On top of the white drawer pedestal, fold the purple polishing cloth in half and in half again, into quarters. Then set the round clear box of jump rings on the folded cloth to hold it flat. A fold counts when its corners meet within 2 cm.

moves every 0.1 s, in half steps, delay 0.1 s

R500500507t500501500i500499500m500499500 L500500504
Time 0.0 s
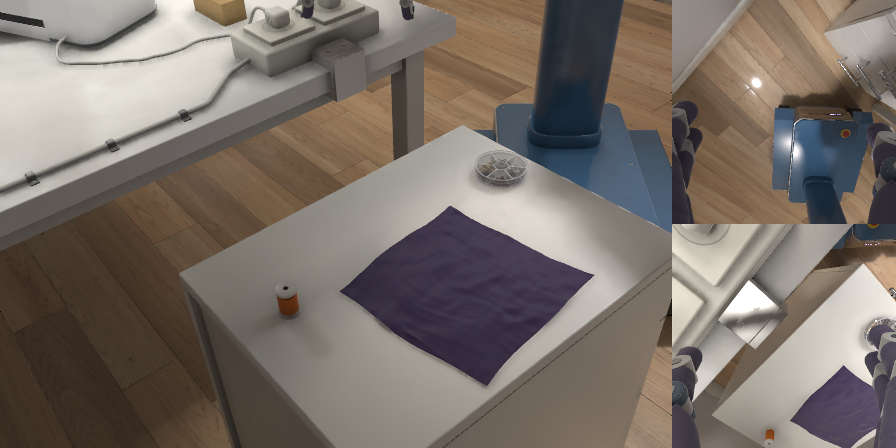C539 R501599494500600503599500488126t500425646i512574647m488574647e501518574 L658601449500600500401500513126t500575645i512426647m488426647e668502523

R504496500500500500500t500511500i500489500m500489500
R514494477498496504500t500513504i500490503m500490503
R528494454492484514500t500503499i500497499m500497499
R538496441486468527500t500500499i500498499m500498499
R540500440482454535500i500500498m500500498
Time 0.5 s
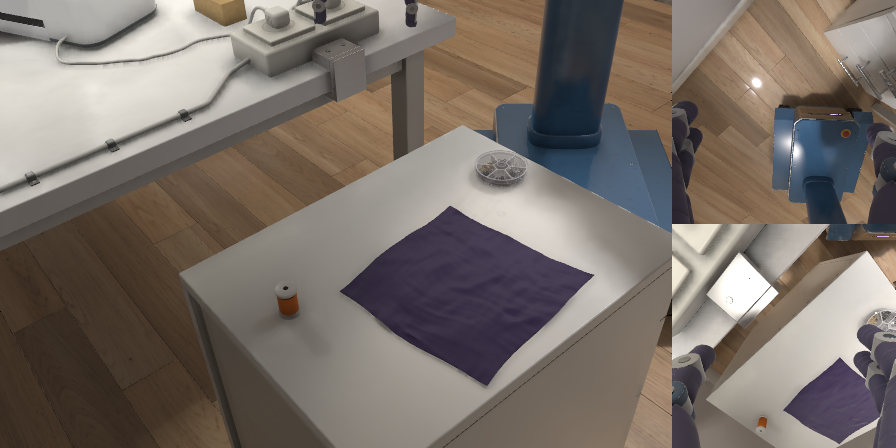C539 R504599488495600501600505493113t500435648i512565648m488565648e508511568 L658602449500600500401500513126t500575645i512426647m488426647e668502523

R538504443478448537500t500502499i500498499m500498499
R533508451480444536500t500512502i500490502m500490502
R529510456482442535500t500530502i500476503m500476503
R527512457484440536500t500508501i500493501m500493501
R526514458484440536500t500490498i500508498m500508498
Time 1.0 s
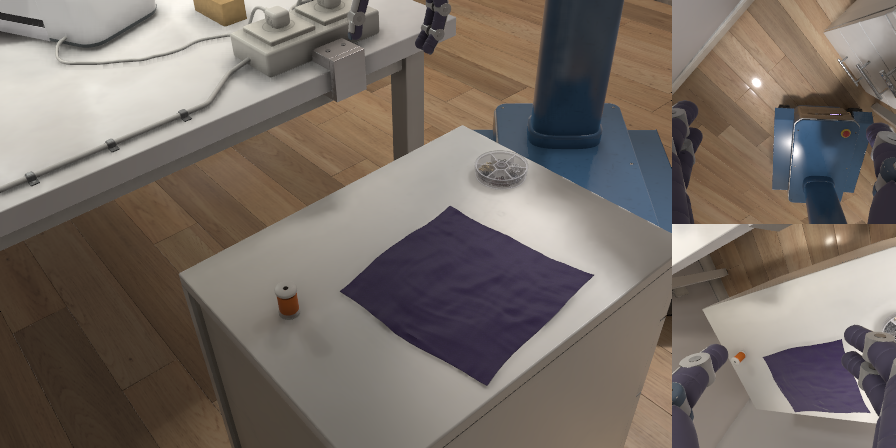C539 R513601471467591474584541537081t500452648i512550649m488550649e531500557 L658602449500600500401500513126t500575645i512426647m488426647e668502523

R525516461488440533500
R524518464490438532500
R523520465491438531500
R523522462496436531500
R522524460498436532500
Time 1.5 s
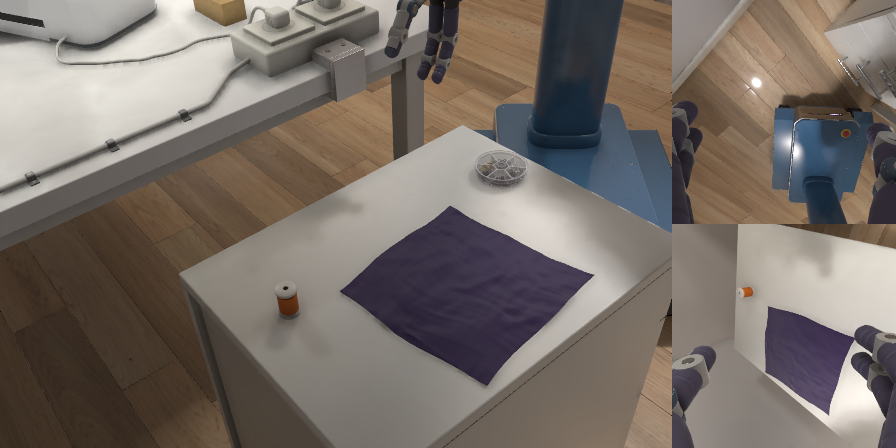C539 R519605459463577447538564566109t500436646i512562647m488562647e541499549 L658602449500600500401500513126t500575645i512426647m488426647e668502523

R524526459501438532500
R524526459503440531500
R523526457503442531500
R521524458504446528500
R520522460507454526500
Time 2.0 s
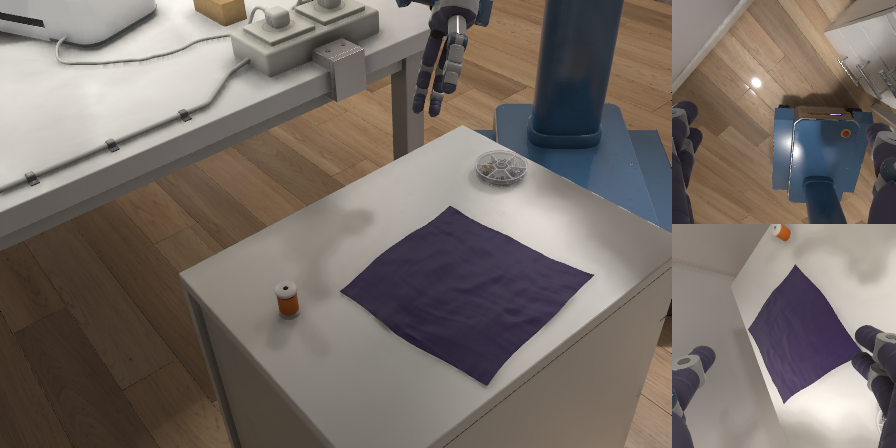C539 R525611448474570433486566574110t500436646i512563646m488563646e541504540 L658602449500600500401500513126t500575645i512426647m488426647e668502523

R517518463507462522500
R518516468506470517500
R513510480503480512500
R505504492
hold
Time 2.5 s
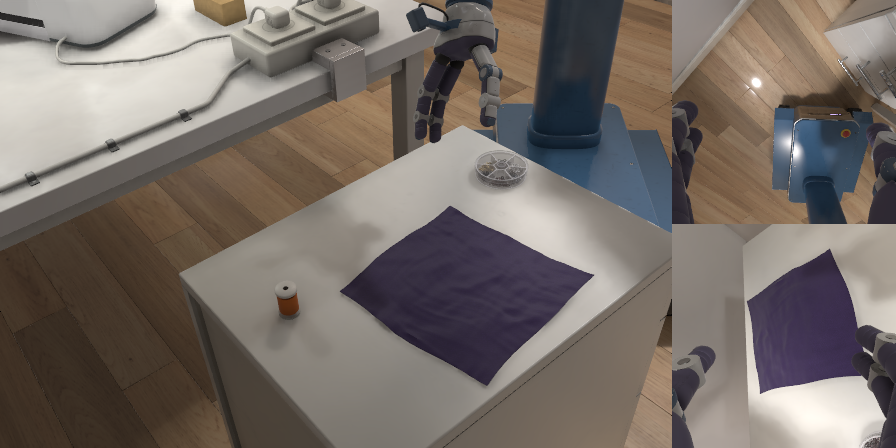C539 R530617439483570431452556568110t500436646i512563646m488563646e543509531 L658602449500600500401500513126t500575645i512426647m488426647e668502523

hold
hold
hold
hold
R499496506
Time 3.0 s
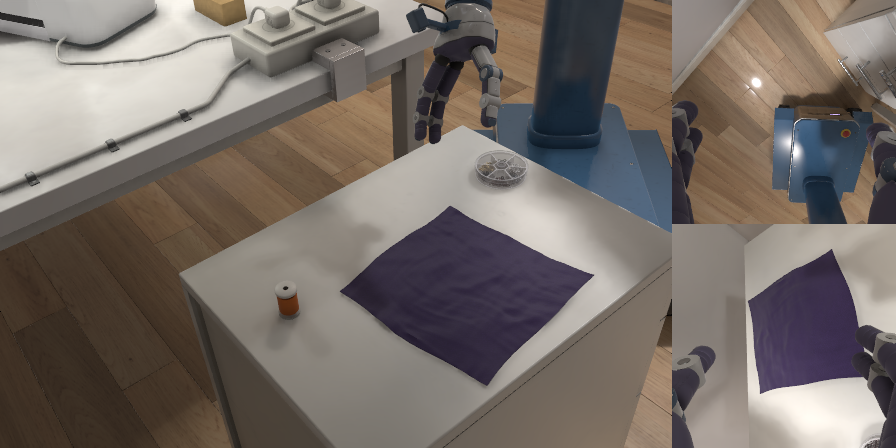C539 R530617439483570430451556567110t500436646i512563646m488563646e543510531 L658602449500600500401500513126t500575645i512426647m488426647e668502523

hold
R500496504
hold
hold
hold
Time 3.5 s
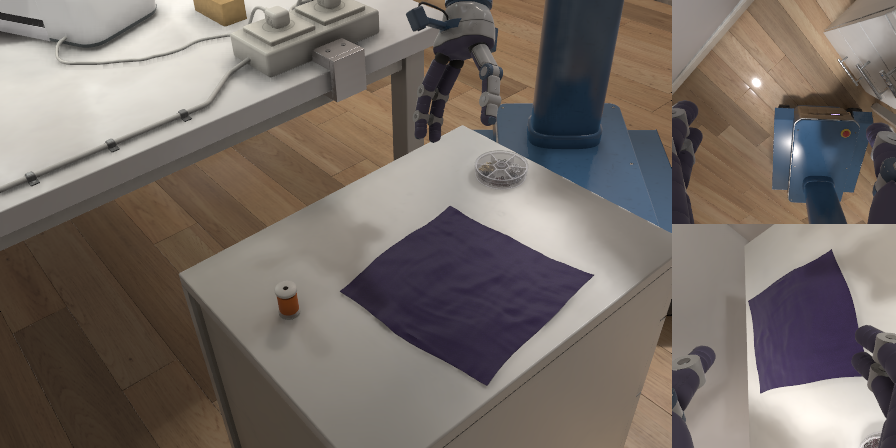C539 R530616439483570430452556567110t500436646i512563646m488563646e543509532 L658602449500600500401500513126t500575645i512426647m488426647e668502523

R500500500502500499500
R504506491505496497500
R508514479510492496500
R513522468513488494500
R517532463517486494500
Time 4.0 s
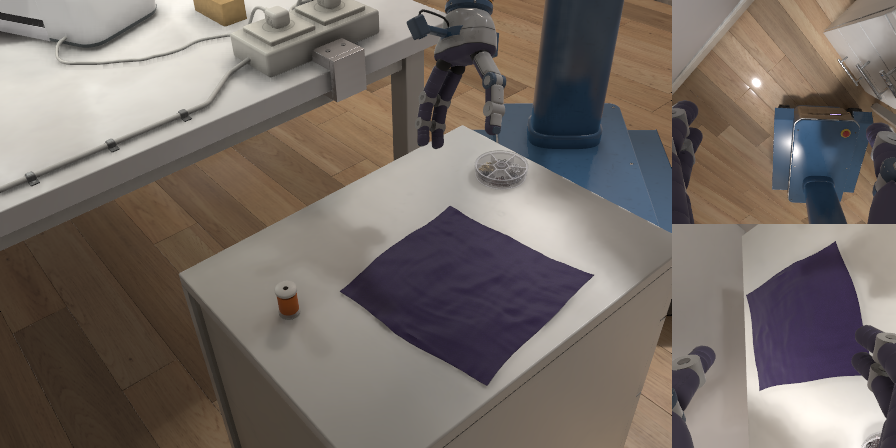C539 R531619436487573433450553568110t500436646i512563646m488563646e543511530 L658602449500600500401500513126t500575645i512426647m488426647e668502523

R517536459521484492500
R516536457525480491500
R517540463531478493500
R514542473533480496500
R508538483535482499500
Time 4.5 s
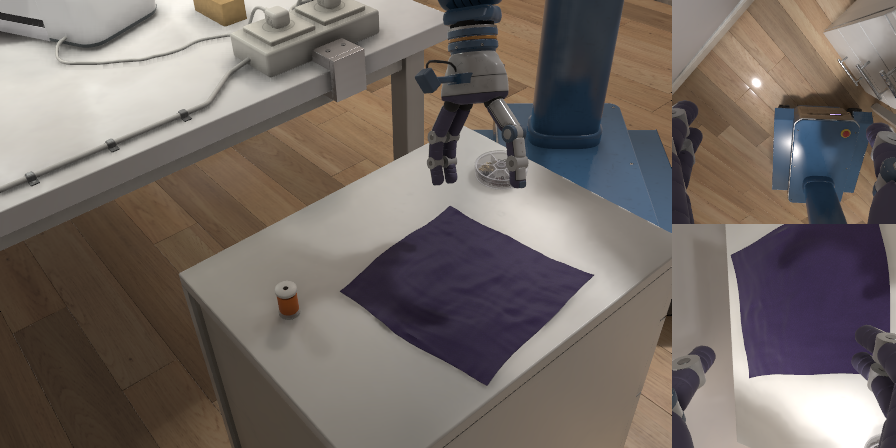C539 R536628426500586448443543570110t500436646i512563646m488563646e544522519 L658602449500600500401500513126t500575645i512426647m488426647e668502523

R505536492538482500500
R500530504537484503500
R498526513536488506500
R496518519532492506500
R495514522530494507500
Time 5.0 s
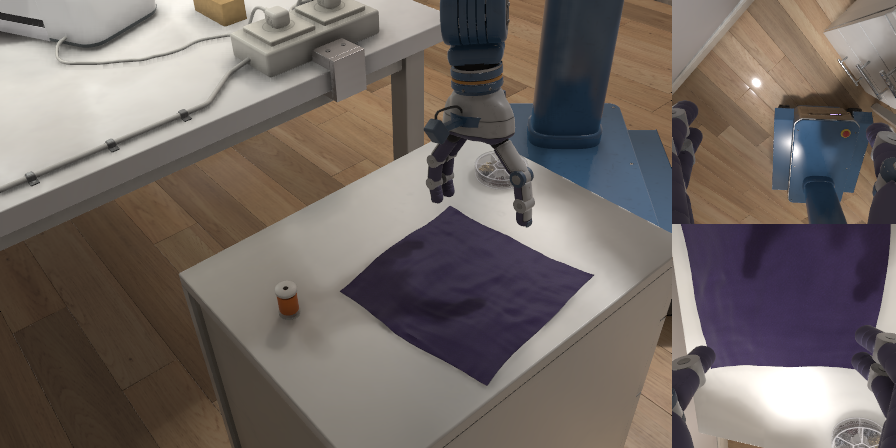C539 R536638425504598482432516571110t500436646i512563646m488563646e546537509 L658602449500600500401500513126t500575645i512426647m488426647e668502523

R496508524525496506500
R498504523519496504500
R497500518514498503500
hold
R499498510
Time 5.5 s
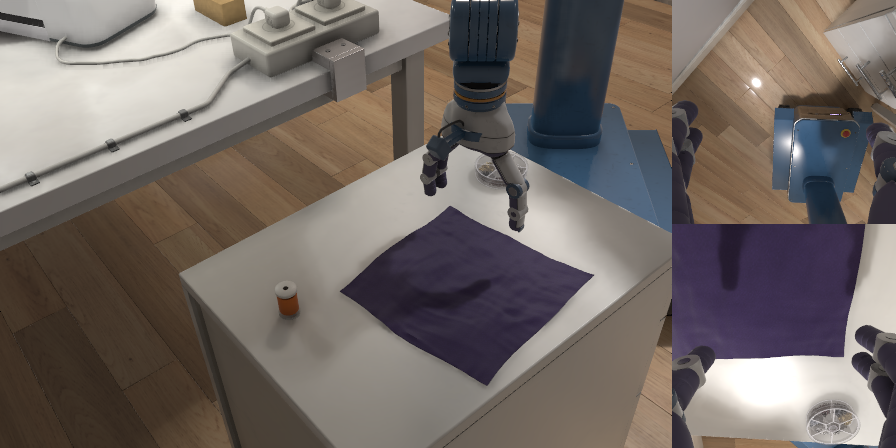C539 R535640428501600500429501571110t500436646i512563646m488563646e548547505 L658602449500600500401500513126t500575645i512426647m488426647e668502523

hold
hold
hold
R507512507
R513526506
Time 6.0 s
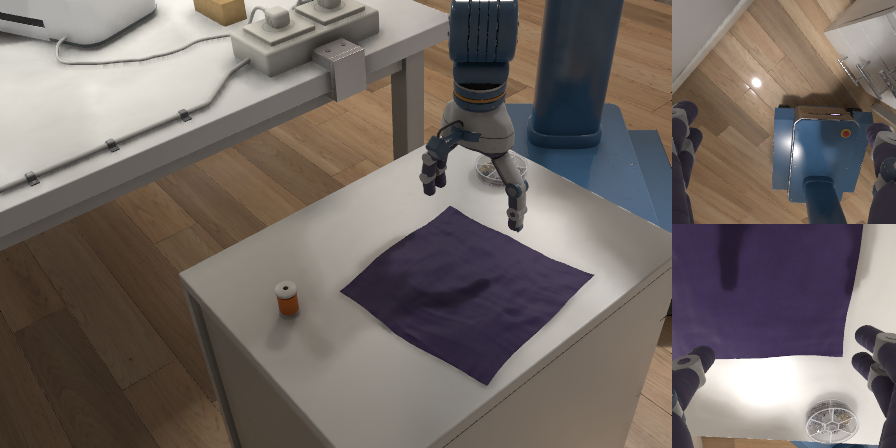C539 R535640429500600500429500571110t500436646i512563646m488563646e548547505 L658602449500600500401500513126t500575645i512426647m488426647e668502523

R515538505
R514538503498502501500
R510536508
R507530507
R504522510
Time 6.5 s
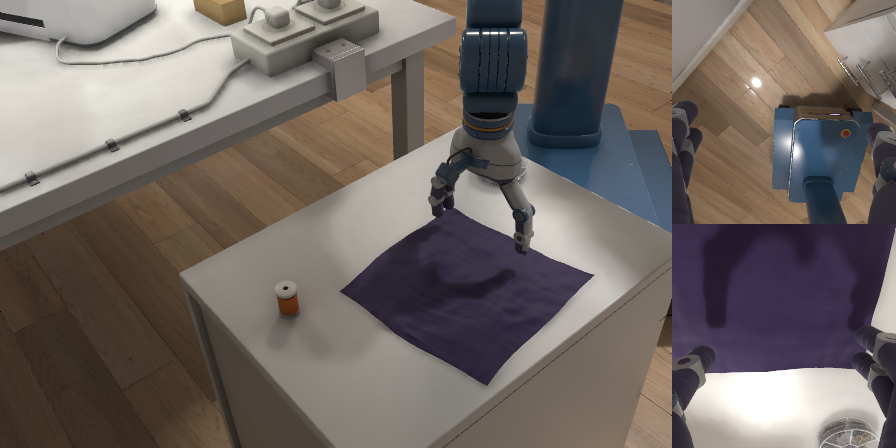C539 R538650428500600500430500571110t500436646i512563646m488563646e549553503 L658602449500600500401500513126t500575645i512426647m488426647e668502523

R501516509
R501506509
R501500509
hold
hold
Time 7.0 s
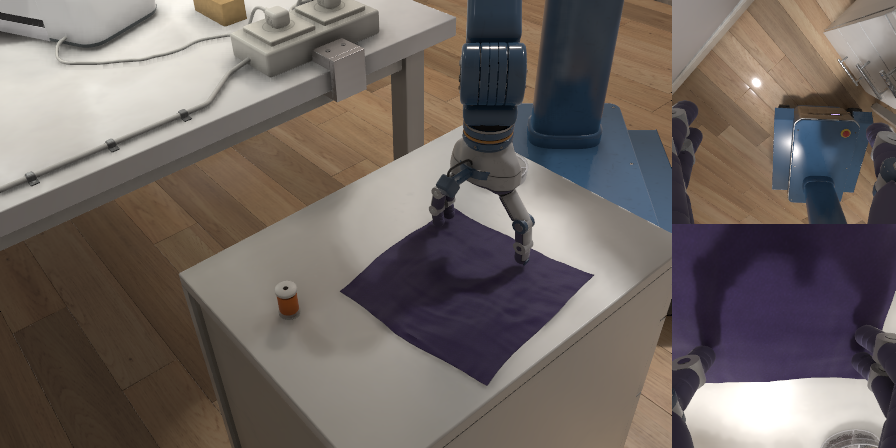C539 R538653428500600500430500571110t500436646i512563646m488563646e549557503 L658602449500600500401500513126t500575645i512426647m488426647e668502523

hold
R502498511
R502500511
hold
R501500509
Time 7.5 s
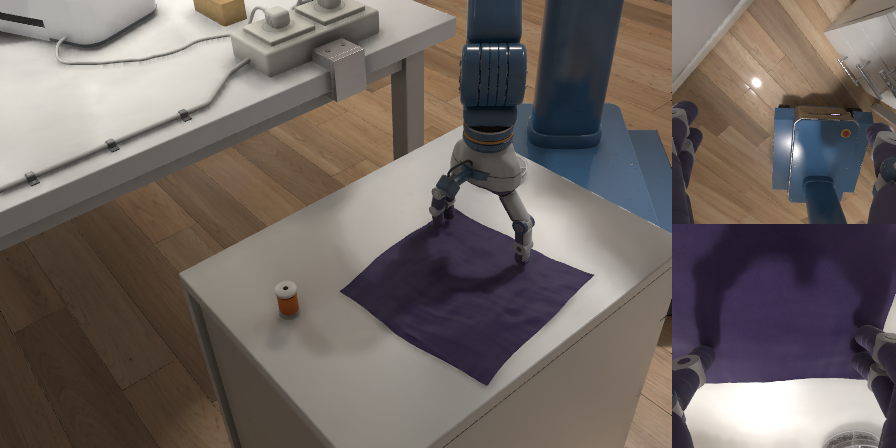C539 R538654428500600500430500571110t500436646i512563646m488563646e549557503 L658602449500600500401500513126t500575645i512426647m488426647e668502523

R501500509
hold
R502498511
hold
hold
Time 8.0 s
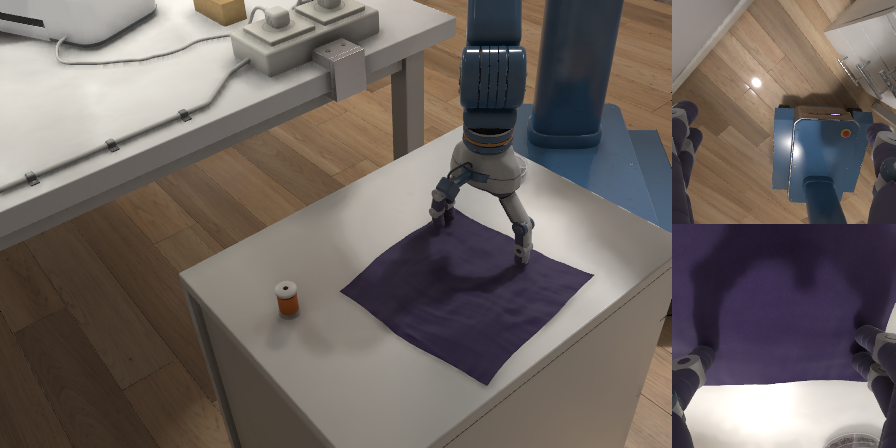C539 R538654428500600500430500571110t500436646i512563646m488563646e549557502 L658602449500600500401500513126t500575645i512426647m488426647e668502523

hold
hold
R501498509
R501500509
hold
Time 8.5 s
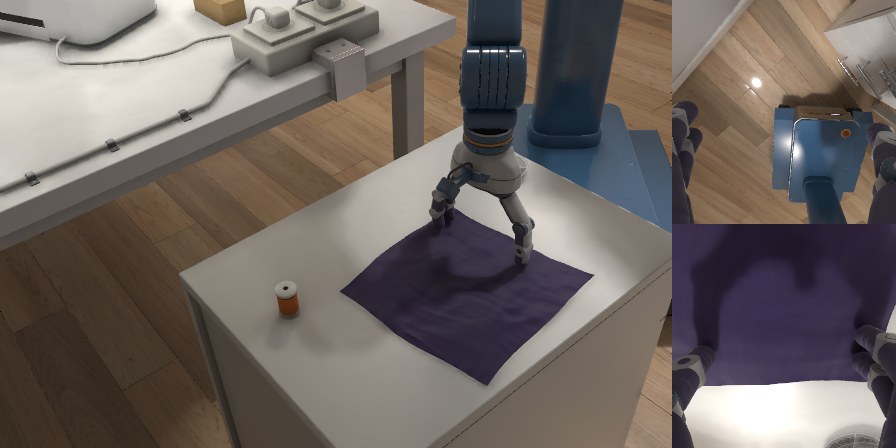C539 R538654428500600500430500571110t500436646i512563646m488563646e550558502 L658602449500600500401500513126t500575645i512426647m488426647e668502523

R500500512
R500500512
hold
hold
hold
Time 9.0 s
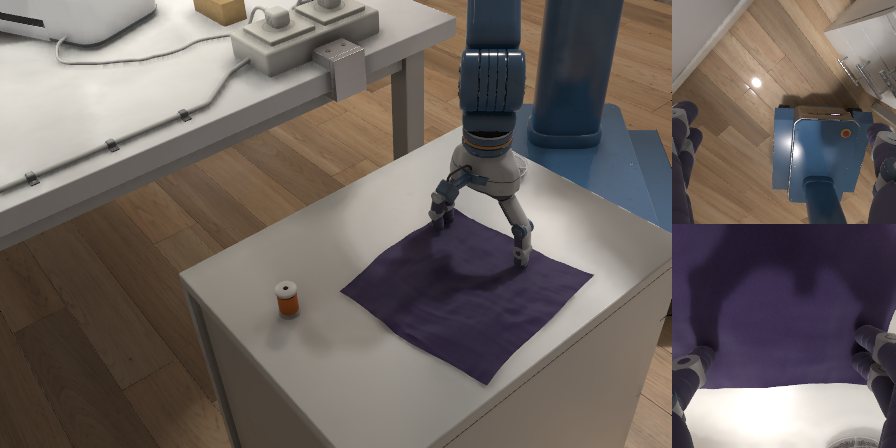C539 R538655428500600500430500571110t500436646i512563646m488563646e549558502 L658602449500600500401500513126t500575645i512426647m488426647e668502523

hold
R502498511
R502500511
hold
R501500509
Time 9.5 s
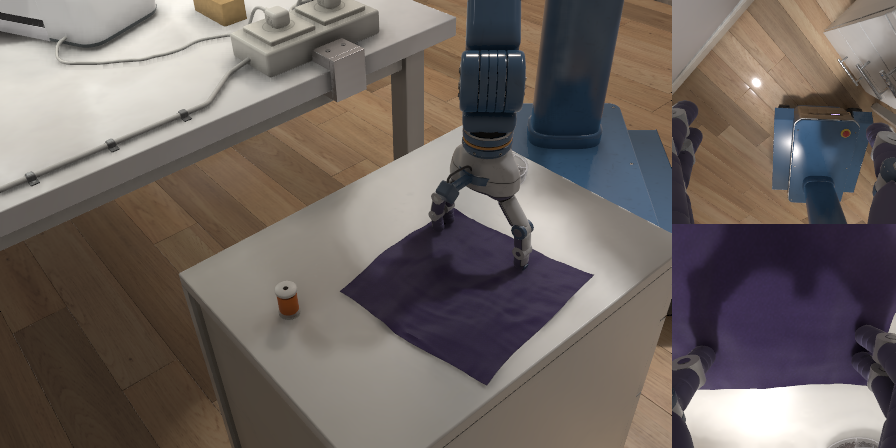C539 R538656428500600500430500571110t500436646i512563646m488563646e549558502 L658602449500600500401500513126t500575645i512426647m488426647e668502523

hold
R502500511
hold
hold
R496500517500496500500
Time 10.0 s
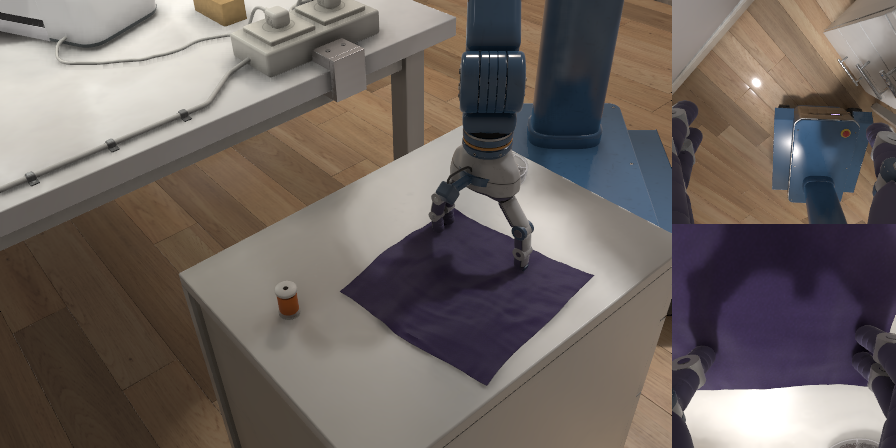C539 R538656428500600500430500571110t500436646i512563646m488563646e549559502 L658602449500600500401500513126t500575645i512426647m488426647e668502523

R487500532500488500500t500500499
R473500547500478500500
R463500561498472501500
R455500568498468501500
R453500569500466500500t500500501
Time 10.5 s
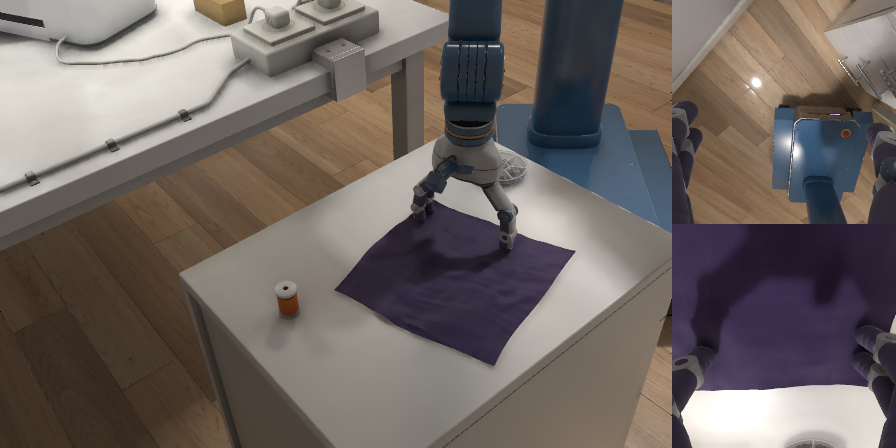C539 R532656437499600499419500559110t500436645i512563646m488563646e546550505 L658602449500600500401500513126t500575645i512426647m488426647e668502523

R456500565500466500500m500500501
R459500559500468500500
R465500550500474500500
R470500542500478500500
R479500530500484500500
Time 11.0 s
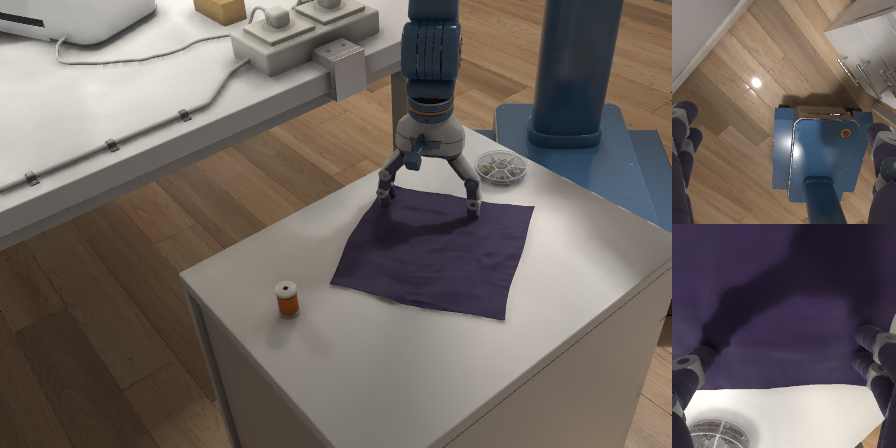C539 R522656450500600499406500535110t500436646i512563646m488563647e536540511 L658602449500600500401500513126t500575645i512426647m488426647e668502523

R489502516
hold
hold
Rm500500499
R499492506t500512499i500488500m500490499
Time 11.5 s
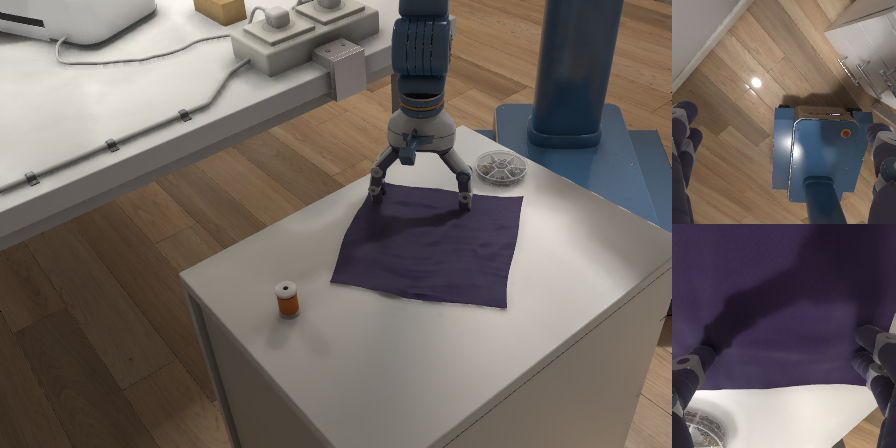C539 R520656453499600499405500530110t500436646i512563646m488563647e534538513 L658602449500600500401500513126t500575645i512426647m488426647e668502523

R498474504t500512500m500489500
R492456498i500488500m500488500
R484442493t500505500i500488500m500488500
R469446484502500499500t500504500i500488500m500488500
R452462476t500505500i500488500m500488500
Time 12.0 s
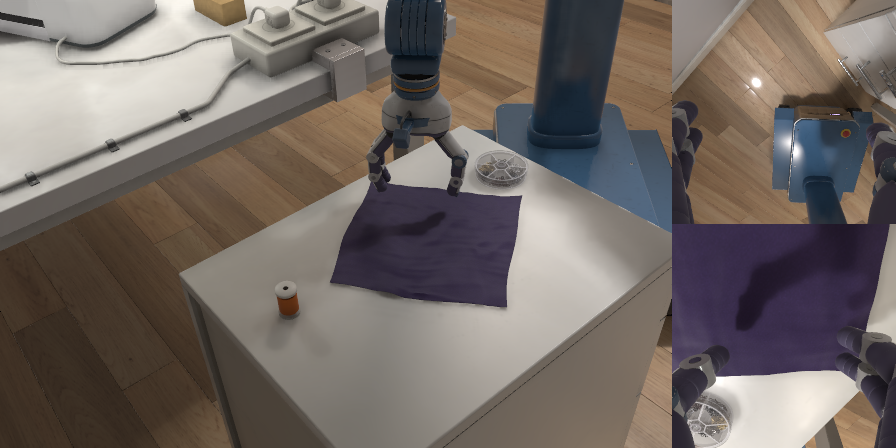C539 R518647452500600499405500530082t500448646i512547646m488547647e533534515 L658602449500600500401500513126t500575645i512426647m488426647e668502523

R442480470t500507500i500488500m500488500
R443492472t500509500i500488500m500488500
R449496478501502502500t500509500i500488500m500488500
R456496483t500509500i500488500m500488500
R465496486t500512500i500488500m500488500
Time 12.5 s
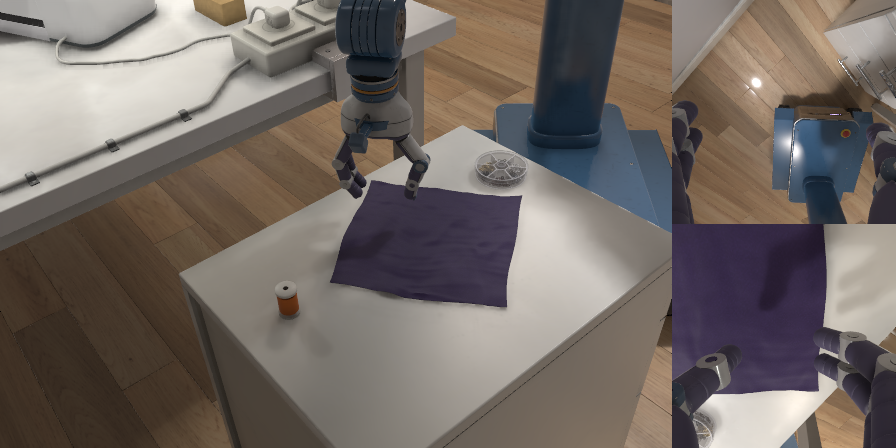C539 R504643444501600501405500530054t500459646i512529647m488530647e528542514 L658602449500600500401500513126t500575645i512426647m488426647e668502523

R472498489500500500500t500512500i500489500m500488500
R481498496t500512500i500495500m500495500
R490498504t500513500i500496500m500495500
Rt500507500i500499500m500499500
Rt500517494i500485495m500485495
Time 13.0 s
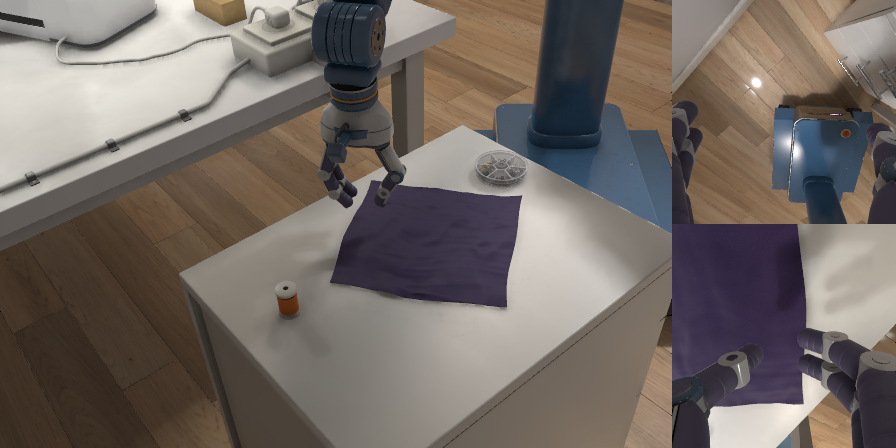C539 R499644440501600501405501530024t500477646i512518647m488518647e527550512 L658602449500600500401500513126t500575645i512426647m488426647e668502523

Rt500505500i500499500m500498500
R499506510t500512496i500492497m500491497
R497524511498500501500t500497502i500506502m500506502
R497538514497498502500
R497540514i500505502m500506502
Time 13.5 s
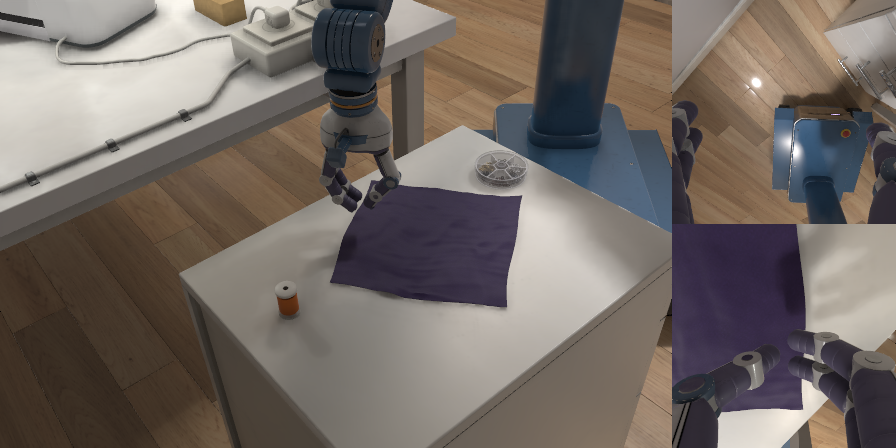C539 R499646441501600501405500530005t500488643i512511645m488511645e526551511 L658602449500600500401500513126t500575645i512426647m488426647e668502523

R497534511
R499526510
R501516509
hold
R501498509
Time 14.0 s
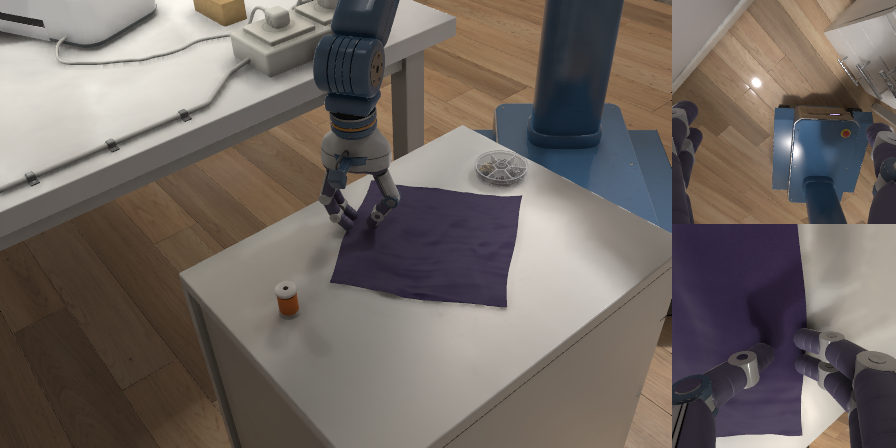C539 R498655441500600500404500529016t500483645i512516646m488516647e526556510 L658602449500600500401500513126t500575645i512426647m488426647e668502523

hold
hold
R501498509
R501500509
R501502509
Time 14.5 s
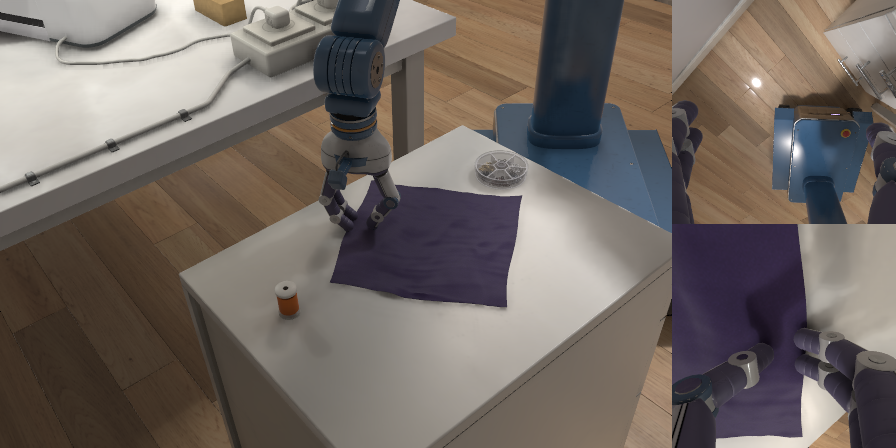C539 R498655441500600500404500529016t500483645i512516646m488516647e526556510 L658602449500600500401500513126t500575645i512426647m488426647e668502523

R501504509
R501502509
hold
hold
Rt500504500i500496500m500496500
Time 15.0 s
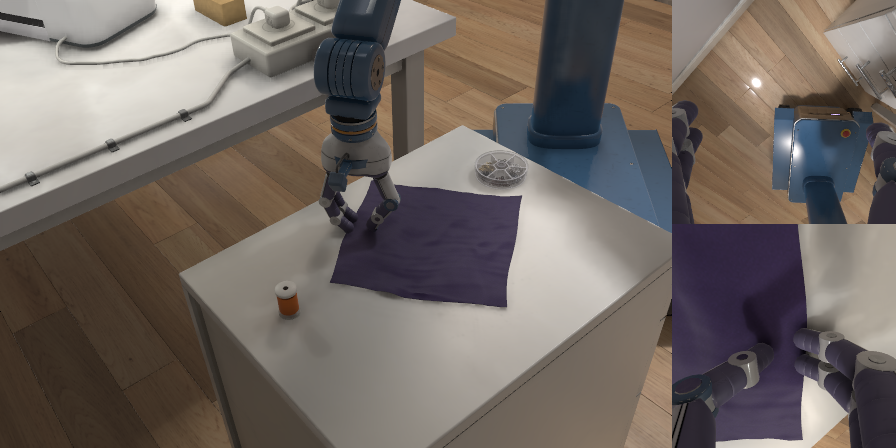C539 R498656441500600500404500529015t500483645i512516646m488516646e526557510 L658602449500600500401500513126t500575645i512426647m488426647e668502523

R502502511
Ri500496500m500496500
Rt500504500i500496500m500496500
R501502509i500496501m500496501
Rt500504501i500496501m500496501
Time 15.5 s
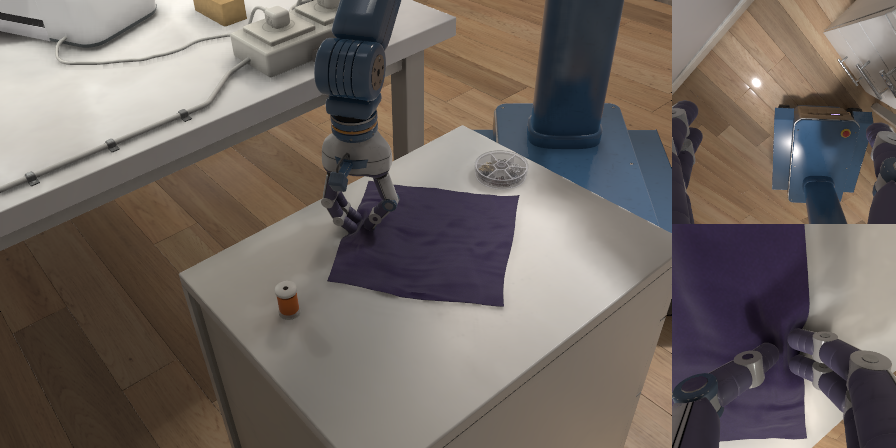C539 R498656441500600499404500529006t500488645i512511646m488511646e526557510 L658602449500600500401500513126t500575645i512426647m488426647e668502523

R501504509t500504500i500496500m500496500
Rt500504500i500495500m500495500
R502504511t500505500i500495500m500496500
Rm500496500
Rt500505500i500495500m500495500
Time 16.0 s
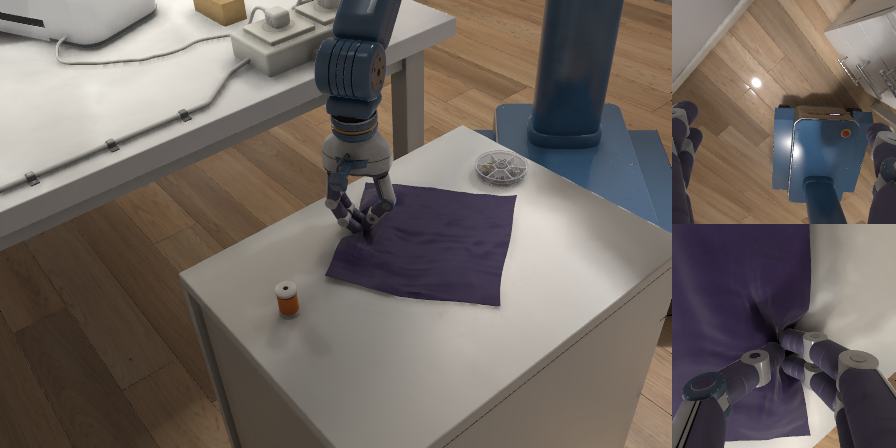C539 R498656441500600499404500529000t500492646i512505647m488506647e526557510 L658602449500600500401500513126t500575645i512426647m488426647e668502523

R499504510t500502499i500499499m500499499
Rt500507497i500495498m500495498
R500504512t500512494i500492496m500492496
Rt500514494i500490496m500489496
hold
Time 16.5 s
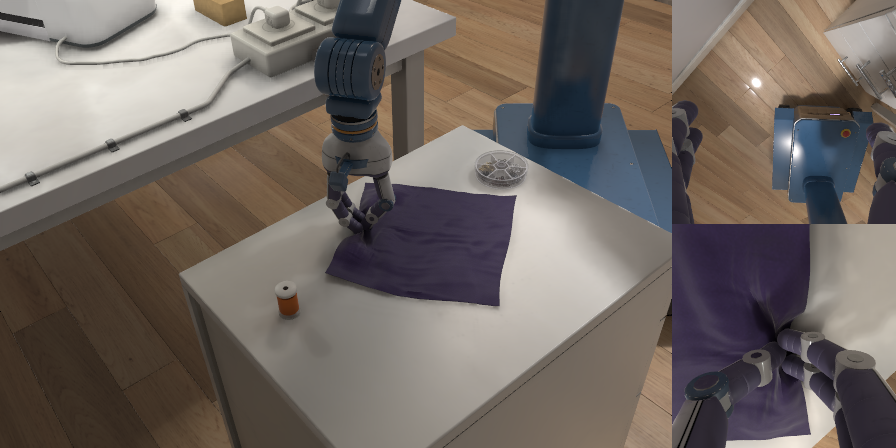C539 R498655441500600499404500529000t500493646i512503647m488505647e526557510 L658602449500600500401500513126t500575645i512426647m488426647e668502523

hold
hold
hold
hold
R509490506503502508500
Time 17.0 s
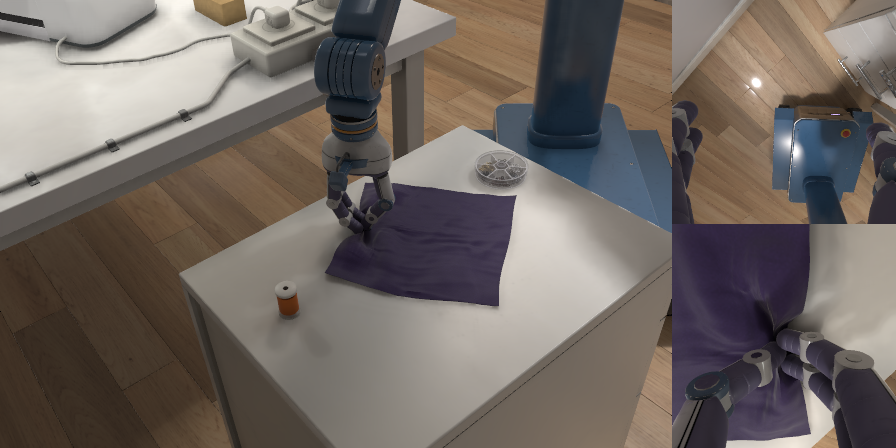C539 R498655441500600499404500529000t500493646i512503647m488505647e526557510 L658602449500600500401500513126t500575645i512426647m488426647e668502523

R517476504507502515500
R522470501509500522500
R526472500509500530500
R527478502510500534500
R526484500511500536500
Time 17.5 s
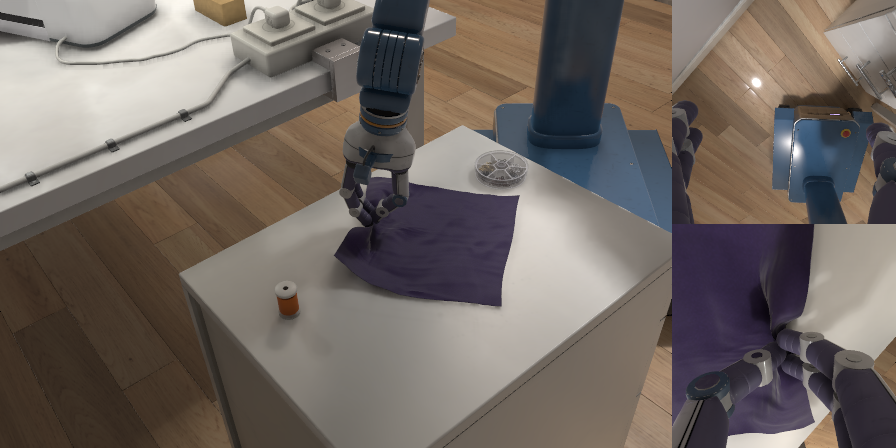C539 R502651440483598506406482529000t500493646i512503647m488505647e533553508 L658602449500600500401500513126t500575645i512426647m488426647e668502523

R526486500512500538500
R526488500512500538500
R526488500512500538500
R531488500511500536500
R550486497507500526500
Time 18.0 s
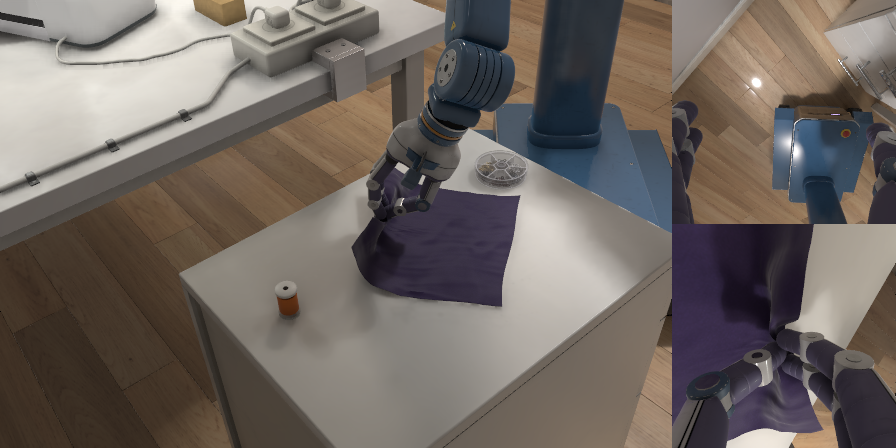C539 R508648438453587515417450525000t500493646i512503647m488505647e547556503 L658602449500600500401500513126t500575645i512426647m488426647e668502523

R568482493
R582484489496500490500
R582492489493500474500
R576500490490500466500
R568508493489500467500
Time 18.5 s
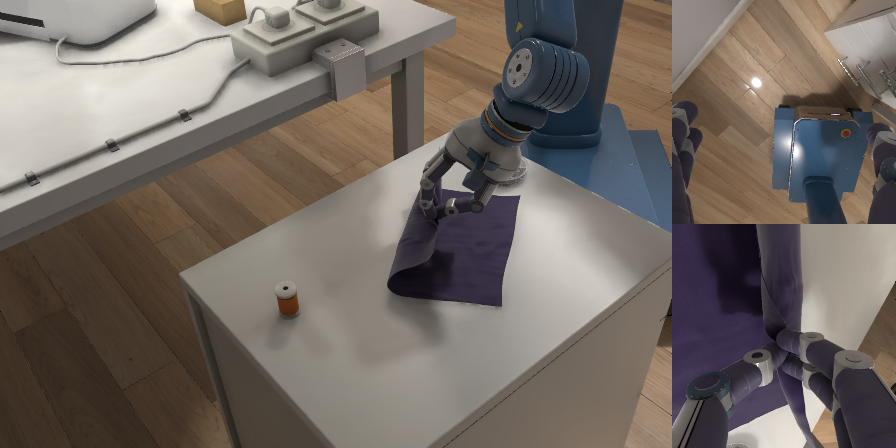C539 R526645433455588515416453526000t500493646i512503647m488505647e557560501 L658602449500600500401500513126t500575645i512426647m488426647e668502523

R554512497491500470500
R546514498490500473500
R533518500493500478500
R525520503494500483500
R517520508496500486500
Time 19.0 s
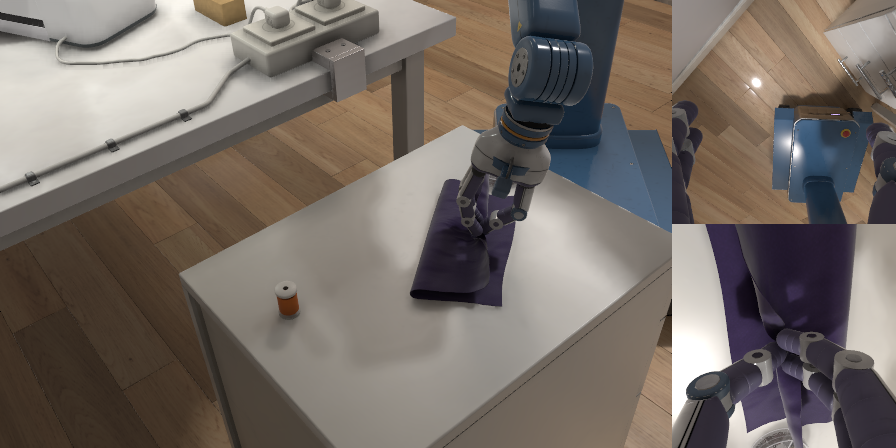C539 R538650429475596508408474528000t500493646i512503647m488505647e558559501 L658602449500600500401500513126t500575645i512426647m488426647e668502523

R511516510496500490500
R505508511
R503500512
hold
hold
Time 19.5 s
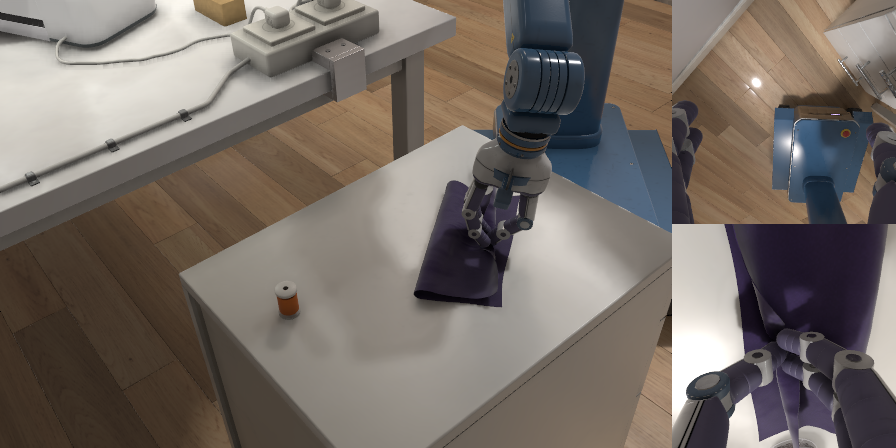C539 R541654428482598507406481529000t500493646i512503647m488505648e557561501 L658602449500600500401500513126t500575645i512426647m488426647e668502523

hold
Rm500490495
Rt500506496i500498498m500496497
Rt500493499i500511500m500509499
Rt500484499i500519500m500517499
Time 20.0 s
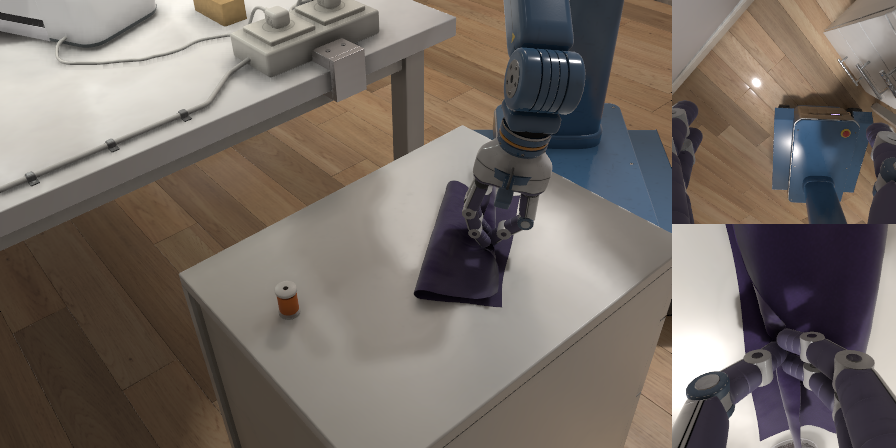C539 R541654428482598506406481529000t500493646i512503647m488506647e557561501 L658602449500600500401500513126t500575645i512426647m488426647e668502523

Rt500482500i500520500m500518500
Rt500488500i500513500m500512500
hold
hold
hold
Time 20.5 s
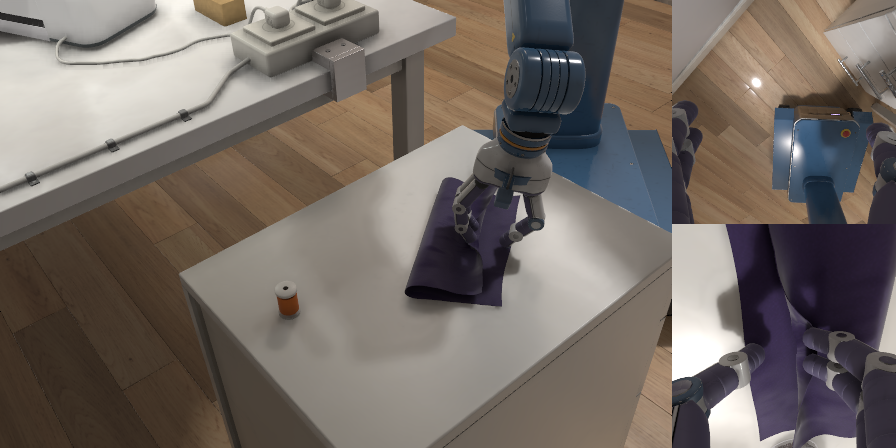C539 R541654428482598506406481529030t500476645i512523647m488523646e557561501 L658602449500600500401500513126t500575645i512426647m488426647e668502523

hold
hold
hold
R506486510494498487500t500487500i500512500m500512500
R512472509491498478500t500476500i500524500m500524500
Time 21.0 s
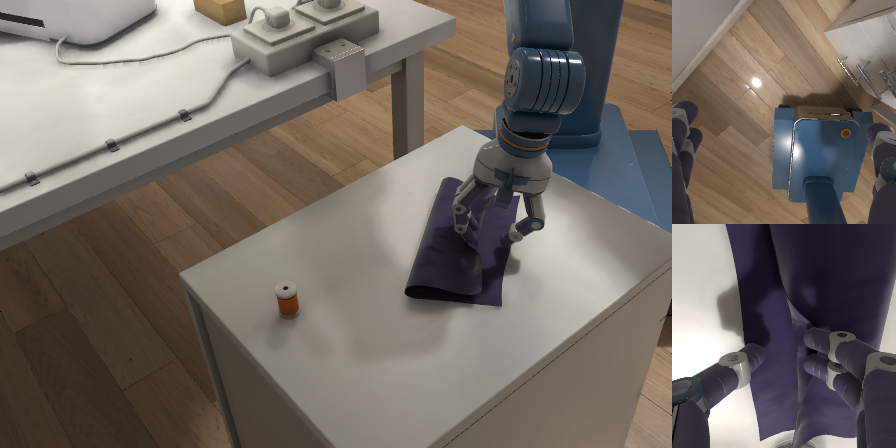C539 R541654428482598506406481529030t500476645i512523647m488523646e557561501 L658602449500600500401500513126t500575645i512426647m488426647e668502523

R514460508489500474500t500477500i500523500m500523500
R516458507491498478500
R512464504496486486500
R508474505499474494500
R504476507499466498500
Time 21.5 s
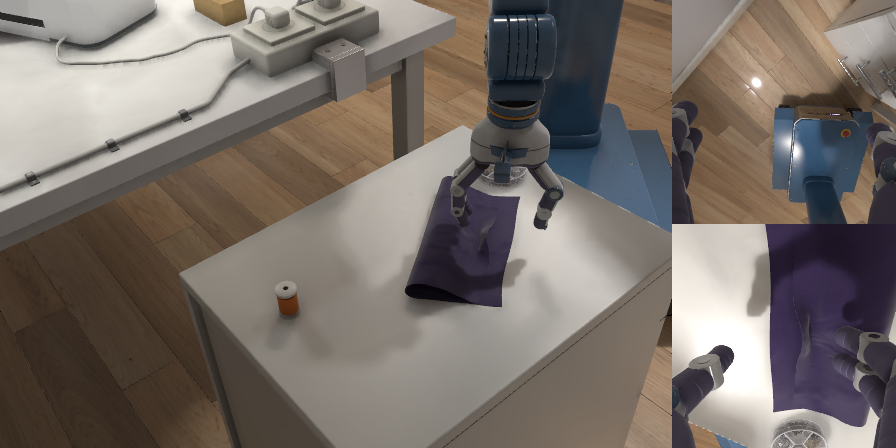C539 R545645427500600499403500523079t500451645i512548647m488547646e554550503 L658602449500600500401500513126t500575645i512426647m488426647e668502523

R501476509500464500500
R497474511500462500500
R493476511500460500500
R489482512500460500500
R484486512500462500500
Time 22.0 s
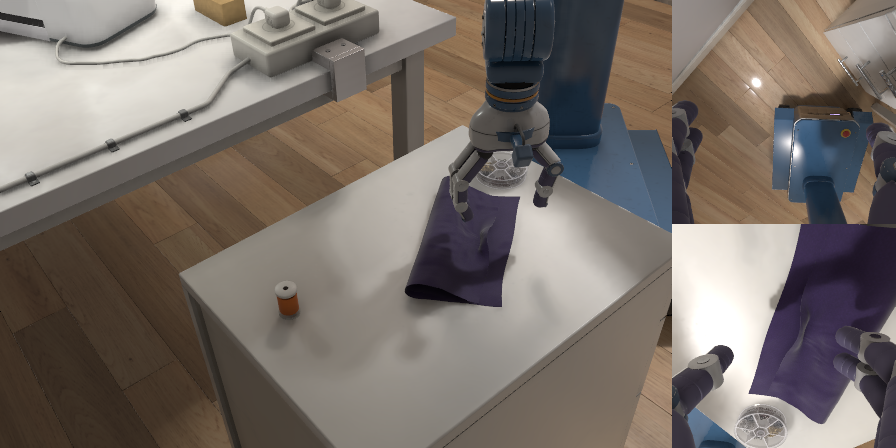C539 R544640427501600499401500489080t500451645i512548647m488548646e553546505 L658602449500600500401500513126t500575645i512426647m488426647e668502523

R482490513500462500500
R481492514498462501500
R481496514498462501500
R480496513500464500500
R482498513501468502500
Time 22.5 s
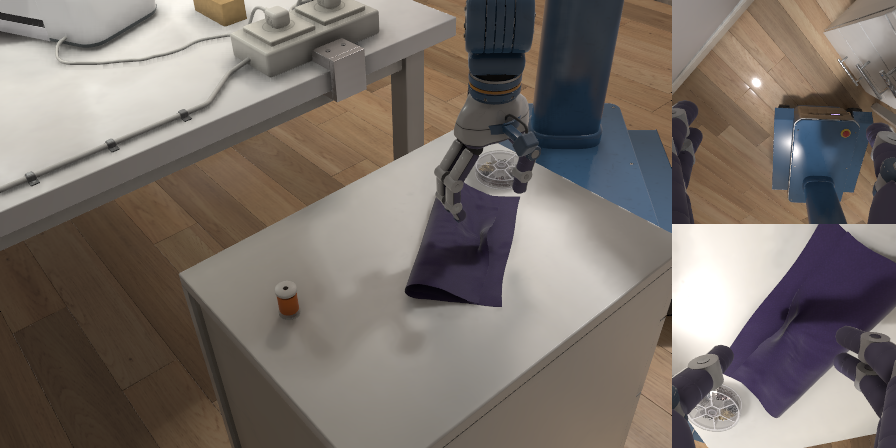C539 R540638429501600499408500460080t500451645i512548647m488548646e550544506 L658602449500600500401500513126t500575645i512426647m488426647e668502523

R484498512501472502500
R487498513500476500500
R489498512500478500500
R490498511498482501500
R494496509498486501500
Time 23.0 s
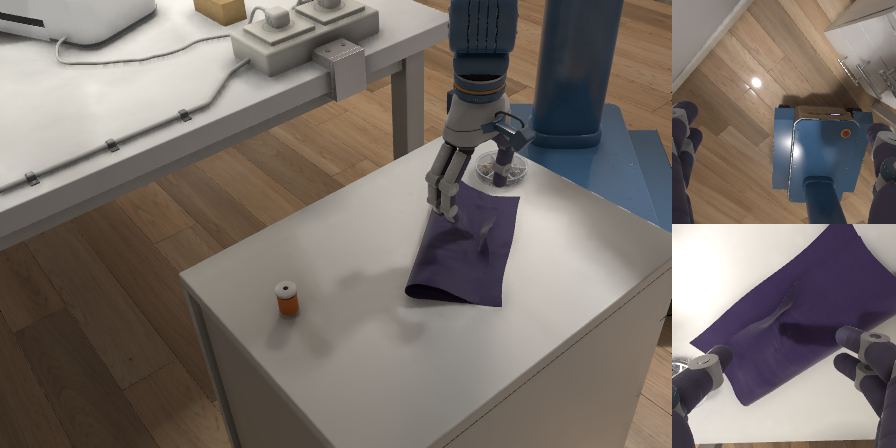C539 R535638430501600500421500438080t500451645i512548647m488548646e548543506 L658602449500600500401500513126t500575645i512426647m488426647e668502523

R497496507
hold
hold
hold
hold
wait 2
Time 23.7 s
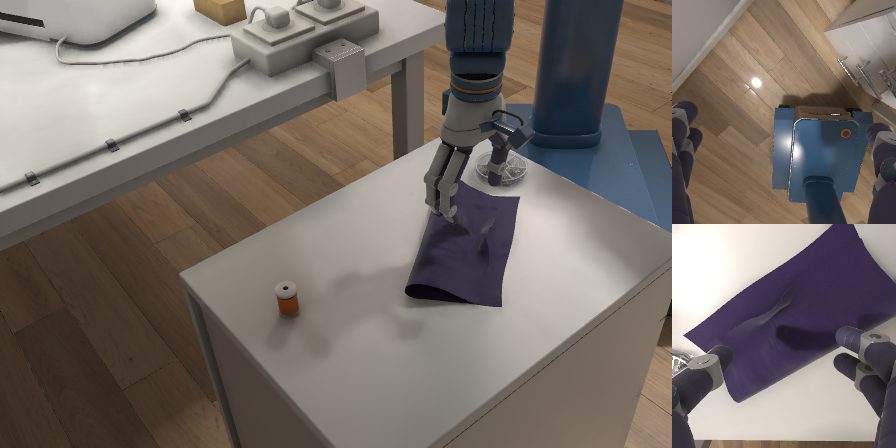C539 R534638431500600499425500433080t500451645i512548647m488548646e547543507 L658602449500600500401500513126t500575645i512426647m488426647e668502523

R501498506
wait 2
R506504506500506500500t500507500i500494500m500494500
R509510504500514500500t500513500i500488500m500488500
R509512504500522500500i500488500m500488500
R508508505500528500500t500511500i500488500m500488500
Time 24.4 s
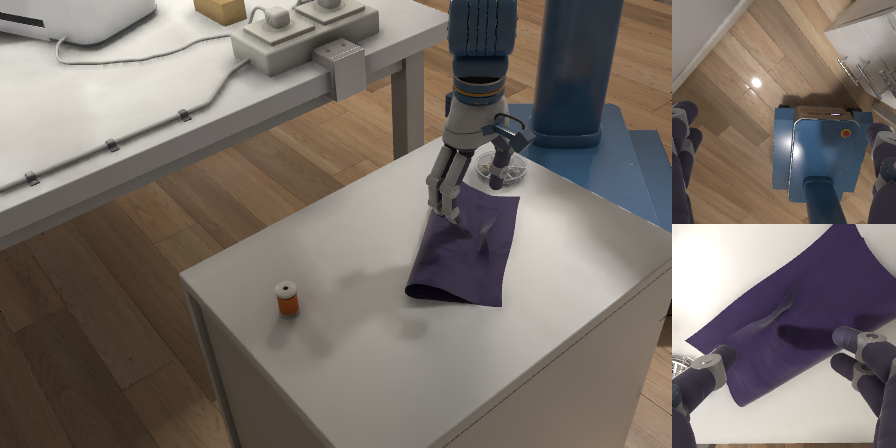C539 R535640430500600499422500437069t500457645i512543647m488543646e548544506 L658602449500600500401500513126t500575645i512426647m488426647e668502523

R509508506500532500500t500511500i500488500m500488500
R509508506500534500500t500501500i500499500m500499500
R508508505500536500500t500504499i500496499m500496499
R508506505500536500500t500505500i500495500m500495500
R506506506500536500500t500505500i500495500m500495500
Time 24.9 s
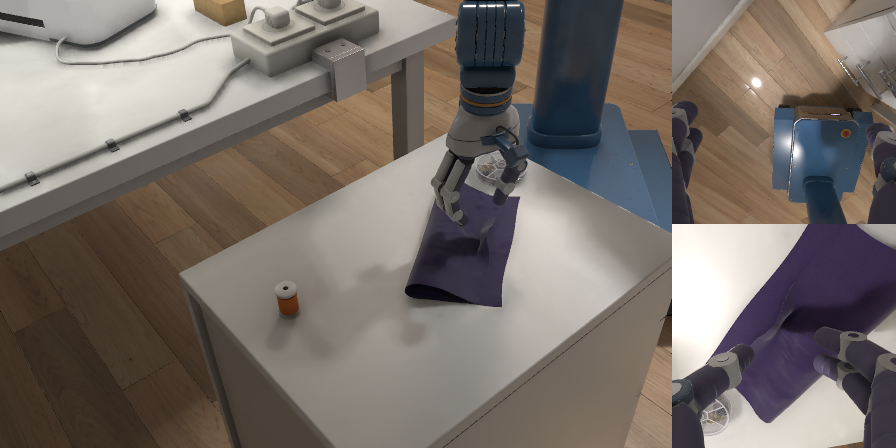C539 R537643430500600500408500461047t500468645i512532647m488532646e549546505 L658602449500600500401500513126t500575645i512426647m488426647e668502523

R506506506500536500500t500504500i500495500m500496500
R506508506500536500500t500503500
R506508506500536500500t500507498i500495499m500495499
R506506506500536500500t500502500i500498500m500499500
R506506506498536501500t500499500i500500501
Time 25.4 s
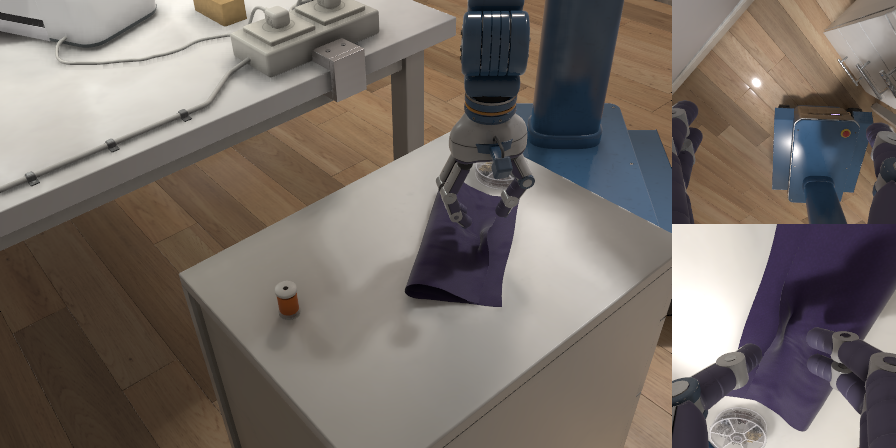C539 R539645429500600500400500492033t500475645i512525646m488525646e550549504 L658602449500600500401500513126t500575645i512426647m488426647e668502523

R505508508498532501500t500497501i500501501
R505508508500530500500i500501500
R504510507500526500500
R504512507500522500500
R503518508500516500500
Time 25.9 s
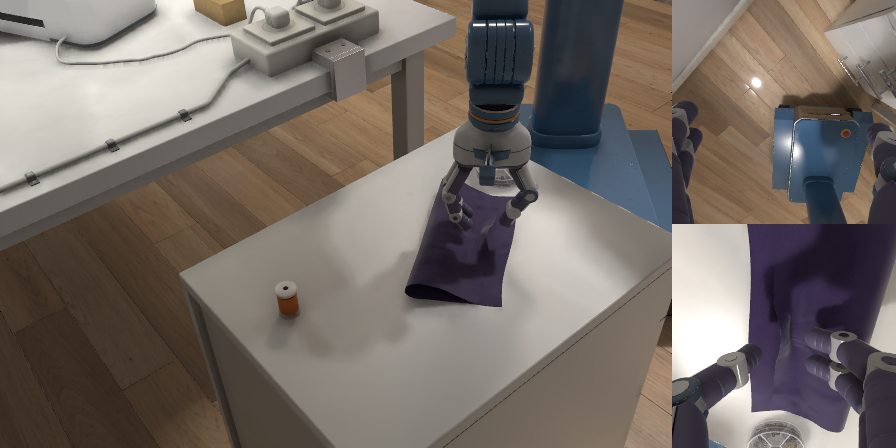C539 R540647429500600500402500519033t500474645i512525647m488525646e550550504 L658602449500600500401500513126t500575645i512426647m488426647e668502523

R503522508500510500500
R503524508
R503520508
R503510508
R501502509
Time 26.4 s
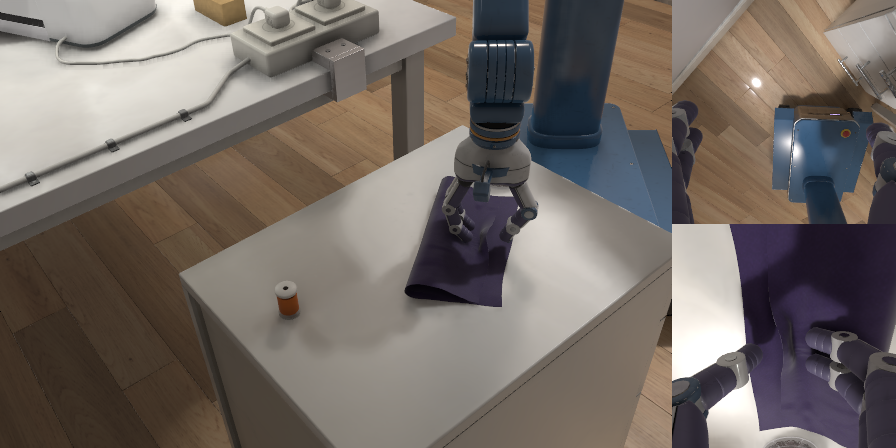C539 R540654429500600501404500529033t500474645i512525647m488525646e551555503 L658602449500600500401500513126t500575645i512426647m488426647e668502523

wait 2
Rt500504500i500495500m500496500
hold
Rt500504500i500495500
Rt500504500i500495500m500496500
Rt500504500i500495500m500496500
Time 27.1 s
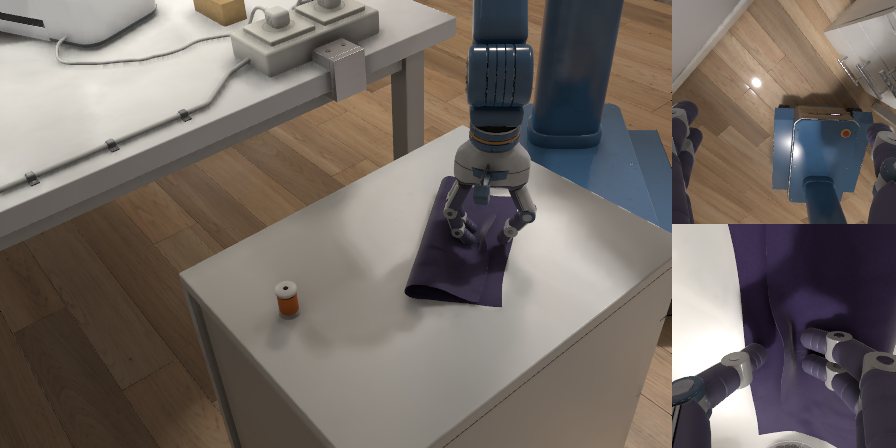C539 R540654429500600501404500529026t500478645i512521647m488522646e551556503 L658602449500600500401500513126t500575645i512426647m488426647e668502523

Rt500504500i500495500m500496500
Rt500504500i500495500m500496500
Rt500504500i500495500m500496500
Rt500504500i500495500m500496500
Rt500504500i500495500m500496500
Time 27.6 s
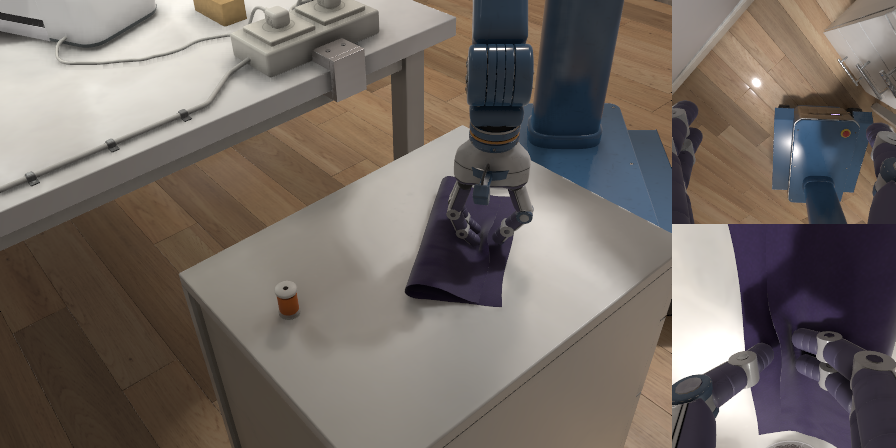C539 R540654429500600501404500529015t500483645i512514647m488517646e551555503 L658602449500600500401500513126t500575645i512426647m488426647e668502523

Rt500504500i500495500m500496500
Rt500504500i500495500m500496500
Rt500504500i500495500m500496500
Rt500504500i500495500m500496500
Rt500504500i500495499m500496500
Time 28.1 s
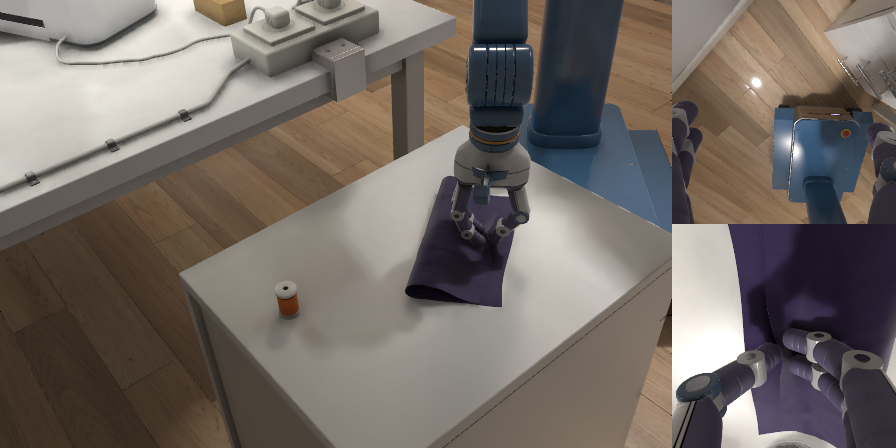C539 R540654429500600501404500529003t500489645i512507647m488511646e551555503 L658602449500600500401500513126t500575645i512426647m488426647e668502523

Rt500504500i500495499m500496500
Rt500505500i500496500m500496500
Rt500505500m500495500
Rt500506499m500495500
Rt500502499m500494500
Rt500506497i500494497m500497498
Rt500510496i500491496m500494497
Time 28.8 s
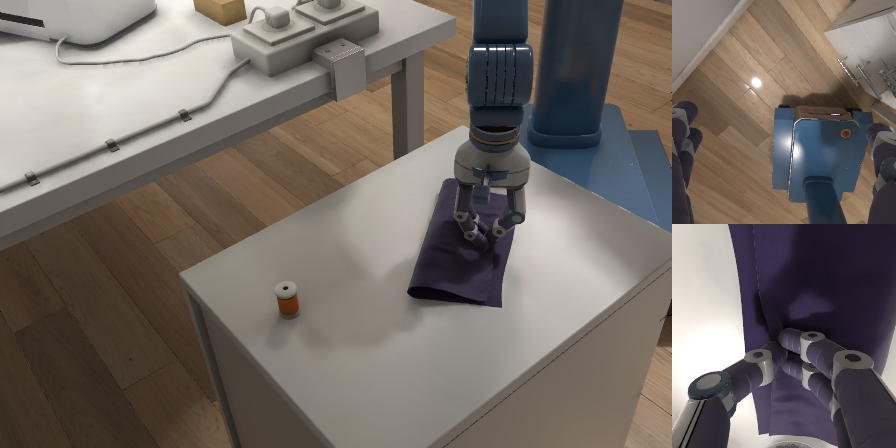C539 R540654429500600501404500529000t500493647i512504648m488505648e551555503 L658602449500600500401500513126t500575645i512426647m488426647e668502523

Rt500515493i500488494m500491495
hold
hold
hold
hold
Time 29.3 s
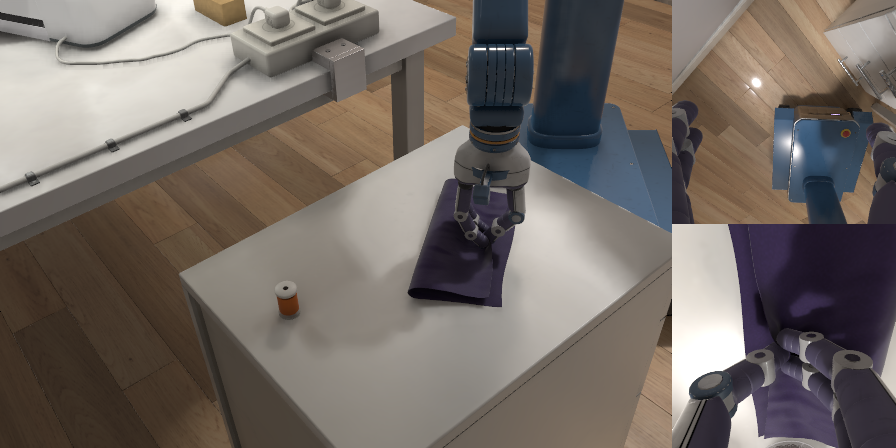C539 R540654429500600501404500529000t500495646i512503647m488504647e551555503 L658602449500600500401500513126t500575645i512426647m488426647e668502523

hold
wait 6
R510492505499500503500
R518488503500500507500
R527488502503500512500
R530494503505502516500
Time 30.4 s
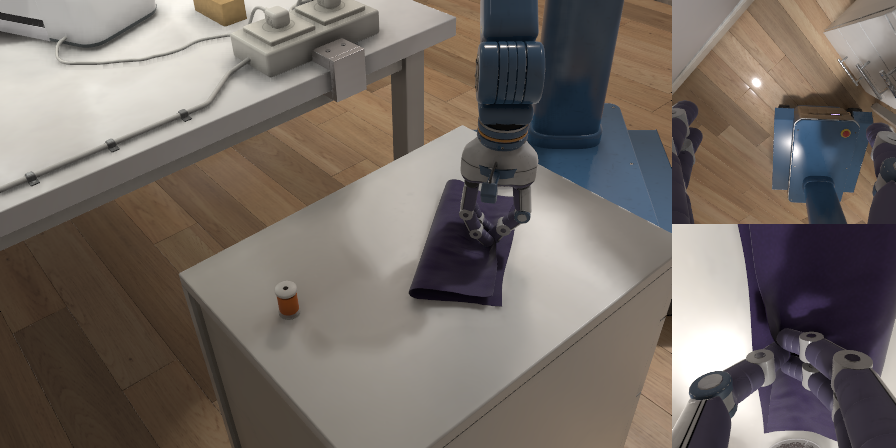C539 R542653428497600501404497529000t500495646i512503647m488504647e552555503 L658602449500600500401500513126t500575645i512426647m488426647e668502523

R528500504503502512500
R522504505501500506500
R512502509
hold
hold
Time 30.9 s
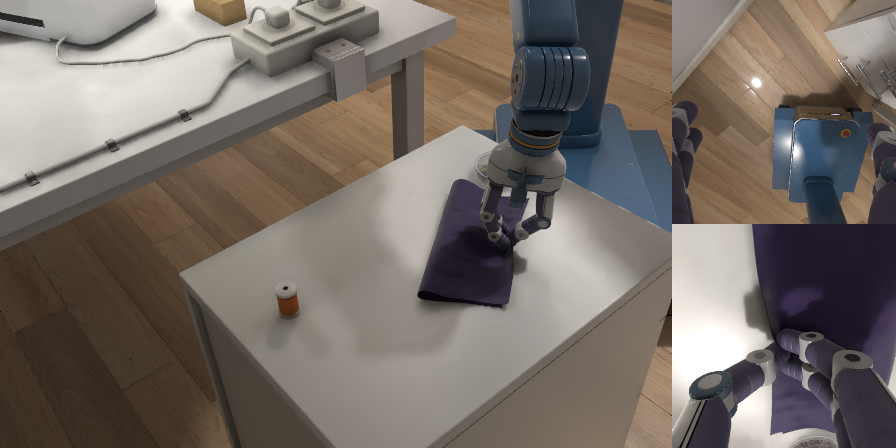C539 R547654427490599504405489529000t500495646i512503647m488504647e558559501 L658602449500600500401500513126t500575645i512426647m488426647e668502523

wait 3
Rt500512494m500492496
Rt500504496i500498497m500499498
Rt500490499i500511499m500511500
Rt500482500i500519500m500518501
Rt500480501i500521501m500519501
Rt500487500i500513500m500512500
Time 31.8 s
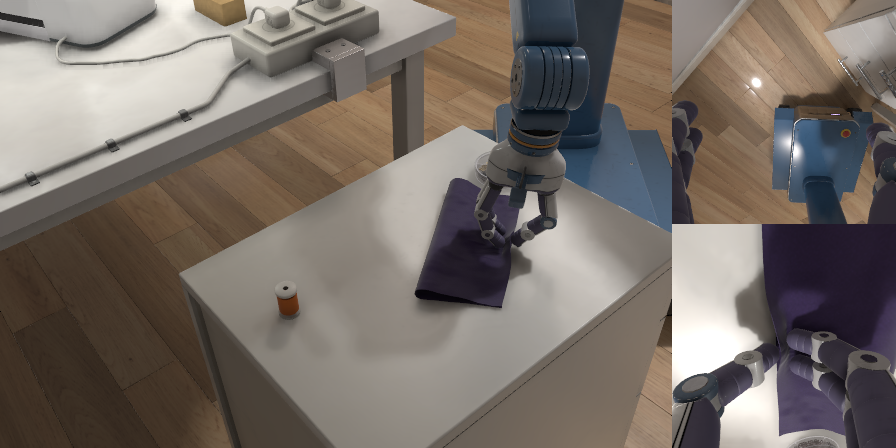C539 R547654427490599503405489529006t500488645i512510646m488512646e558559501 L658602449500600500401500513126t500575645i512426647m488426647e668502523

Rt500495500m500505500
Ri500501500m500501500
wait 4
R502478511t500493500i500507500m500507500
R502460511498498501500t500481500i500519500m500519500
R500454512499488498500t500477500i500524500m500524500
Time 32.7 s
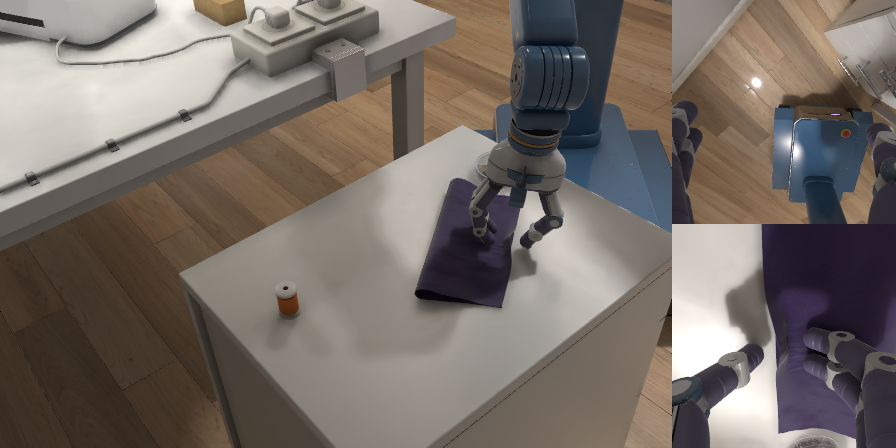C539 R547654427490599504405489529031t500475646i512523647m488523647e558558501 L658602449500600500401500513126t500575645i512426647m488426647e668502523

R499464513501476497500
R495472510501468497500
R492476510501462497500
R490480511500462496500
R490482511500462496500t500499500
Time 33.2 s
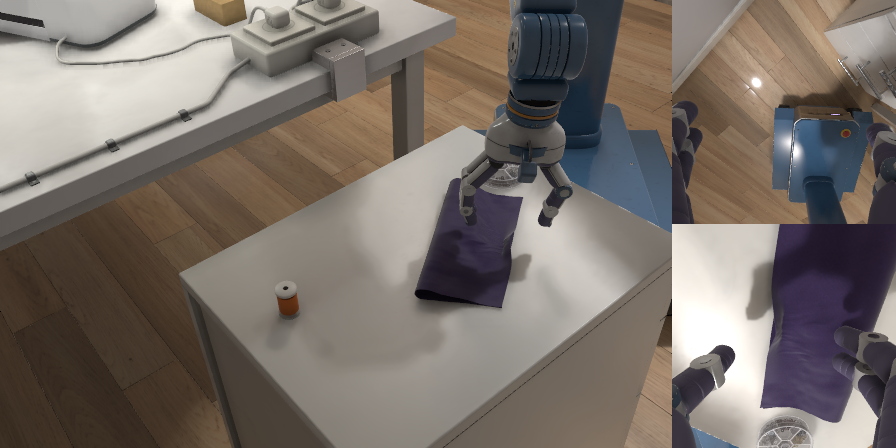C539 R546645427491600502401491512078t500452646i512547647m488547647e557550503 L658602449500600500401500513126t500575645i512426647m488426647e668502523

R490486511502462496500
R490486511502462496500
R489488512500462496500
R486488511500462496500
R486490511501462497500
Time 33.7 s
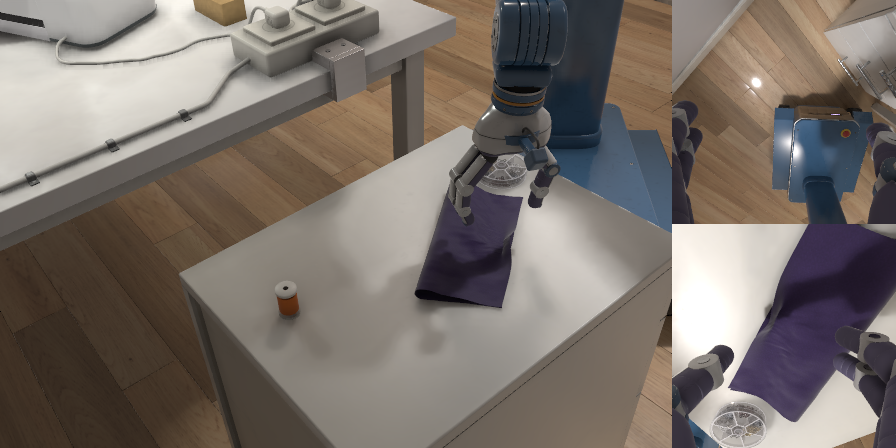C539 R543641428495600500404495474079t500451646i512548647m488548647e555546505 L658602449500600500401500513126t500575645i512426647m488426647e668502523

R485492510501464497500
R486492511501468497500
R486492511501470497500
R486492511501474497500
R484492512501476497500
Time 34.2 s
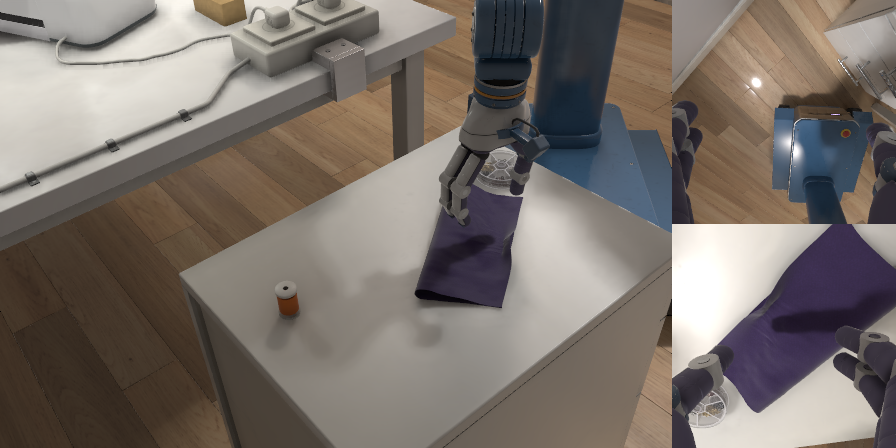C539 R540640429498600499416498446079t500451646i512548647m488548647e551544506 L658602449500600500401500513126t500575645i512426647m488426647e668502523

R484490512501482497500
R484490512499486498500
R487492510
hold
hold
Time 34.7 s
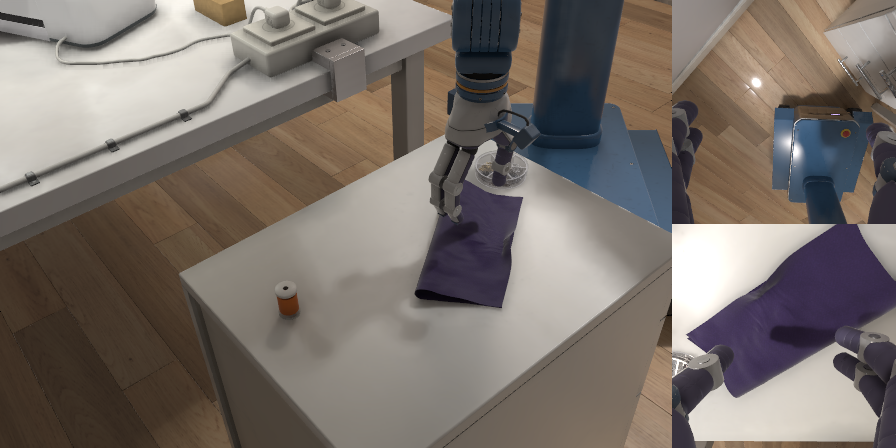C539 R536638430500600499425499434079t500451646i512548647m488548647e548543507 L658602449500600500401500513126t500575645i512426647m488426647e668502523

hold
R500516504
R499534503
R500550500502502499500
R500552500
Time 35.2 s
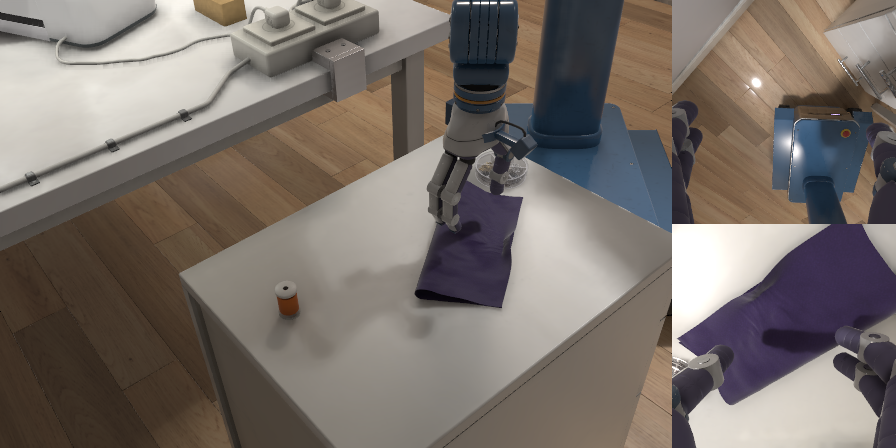C539 R535643430500600499425500434079t500451646i512548647m488548647e548546506 L658602449500600500401500513126t500575645i512426647m488426647e668502523

R500548504
R500538507
R501528509
R501520509
R501510509
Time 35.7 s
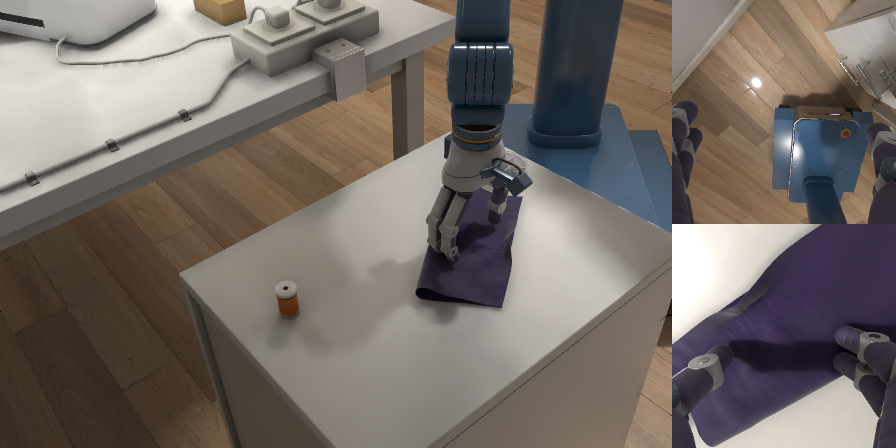C539 R535654429500600500424500435079t500451646i512548647m488548647e548556503 L658602449500600500401500513126t500575645i512426647m488426647e668502523

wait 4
R502498511
R502500511
R501500509
R497502511501504502500
R492502514501514502500
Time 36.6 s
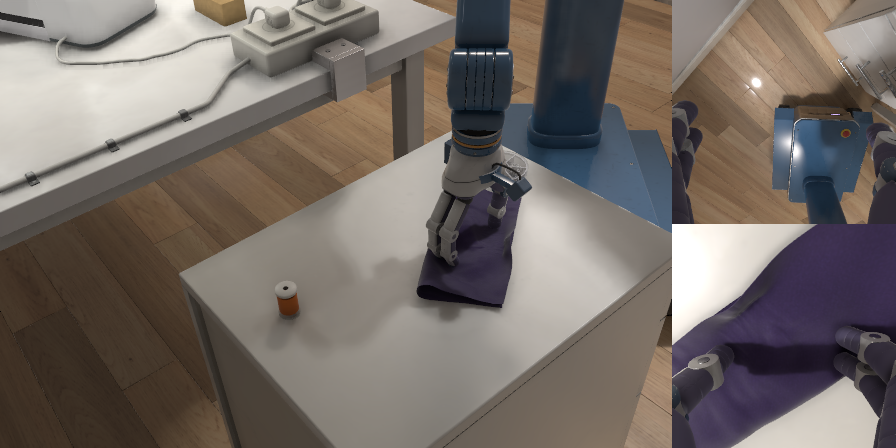C539 R535655429500600500424500435080t500451646i512548647m488548647e548557503 L658602449500600500401500513126t500575645i512426647m488426647e668502523

R486500518500522500500
R479500523499530498500
R475500525499536498500
R473500524502538499500
R472500522502540499500
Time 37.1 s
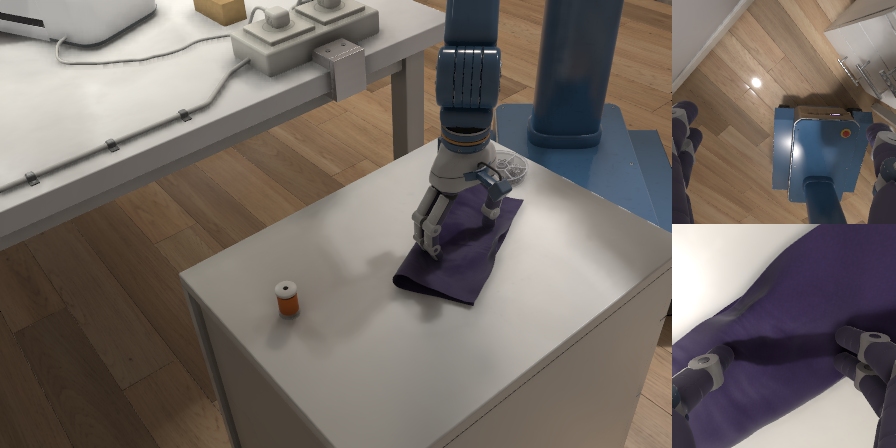C539 R531655431500600500413500451080t500451646i512548647m488548647e545555504 L658602449500600500401500513126t500575645i512426647m488426647e668502523

R473500521500538500500
R474500523500538500500
R474500523500538500500i500501500
R473500521500540500500
R472500522500540500500
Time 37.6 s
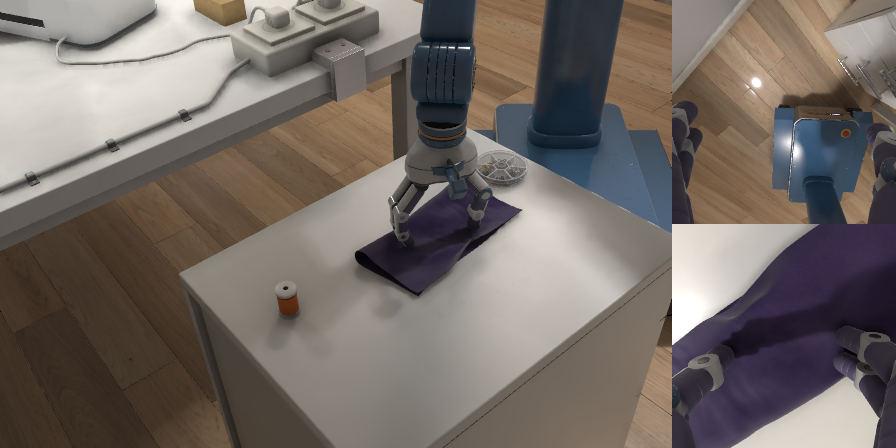C539 R524655435500600500402500482080t500451646i512548647m488548647e541553505 L658602449500600500401500513126t500575645i512426647m488426647e668502523

R472500522500540500500
R474500523500538500500
R473500521500538500500
R472500522499540498500
R472500522499540498500
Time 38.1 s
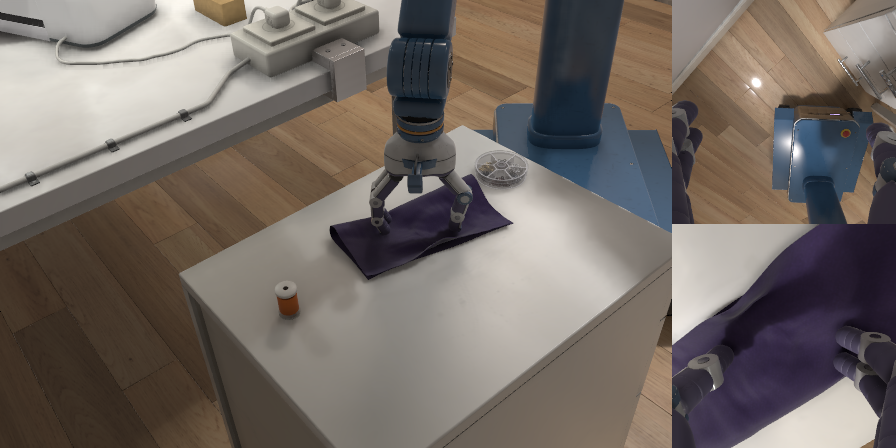C539 R518655439499600500401499515080t500451646i512548647m488548647e536551507 L658602449500600500401500513126t500575645i512426647m488426647e668502523

R473500521500538500500
R477500519500534500500m500501500
R477500519500532500500
R480500517500528500500
R483500515500524500500
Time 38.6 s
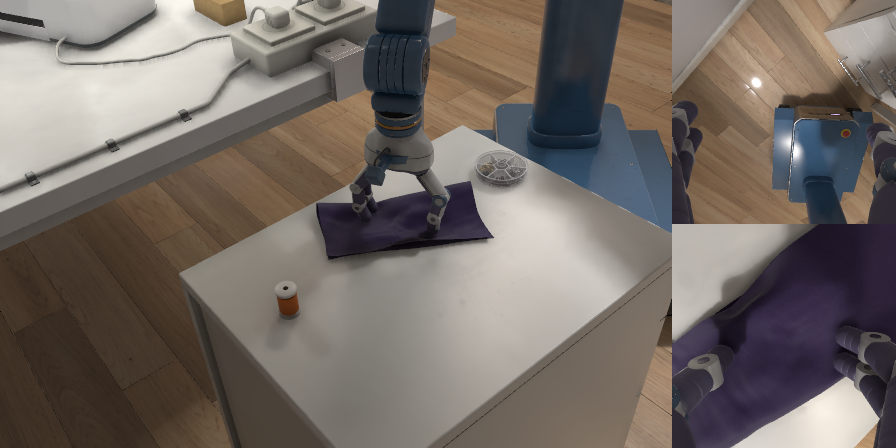C539 R511655442500600500411500545080t500451646i512548647m488548647e532549509 L658602449500600500401500513126t500575645i512426647m488426647e668502523

R489500512500516500500
hold
R497500507
hold
hold
R499480506t500512500i500488500m500488500
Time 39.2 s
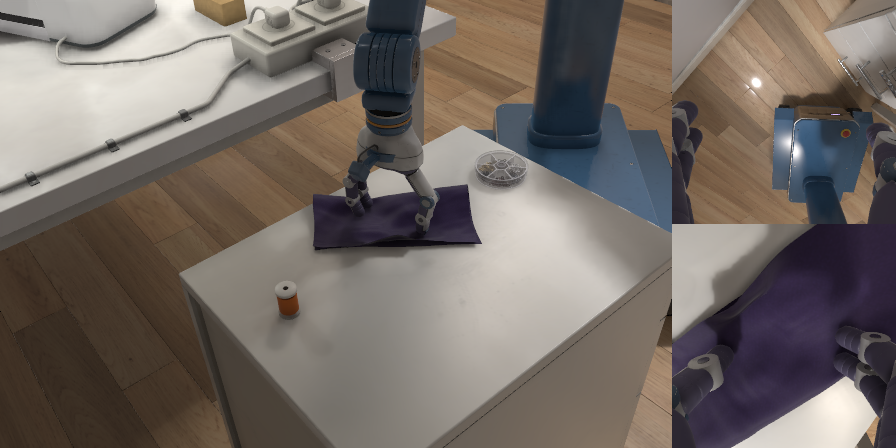C539 R509655444499600500417499555080t500451646i512548647m488548647e530549510 L658602449500600500401500513126t500575645i512426647m488426647e668502523

R495460508
R484444508499492498500i500488500m500488500
R471444511500480500500t500511500i500488500m500488500
R461456513500470500500t500511500i500488500m500488500
R457476515500466500500t500512500i500488500m500488500
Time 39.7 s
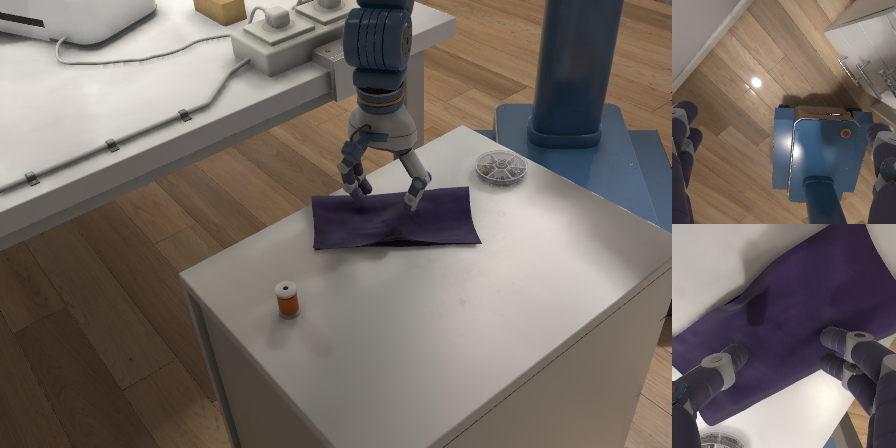C539 R507648444500600500415500552057t500462646i512536647m488536647e528543513 L658602449500600500401500513126t500575645i512426647m488426647e668502523

R455488514500466500500t500509500
R456494513500466500500t500505499i500496499m500496499
R459498514500468500500t500505500i500495500m500496500
R462498514500470500500t500504499i500497499m500497499
R462498514501476502500t500507498i500495499m500495499
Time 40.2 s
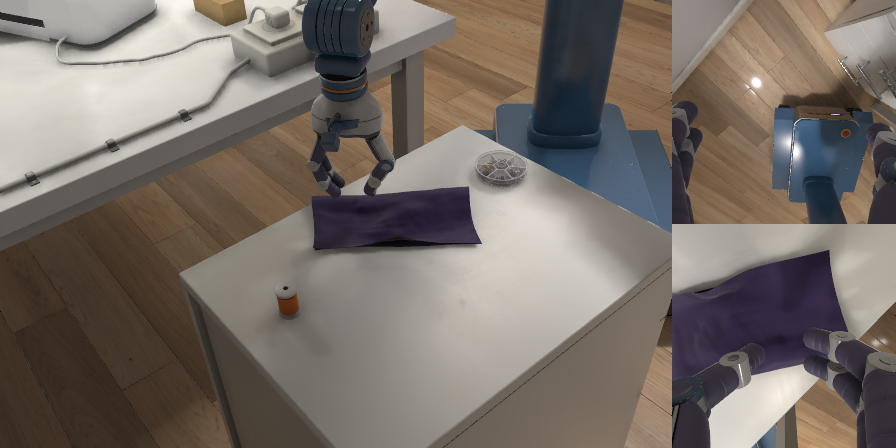C539 R495643446501600500402501521029t500477645i512523646m488523646e522545516 L658602449500600500401500513126t500575645i512426647m488426647e668502523

R462498514501480502500t500501500i500499500m500499500
R465498515498486501500t500504499i500497499m500497499
R469498515498492501500t500499501i500500501m500500501
R481496512t500504499i500497499m500497499
Rt500498501i500501501m500500501
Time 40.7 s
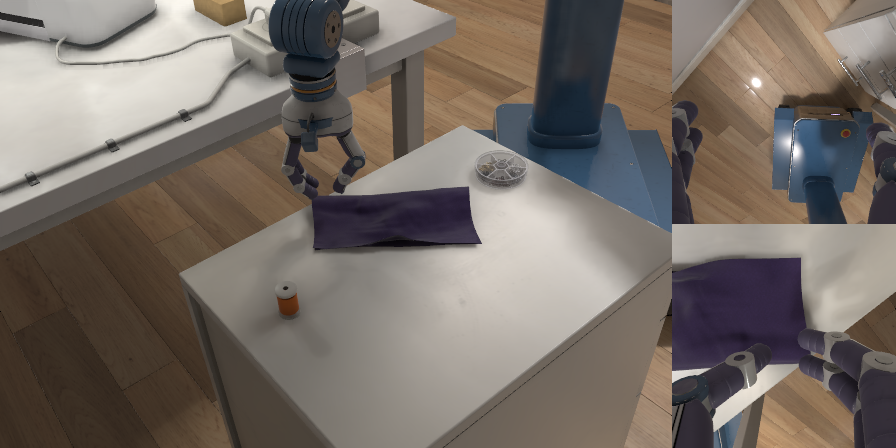C539 R486644448501600500400501505020t500482644i512519646m488519646e518549517 L658602449500600500401500513126t500575645i512426647m488426647e668502523

R501496509
Rt500497501m500501501
R501500509500500500500t500498500m500501500
R508514509500498500500m500501500
R515532509501498502500t500499500
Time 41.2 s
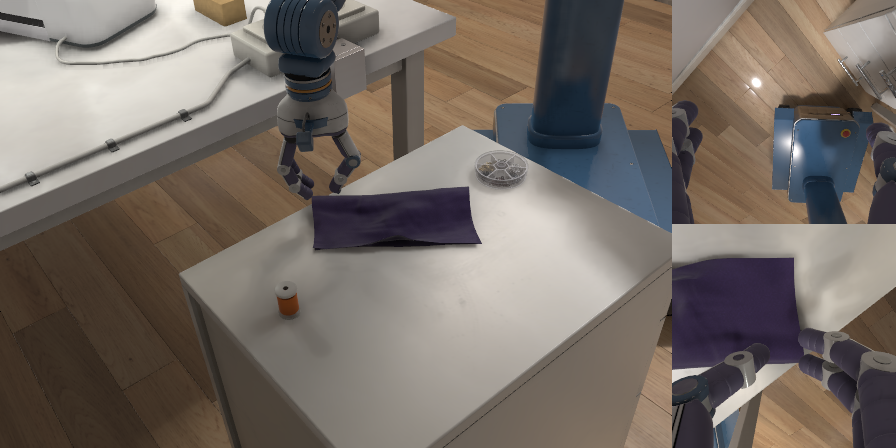C539 R485644448501600500400501504022t500480645i512519647m488519647e518549517 L658602449500600500401500513126t500575645i512426647m488426647e668502523

R515540509501498502500
R510538508
R505530508
R504524510
hold
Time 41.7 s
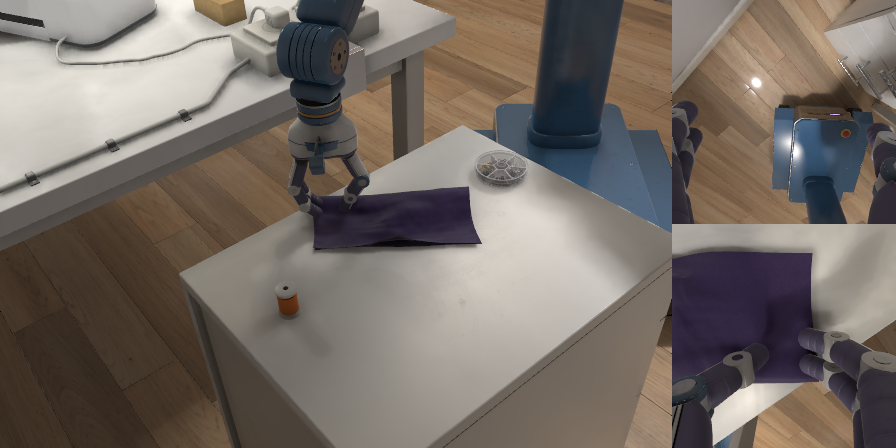C539 R487653448500600500400500503023t500479645i512519647m488520646e519554515 L658602449500600500401500513126t500575645i512426647m488426647e668502523

R501502509
R501496509
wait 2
R501498509
R501502509
R501504509
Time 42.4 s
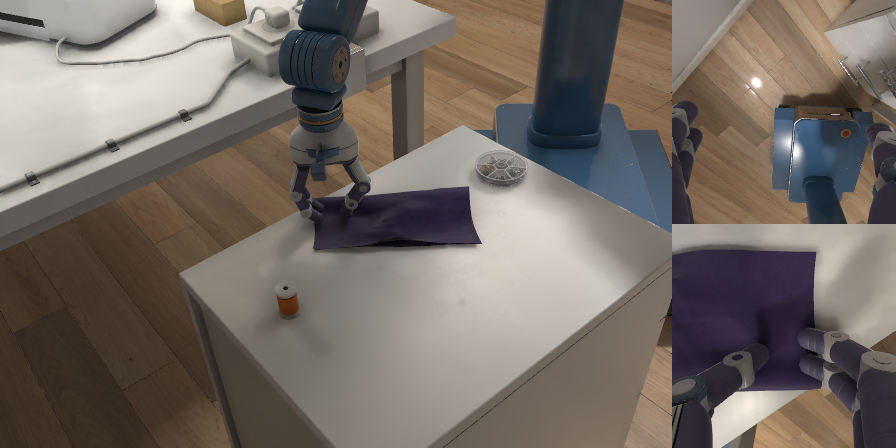C539 R487655448500600500400500503023t500479645i512519647m488520646e519555514 L658602449500600500401500513126t500575645i512426647m488426647e668502523

R501504509i500501500
hold
hold
Rt500504500i500496500m500496500
hold
Rt500504500
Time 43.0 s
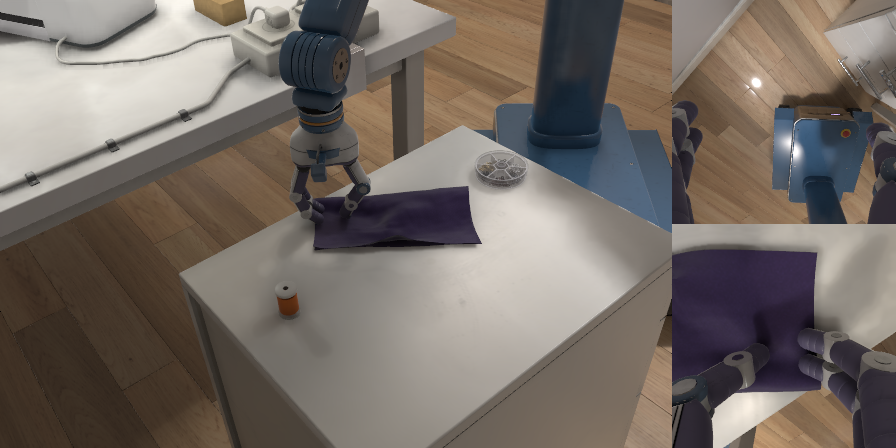C539 R487656448500600500400500503022t500480645i512519646m488519646e519556514 L658602449500600500401500513126t500575645i512426647m488426647e668502523

Rt500504500i500496500m500496500
Rt500504501i500496501m500496501
Rt500504501
Rt500504500i500496500m500496500
Rt500505500i500495500m500495500
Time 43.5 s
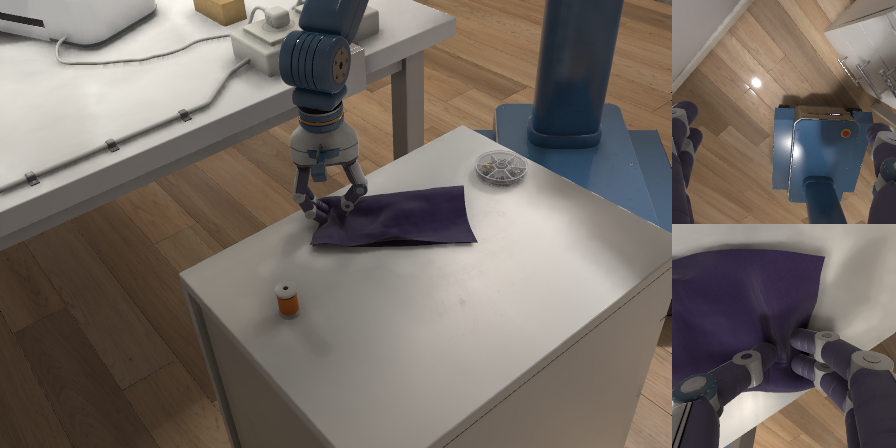C539 R487655448500600500400500503009t500486646i512513647m488513647e520556514 L658602449500600500401500513126t500575645i512426647m488426647e668502523

Rt500505500i500495500m500495500
Rt500505500i500496500m500495500
Rt500505500i500495500m500495500
Rt500505500i500495500m500494500
Rt500500499i500494500
Rt500500499i500493499m500493499
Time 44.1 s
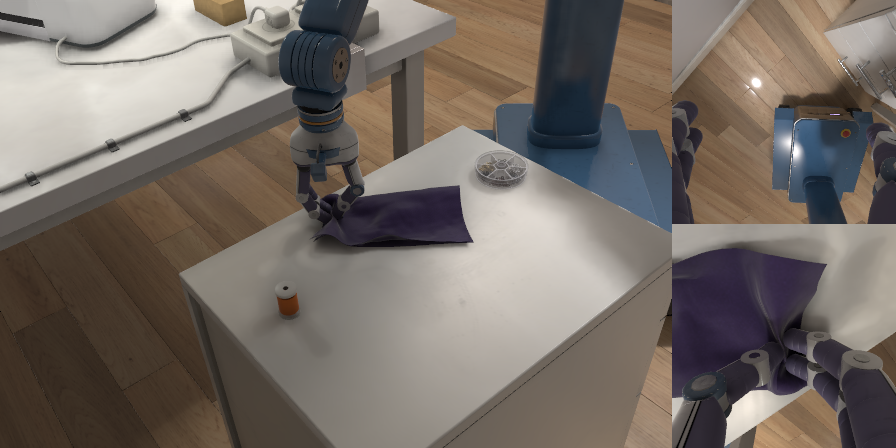C539 R487655448500600500400500503000t500491646i512507647m488508648e519556514 L658602449500600500401500513126t500575645i512426647m488426647e668502523

Rt500506498i500496498m500495498
R502504511t500513495i500493496m500492496
Rt500518492i500489494m500489494
Rt500519491i500487493m500487493
Ri500487494m500488494
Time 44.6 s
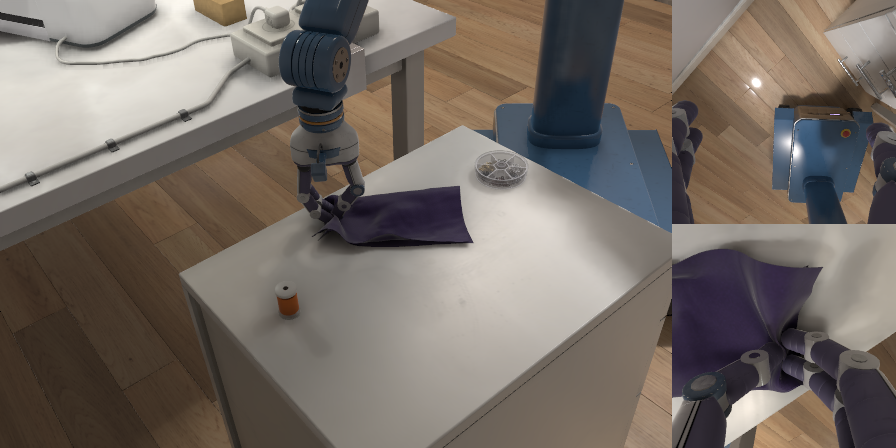C539 R487655448500600500400500503000t500491646i512506647m488505647e519556514 L658602449500600500401500513126t500575645i512426647m488426647e668502523

hold
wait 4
R506486510500500507500
R512470509502500515500
R519462504501500525500
R524464504500500531500
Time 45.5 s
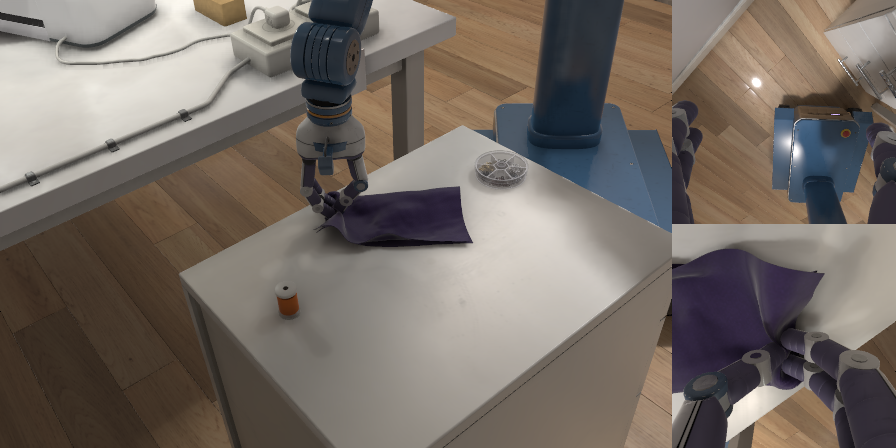C539 R488653448496600500400496502000t500492646i512506647m488505647e521551514 L658602449500600500401500513126t500575645i512426647m488426647e668502523

R525470506501500535500
R524478504501502539500
R524482504502502541500
R525484503501500539500
R525484503501500539500
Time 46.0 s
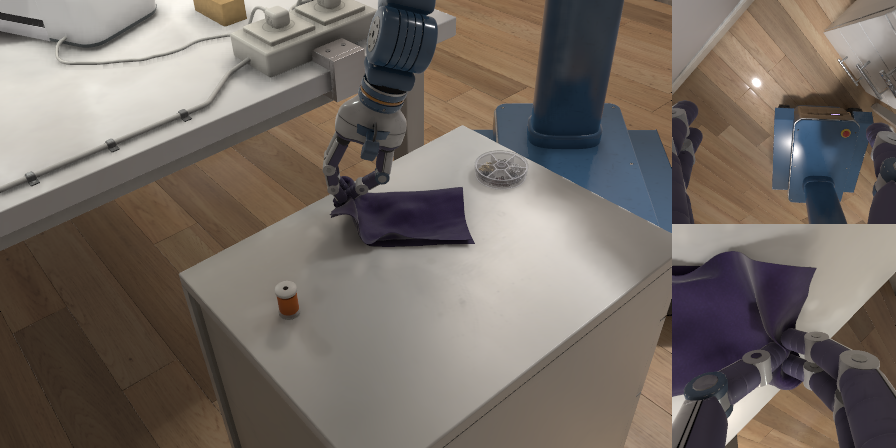C539 R494646447462593501407462502000t500493646i512506647m488505647e532541512 L658602449500600500401500513126t500575645i512426647m488426647e668502523

R525486503501500539500
R525490506501502539500t500516492
R524492504500500538500
R524492504501500535500
R523492502500500531500
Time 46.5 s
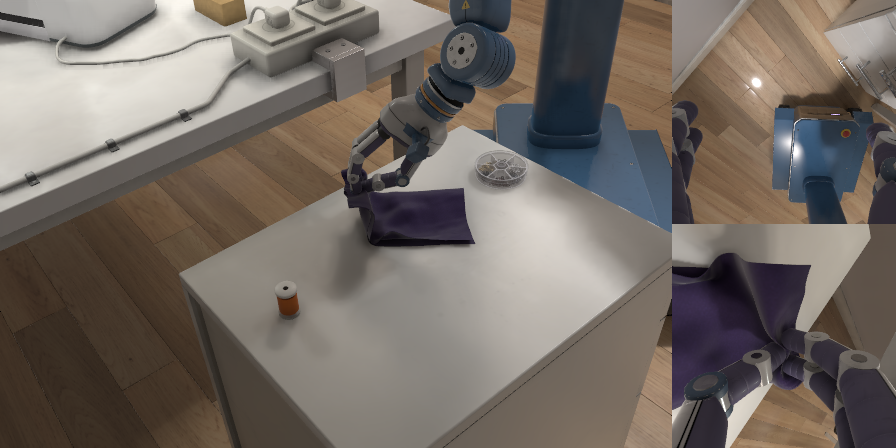C539 R500643447436577501423436502000t500493646i512506647m488505647e547541508 L658602449500600500401500513126t500575645i512426647m488426647e668502523

R521492503500500526500
R518494503499500522500
R509496504500500514500
R505498504
hold
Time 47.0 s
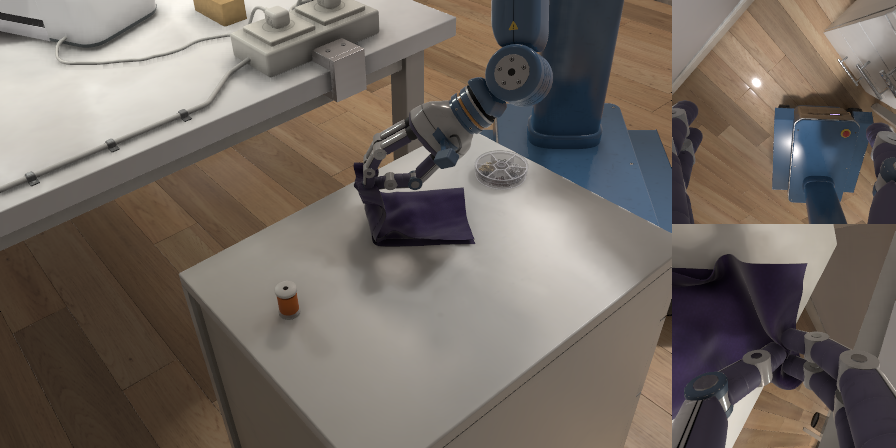C539 R504642447421561502439421501000t500493646i512506647m488505647e556545505 L658602449500600500401500513126t500575645i512426647m488426647e668502523

hold
R507492503500502504500
R515488502500502512500
R534488502502500518500
R553492502501500521500
R567502501500500514500
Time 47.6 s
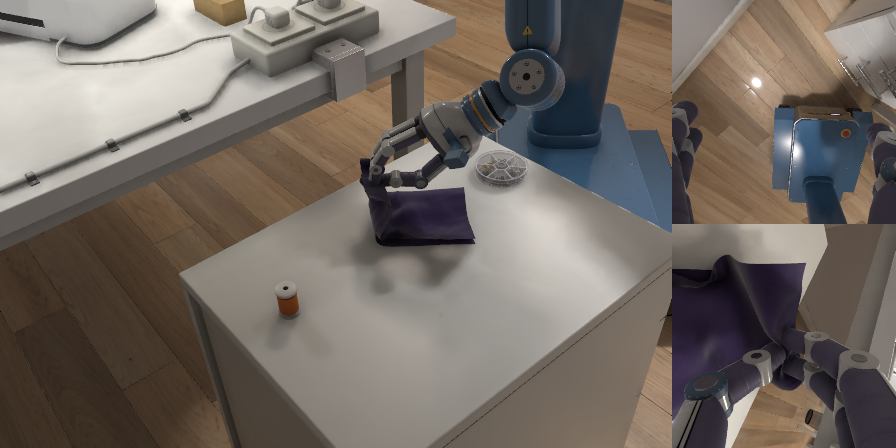C539 R507640447417555502445417501000t500493646i512506647m488505647e561547504 L658602449500600500401500513126t500575645i512426647m488426647e668502523

R573510499
R567518501
R557524500
R540530501
R527530502
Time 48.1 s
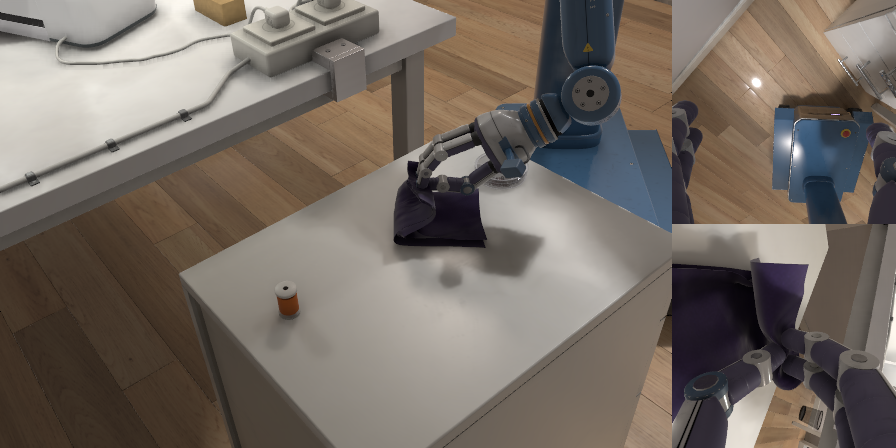C539 R524644446413550503450413501000t500493646i512506647m488505647e573554503 L658602449500600500401500513126t500575645i512426647m488426647e668502523

R517528504
R510520505
R505510504
R502502503
hold
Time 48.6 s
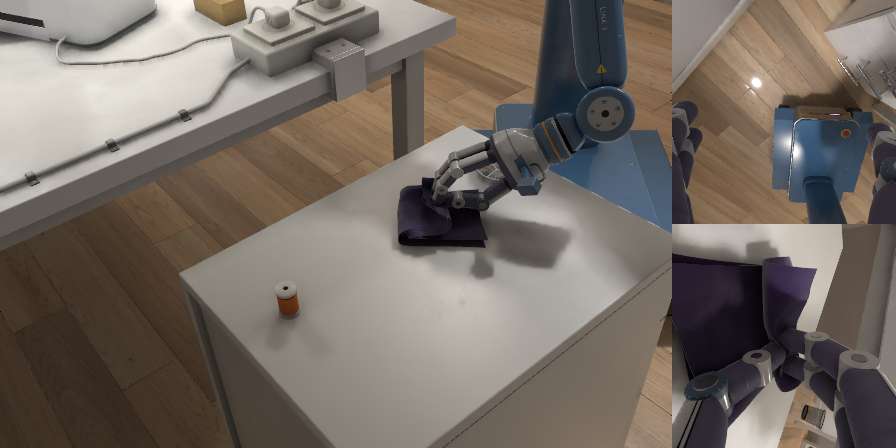C539 R528650445413550503450413501000t500493646i512506647m488505647e575560502 L658602449500600500401500513126t500575645i512426647m488426647e668502523

hold
R508496505500500493500
R512496504500500488500
R515494502499498487500
R514496503499498487500
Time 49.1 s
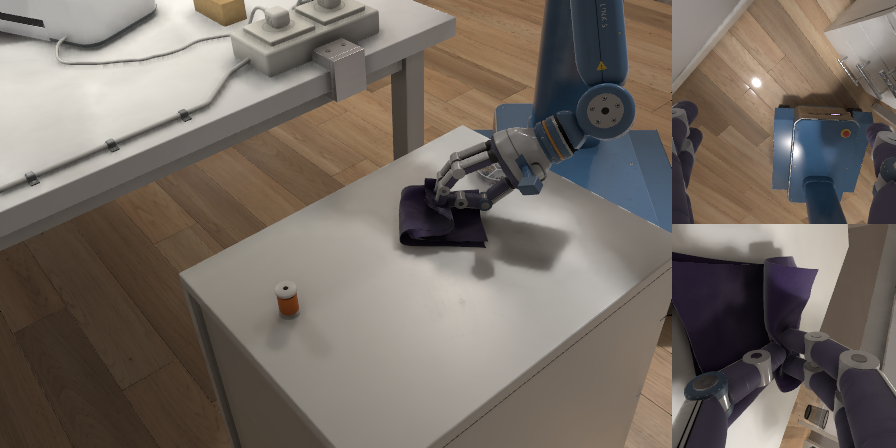C539 R529651446415553503447415501000t500493646i512506647m488505647e575559502 L658602449500600500401500513126t500575645i512426647m488426647e668502523

R514496503500498488500
R514496503499500491500
hold
hold
R500498504
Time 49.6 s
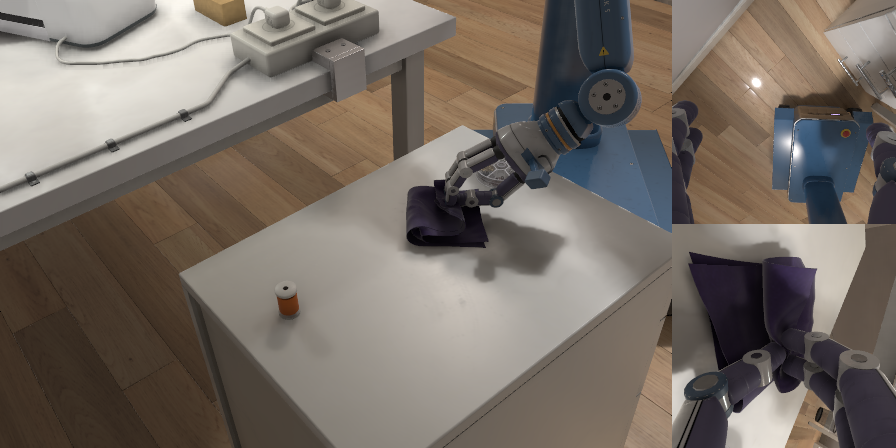C539 R532650445420560502440420501000t500493646i512506647m488505647e576555503 L658602449500600500401500513126t500575645i512426647m488426647e668502523

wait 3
Rt500513493i500490495m500491495
Rt500501497i500500498m500501498
Rt500488500i500512500m500513500
Rt500483501i500517500m500517501
Rt500483501i500516500m500517501
Rt500491500i500509500m500509500
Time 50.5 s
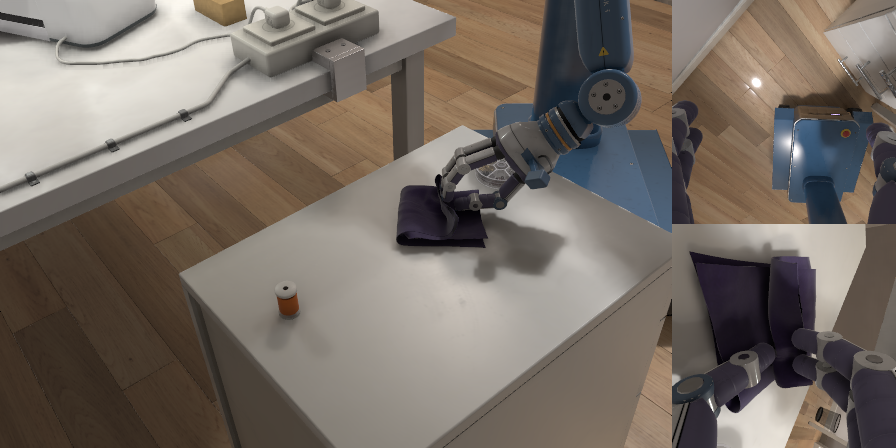C539 R532651445420560502440420502019t500481646i512517647m488517647e576555503 L658602449500600500401500513126t500575645i512426647m488426647e668502523

Rt500497500
hold
hold
hold
hold
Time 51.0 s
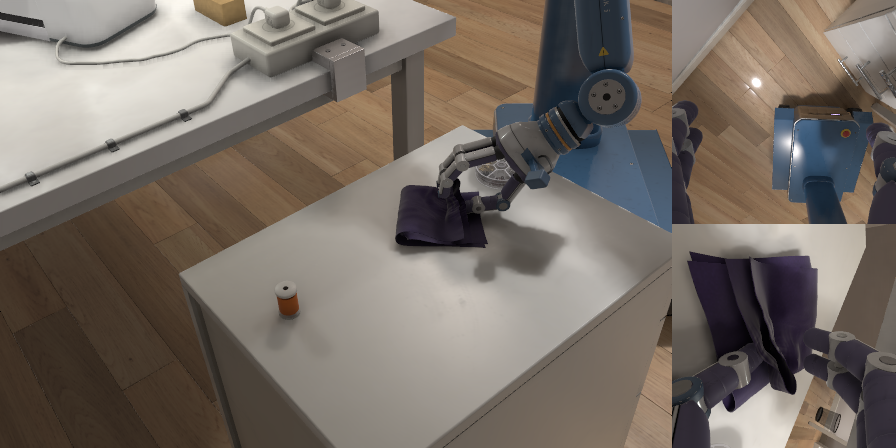C539 R532651445420560502440420502030t500476646i512523646m488523646e576555503 L658602449500600500401500513126t500575645i512426647m488426647e668502523

hold
R502496503501500497500
R503498505500500486500
R505498504499500472500
R509498504498498463500
R513498501497498462500
R515498502498500463500
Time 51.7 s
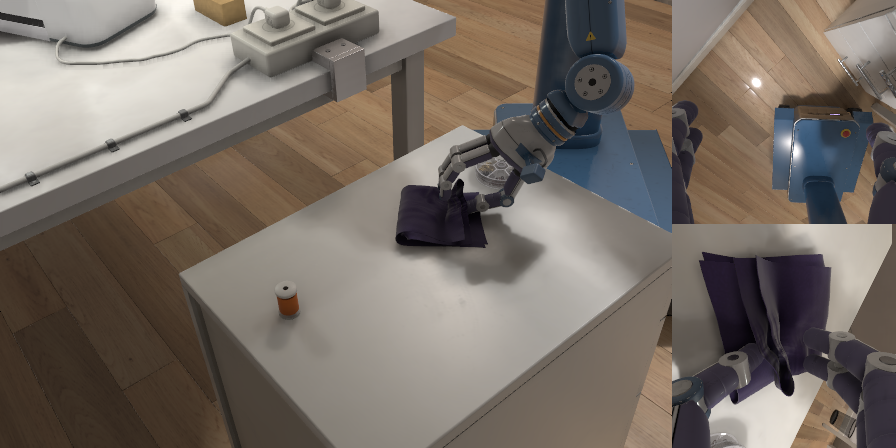C539 R534651445431572502428431501030t500476646i512523646m488523646e573549504 L658602449500600500401500513126t500575645i512426647m488426647e668502523

R518498503500500462500
R519500504500500462500
R521500503498500463500
R525500503498500463500
R528500504500500462500
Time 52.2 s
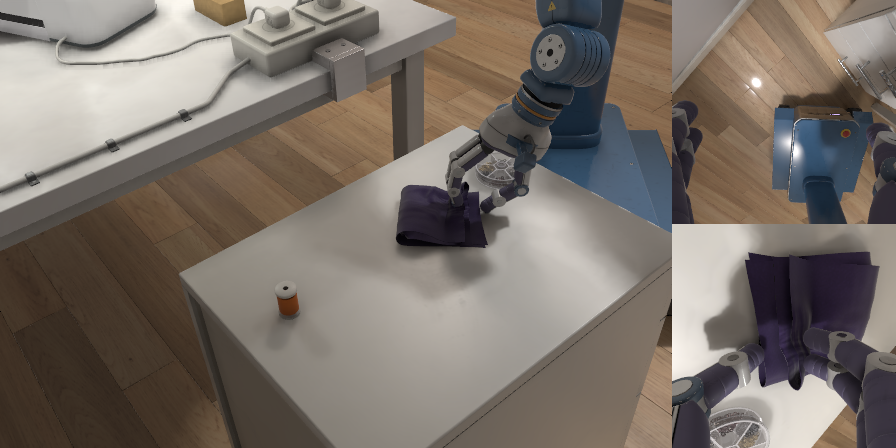C539 R539652445458591501409458502030t500476646i512523646m488523646e567541506 L658602449500600500401500513126t500575645i512426647m488426647e668502523

R528500504500500462500
R528496504498500463500
R530480503499500468500
R527462502499500472500
R518448503500500481500
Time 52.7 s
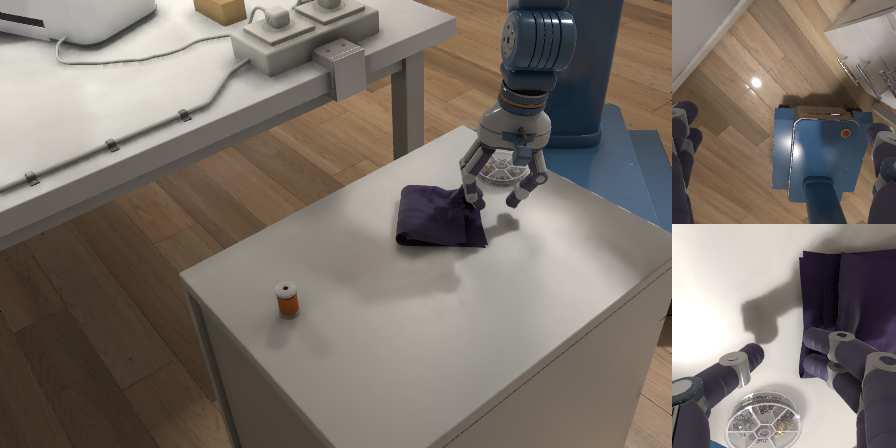C539 R546652445486599500401486502030t500476646i512523646m488523646e560537508 L658602449500600500401500513126t500575645i512426647m488426647e668502523

R509438504
R505438504500500496500
R503440501500500496500
R500452496
R495462489501500497500
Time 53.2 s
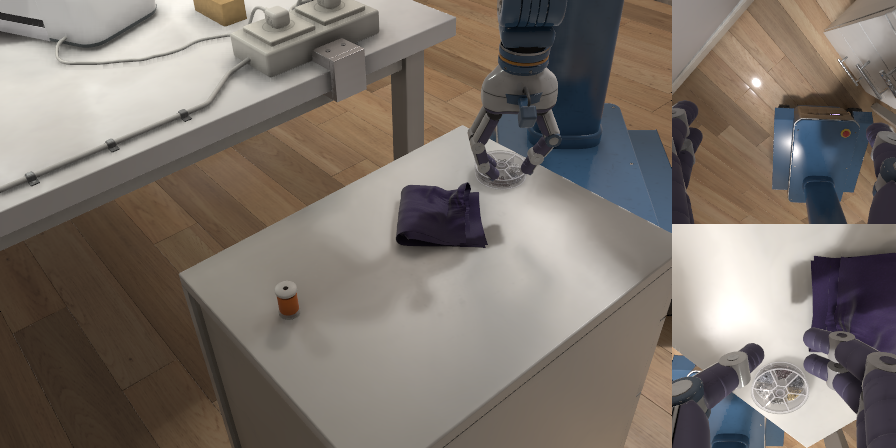C539 R550637445498600500400498502030t500476646i512523646m488523646e558528513 L658602449500600500401500513126t500575645i512426647m488426647e668502523

R492478484501500497500
R489488483501500497500
R492496491
hold
hold
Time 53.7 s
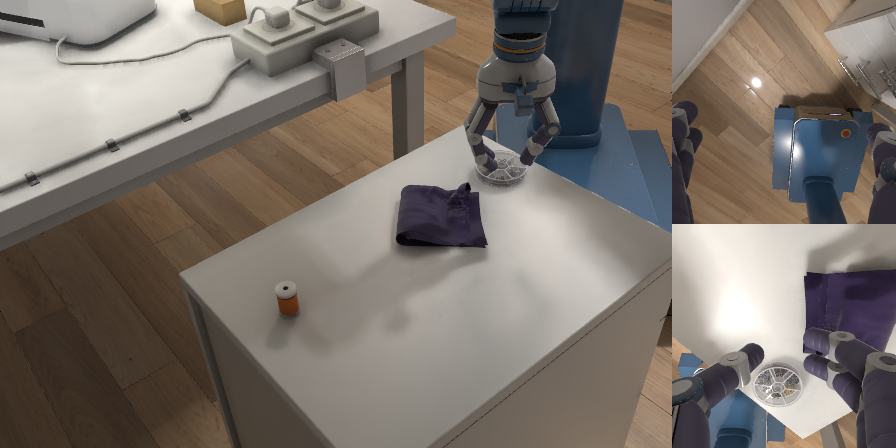C539 R548632441500600500400500502030t500476646i512523646m488523646e556528512 L658602449500600500401500513126t500575645i512426647m488426647e668502523

hold
R490508506t500495500i500505500m500505500
R476516510
R461526517499502498500
R455528519497504499500
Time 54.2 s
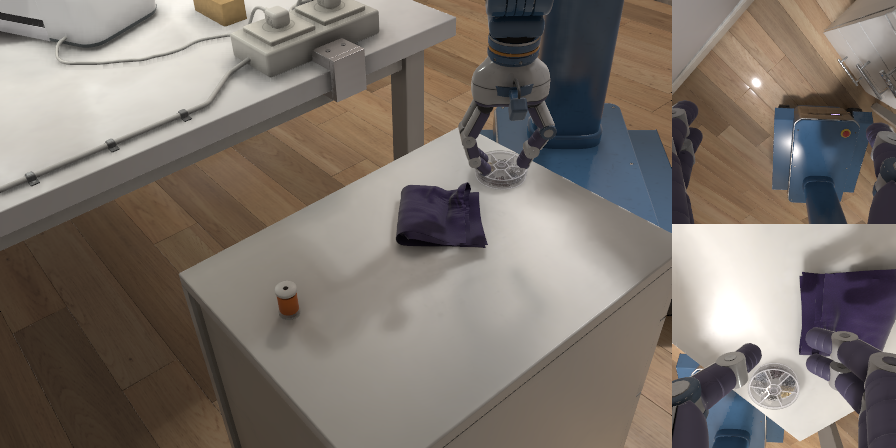C539 R546634441500600500400500502037t500472646i512526647m488526647e554529512 L658602449500600500401500513126t500575645i512426647m488426647e668502523

R458528519498504501500
R463524516
R471518514
R479514511
R488506507
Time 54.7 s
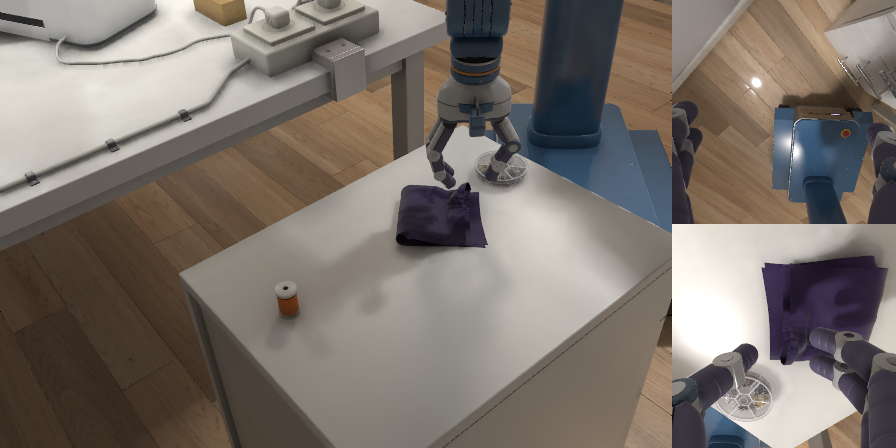C539 R536640444500600500400500504040t500471646i512528647m488528647e546531512 L658602449500600500401500513126t500575645i512426647m488426647e668502523

R497500507
hold
hold
R500508504500500504500
R500520504500500512500
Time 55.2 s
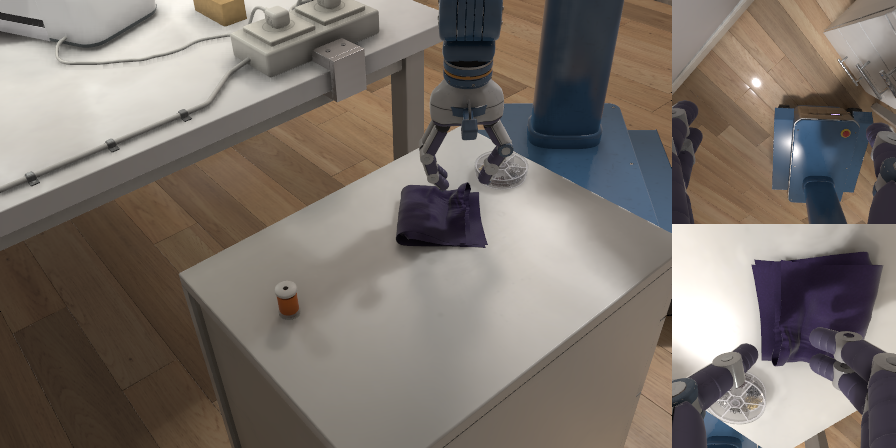C539 R534642445500600500400500504040t500471646i512528647m488528647e545532512 L658602449500600500401500513126t500575645i512426647m488426647e668502523

R501526506502500518500
R501526506501500521500
R500532507501502516500
R499534506499500510500
R499532506
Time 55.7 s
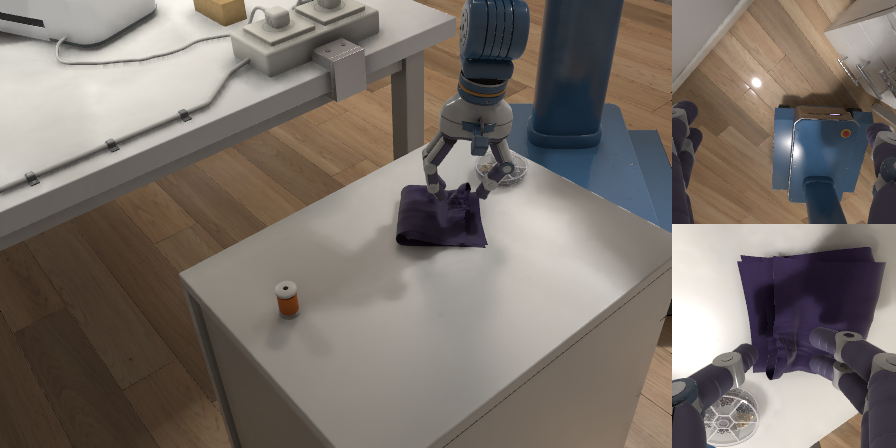C539 R534648446487599501401487504040t500471646i512528647m488528647e550536509 L658602449500600500401500513126t500575645i512426647m488426647e668502523

R499524503
R500512504
hold
R500498504
hold
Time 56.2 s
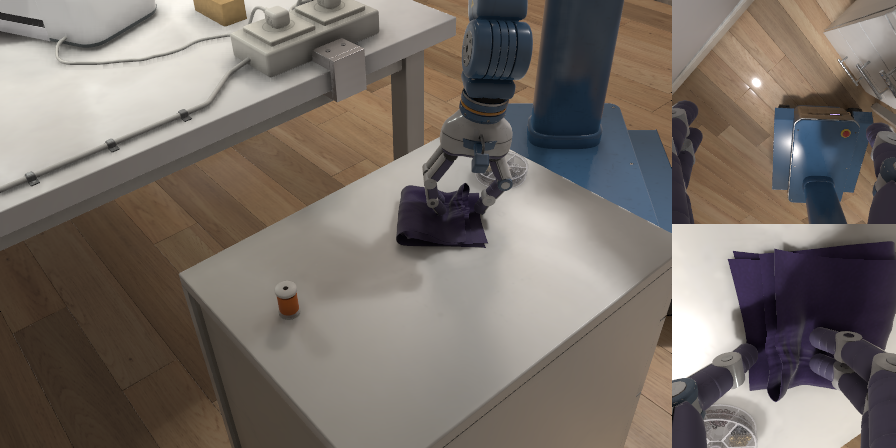C539 R534654446485599501401485504040t500471646i512528647m488528647e551539508 L658602449500600500401500513126t500575645i512426647m488426647e668502523

Rt500506500i500495500m500495500
hold
Ri500495500m500495500
Rt500506500i500495500m500495500
Rt500506500i500495500m500495500
Rt500506500i500495500m500495500
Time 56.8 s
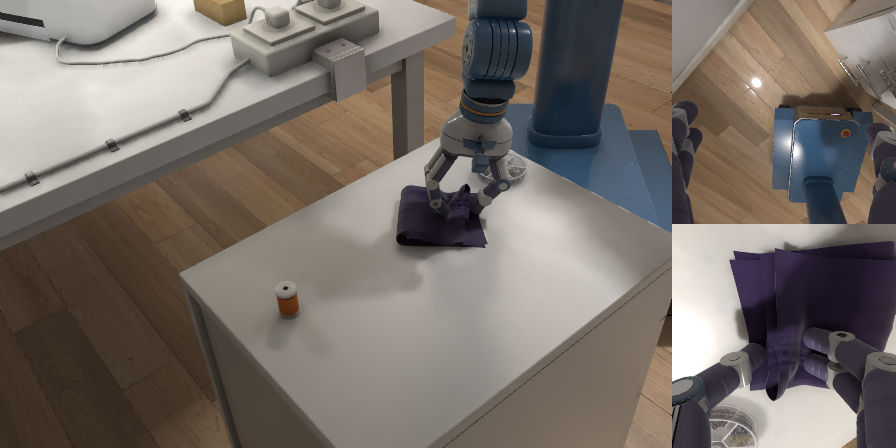C539 R534654446485599501401485504030t500476646i512523647m488523647e551539508 L658602449500600500401500513126t500575645i512426647m488426647e668502523

Rt500506500i500495500m500495500
Rt500506500i500495500m500495500
Rt500506500i500495500m500495500
Rt500506500i500495500m500495500
Rt500506500i500495500m500495500
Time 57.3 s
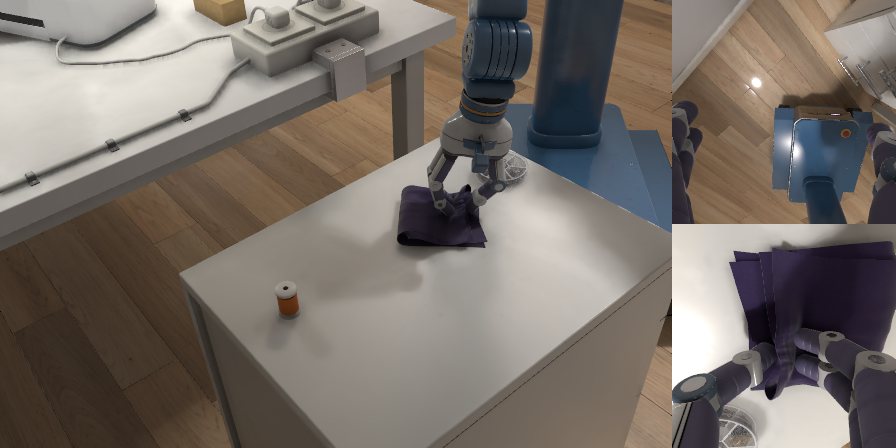C539 R534654446485599501401485504012t500486646i512515647m488516647e551539508 L658602449500600500401500513126t500575645i512426647m488426647e668502523

Rt500506500i500495500m500495500
Rt500506500i500495500m500495500
Rt500506500i500495500m500495500
Rt500506500i500495500m500495500
Rt500505499i500494499m500494499
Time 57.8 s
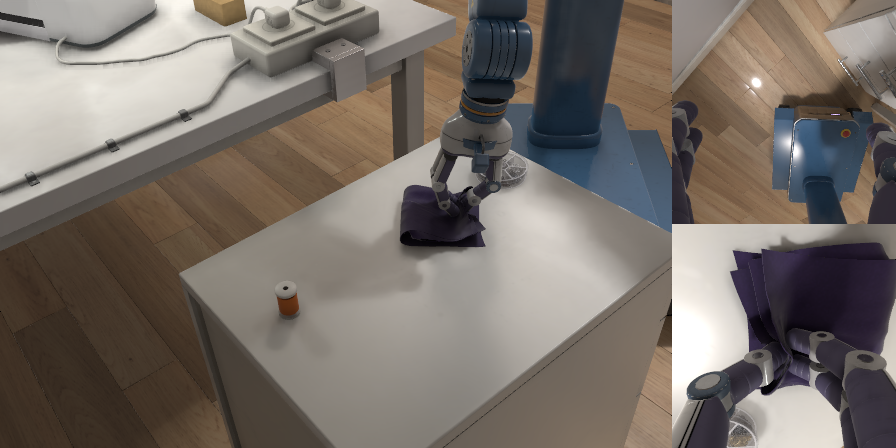C539 R534654446485599501401485504000t500494646i512509647m488509647e551539508 L658602449500600500401500513126t500575645i512426647m488426647e668502523

Rt500503499i500493499m500493499
Ri500492499m500492499
Ri500497499
Rt500509496i500494497m500494497
Rt500514493i500491495m500491495
Rt500517492i500488494m500489494
hold
Ri500488495
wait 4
R507494503499500510500
R515492502501498521500
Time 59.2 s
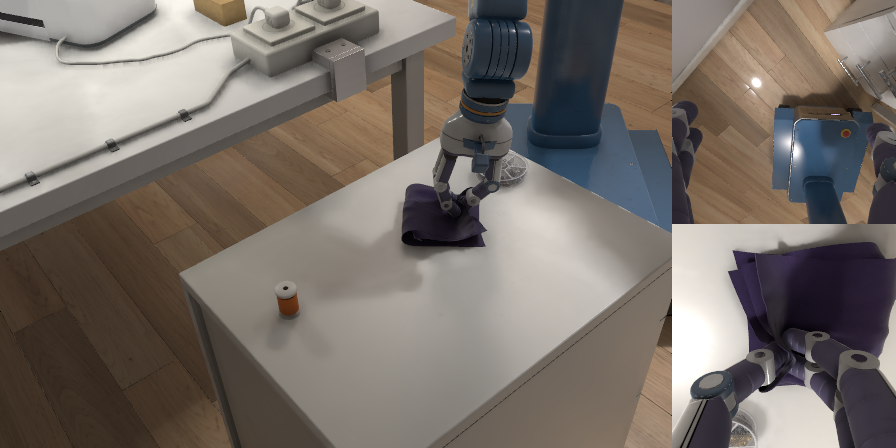C539 R534654446485599501401485504000t500494647i512507648m488507648e551539508 L658602449500600500401500513126t500575645i512426647m488426647e668502523

R523492502501496528500
R521496503499496529500
R521500503499496524500
R518502503500498519500
R514500503
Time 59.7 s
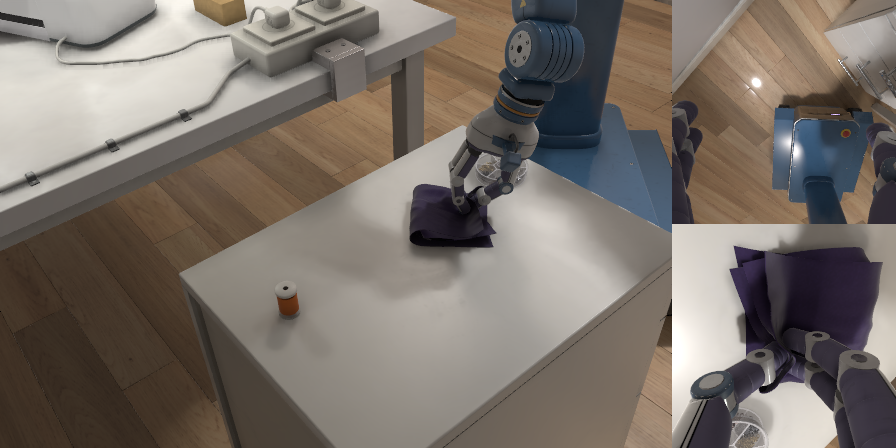C539 R537653446467594500406467502000t500495647i512507648m488507648e563540506 L658602449500600500401500513126t500575645i512426647m488426647e668502523

hold
R502498503500498500500
R499498503
hold
R499496503
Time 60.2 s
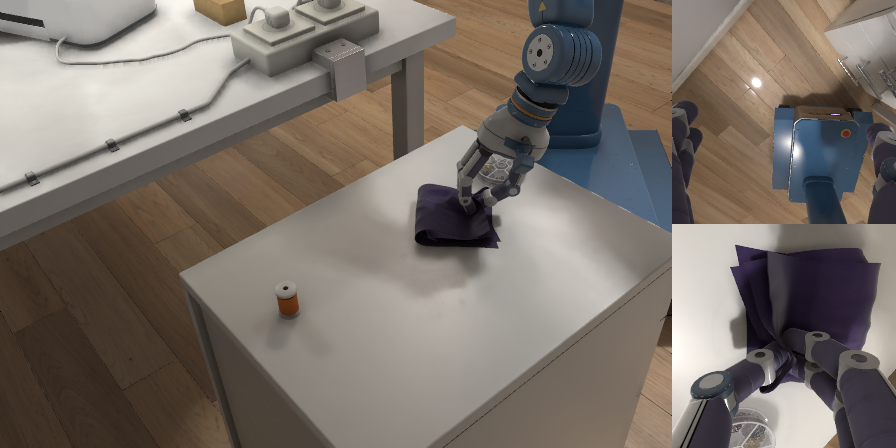C539 R539654446461592500408461501000t500495647i512507648m488507648e566541506 L658602449500600500401500513126t500575645i512426647m488426647e668502523

R500488504
R500478504
R500474504
R500474504
R500484504
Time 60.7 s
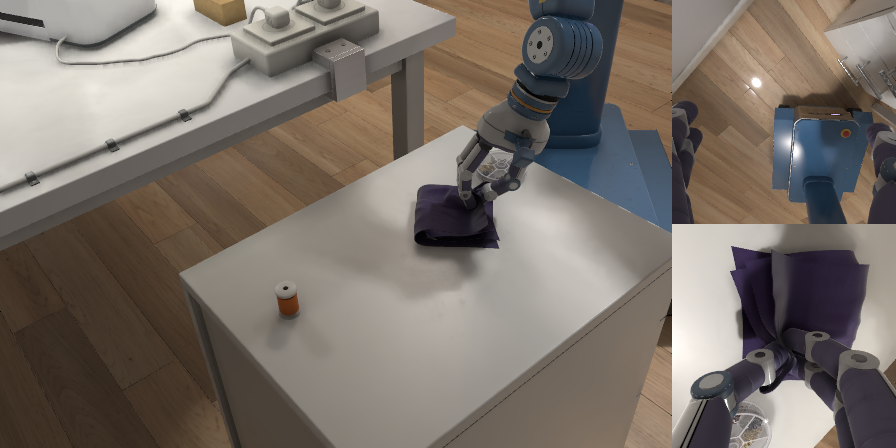C539 R539650446461592500408461500000t500495647i512507648m488507648e566539507 L658602449500600500401500513126t500575645i512426647m488426647e668502523

hold
hold
R499504503501504490500
R499512503500506481500
R498518504499506479500
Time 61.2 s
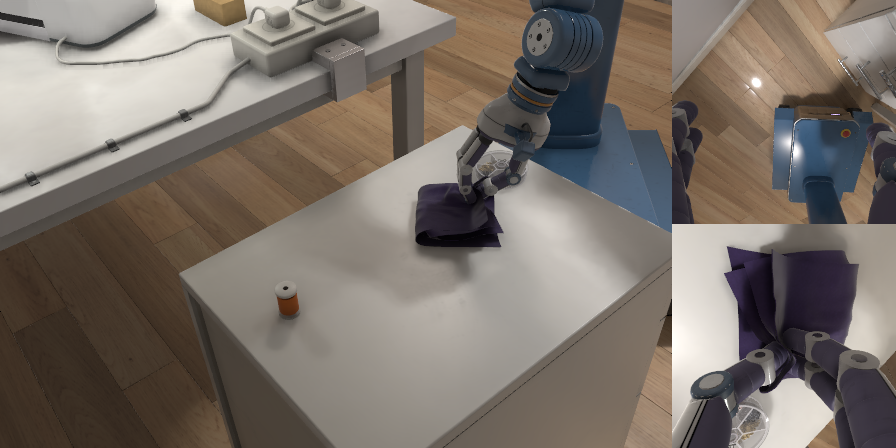C539 R539649446463593501407463501000t500495647i512507648m488507648e565537508 L658602449500600500401500513126t500575645i512426647m488426647e668502523

R498518504498504482500
R499510503500502488500
hold
hold
hold
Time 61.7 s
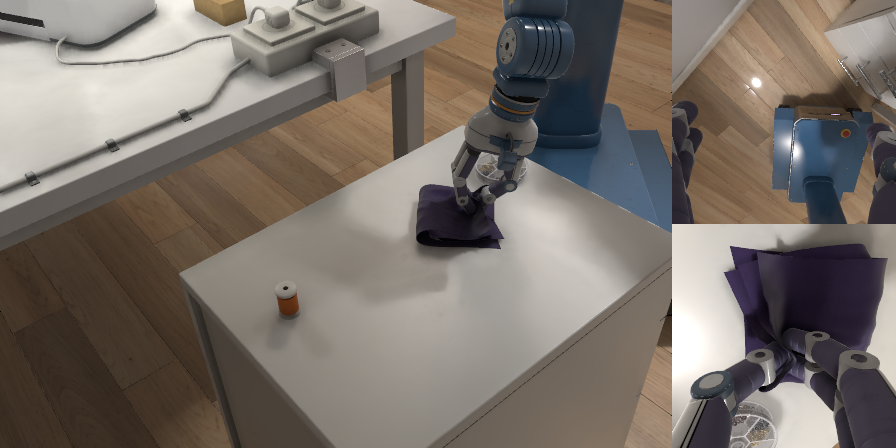C539 R539653445475597502403475504000t500495647i512507648m488507648e559539507 L658602449500600500401500513126t500575645i512426647m488426647e668502523

Rt500512494i500491496m500491496
Rt500499497i500502498m500503498
Rt500484499i500514499m500515499
Rt500479499i500519499m500519499
Rt500480500i500517500m500517500
Rt500490500m500509500
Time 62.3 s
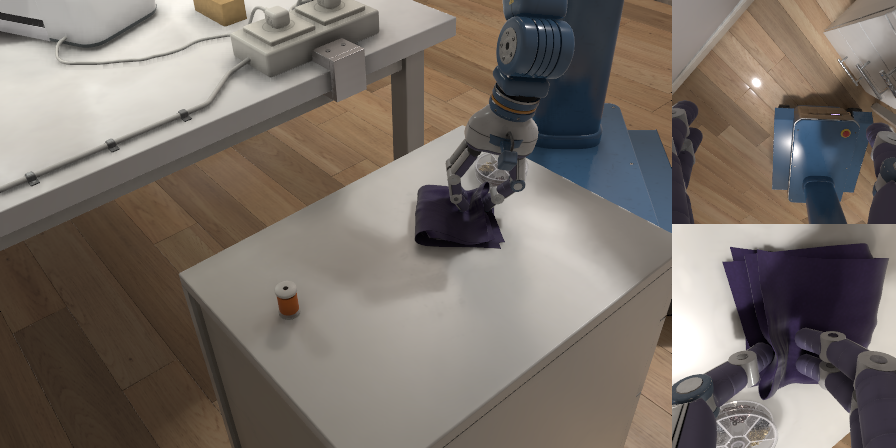C539 R539653445475597502403475504024t500479646i512520647m488520646e559539507 L658602449500600500401500513126t500575645i512426647m488426647e668502523

Ri500504500
Ri500501500
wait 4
R500498504500500496500
R501498506499500491500
R501498506499500487500
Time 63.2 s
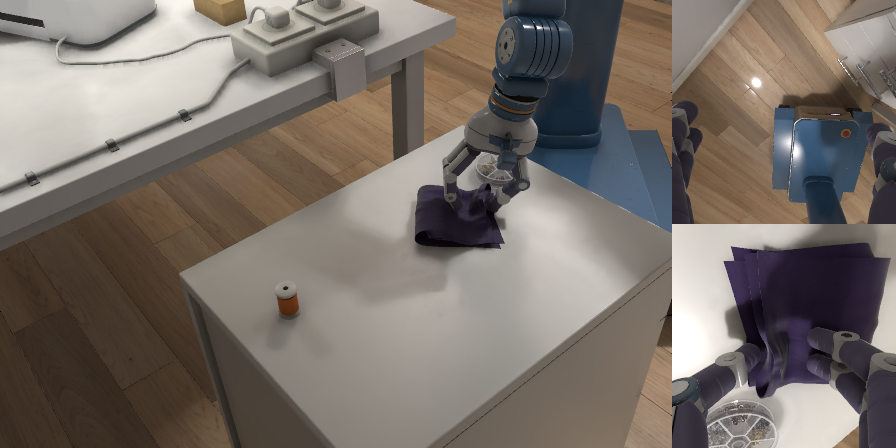C539 R539653446477597502403477504036t500473646i512526646m488526646e559539507 L658602449500600500401500513126t500575645i512426647m488426647e668502523

R500498504498500485500
R499498506498500485500
R499496506499500484500
R500496504499500487500
R500498504499500487500
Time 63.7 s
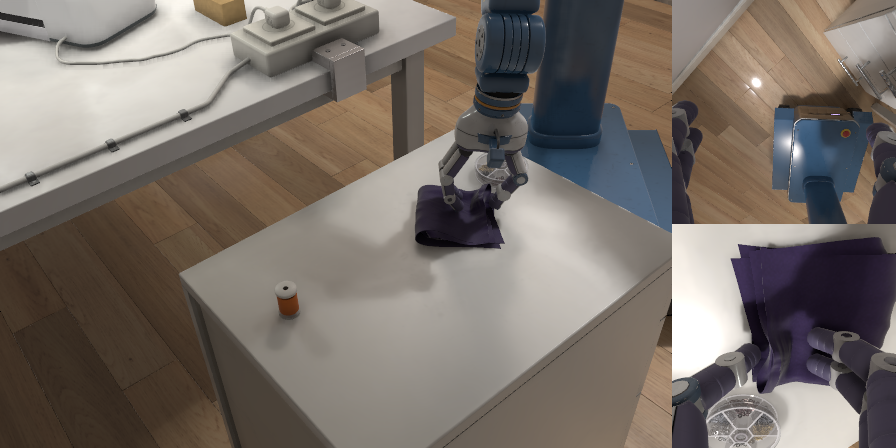C539 R539653446490599501401490505036t500473646i512526646m488526646e554538508 L658602449500600500401500513126t500575645i512426647m488426647e668502523

R501498506499500491500
R501498506499500494500
hold
R500498504
hold
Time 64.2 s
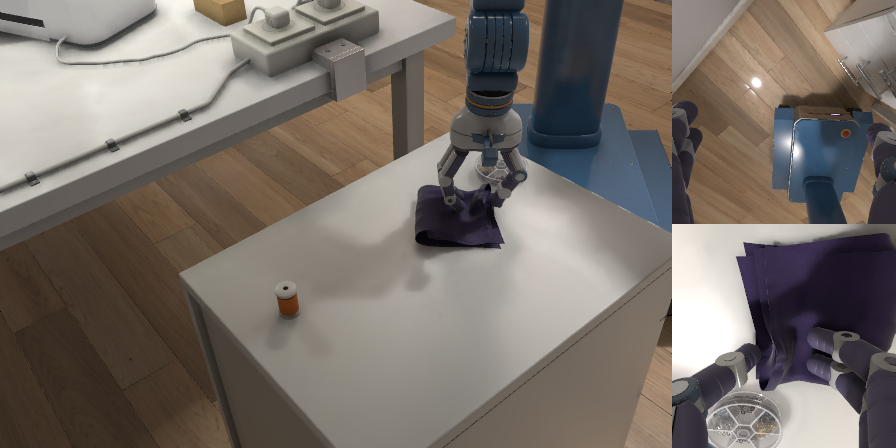C539 R540653446496600500400496505036t500473646i512526646m488526646e551537508 L658602449500600500401500513126t500575645i512426647m488426647e668502523

hold
Rt500506500i500495500m500495500
hold
Rt500506500i500495500m500495500
Rt500506500i500495500m500495500
Rt500506500i500495500m500495500
Rt500506500i500495500m500495500
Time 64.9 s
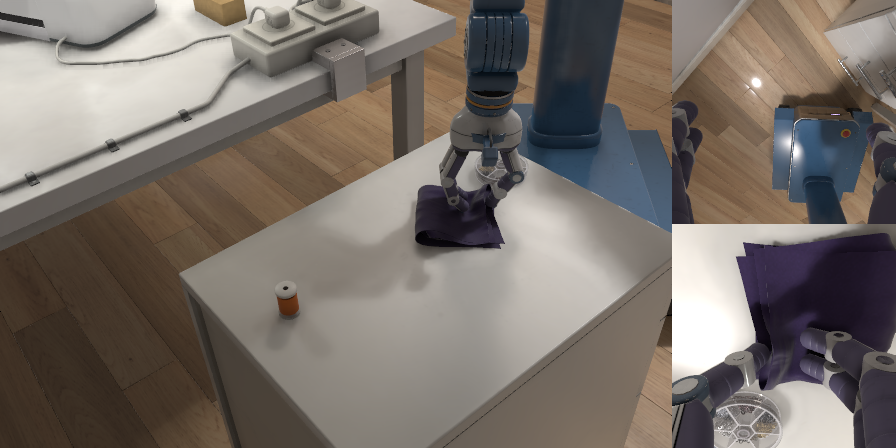C539 R540653446496600500400496505022t500481646i512520646m488520647e551537508 L658602449500600500401500513126t500575645i512426647m488426647e668502523

Rt500506500i500495500m500495500
Rt500506500i500495500m500495500
Rt500506500i500495500m500495500
Rt500506500i500495500m500495500
Rt500506500i500495500m500495500
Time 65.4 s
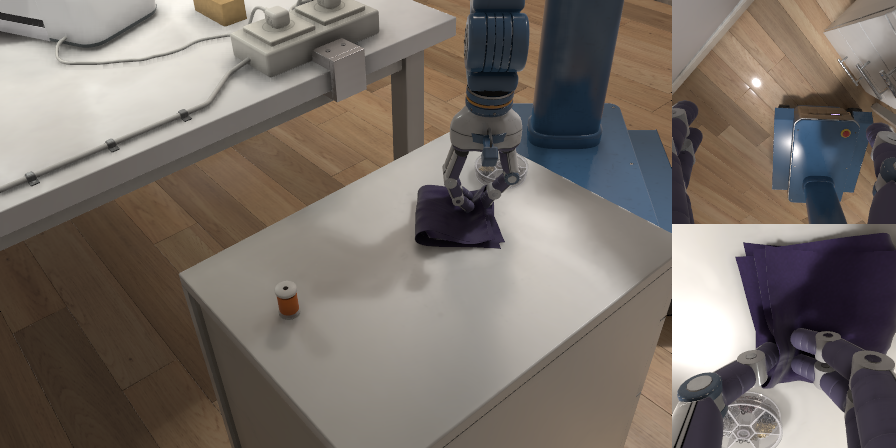C539 R540653446496600500400496505006t500490646i512513647m488512647e551537508 L658602449500600500401500513126t500575645i512426647m488426647e668502523

Rt500506500i500495500m500495500
Rt500506500i500495500m500495500
Ri500495500m500495500
Rt500504499i500494499m500494499
Ri500493499m500492499
Rt500503498i500493499m500492499
Rt500506497i500496498m500495498
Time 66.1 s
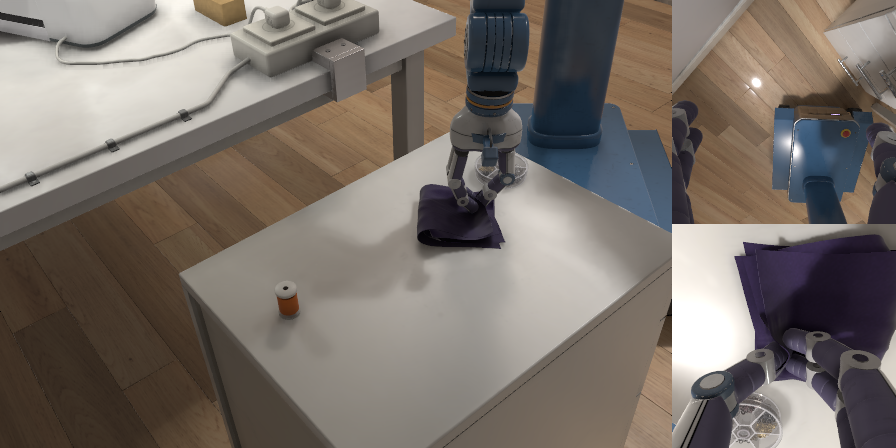C539 R540653446496600500400496505000t500494647i512507648m488508648e551537508 L658602449500600500401500513126t500575645i512426647m488426647e668502523

Rt500512495i500493497m500493496
Rt500516493i500491495m500490495
Rt500516492i500489495m500489494
hold
hold
Rm500488495
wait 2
R505492504500500504500
R509488504502500511500
R513488501502498518500
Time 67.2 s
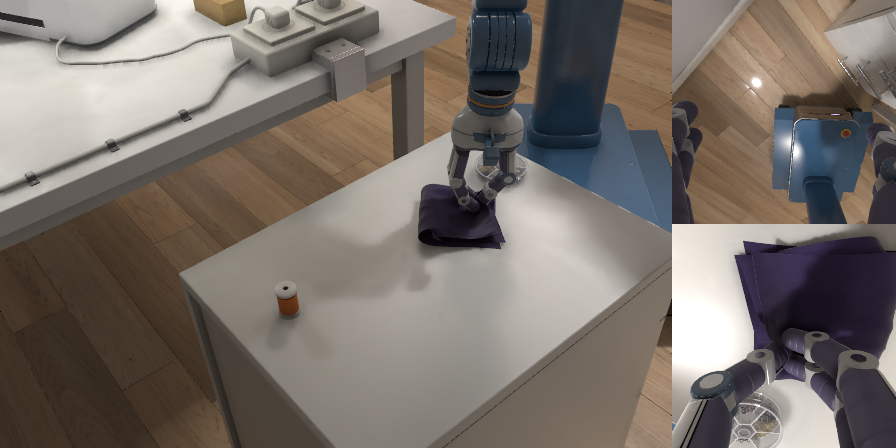C539 R540652446494600500400494505000t500495647i512506648m488507648e551537508 L658602449500600500401500513126t500575645i512426647m488426647e668502523

R515492502501498521500
R517496504501500516500
R514498503502500511500
R509500504
hold
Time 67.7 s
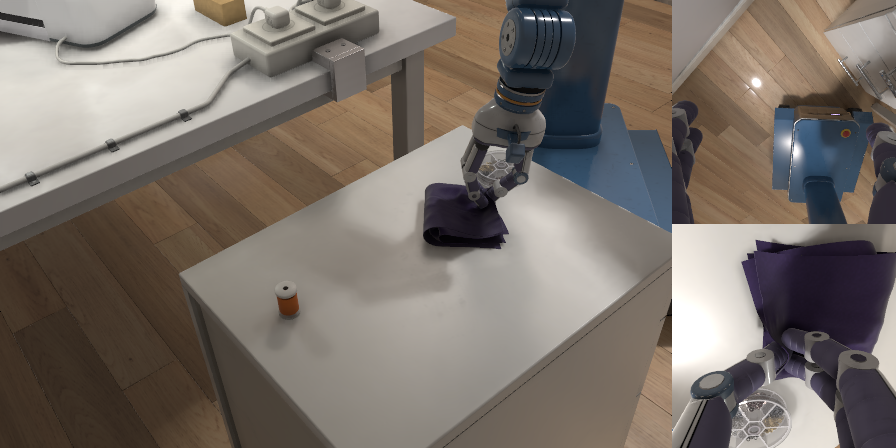C539 R543651446481598501402481504000t500495647i512506648m488507648e560537508 L658602449500600500401500513126t500575645i512426647m488426647e668502523

hold
hold
R502500503498500508500
R507504503498500515500
R509506504498500515500
R508506502499500513500
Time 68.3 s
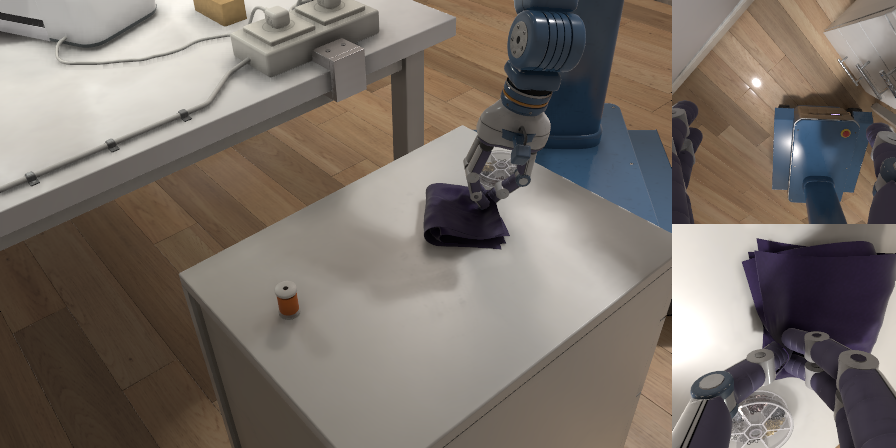C539 R544652446477597501403477504000t500495647i512506648m488507648e563537507 L658602449500600500401500513126t500575645i512426647m488426647e668502523

hold
hold
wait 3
Rt500512494i500491496m500491496
Rt500500497i500501498m500501498
Rt500486499i500512499m500512499
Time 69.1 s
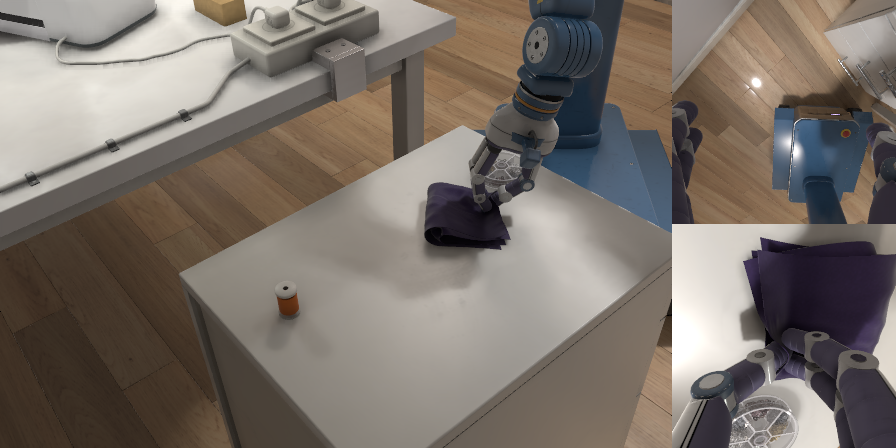C539 R545653446470595500405470504000t500495647i512506648m488507648e566539507 L658602449500600500401500513126t500575645i512426647m488426647e668502523

Rt500482499i500516499m500516499
Rt500482500i500516500m500515500
Rt500491500i500509500m500508500
hold
hold
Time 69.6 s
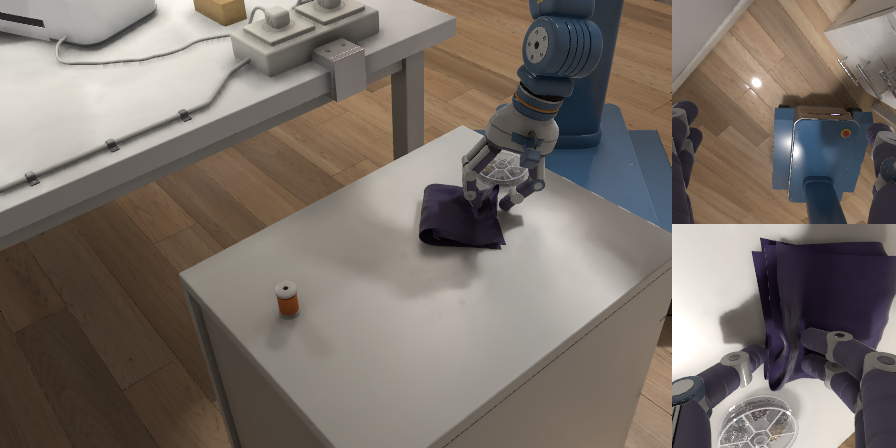C539 R545653446470595500405470504027t500477646i512521646m488521646e566539507 L658602449500600500401500513126t500575645i512426647m488426647e668502523

hold
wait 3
R502476503500500496500t500488500i500512500m500512500
R506456501501502490500t500485500i500515500m500515500
R511442498500502481500
R515444493500500474500
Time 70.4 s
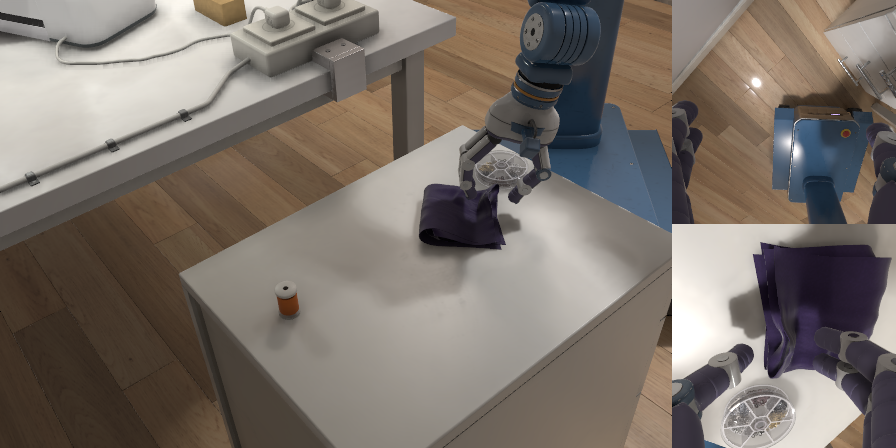C539 R545648446475597501403475505052t500465646i512534647m488533647e565536508 L658602449500600500401500513126t500575645i512426647m488426647e668502523

R518448487498498471500
R520456483499500472500
R525460480500500477500
R528462480501500483500
R527466483499500491500
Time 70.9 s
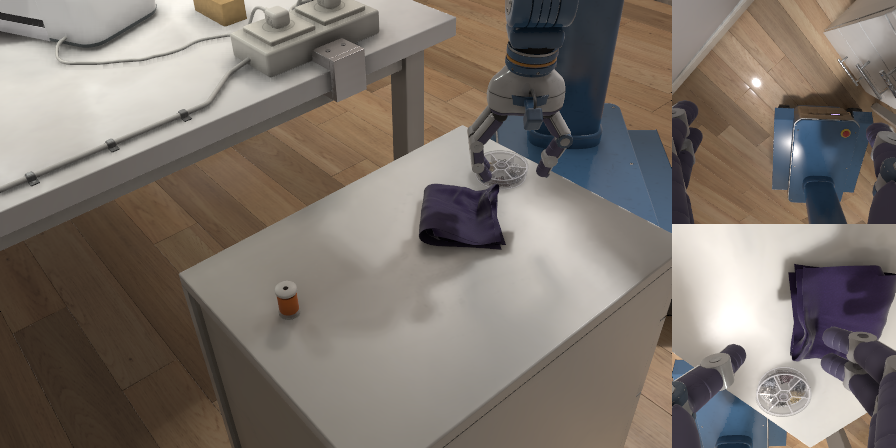C539 R551636441497600500400497505060t500461646i512538646m488537646e560530511 L658602449500600500401500513126t500575645i512426647m488426647e668502523

R522472486500500496500
R513484494
hold
hold
hold
hold
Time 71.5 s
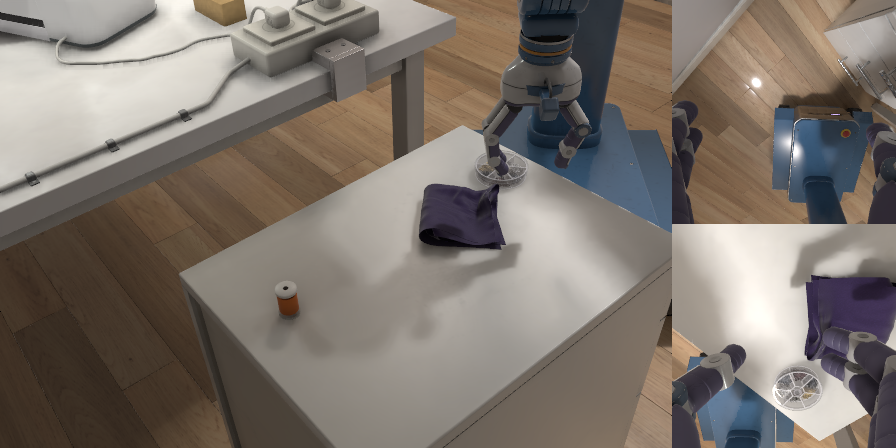C539 R555632438500600501400500504060t500461646i512538646m488537646e561530511 L658602449500600500401500513126t500575645i512426647m488426647e668502523

R500504519t500494500i500506500m500506500
R498508534t500482500i500518500m500518500
R498514553500502500500t500477500i500523500m500524500
R496518566500504500500
R495520576498506501500
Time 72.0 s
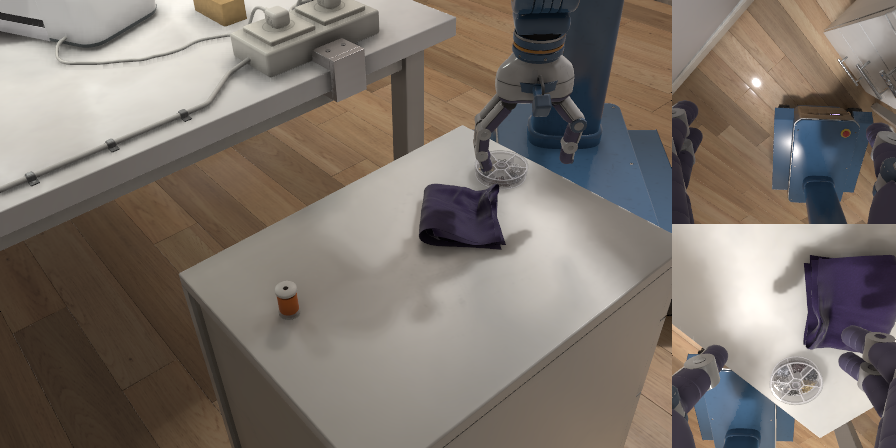C539 R554634445500600501400500506097t500442646i512556647m488556647e561527513 L658602449500600500401500513126t500575645i512426647m488426647e668502523

R495520576497506499500
R496520573m500501500
R498518565500502500500
R497516556
R498512546
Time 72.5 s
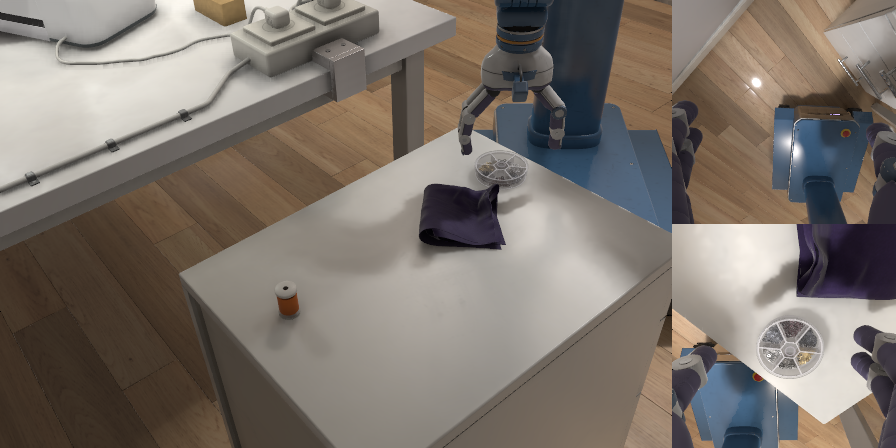C539 R553640463500600499400500509108t500437646i512562646m488562647e561519519 L658602449500600500401500513126t500575645i512426647m488426647e668502523

R499508536502502499500
R500506526
R500502514
R500500507
hold
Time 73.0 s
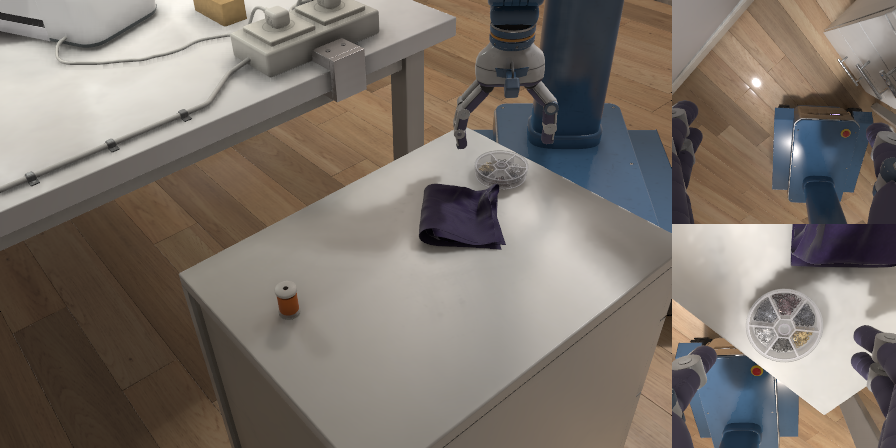C539 R552642469500600500401500510108t500437646i512562646m488562647e560517521 L658602449500600500401500513126t500575645i512426647m488426647e668502523

hold
R501510502t500502500i500499500
R501524502t500505501i500496501m500497501
R503536501500498500500t500503500i500498500m500497500
R503538501t500503501i500497501m500497501
R501536502t500507501i500494501m500494501
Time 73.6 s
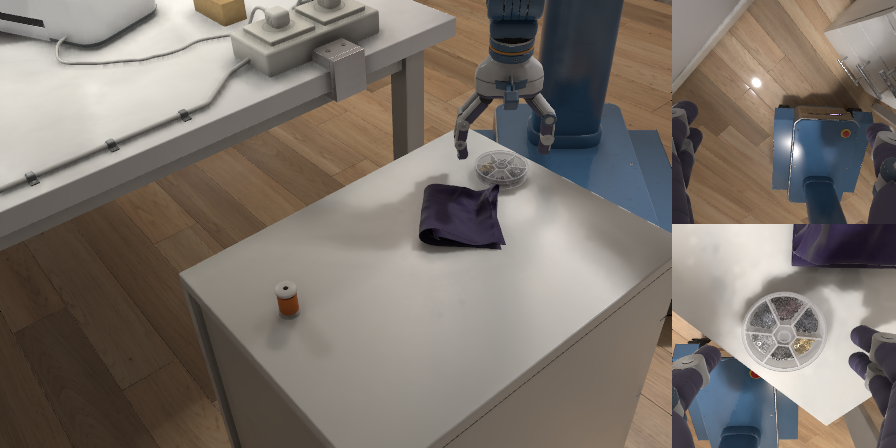C539 R553648469500600500400500509102t500441646i512559647m488560647e560520518 L658602449500600500401500513126t500575645i512426647m488426647e668502523

R499532503t500498500i500501500m500501500
R499524503t500501500i500498500m500498500
R502518503t500496499i500503499m500502499
R502510503t500498499
hold
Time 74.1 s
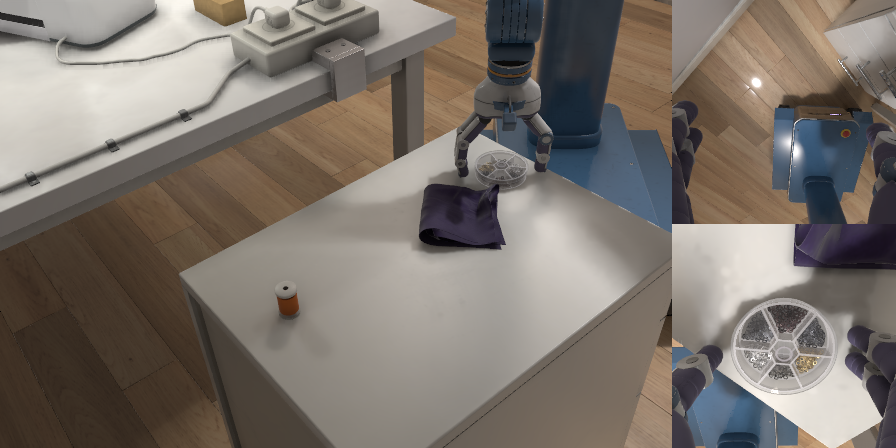C539 R552655469500600500400500509099t500441646i512558647m488558647e559525514 L658602449500600500401500513126t500575645i512426647m488426647e668502523

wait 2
Rt500513500i500488500m500489500
hold
Ri500488500m500489500
Rt500505500i500488500m500489500
Ri500495500m500489500
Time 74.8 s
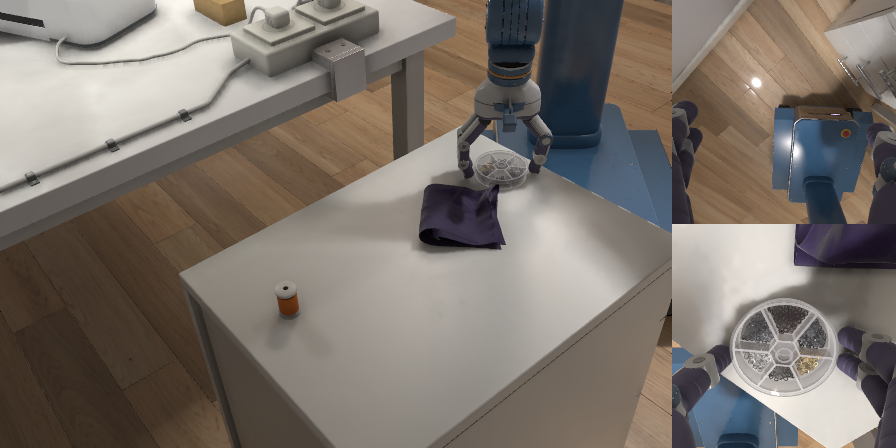C539 R552655469500600500400500509080t500451646i512548647m488549647e559526514 L658602449500600500401500513126t500575645i512426647m488426647e668502523

Rt500504500i500495500m500495500
Rt500493500i500501500m500495500
Rt500500499i500496500m500498500
Rt500506500i500493500m500494500
Rt500516499i500487499m500489499
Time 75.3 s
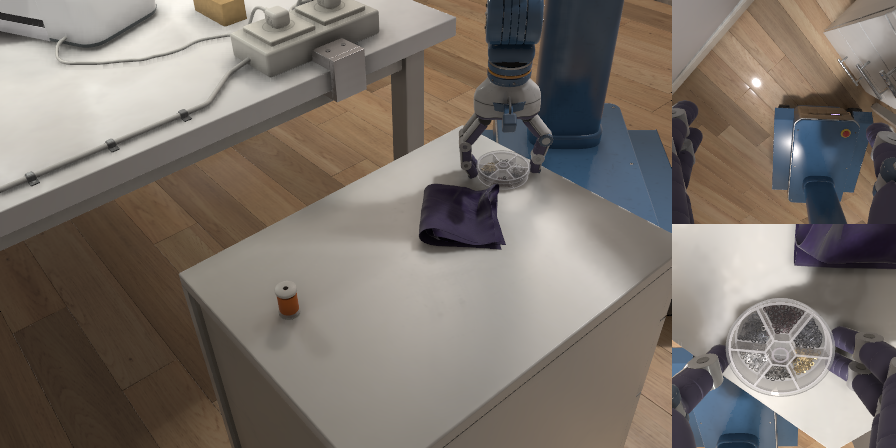C539 R552655469500600500400500509075t500449646i512543647m488540647e559526514 L658602449500600500401500513126t500575645i512426647m488426647e668502523

hold
Rt500514499i500487498m500488498
Ri500486498m500488498
hold
Rt500514499
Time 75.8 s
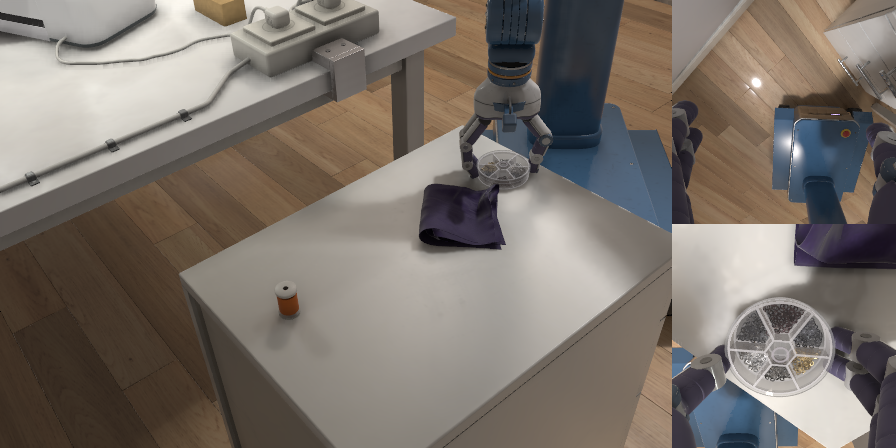C539 R552655469500600500400500509069t500453645i512540647m488538647e559526514 L658602449500600500401500513126t500575645i512426647m488426647e668502523

hold
hold
R501480502
R501462502
R498442497
R490434487
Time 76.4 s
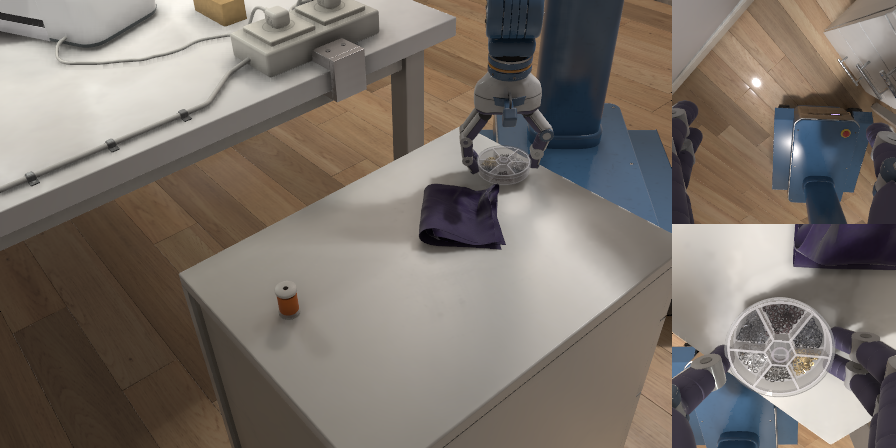C539 R552652469500600500400500509069t500453645i512540647m488538647e559523516 L658602449500600500401500513126t500575645i512426647m488426647e668502523

R472444463
R457466442
R447484430
R443492427
R446496432
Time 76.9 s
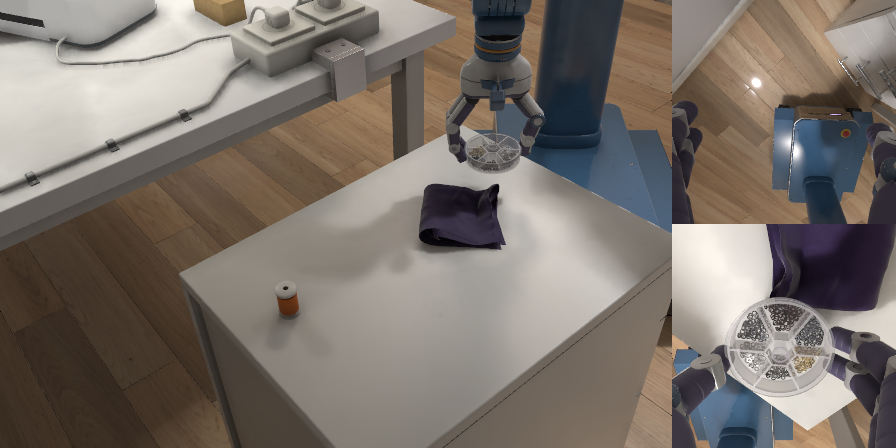C539 R544641458501600500400501509069t500453645i512540647m488538647e552522517 L658602449500600500401500513126t500575645i512426647m488426647e668502523

R451500436499500503500
R467516450
R481534462
R497542480
R507538496
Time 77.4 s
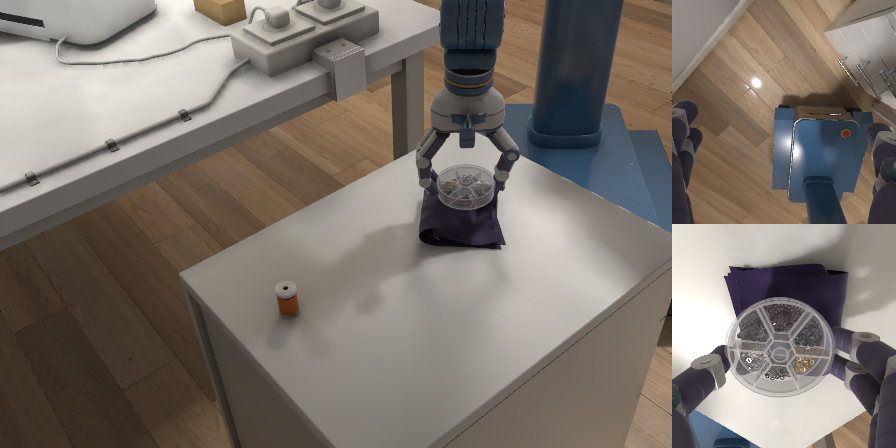C539 R534643443500600501400500509069t500453645i512540647m488538647e546536510 L658602449500600500401500513126t500575645i512426647m488426647e668502523

R511528503
R510520505
R505510504
hold
hold
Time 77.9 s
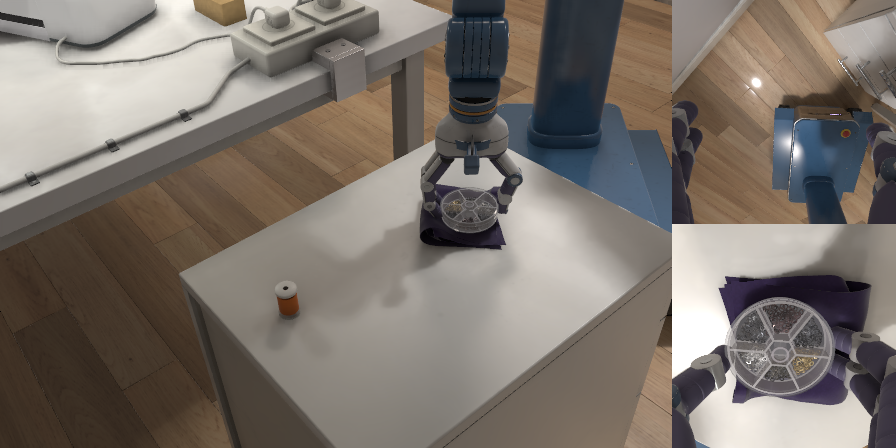C539 R535652441500600500400500509069t500453645i512540647m488538647e547542507 L658602449500600500401500513126t500575645i512426647m488426647e668502523

hold
hold
hold
hold
R500498504
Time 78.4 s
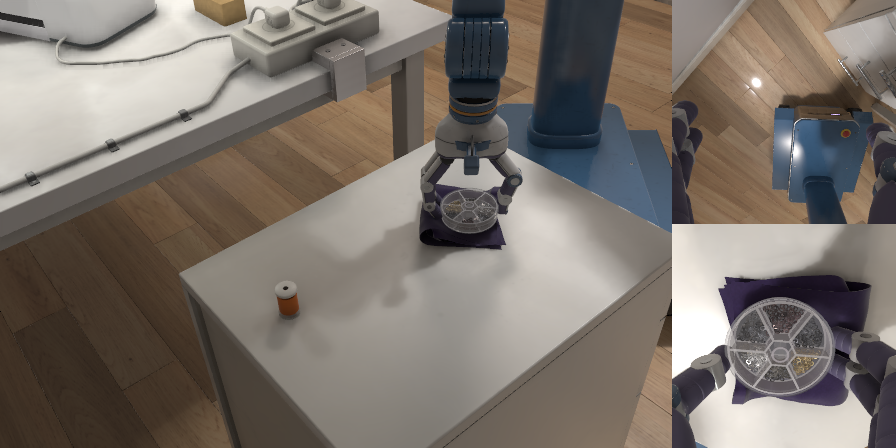C539 R535652441500600500400500509069t500453645i512540647m488538647e547542507 L658602449500600500401500513126t500575645i512426647m488426647e668502523

R501502506
R500506507
R499508506
R500508504
R500508504
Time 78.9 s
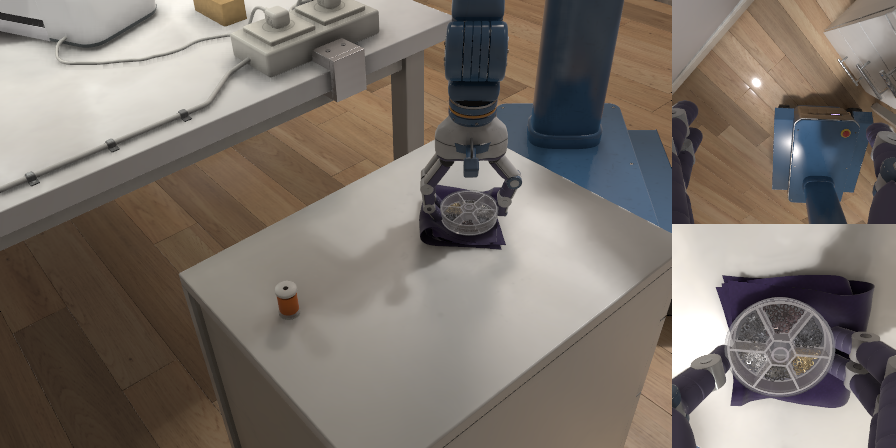C539 R535653441500600500400500509069t500453645i512540647m488538647e547542507 L658602449500600500401500513126t500575645i512426647m488426647e668502523

R500508504
hold
hold
R500498504 L500500504
R500498504
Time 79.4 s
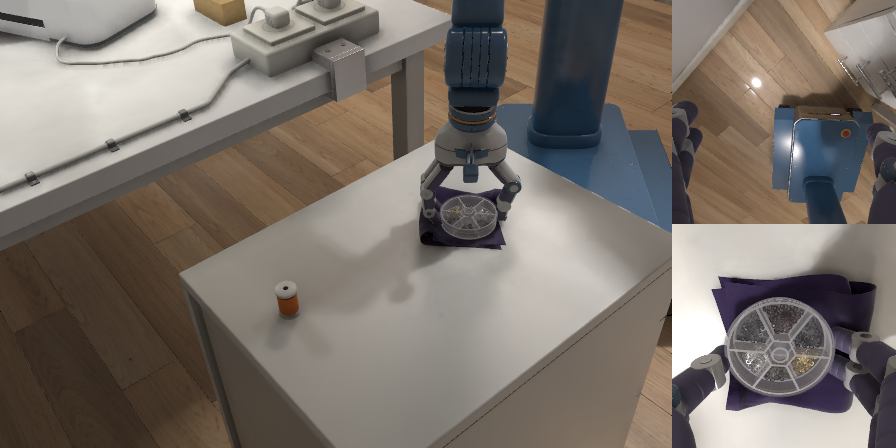C539 R535655441500600500400500509069t500453645i512540646m488538647e547544507 L658602449500600500401500513126t500575645i512426647m488426647e668502523

hold
hold
hold
hold
hold
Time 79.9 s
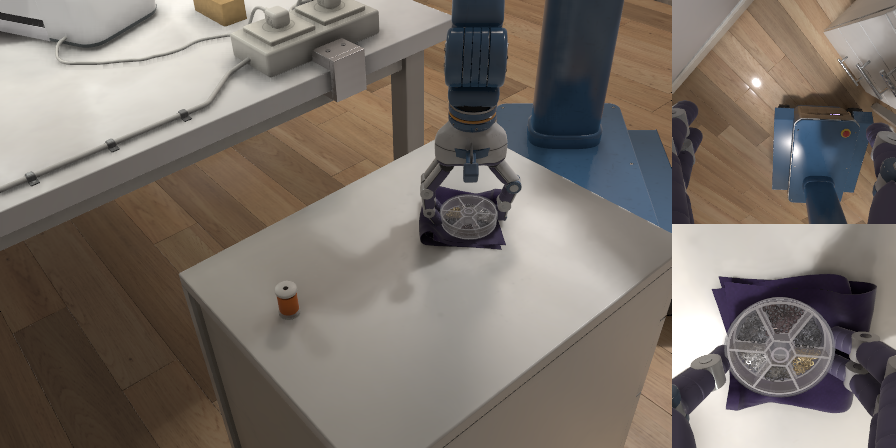C539 R535655441500600500400500509069t500453645i512540646m488538647e547543507 L658602449500600500401500513126t500575645i512426647m488426647e668502523

Ri500488499m500490499
Rt500507500i500496500m500497500
Rt500499500i500506500m500508500
Rt500495500i500511500m500513500
Rt500494500i500511500m500513500
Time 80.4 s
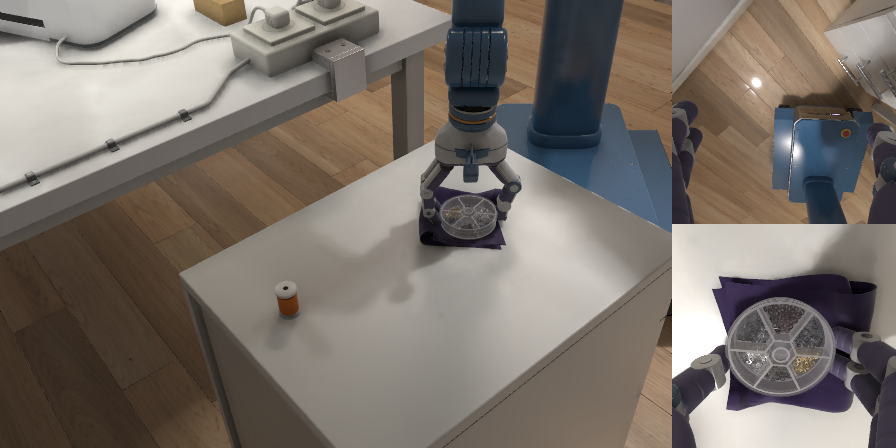C539 R535654441500600500400500509070t500453645i512541647m488539647e547543507 L658602449500600500401500513126t500575645i512426647m488426647e668502523

Rm500508500
Ri500503500m500503500
hold
Ri500499500
hold
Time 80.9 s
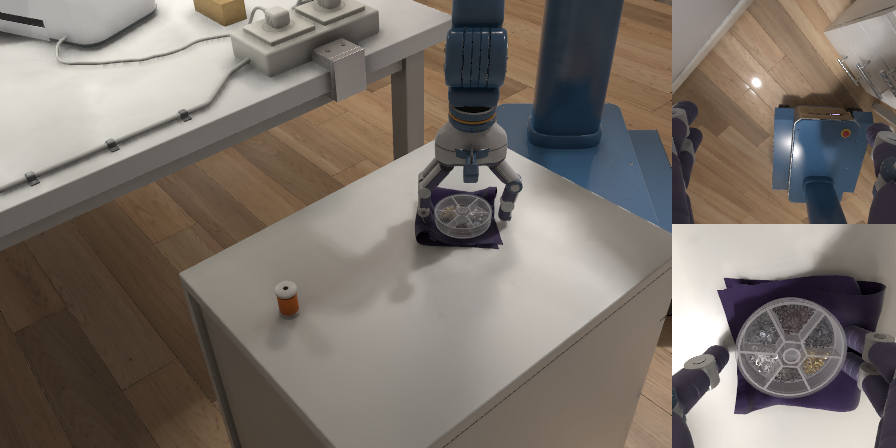C539 R535655441500600500400500509087t500447645i512552647m488552647e547543507 L658602449500600500401500513126t500575645i512426647m488426647e668502523

hold
hold
hold
R500480504t500491500i500509500m500509500
R500458504
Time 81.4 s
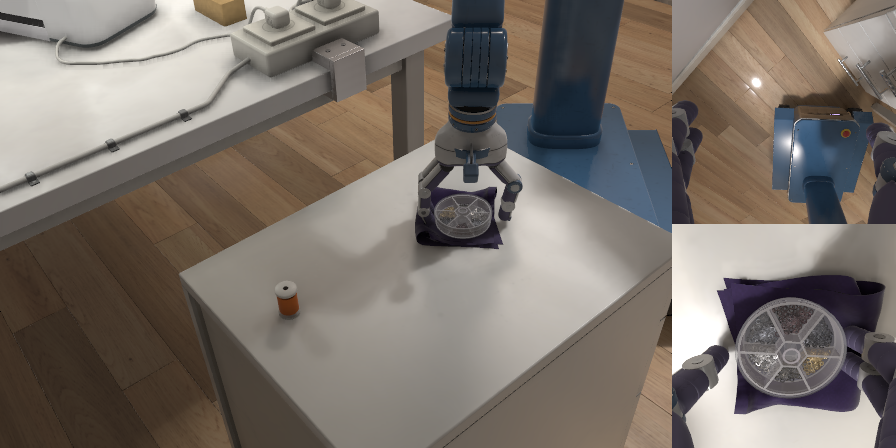C539 R535655441500600500400500509087t500447645i512552647m488552647e547543507 L658602449500600500401500513126t500575645i512426647m488426647e668502523

R500438504
R500428507
R501426509
R502428511
R502436511
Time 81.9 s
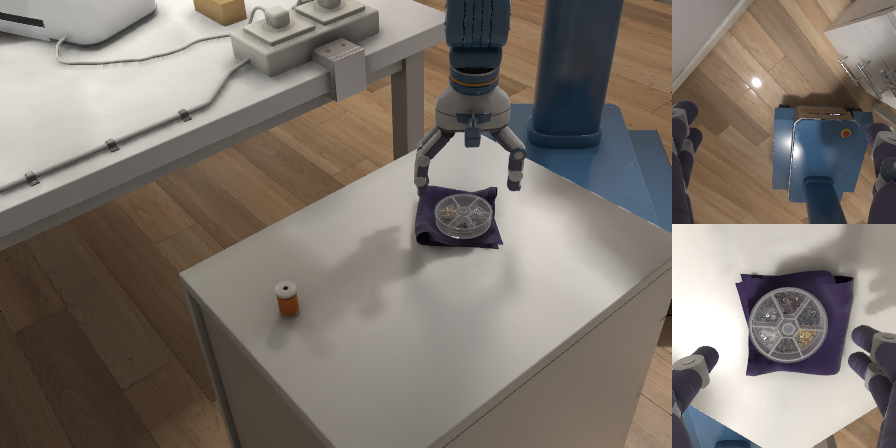C539 R535640442500600500400500509104t500439645i512560647m488560647e547534511 L658602449500600500401500513126t500575645i512426647m488426647e668502523

R502442511
R500452512
R500462512
R500478507
R500490504
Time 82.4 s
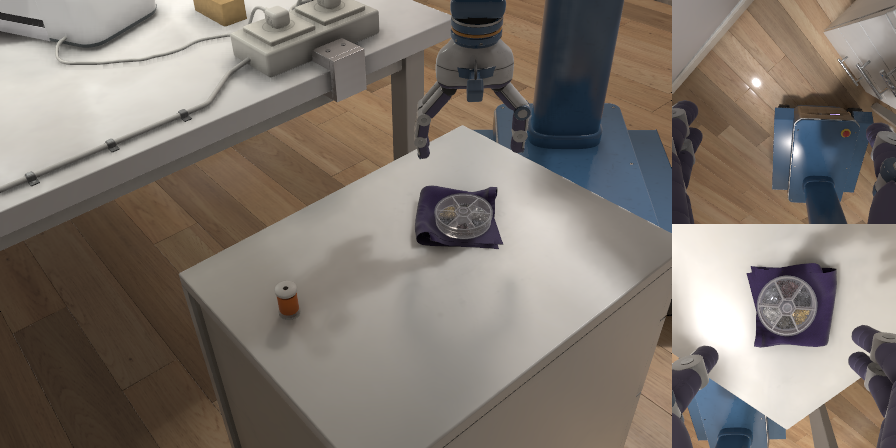C539 R536628443500600500400500509105t500438645i512560647m488560647e547525516 L658602449500600500401500513126t500575645i512426647m488426647e668502523

hold
hold
hold
hold
hold
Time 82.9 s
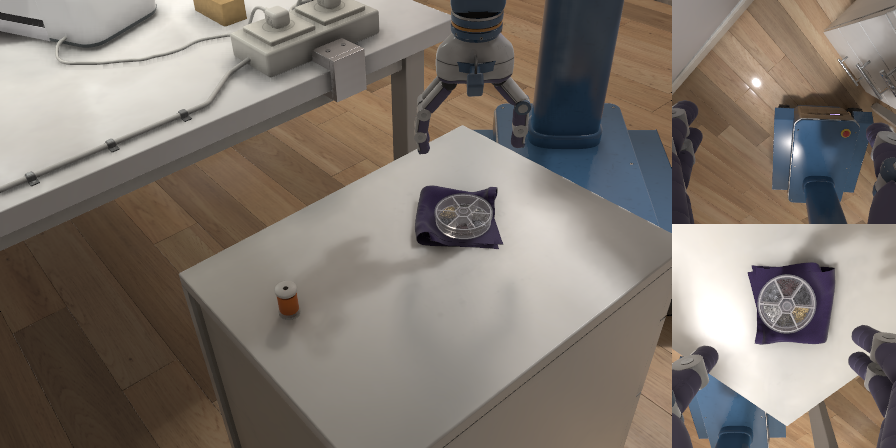C539 R536626444500600500400500509105t500438645i512560647m488560647e547525516 L658602449500600500401500513126t500575645i512426647m488426647e668502523

hold
hold
hold
hold
hold
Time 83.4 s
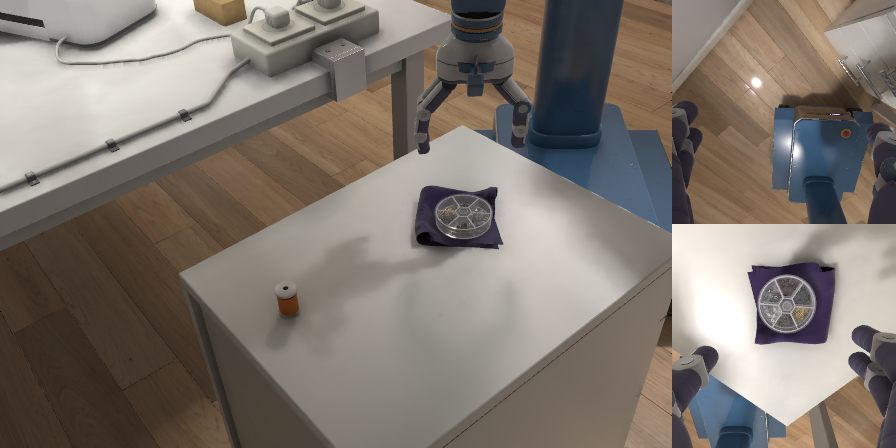C539 R536626444500600500400500509105t500438645i512560647m488560647e547525516 L658602449500600500401500513126t500575645i512426647m488426647e668502523

hold
hold
hold
hold
hold
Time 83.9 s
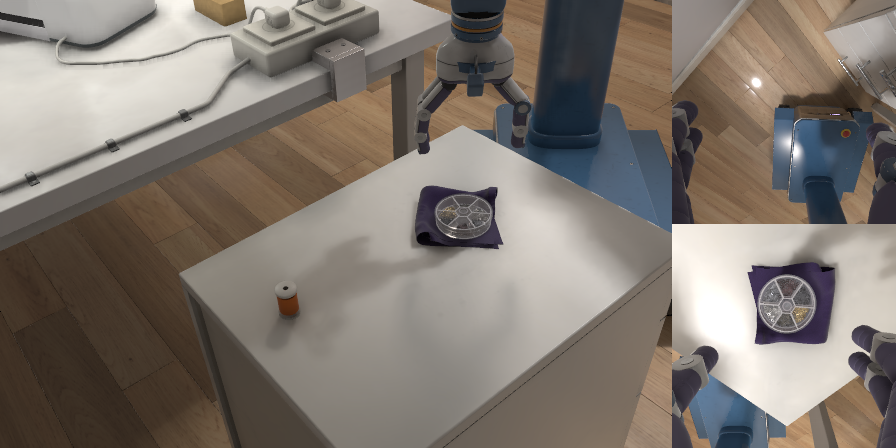C539 R536626444500600500400500509105t500438645i512560647m488560647e547525516 L658602449500600500401500513126t500575645i512426647m488426647e668502523

hold
hold
hold
hold
hold
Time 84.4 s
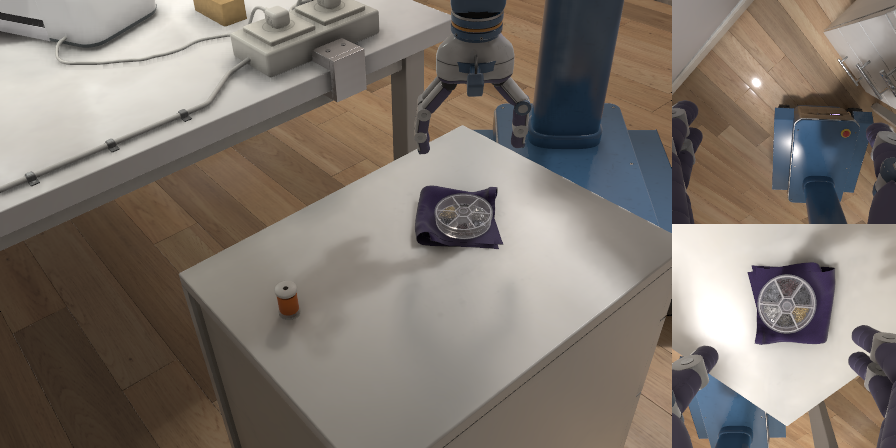C539 R536626444500600500400500509105t500438645i512560647m488560647e547525516 L658602449500600500401500513126t500575645i512426647m488426647e668502523

hold
hold
hold
hold
hold
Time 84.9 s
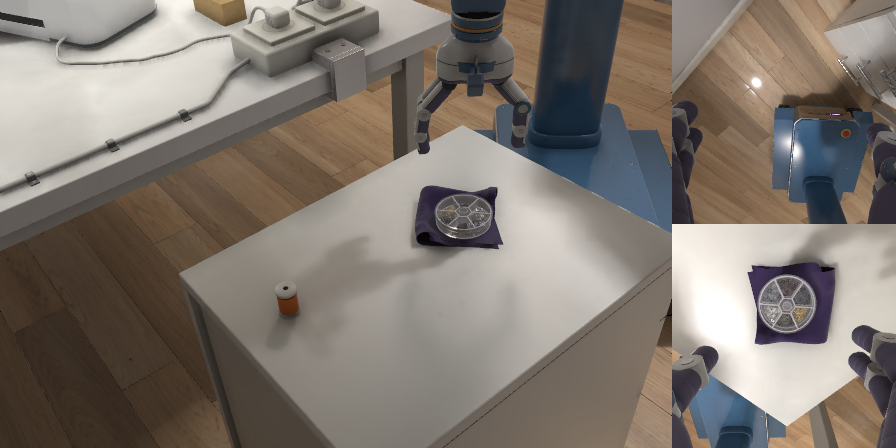C539 R536626444500600500400500509105t500438645i512560647m488560647e547525516 L658602449500600500401500513126t500575645i512426647m488426647e668502523

done
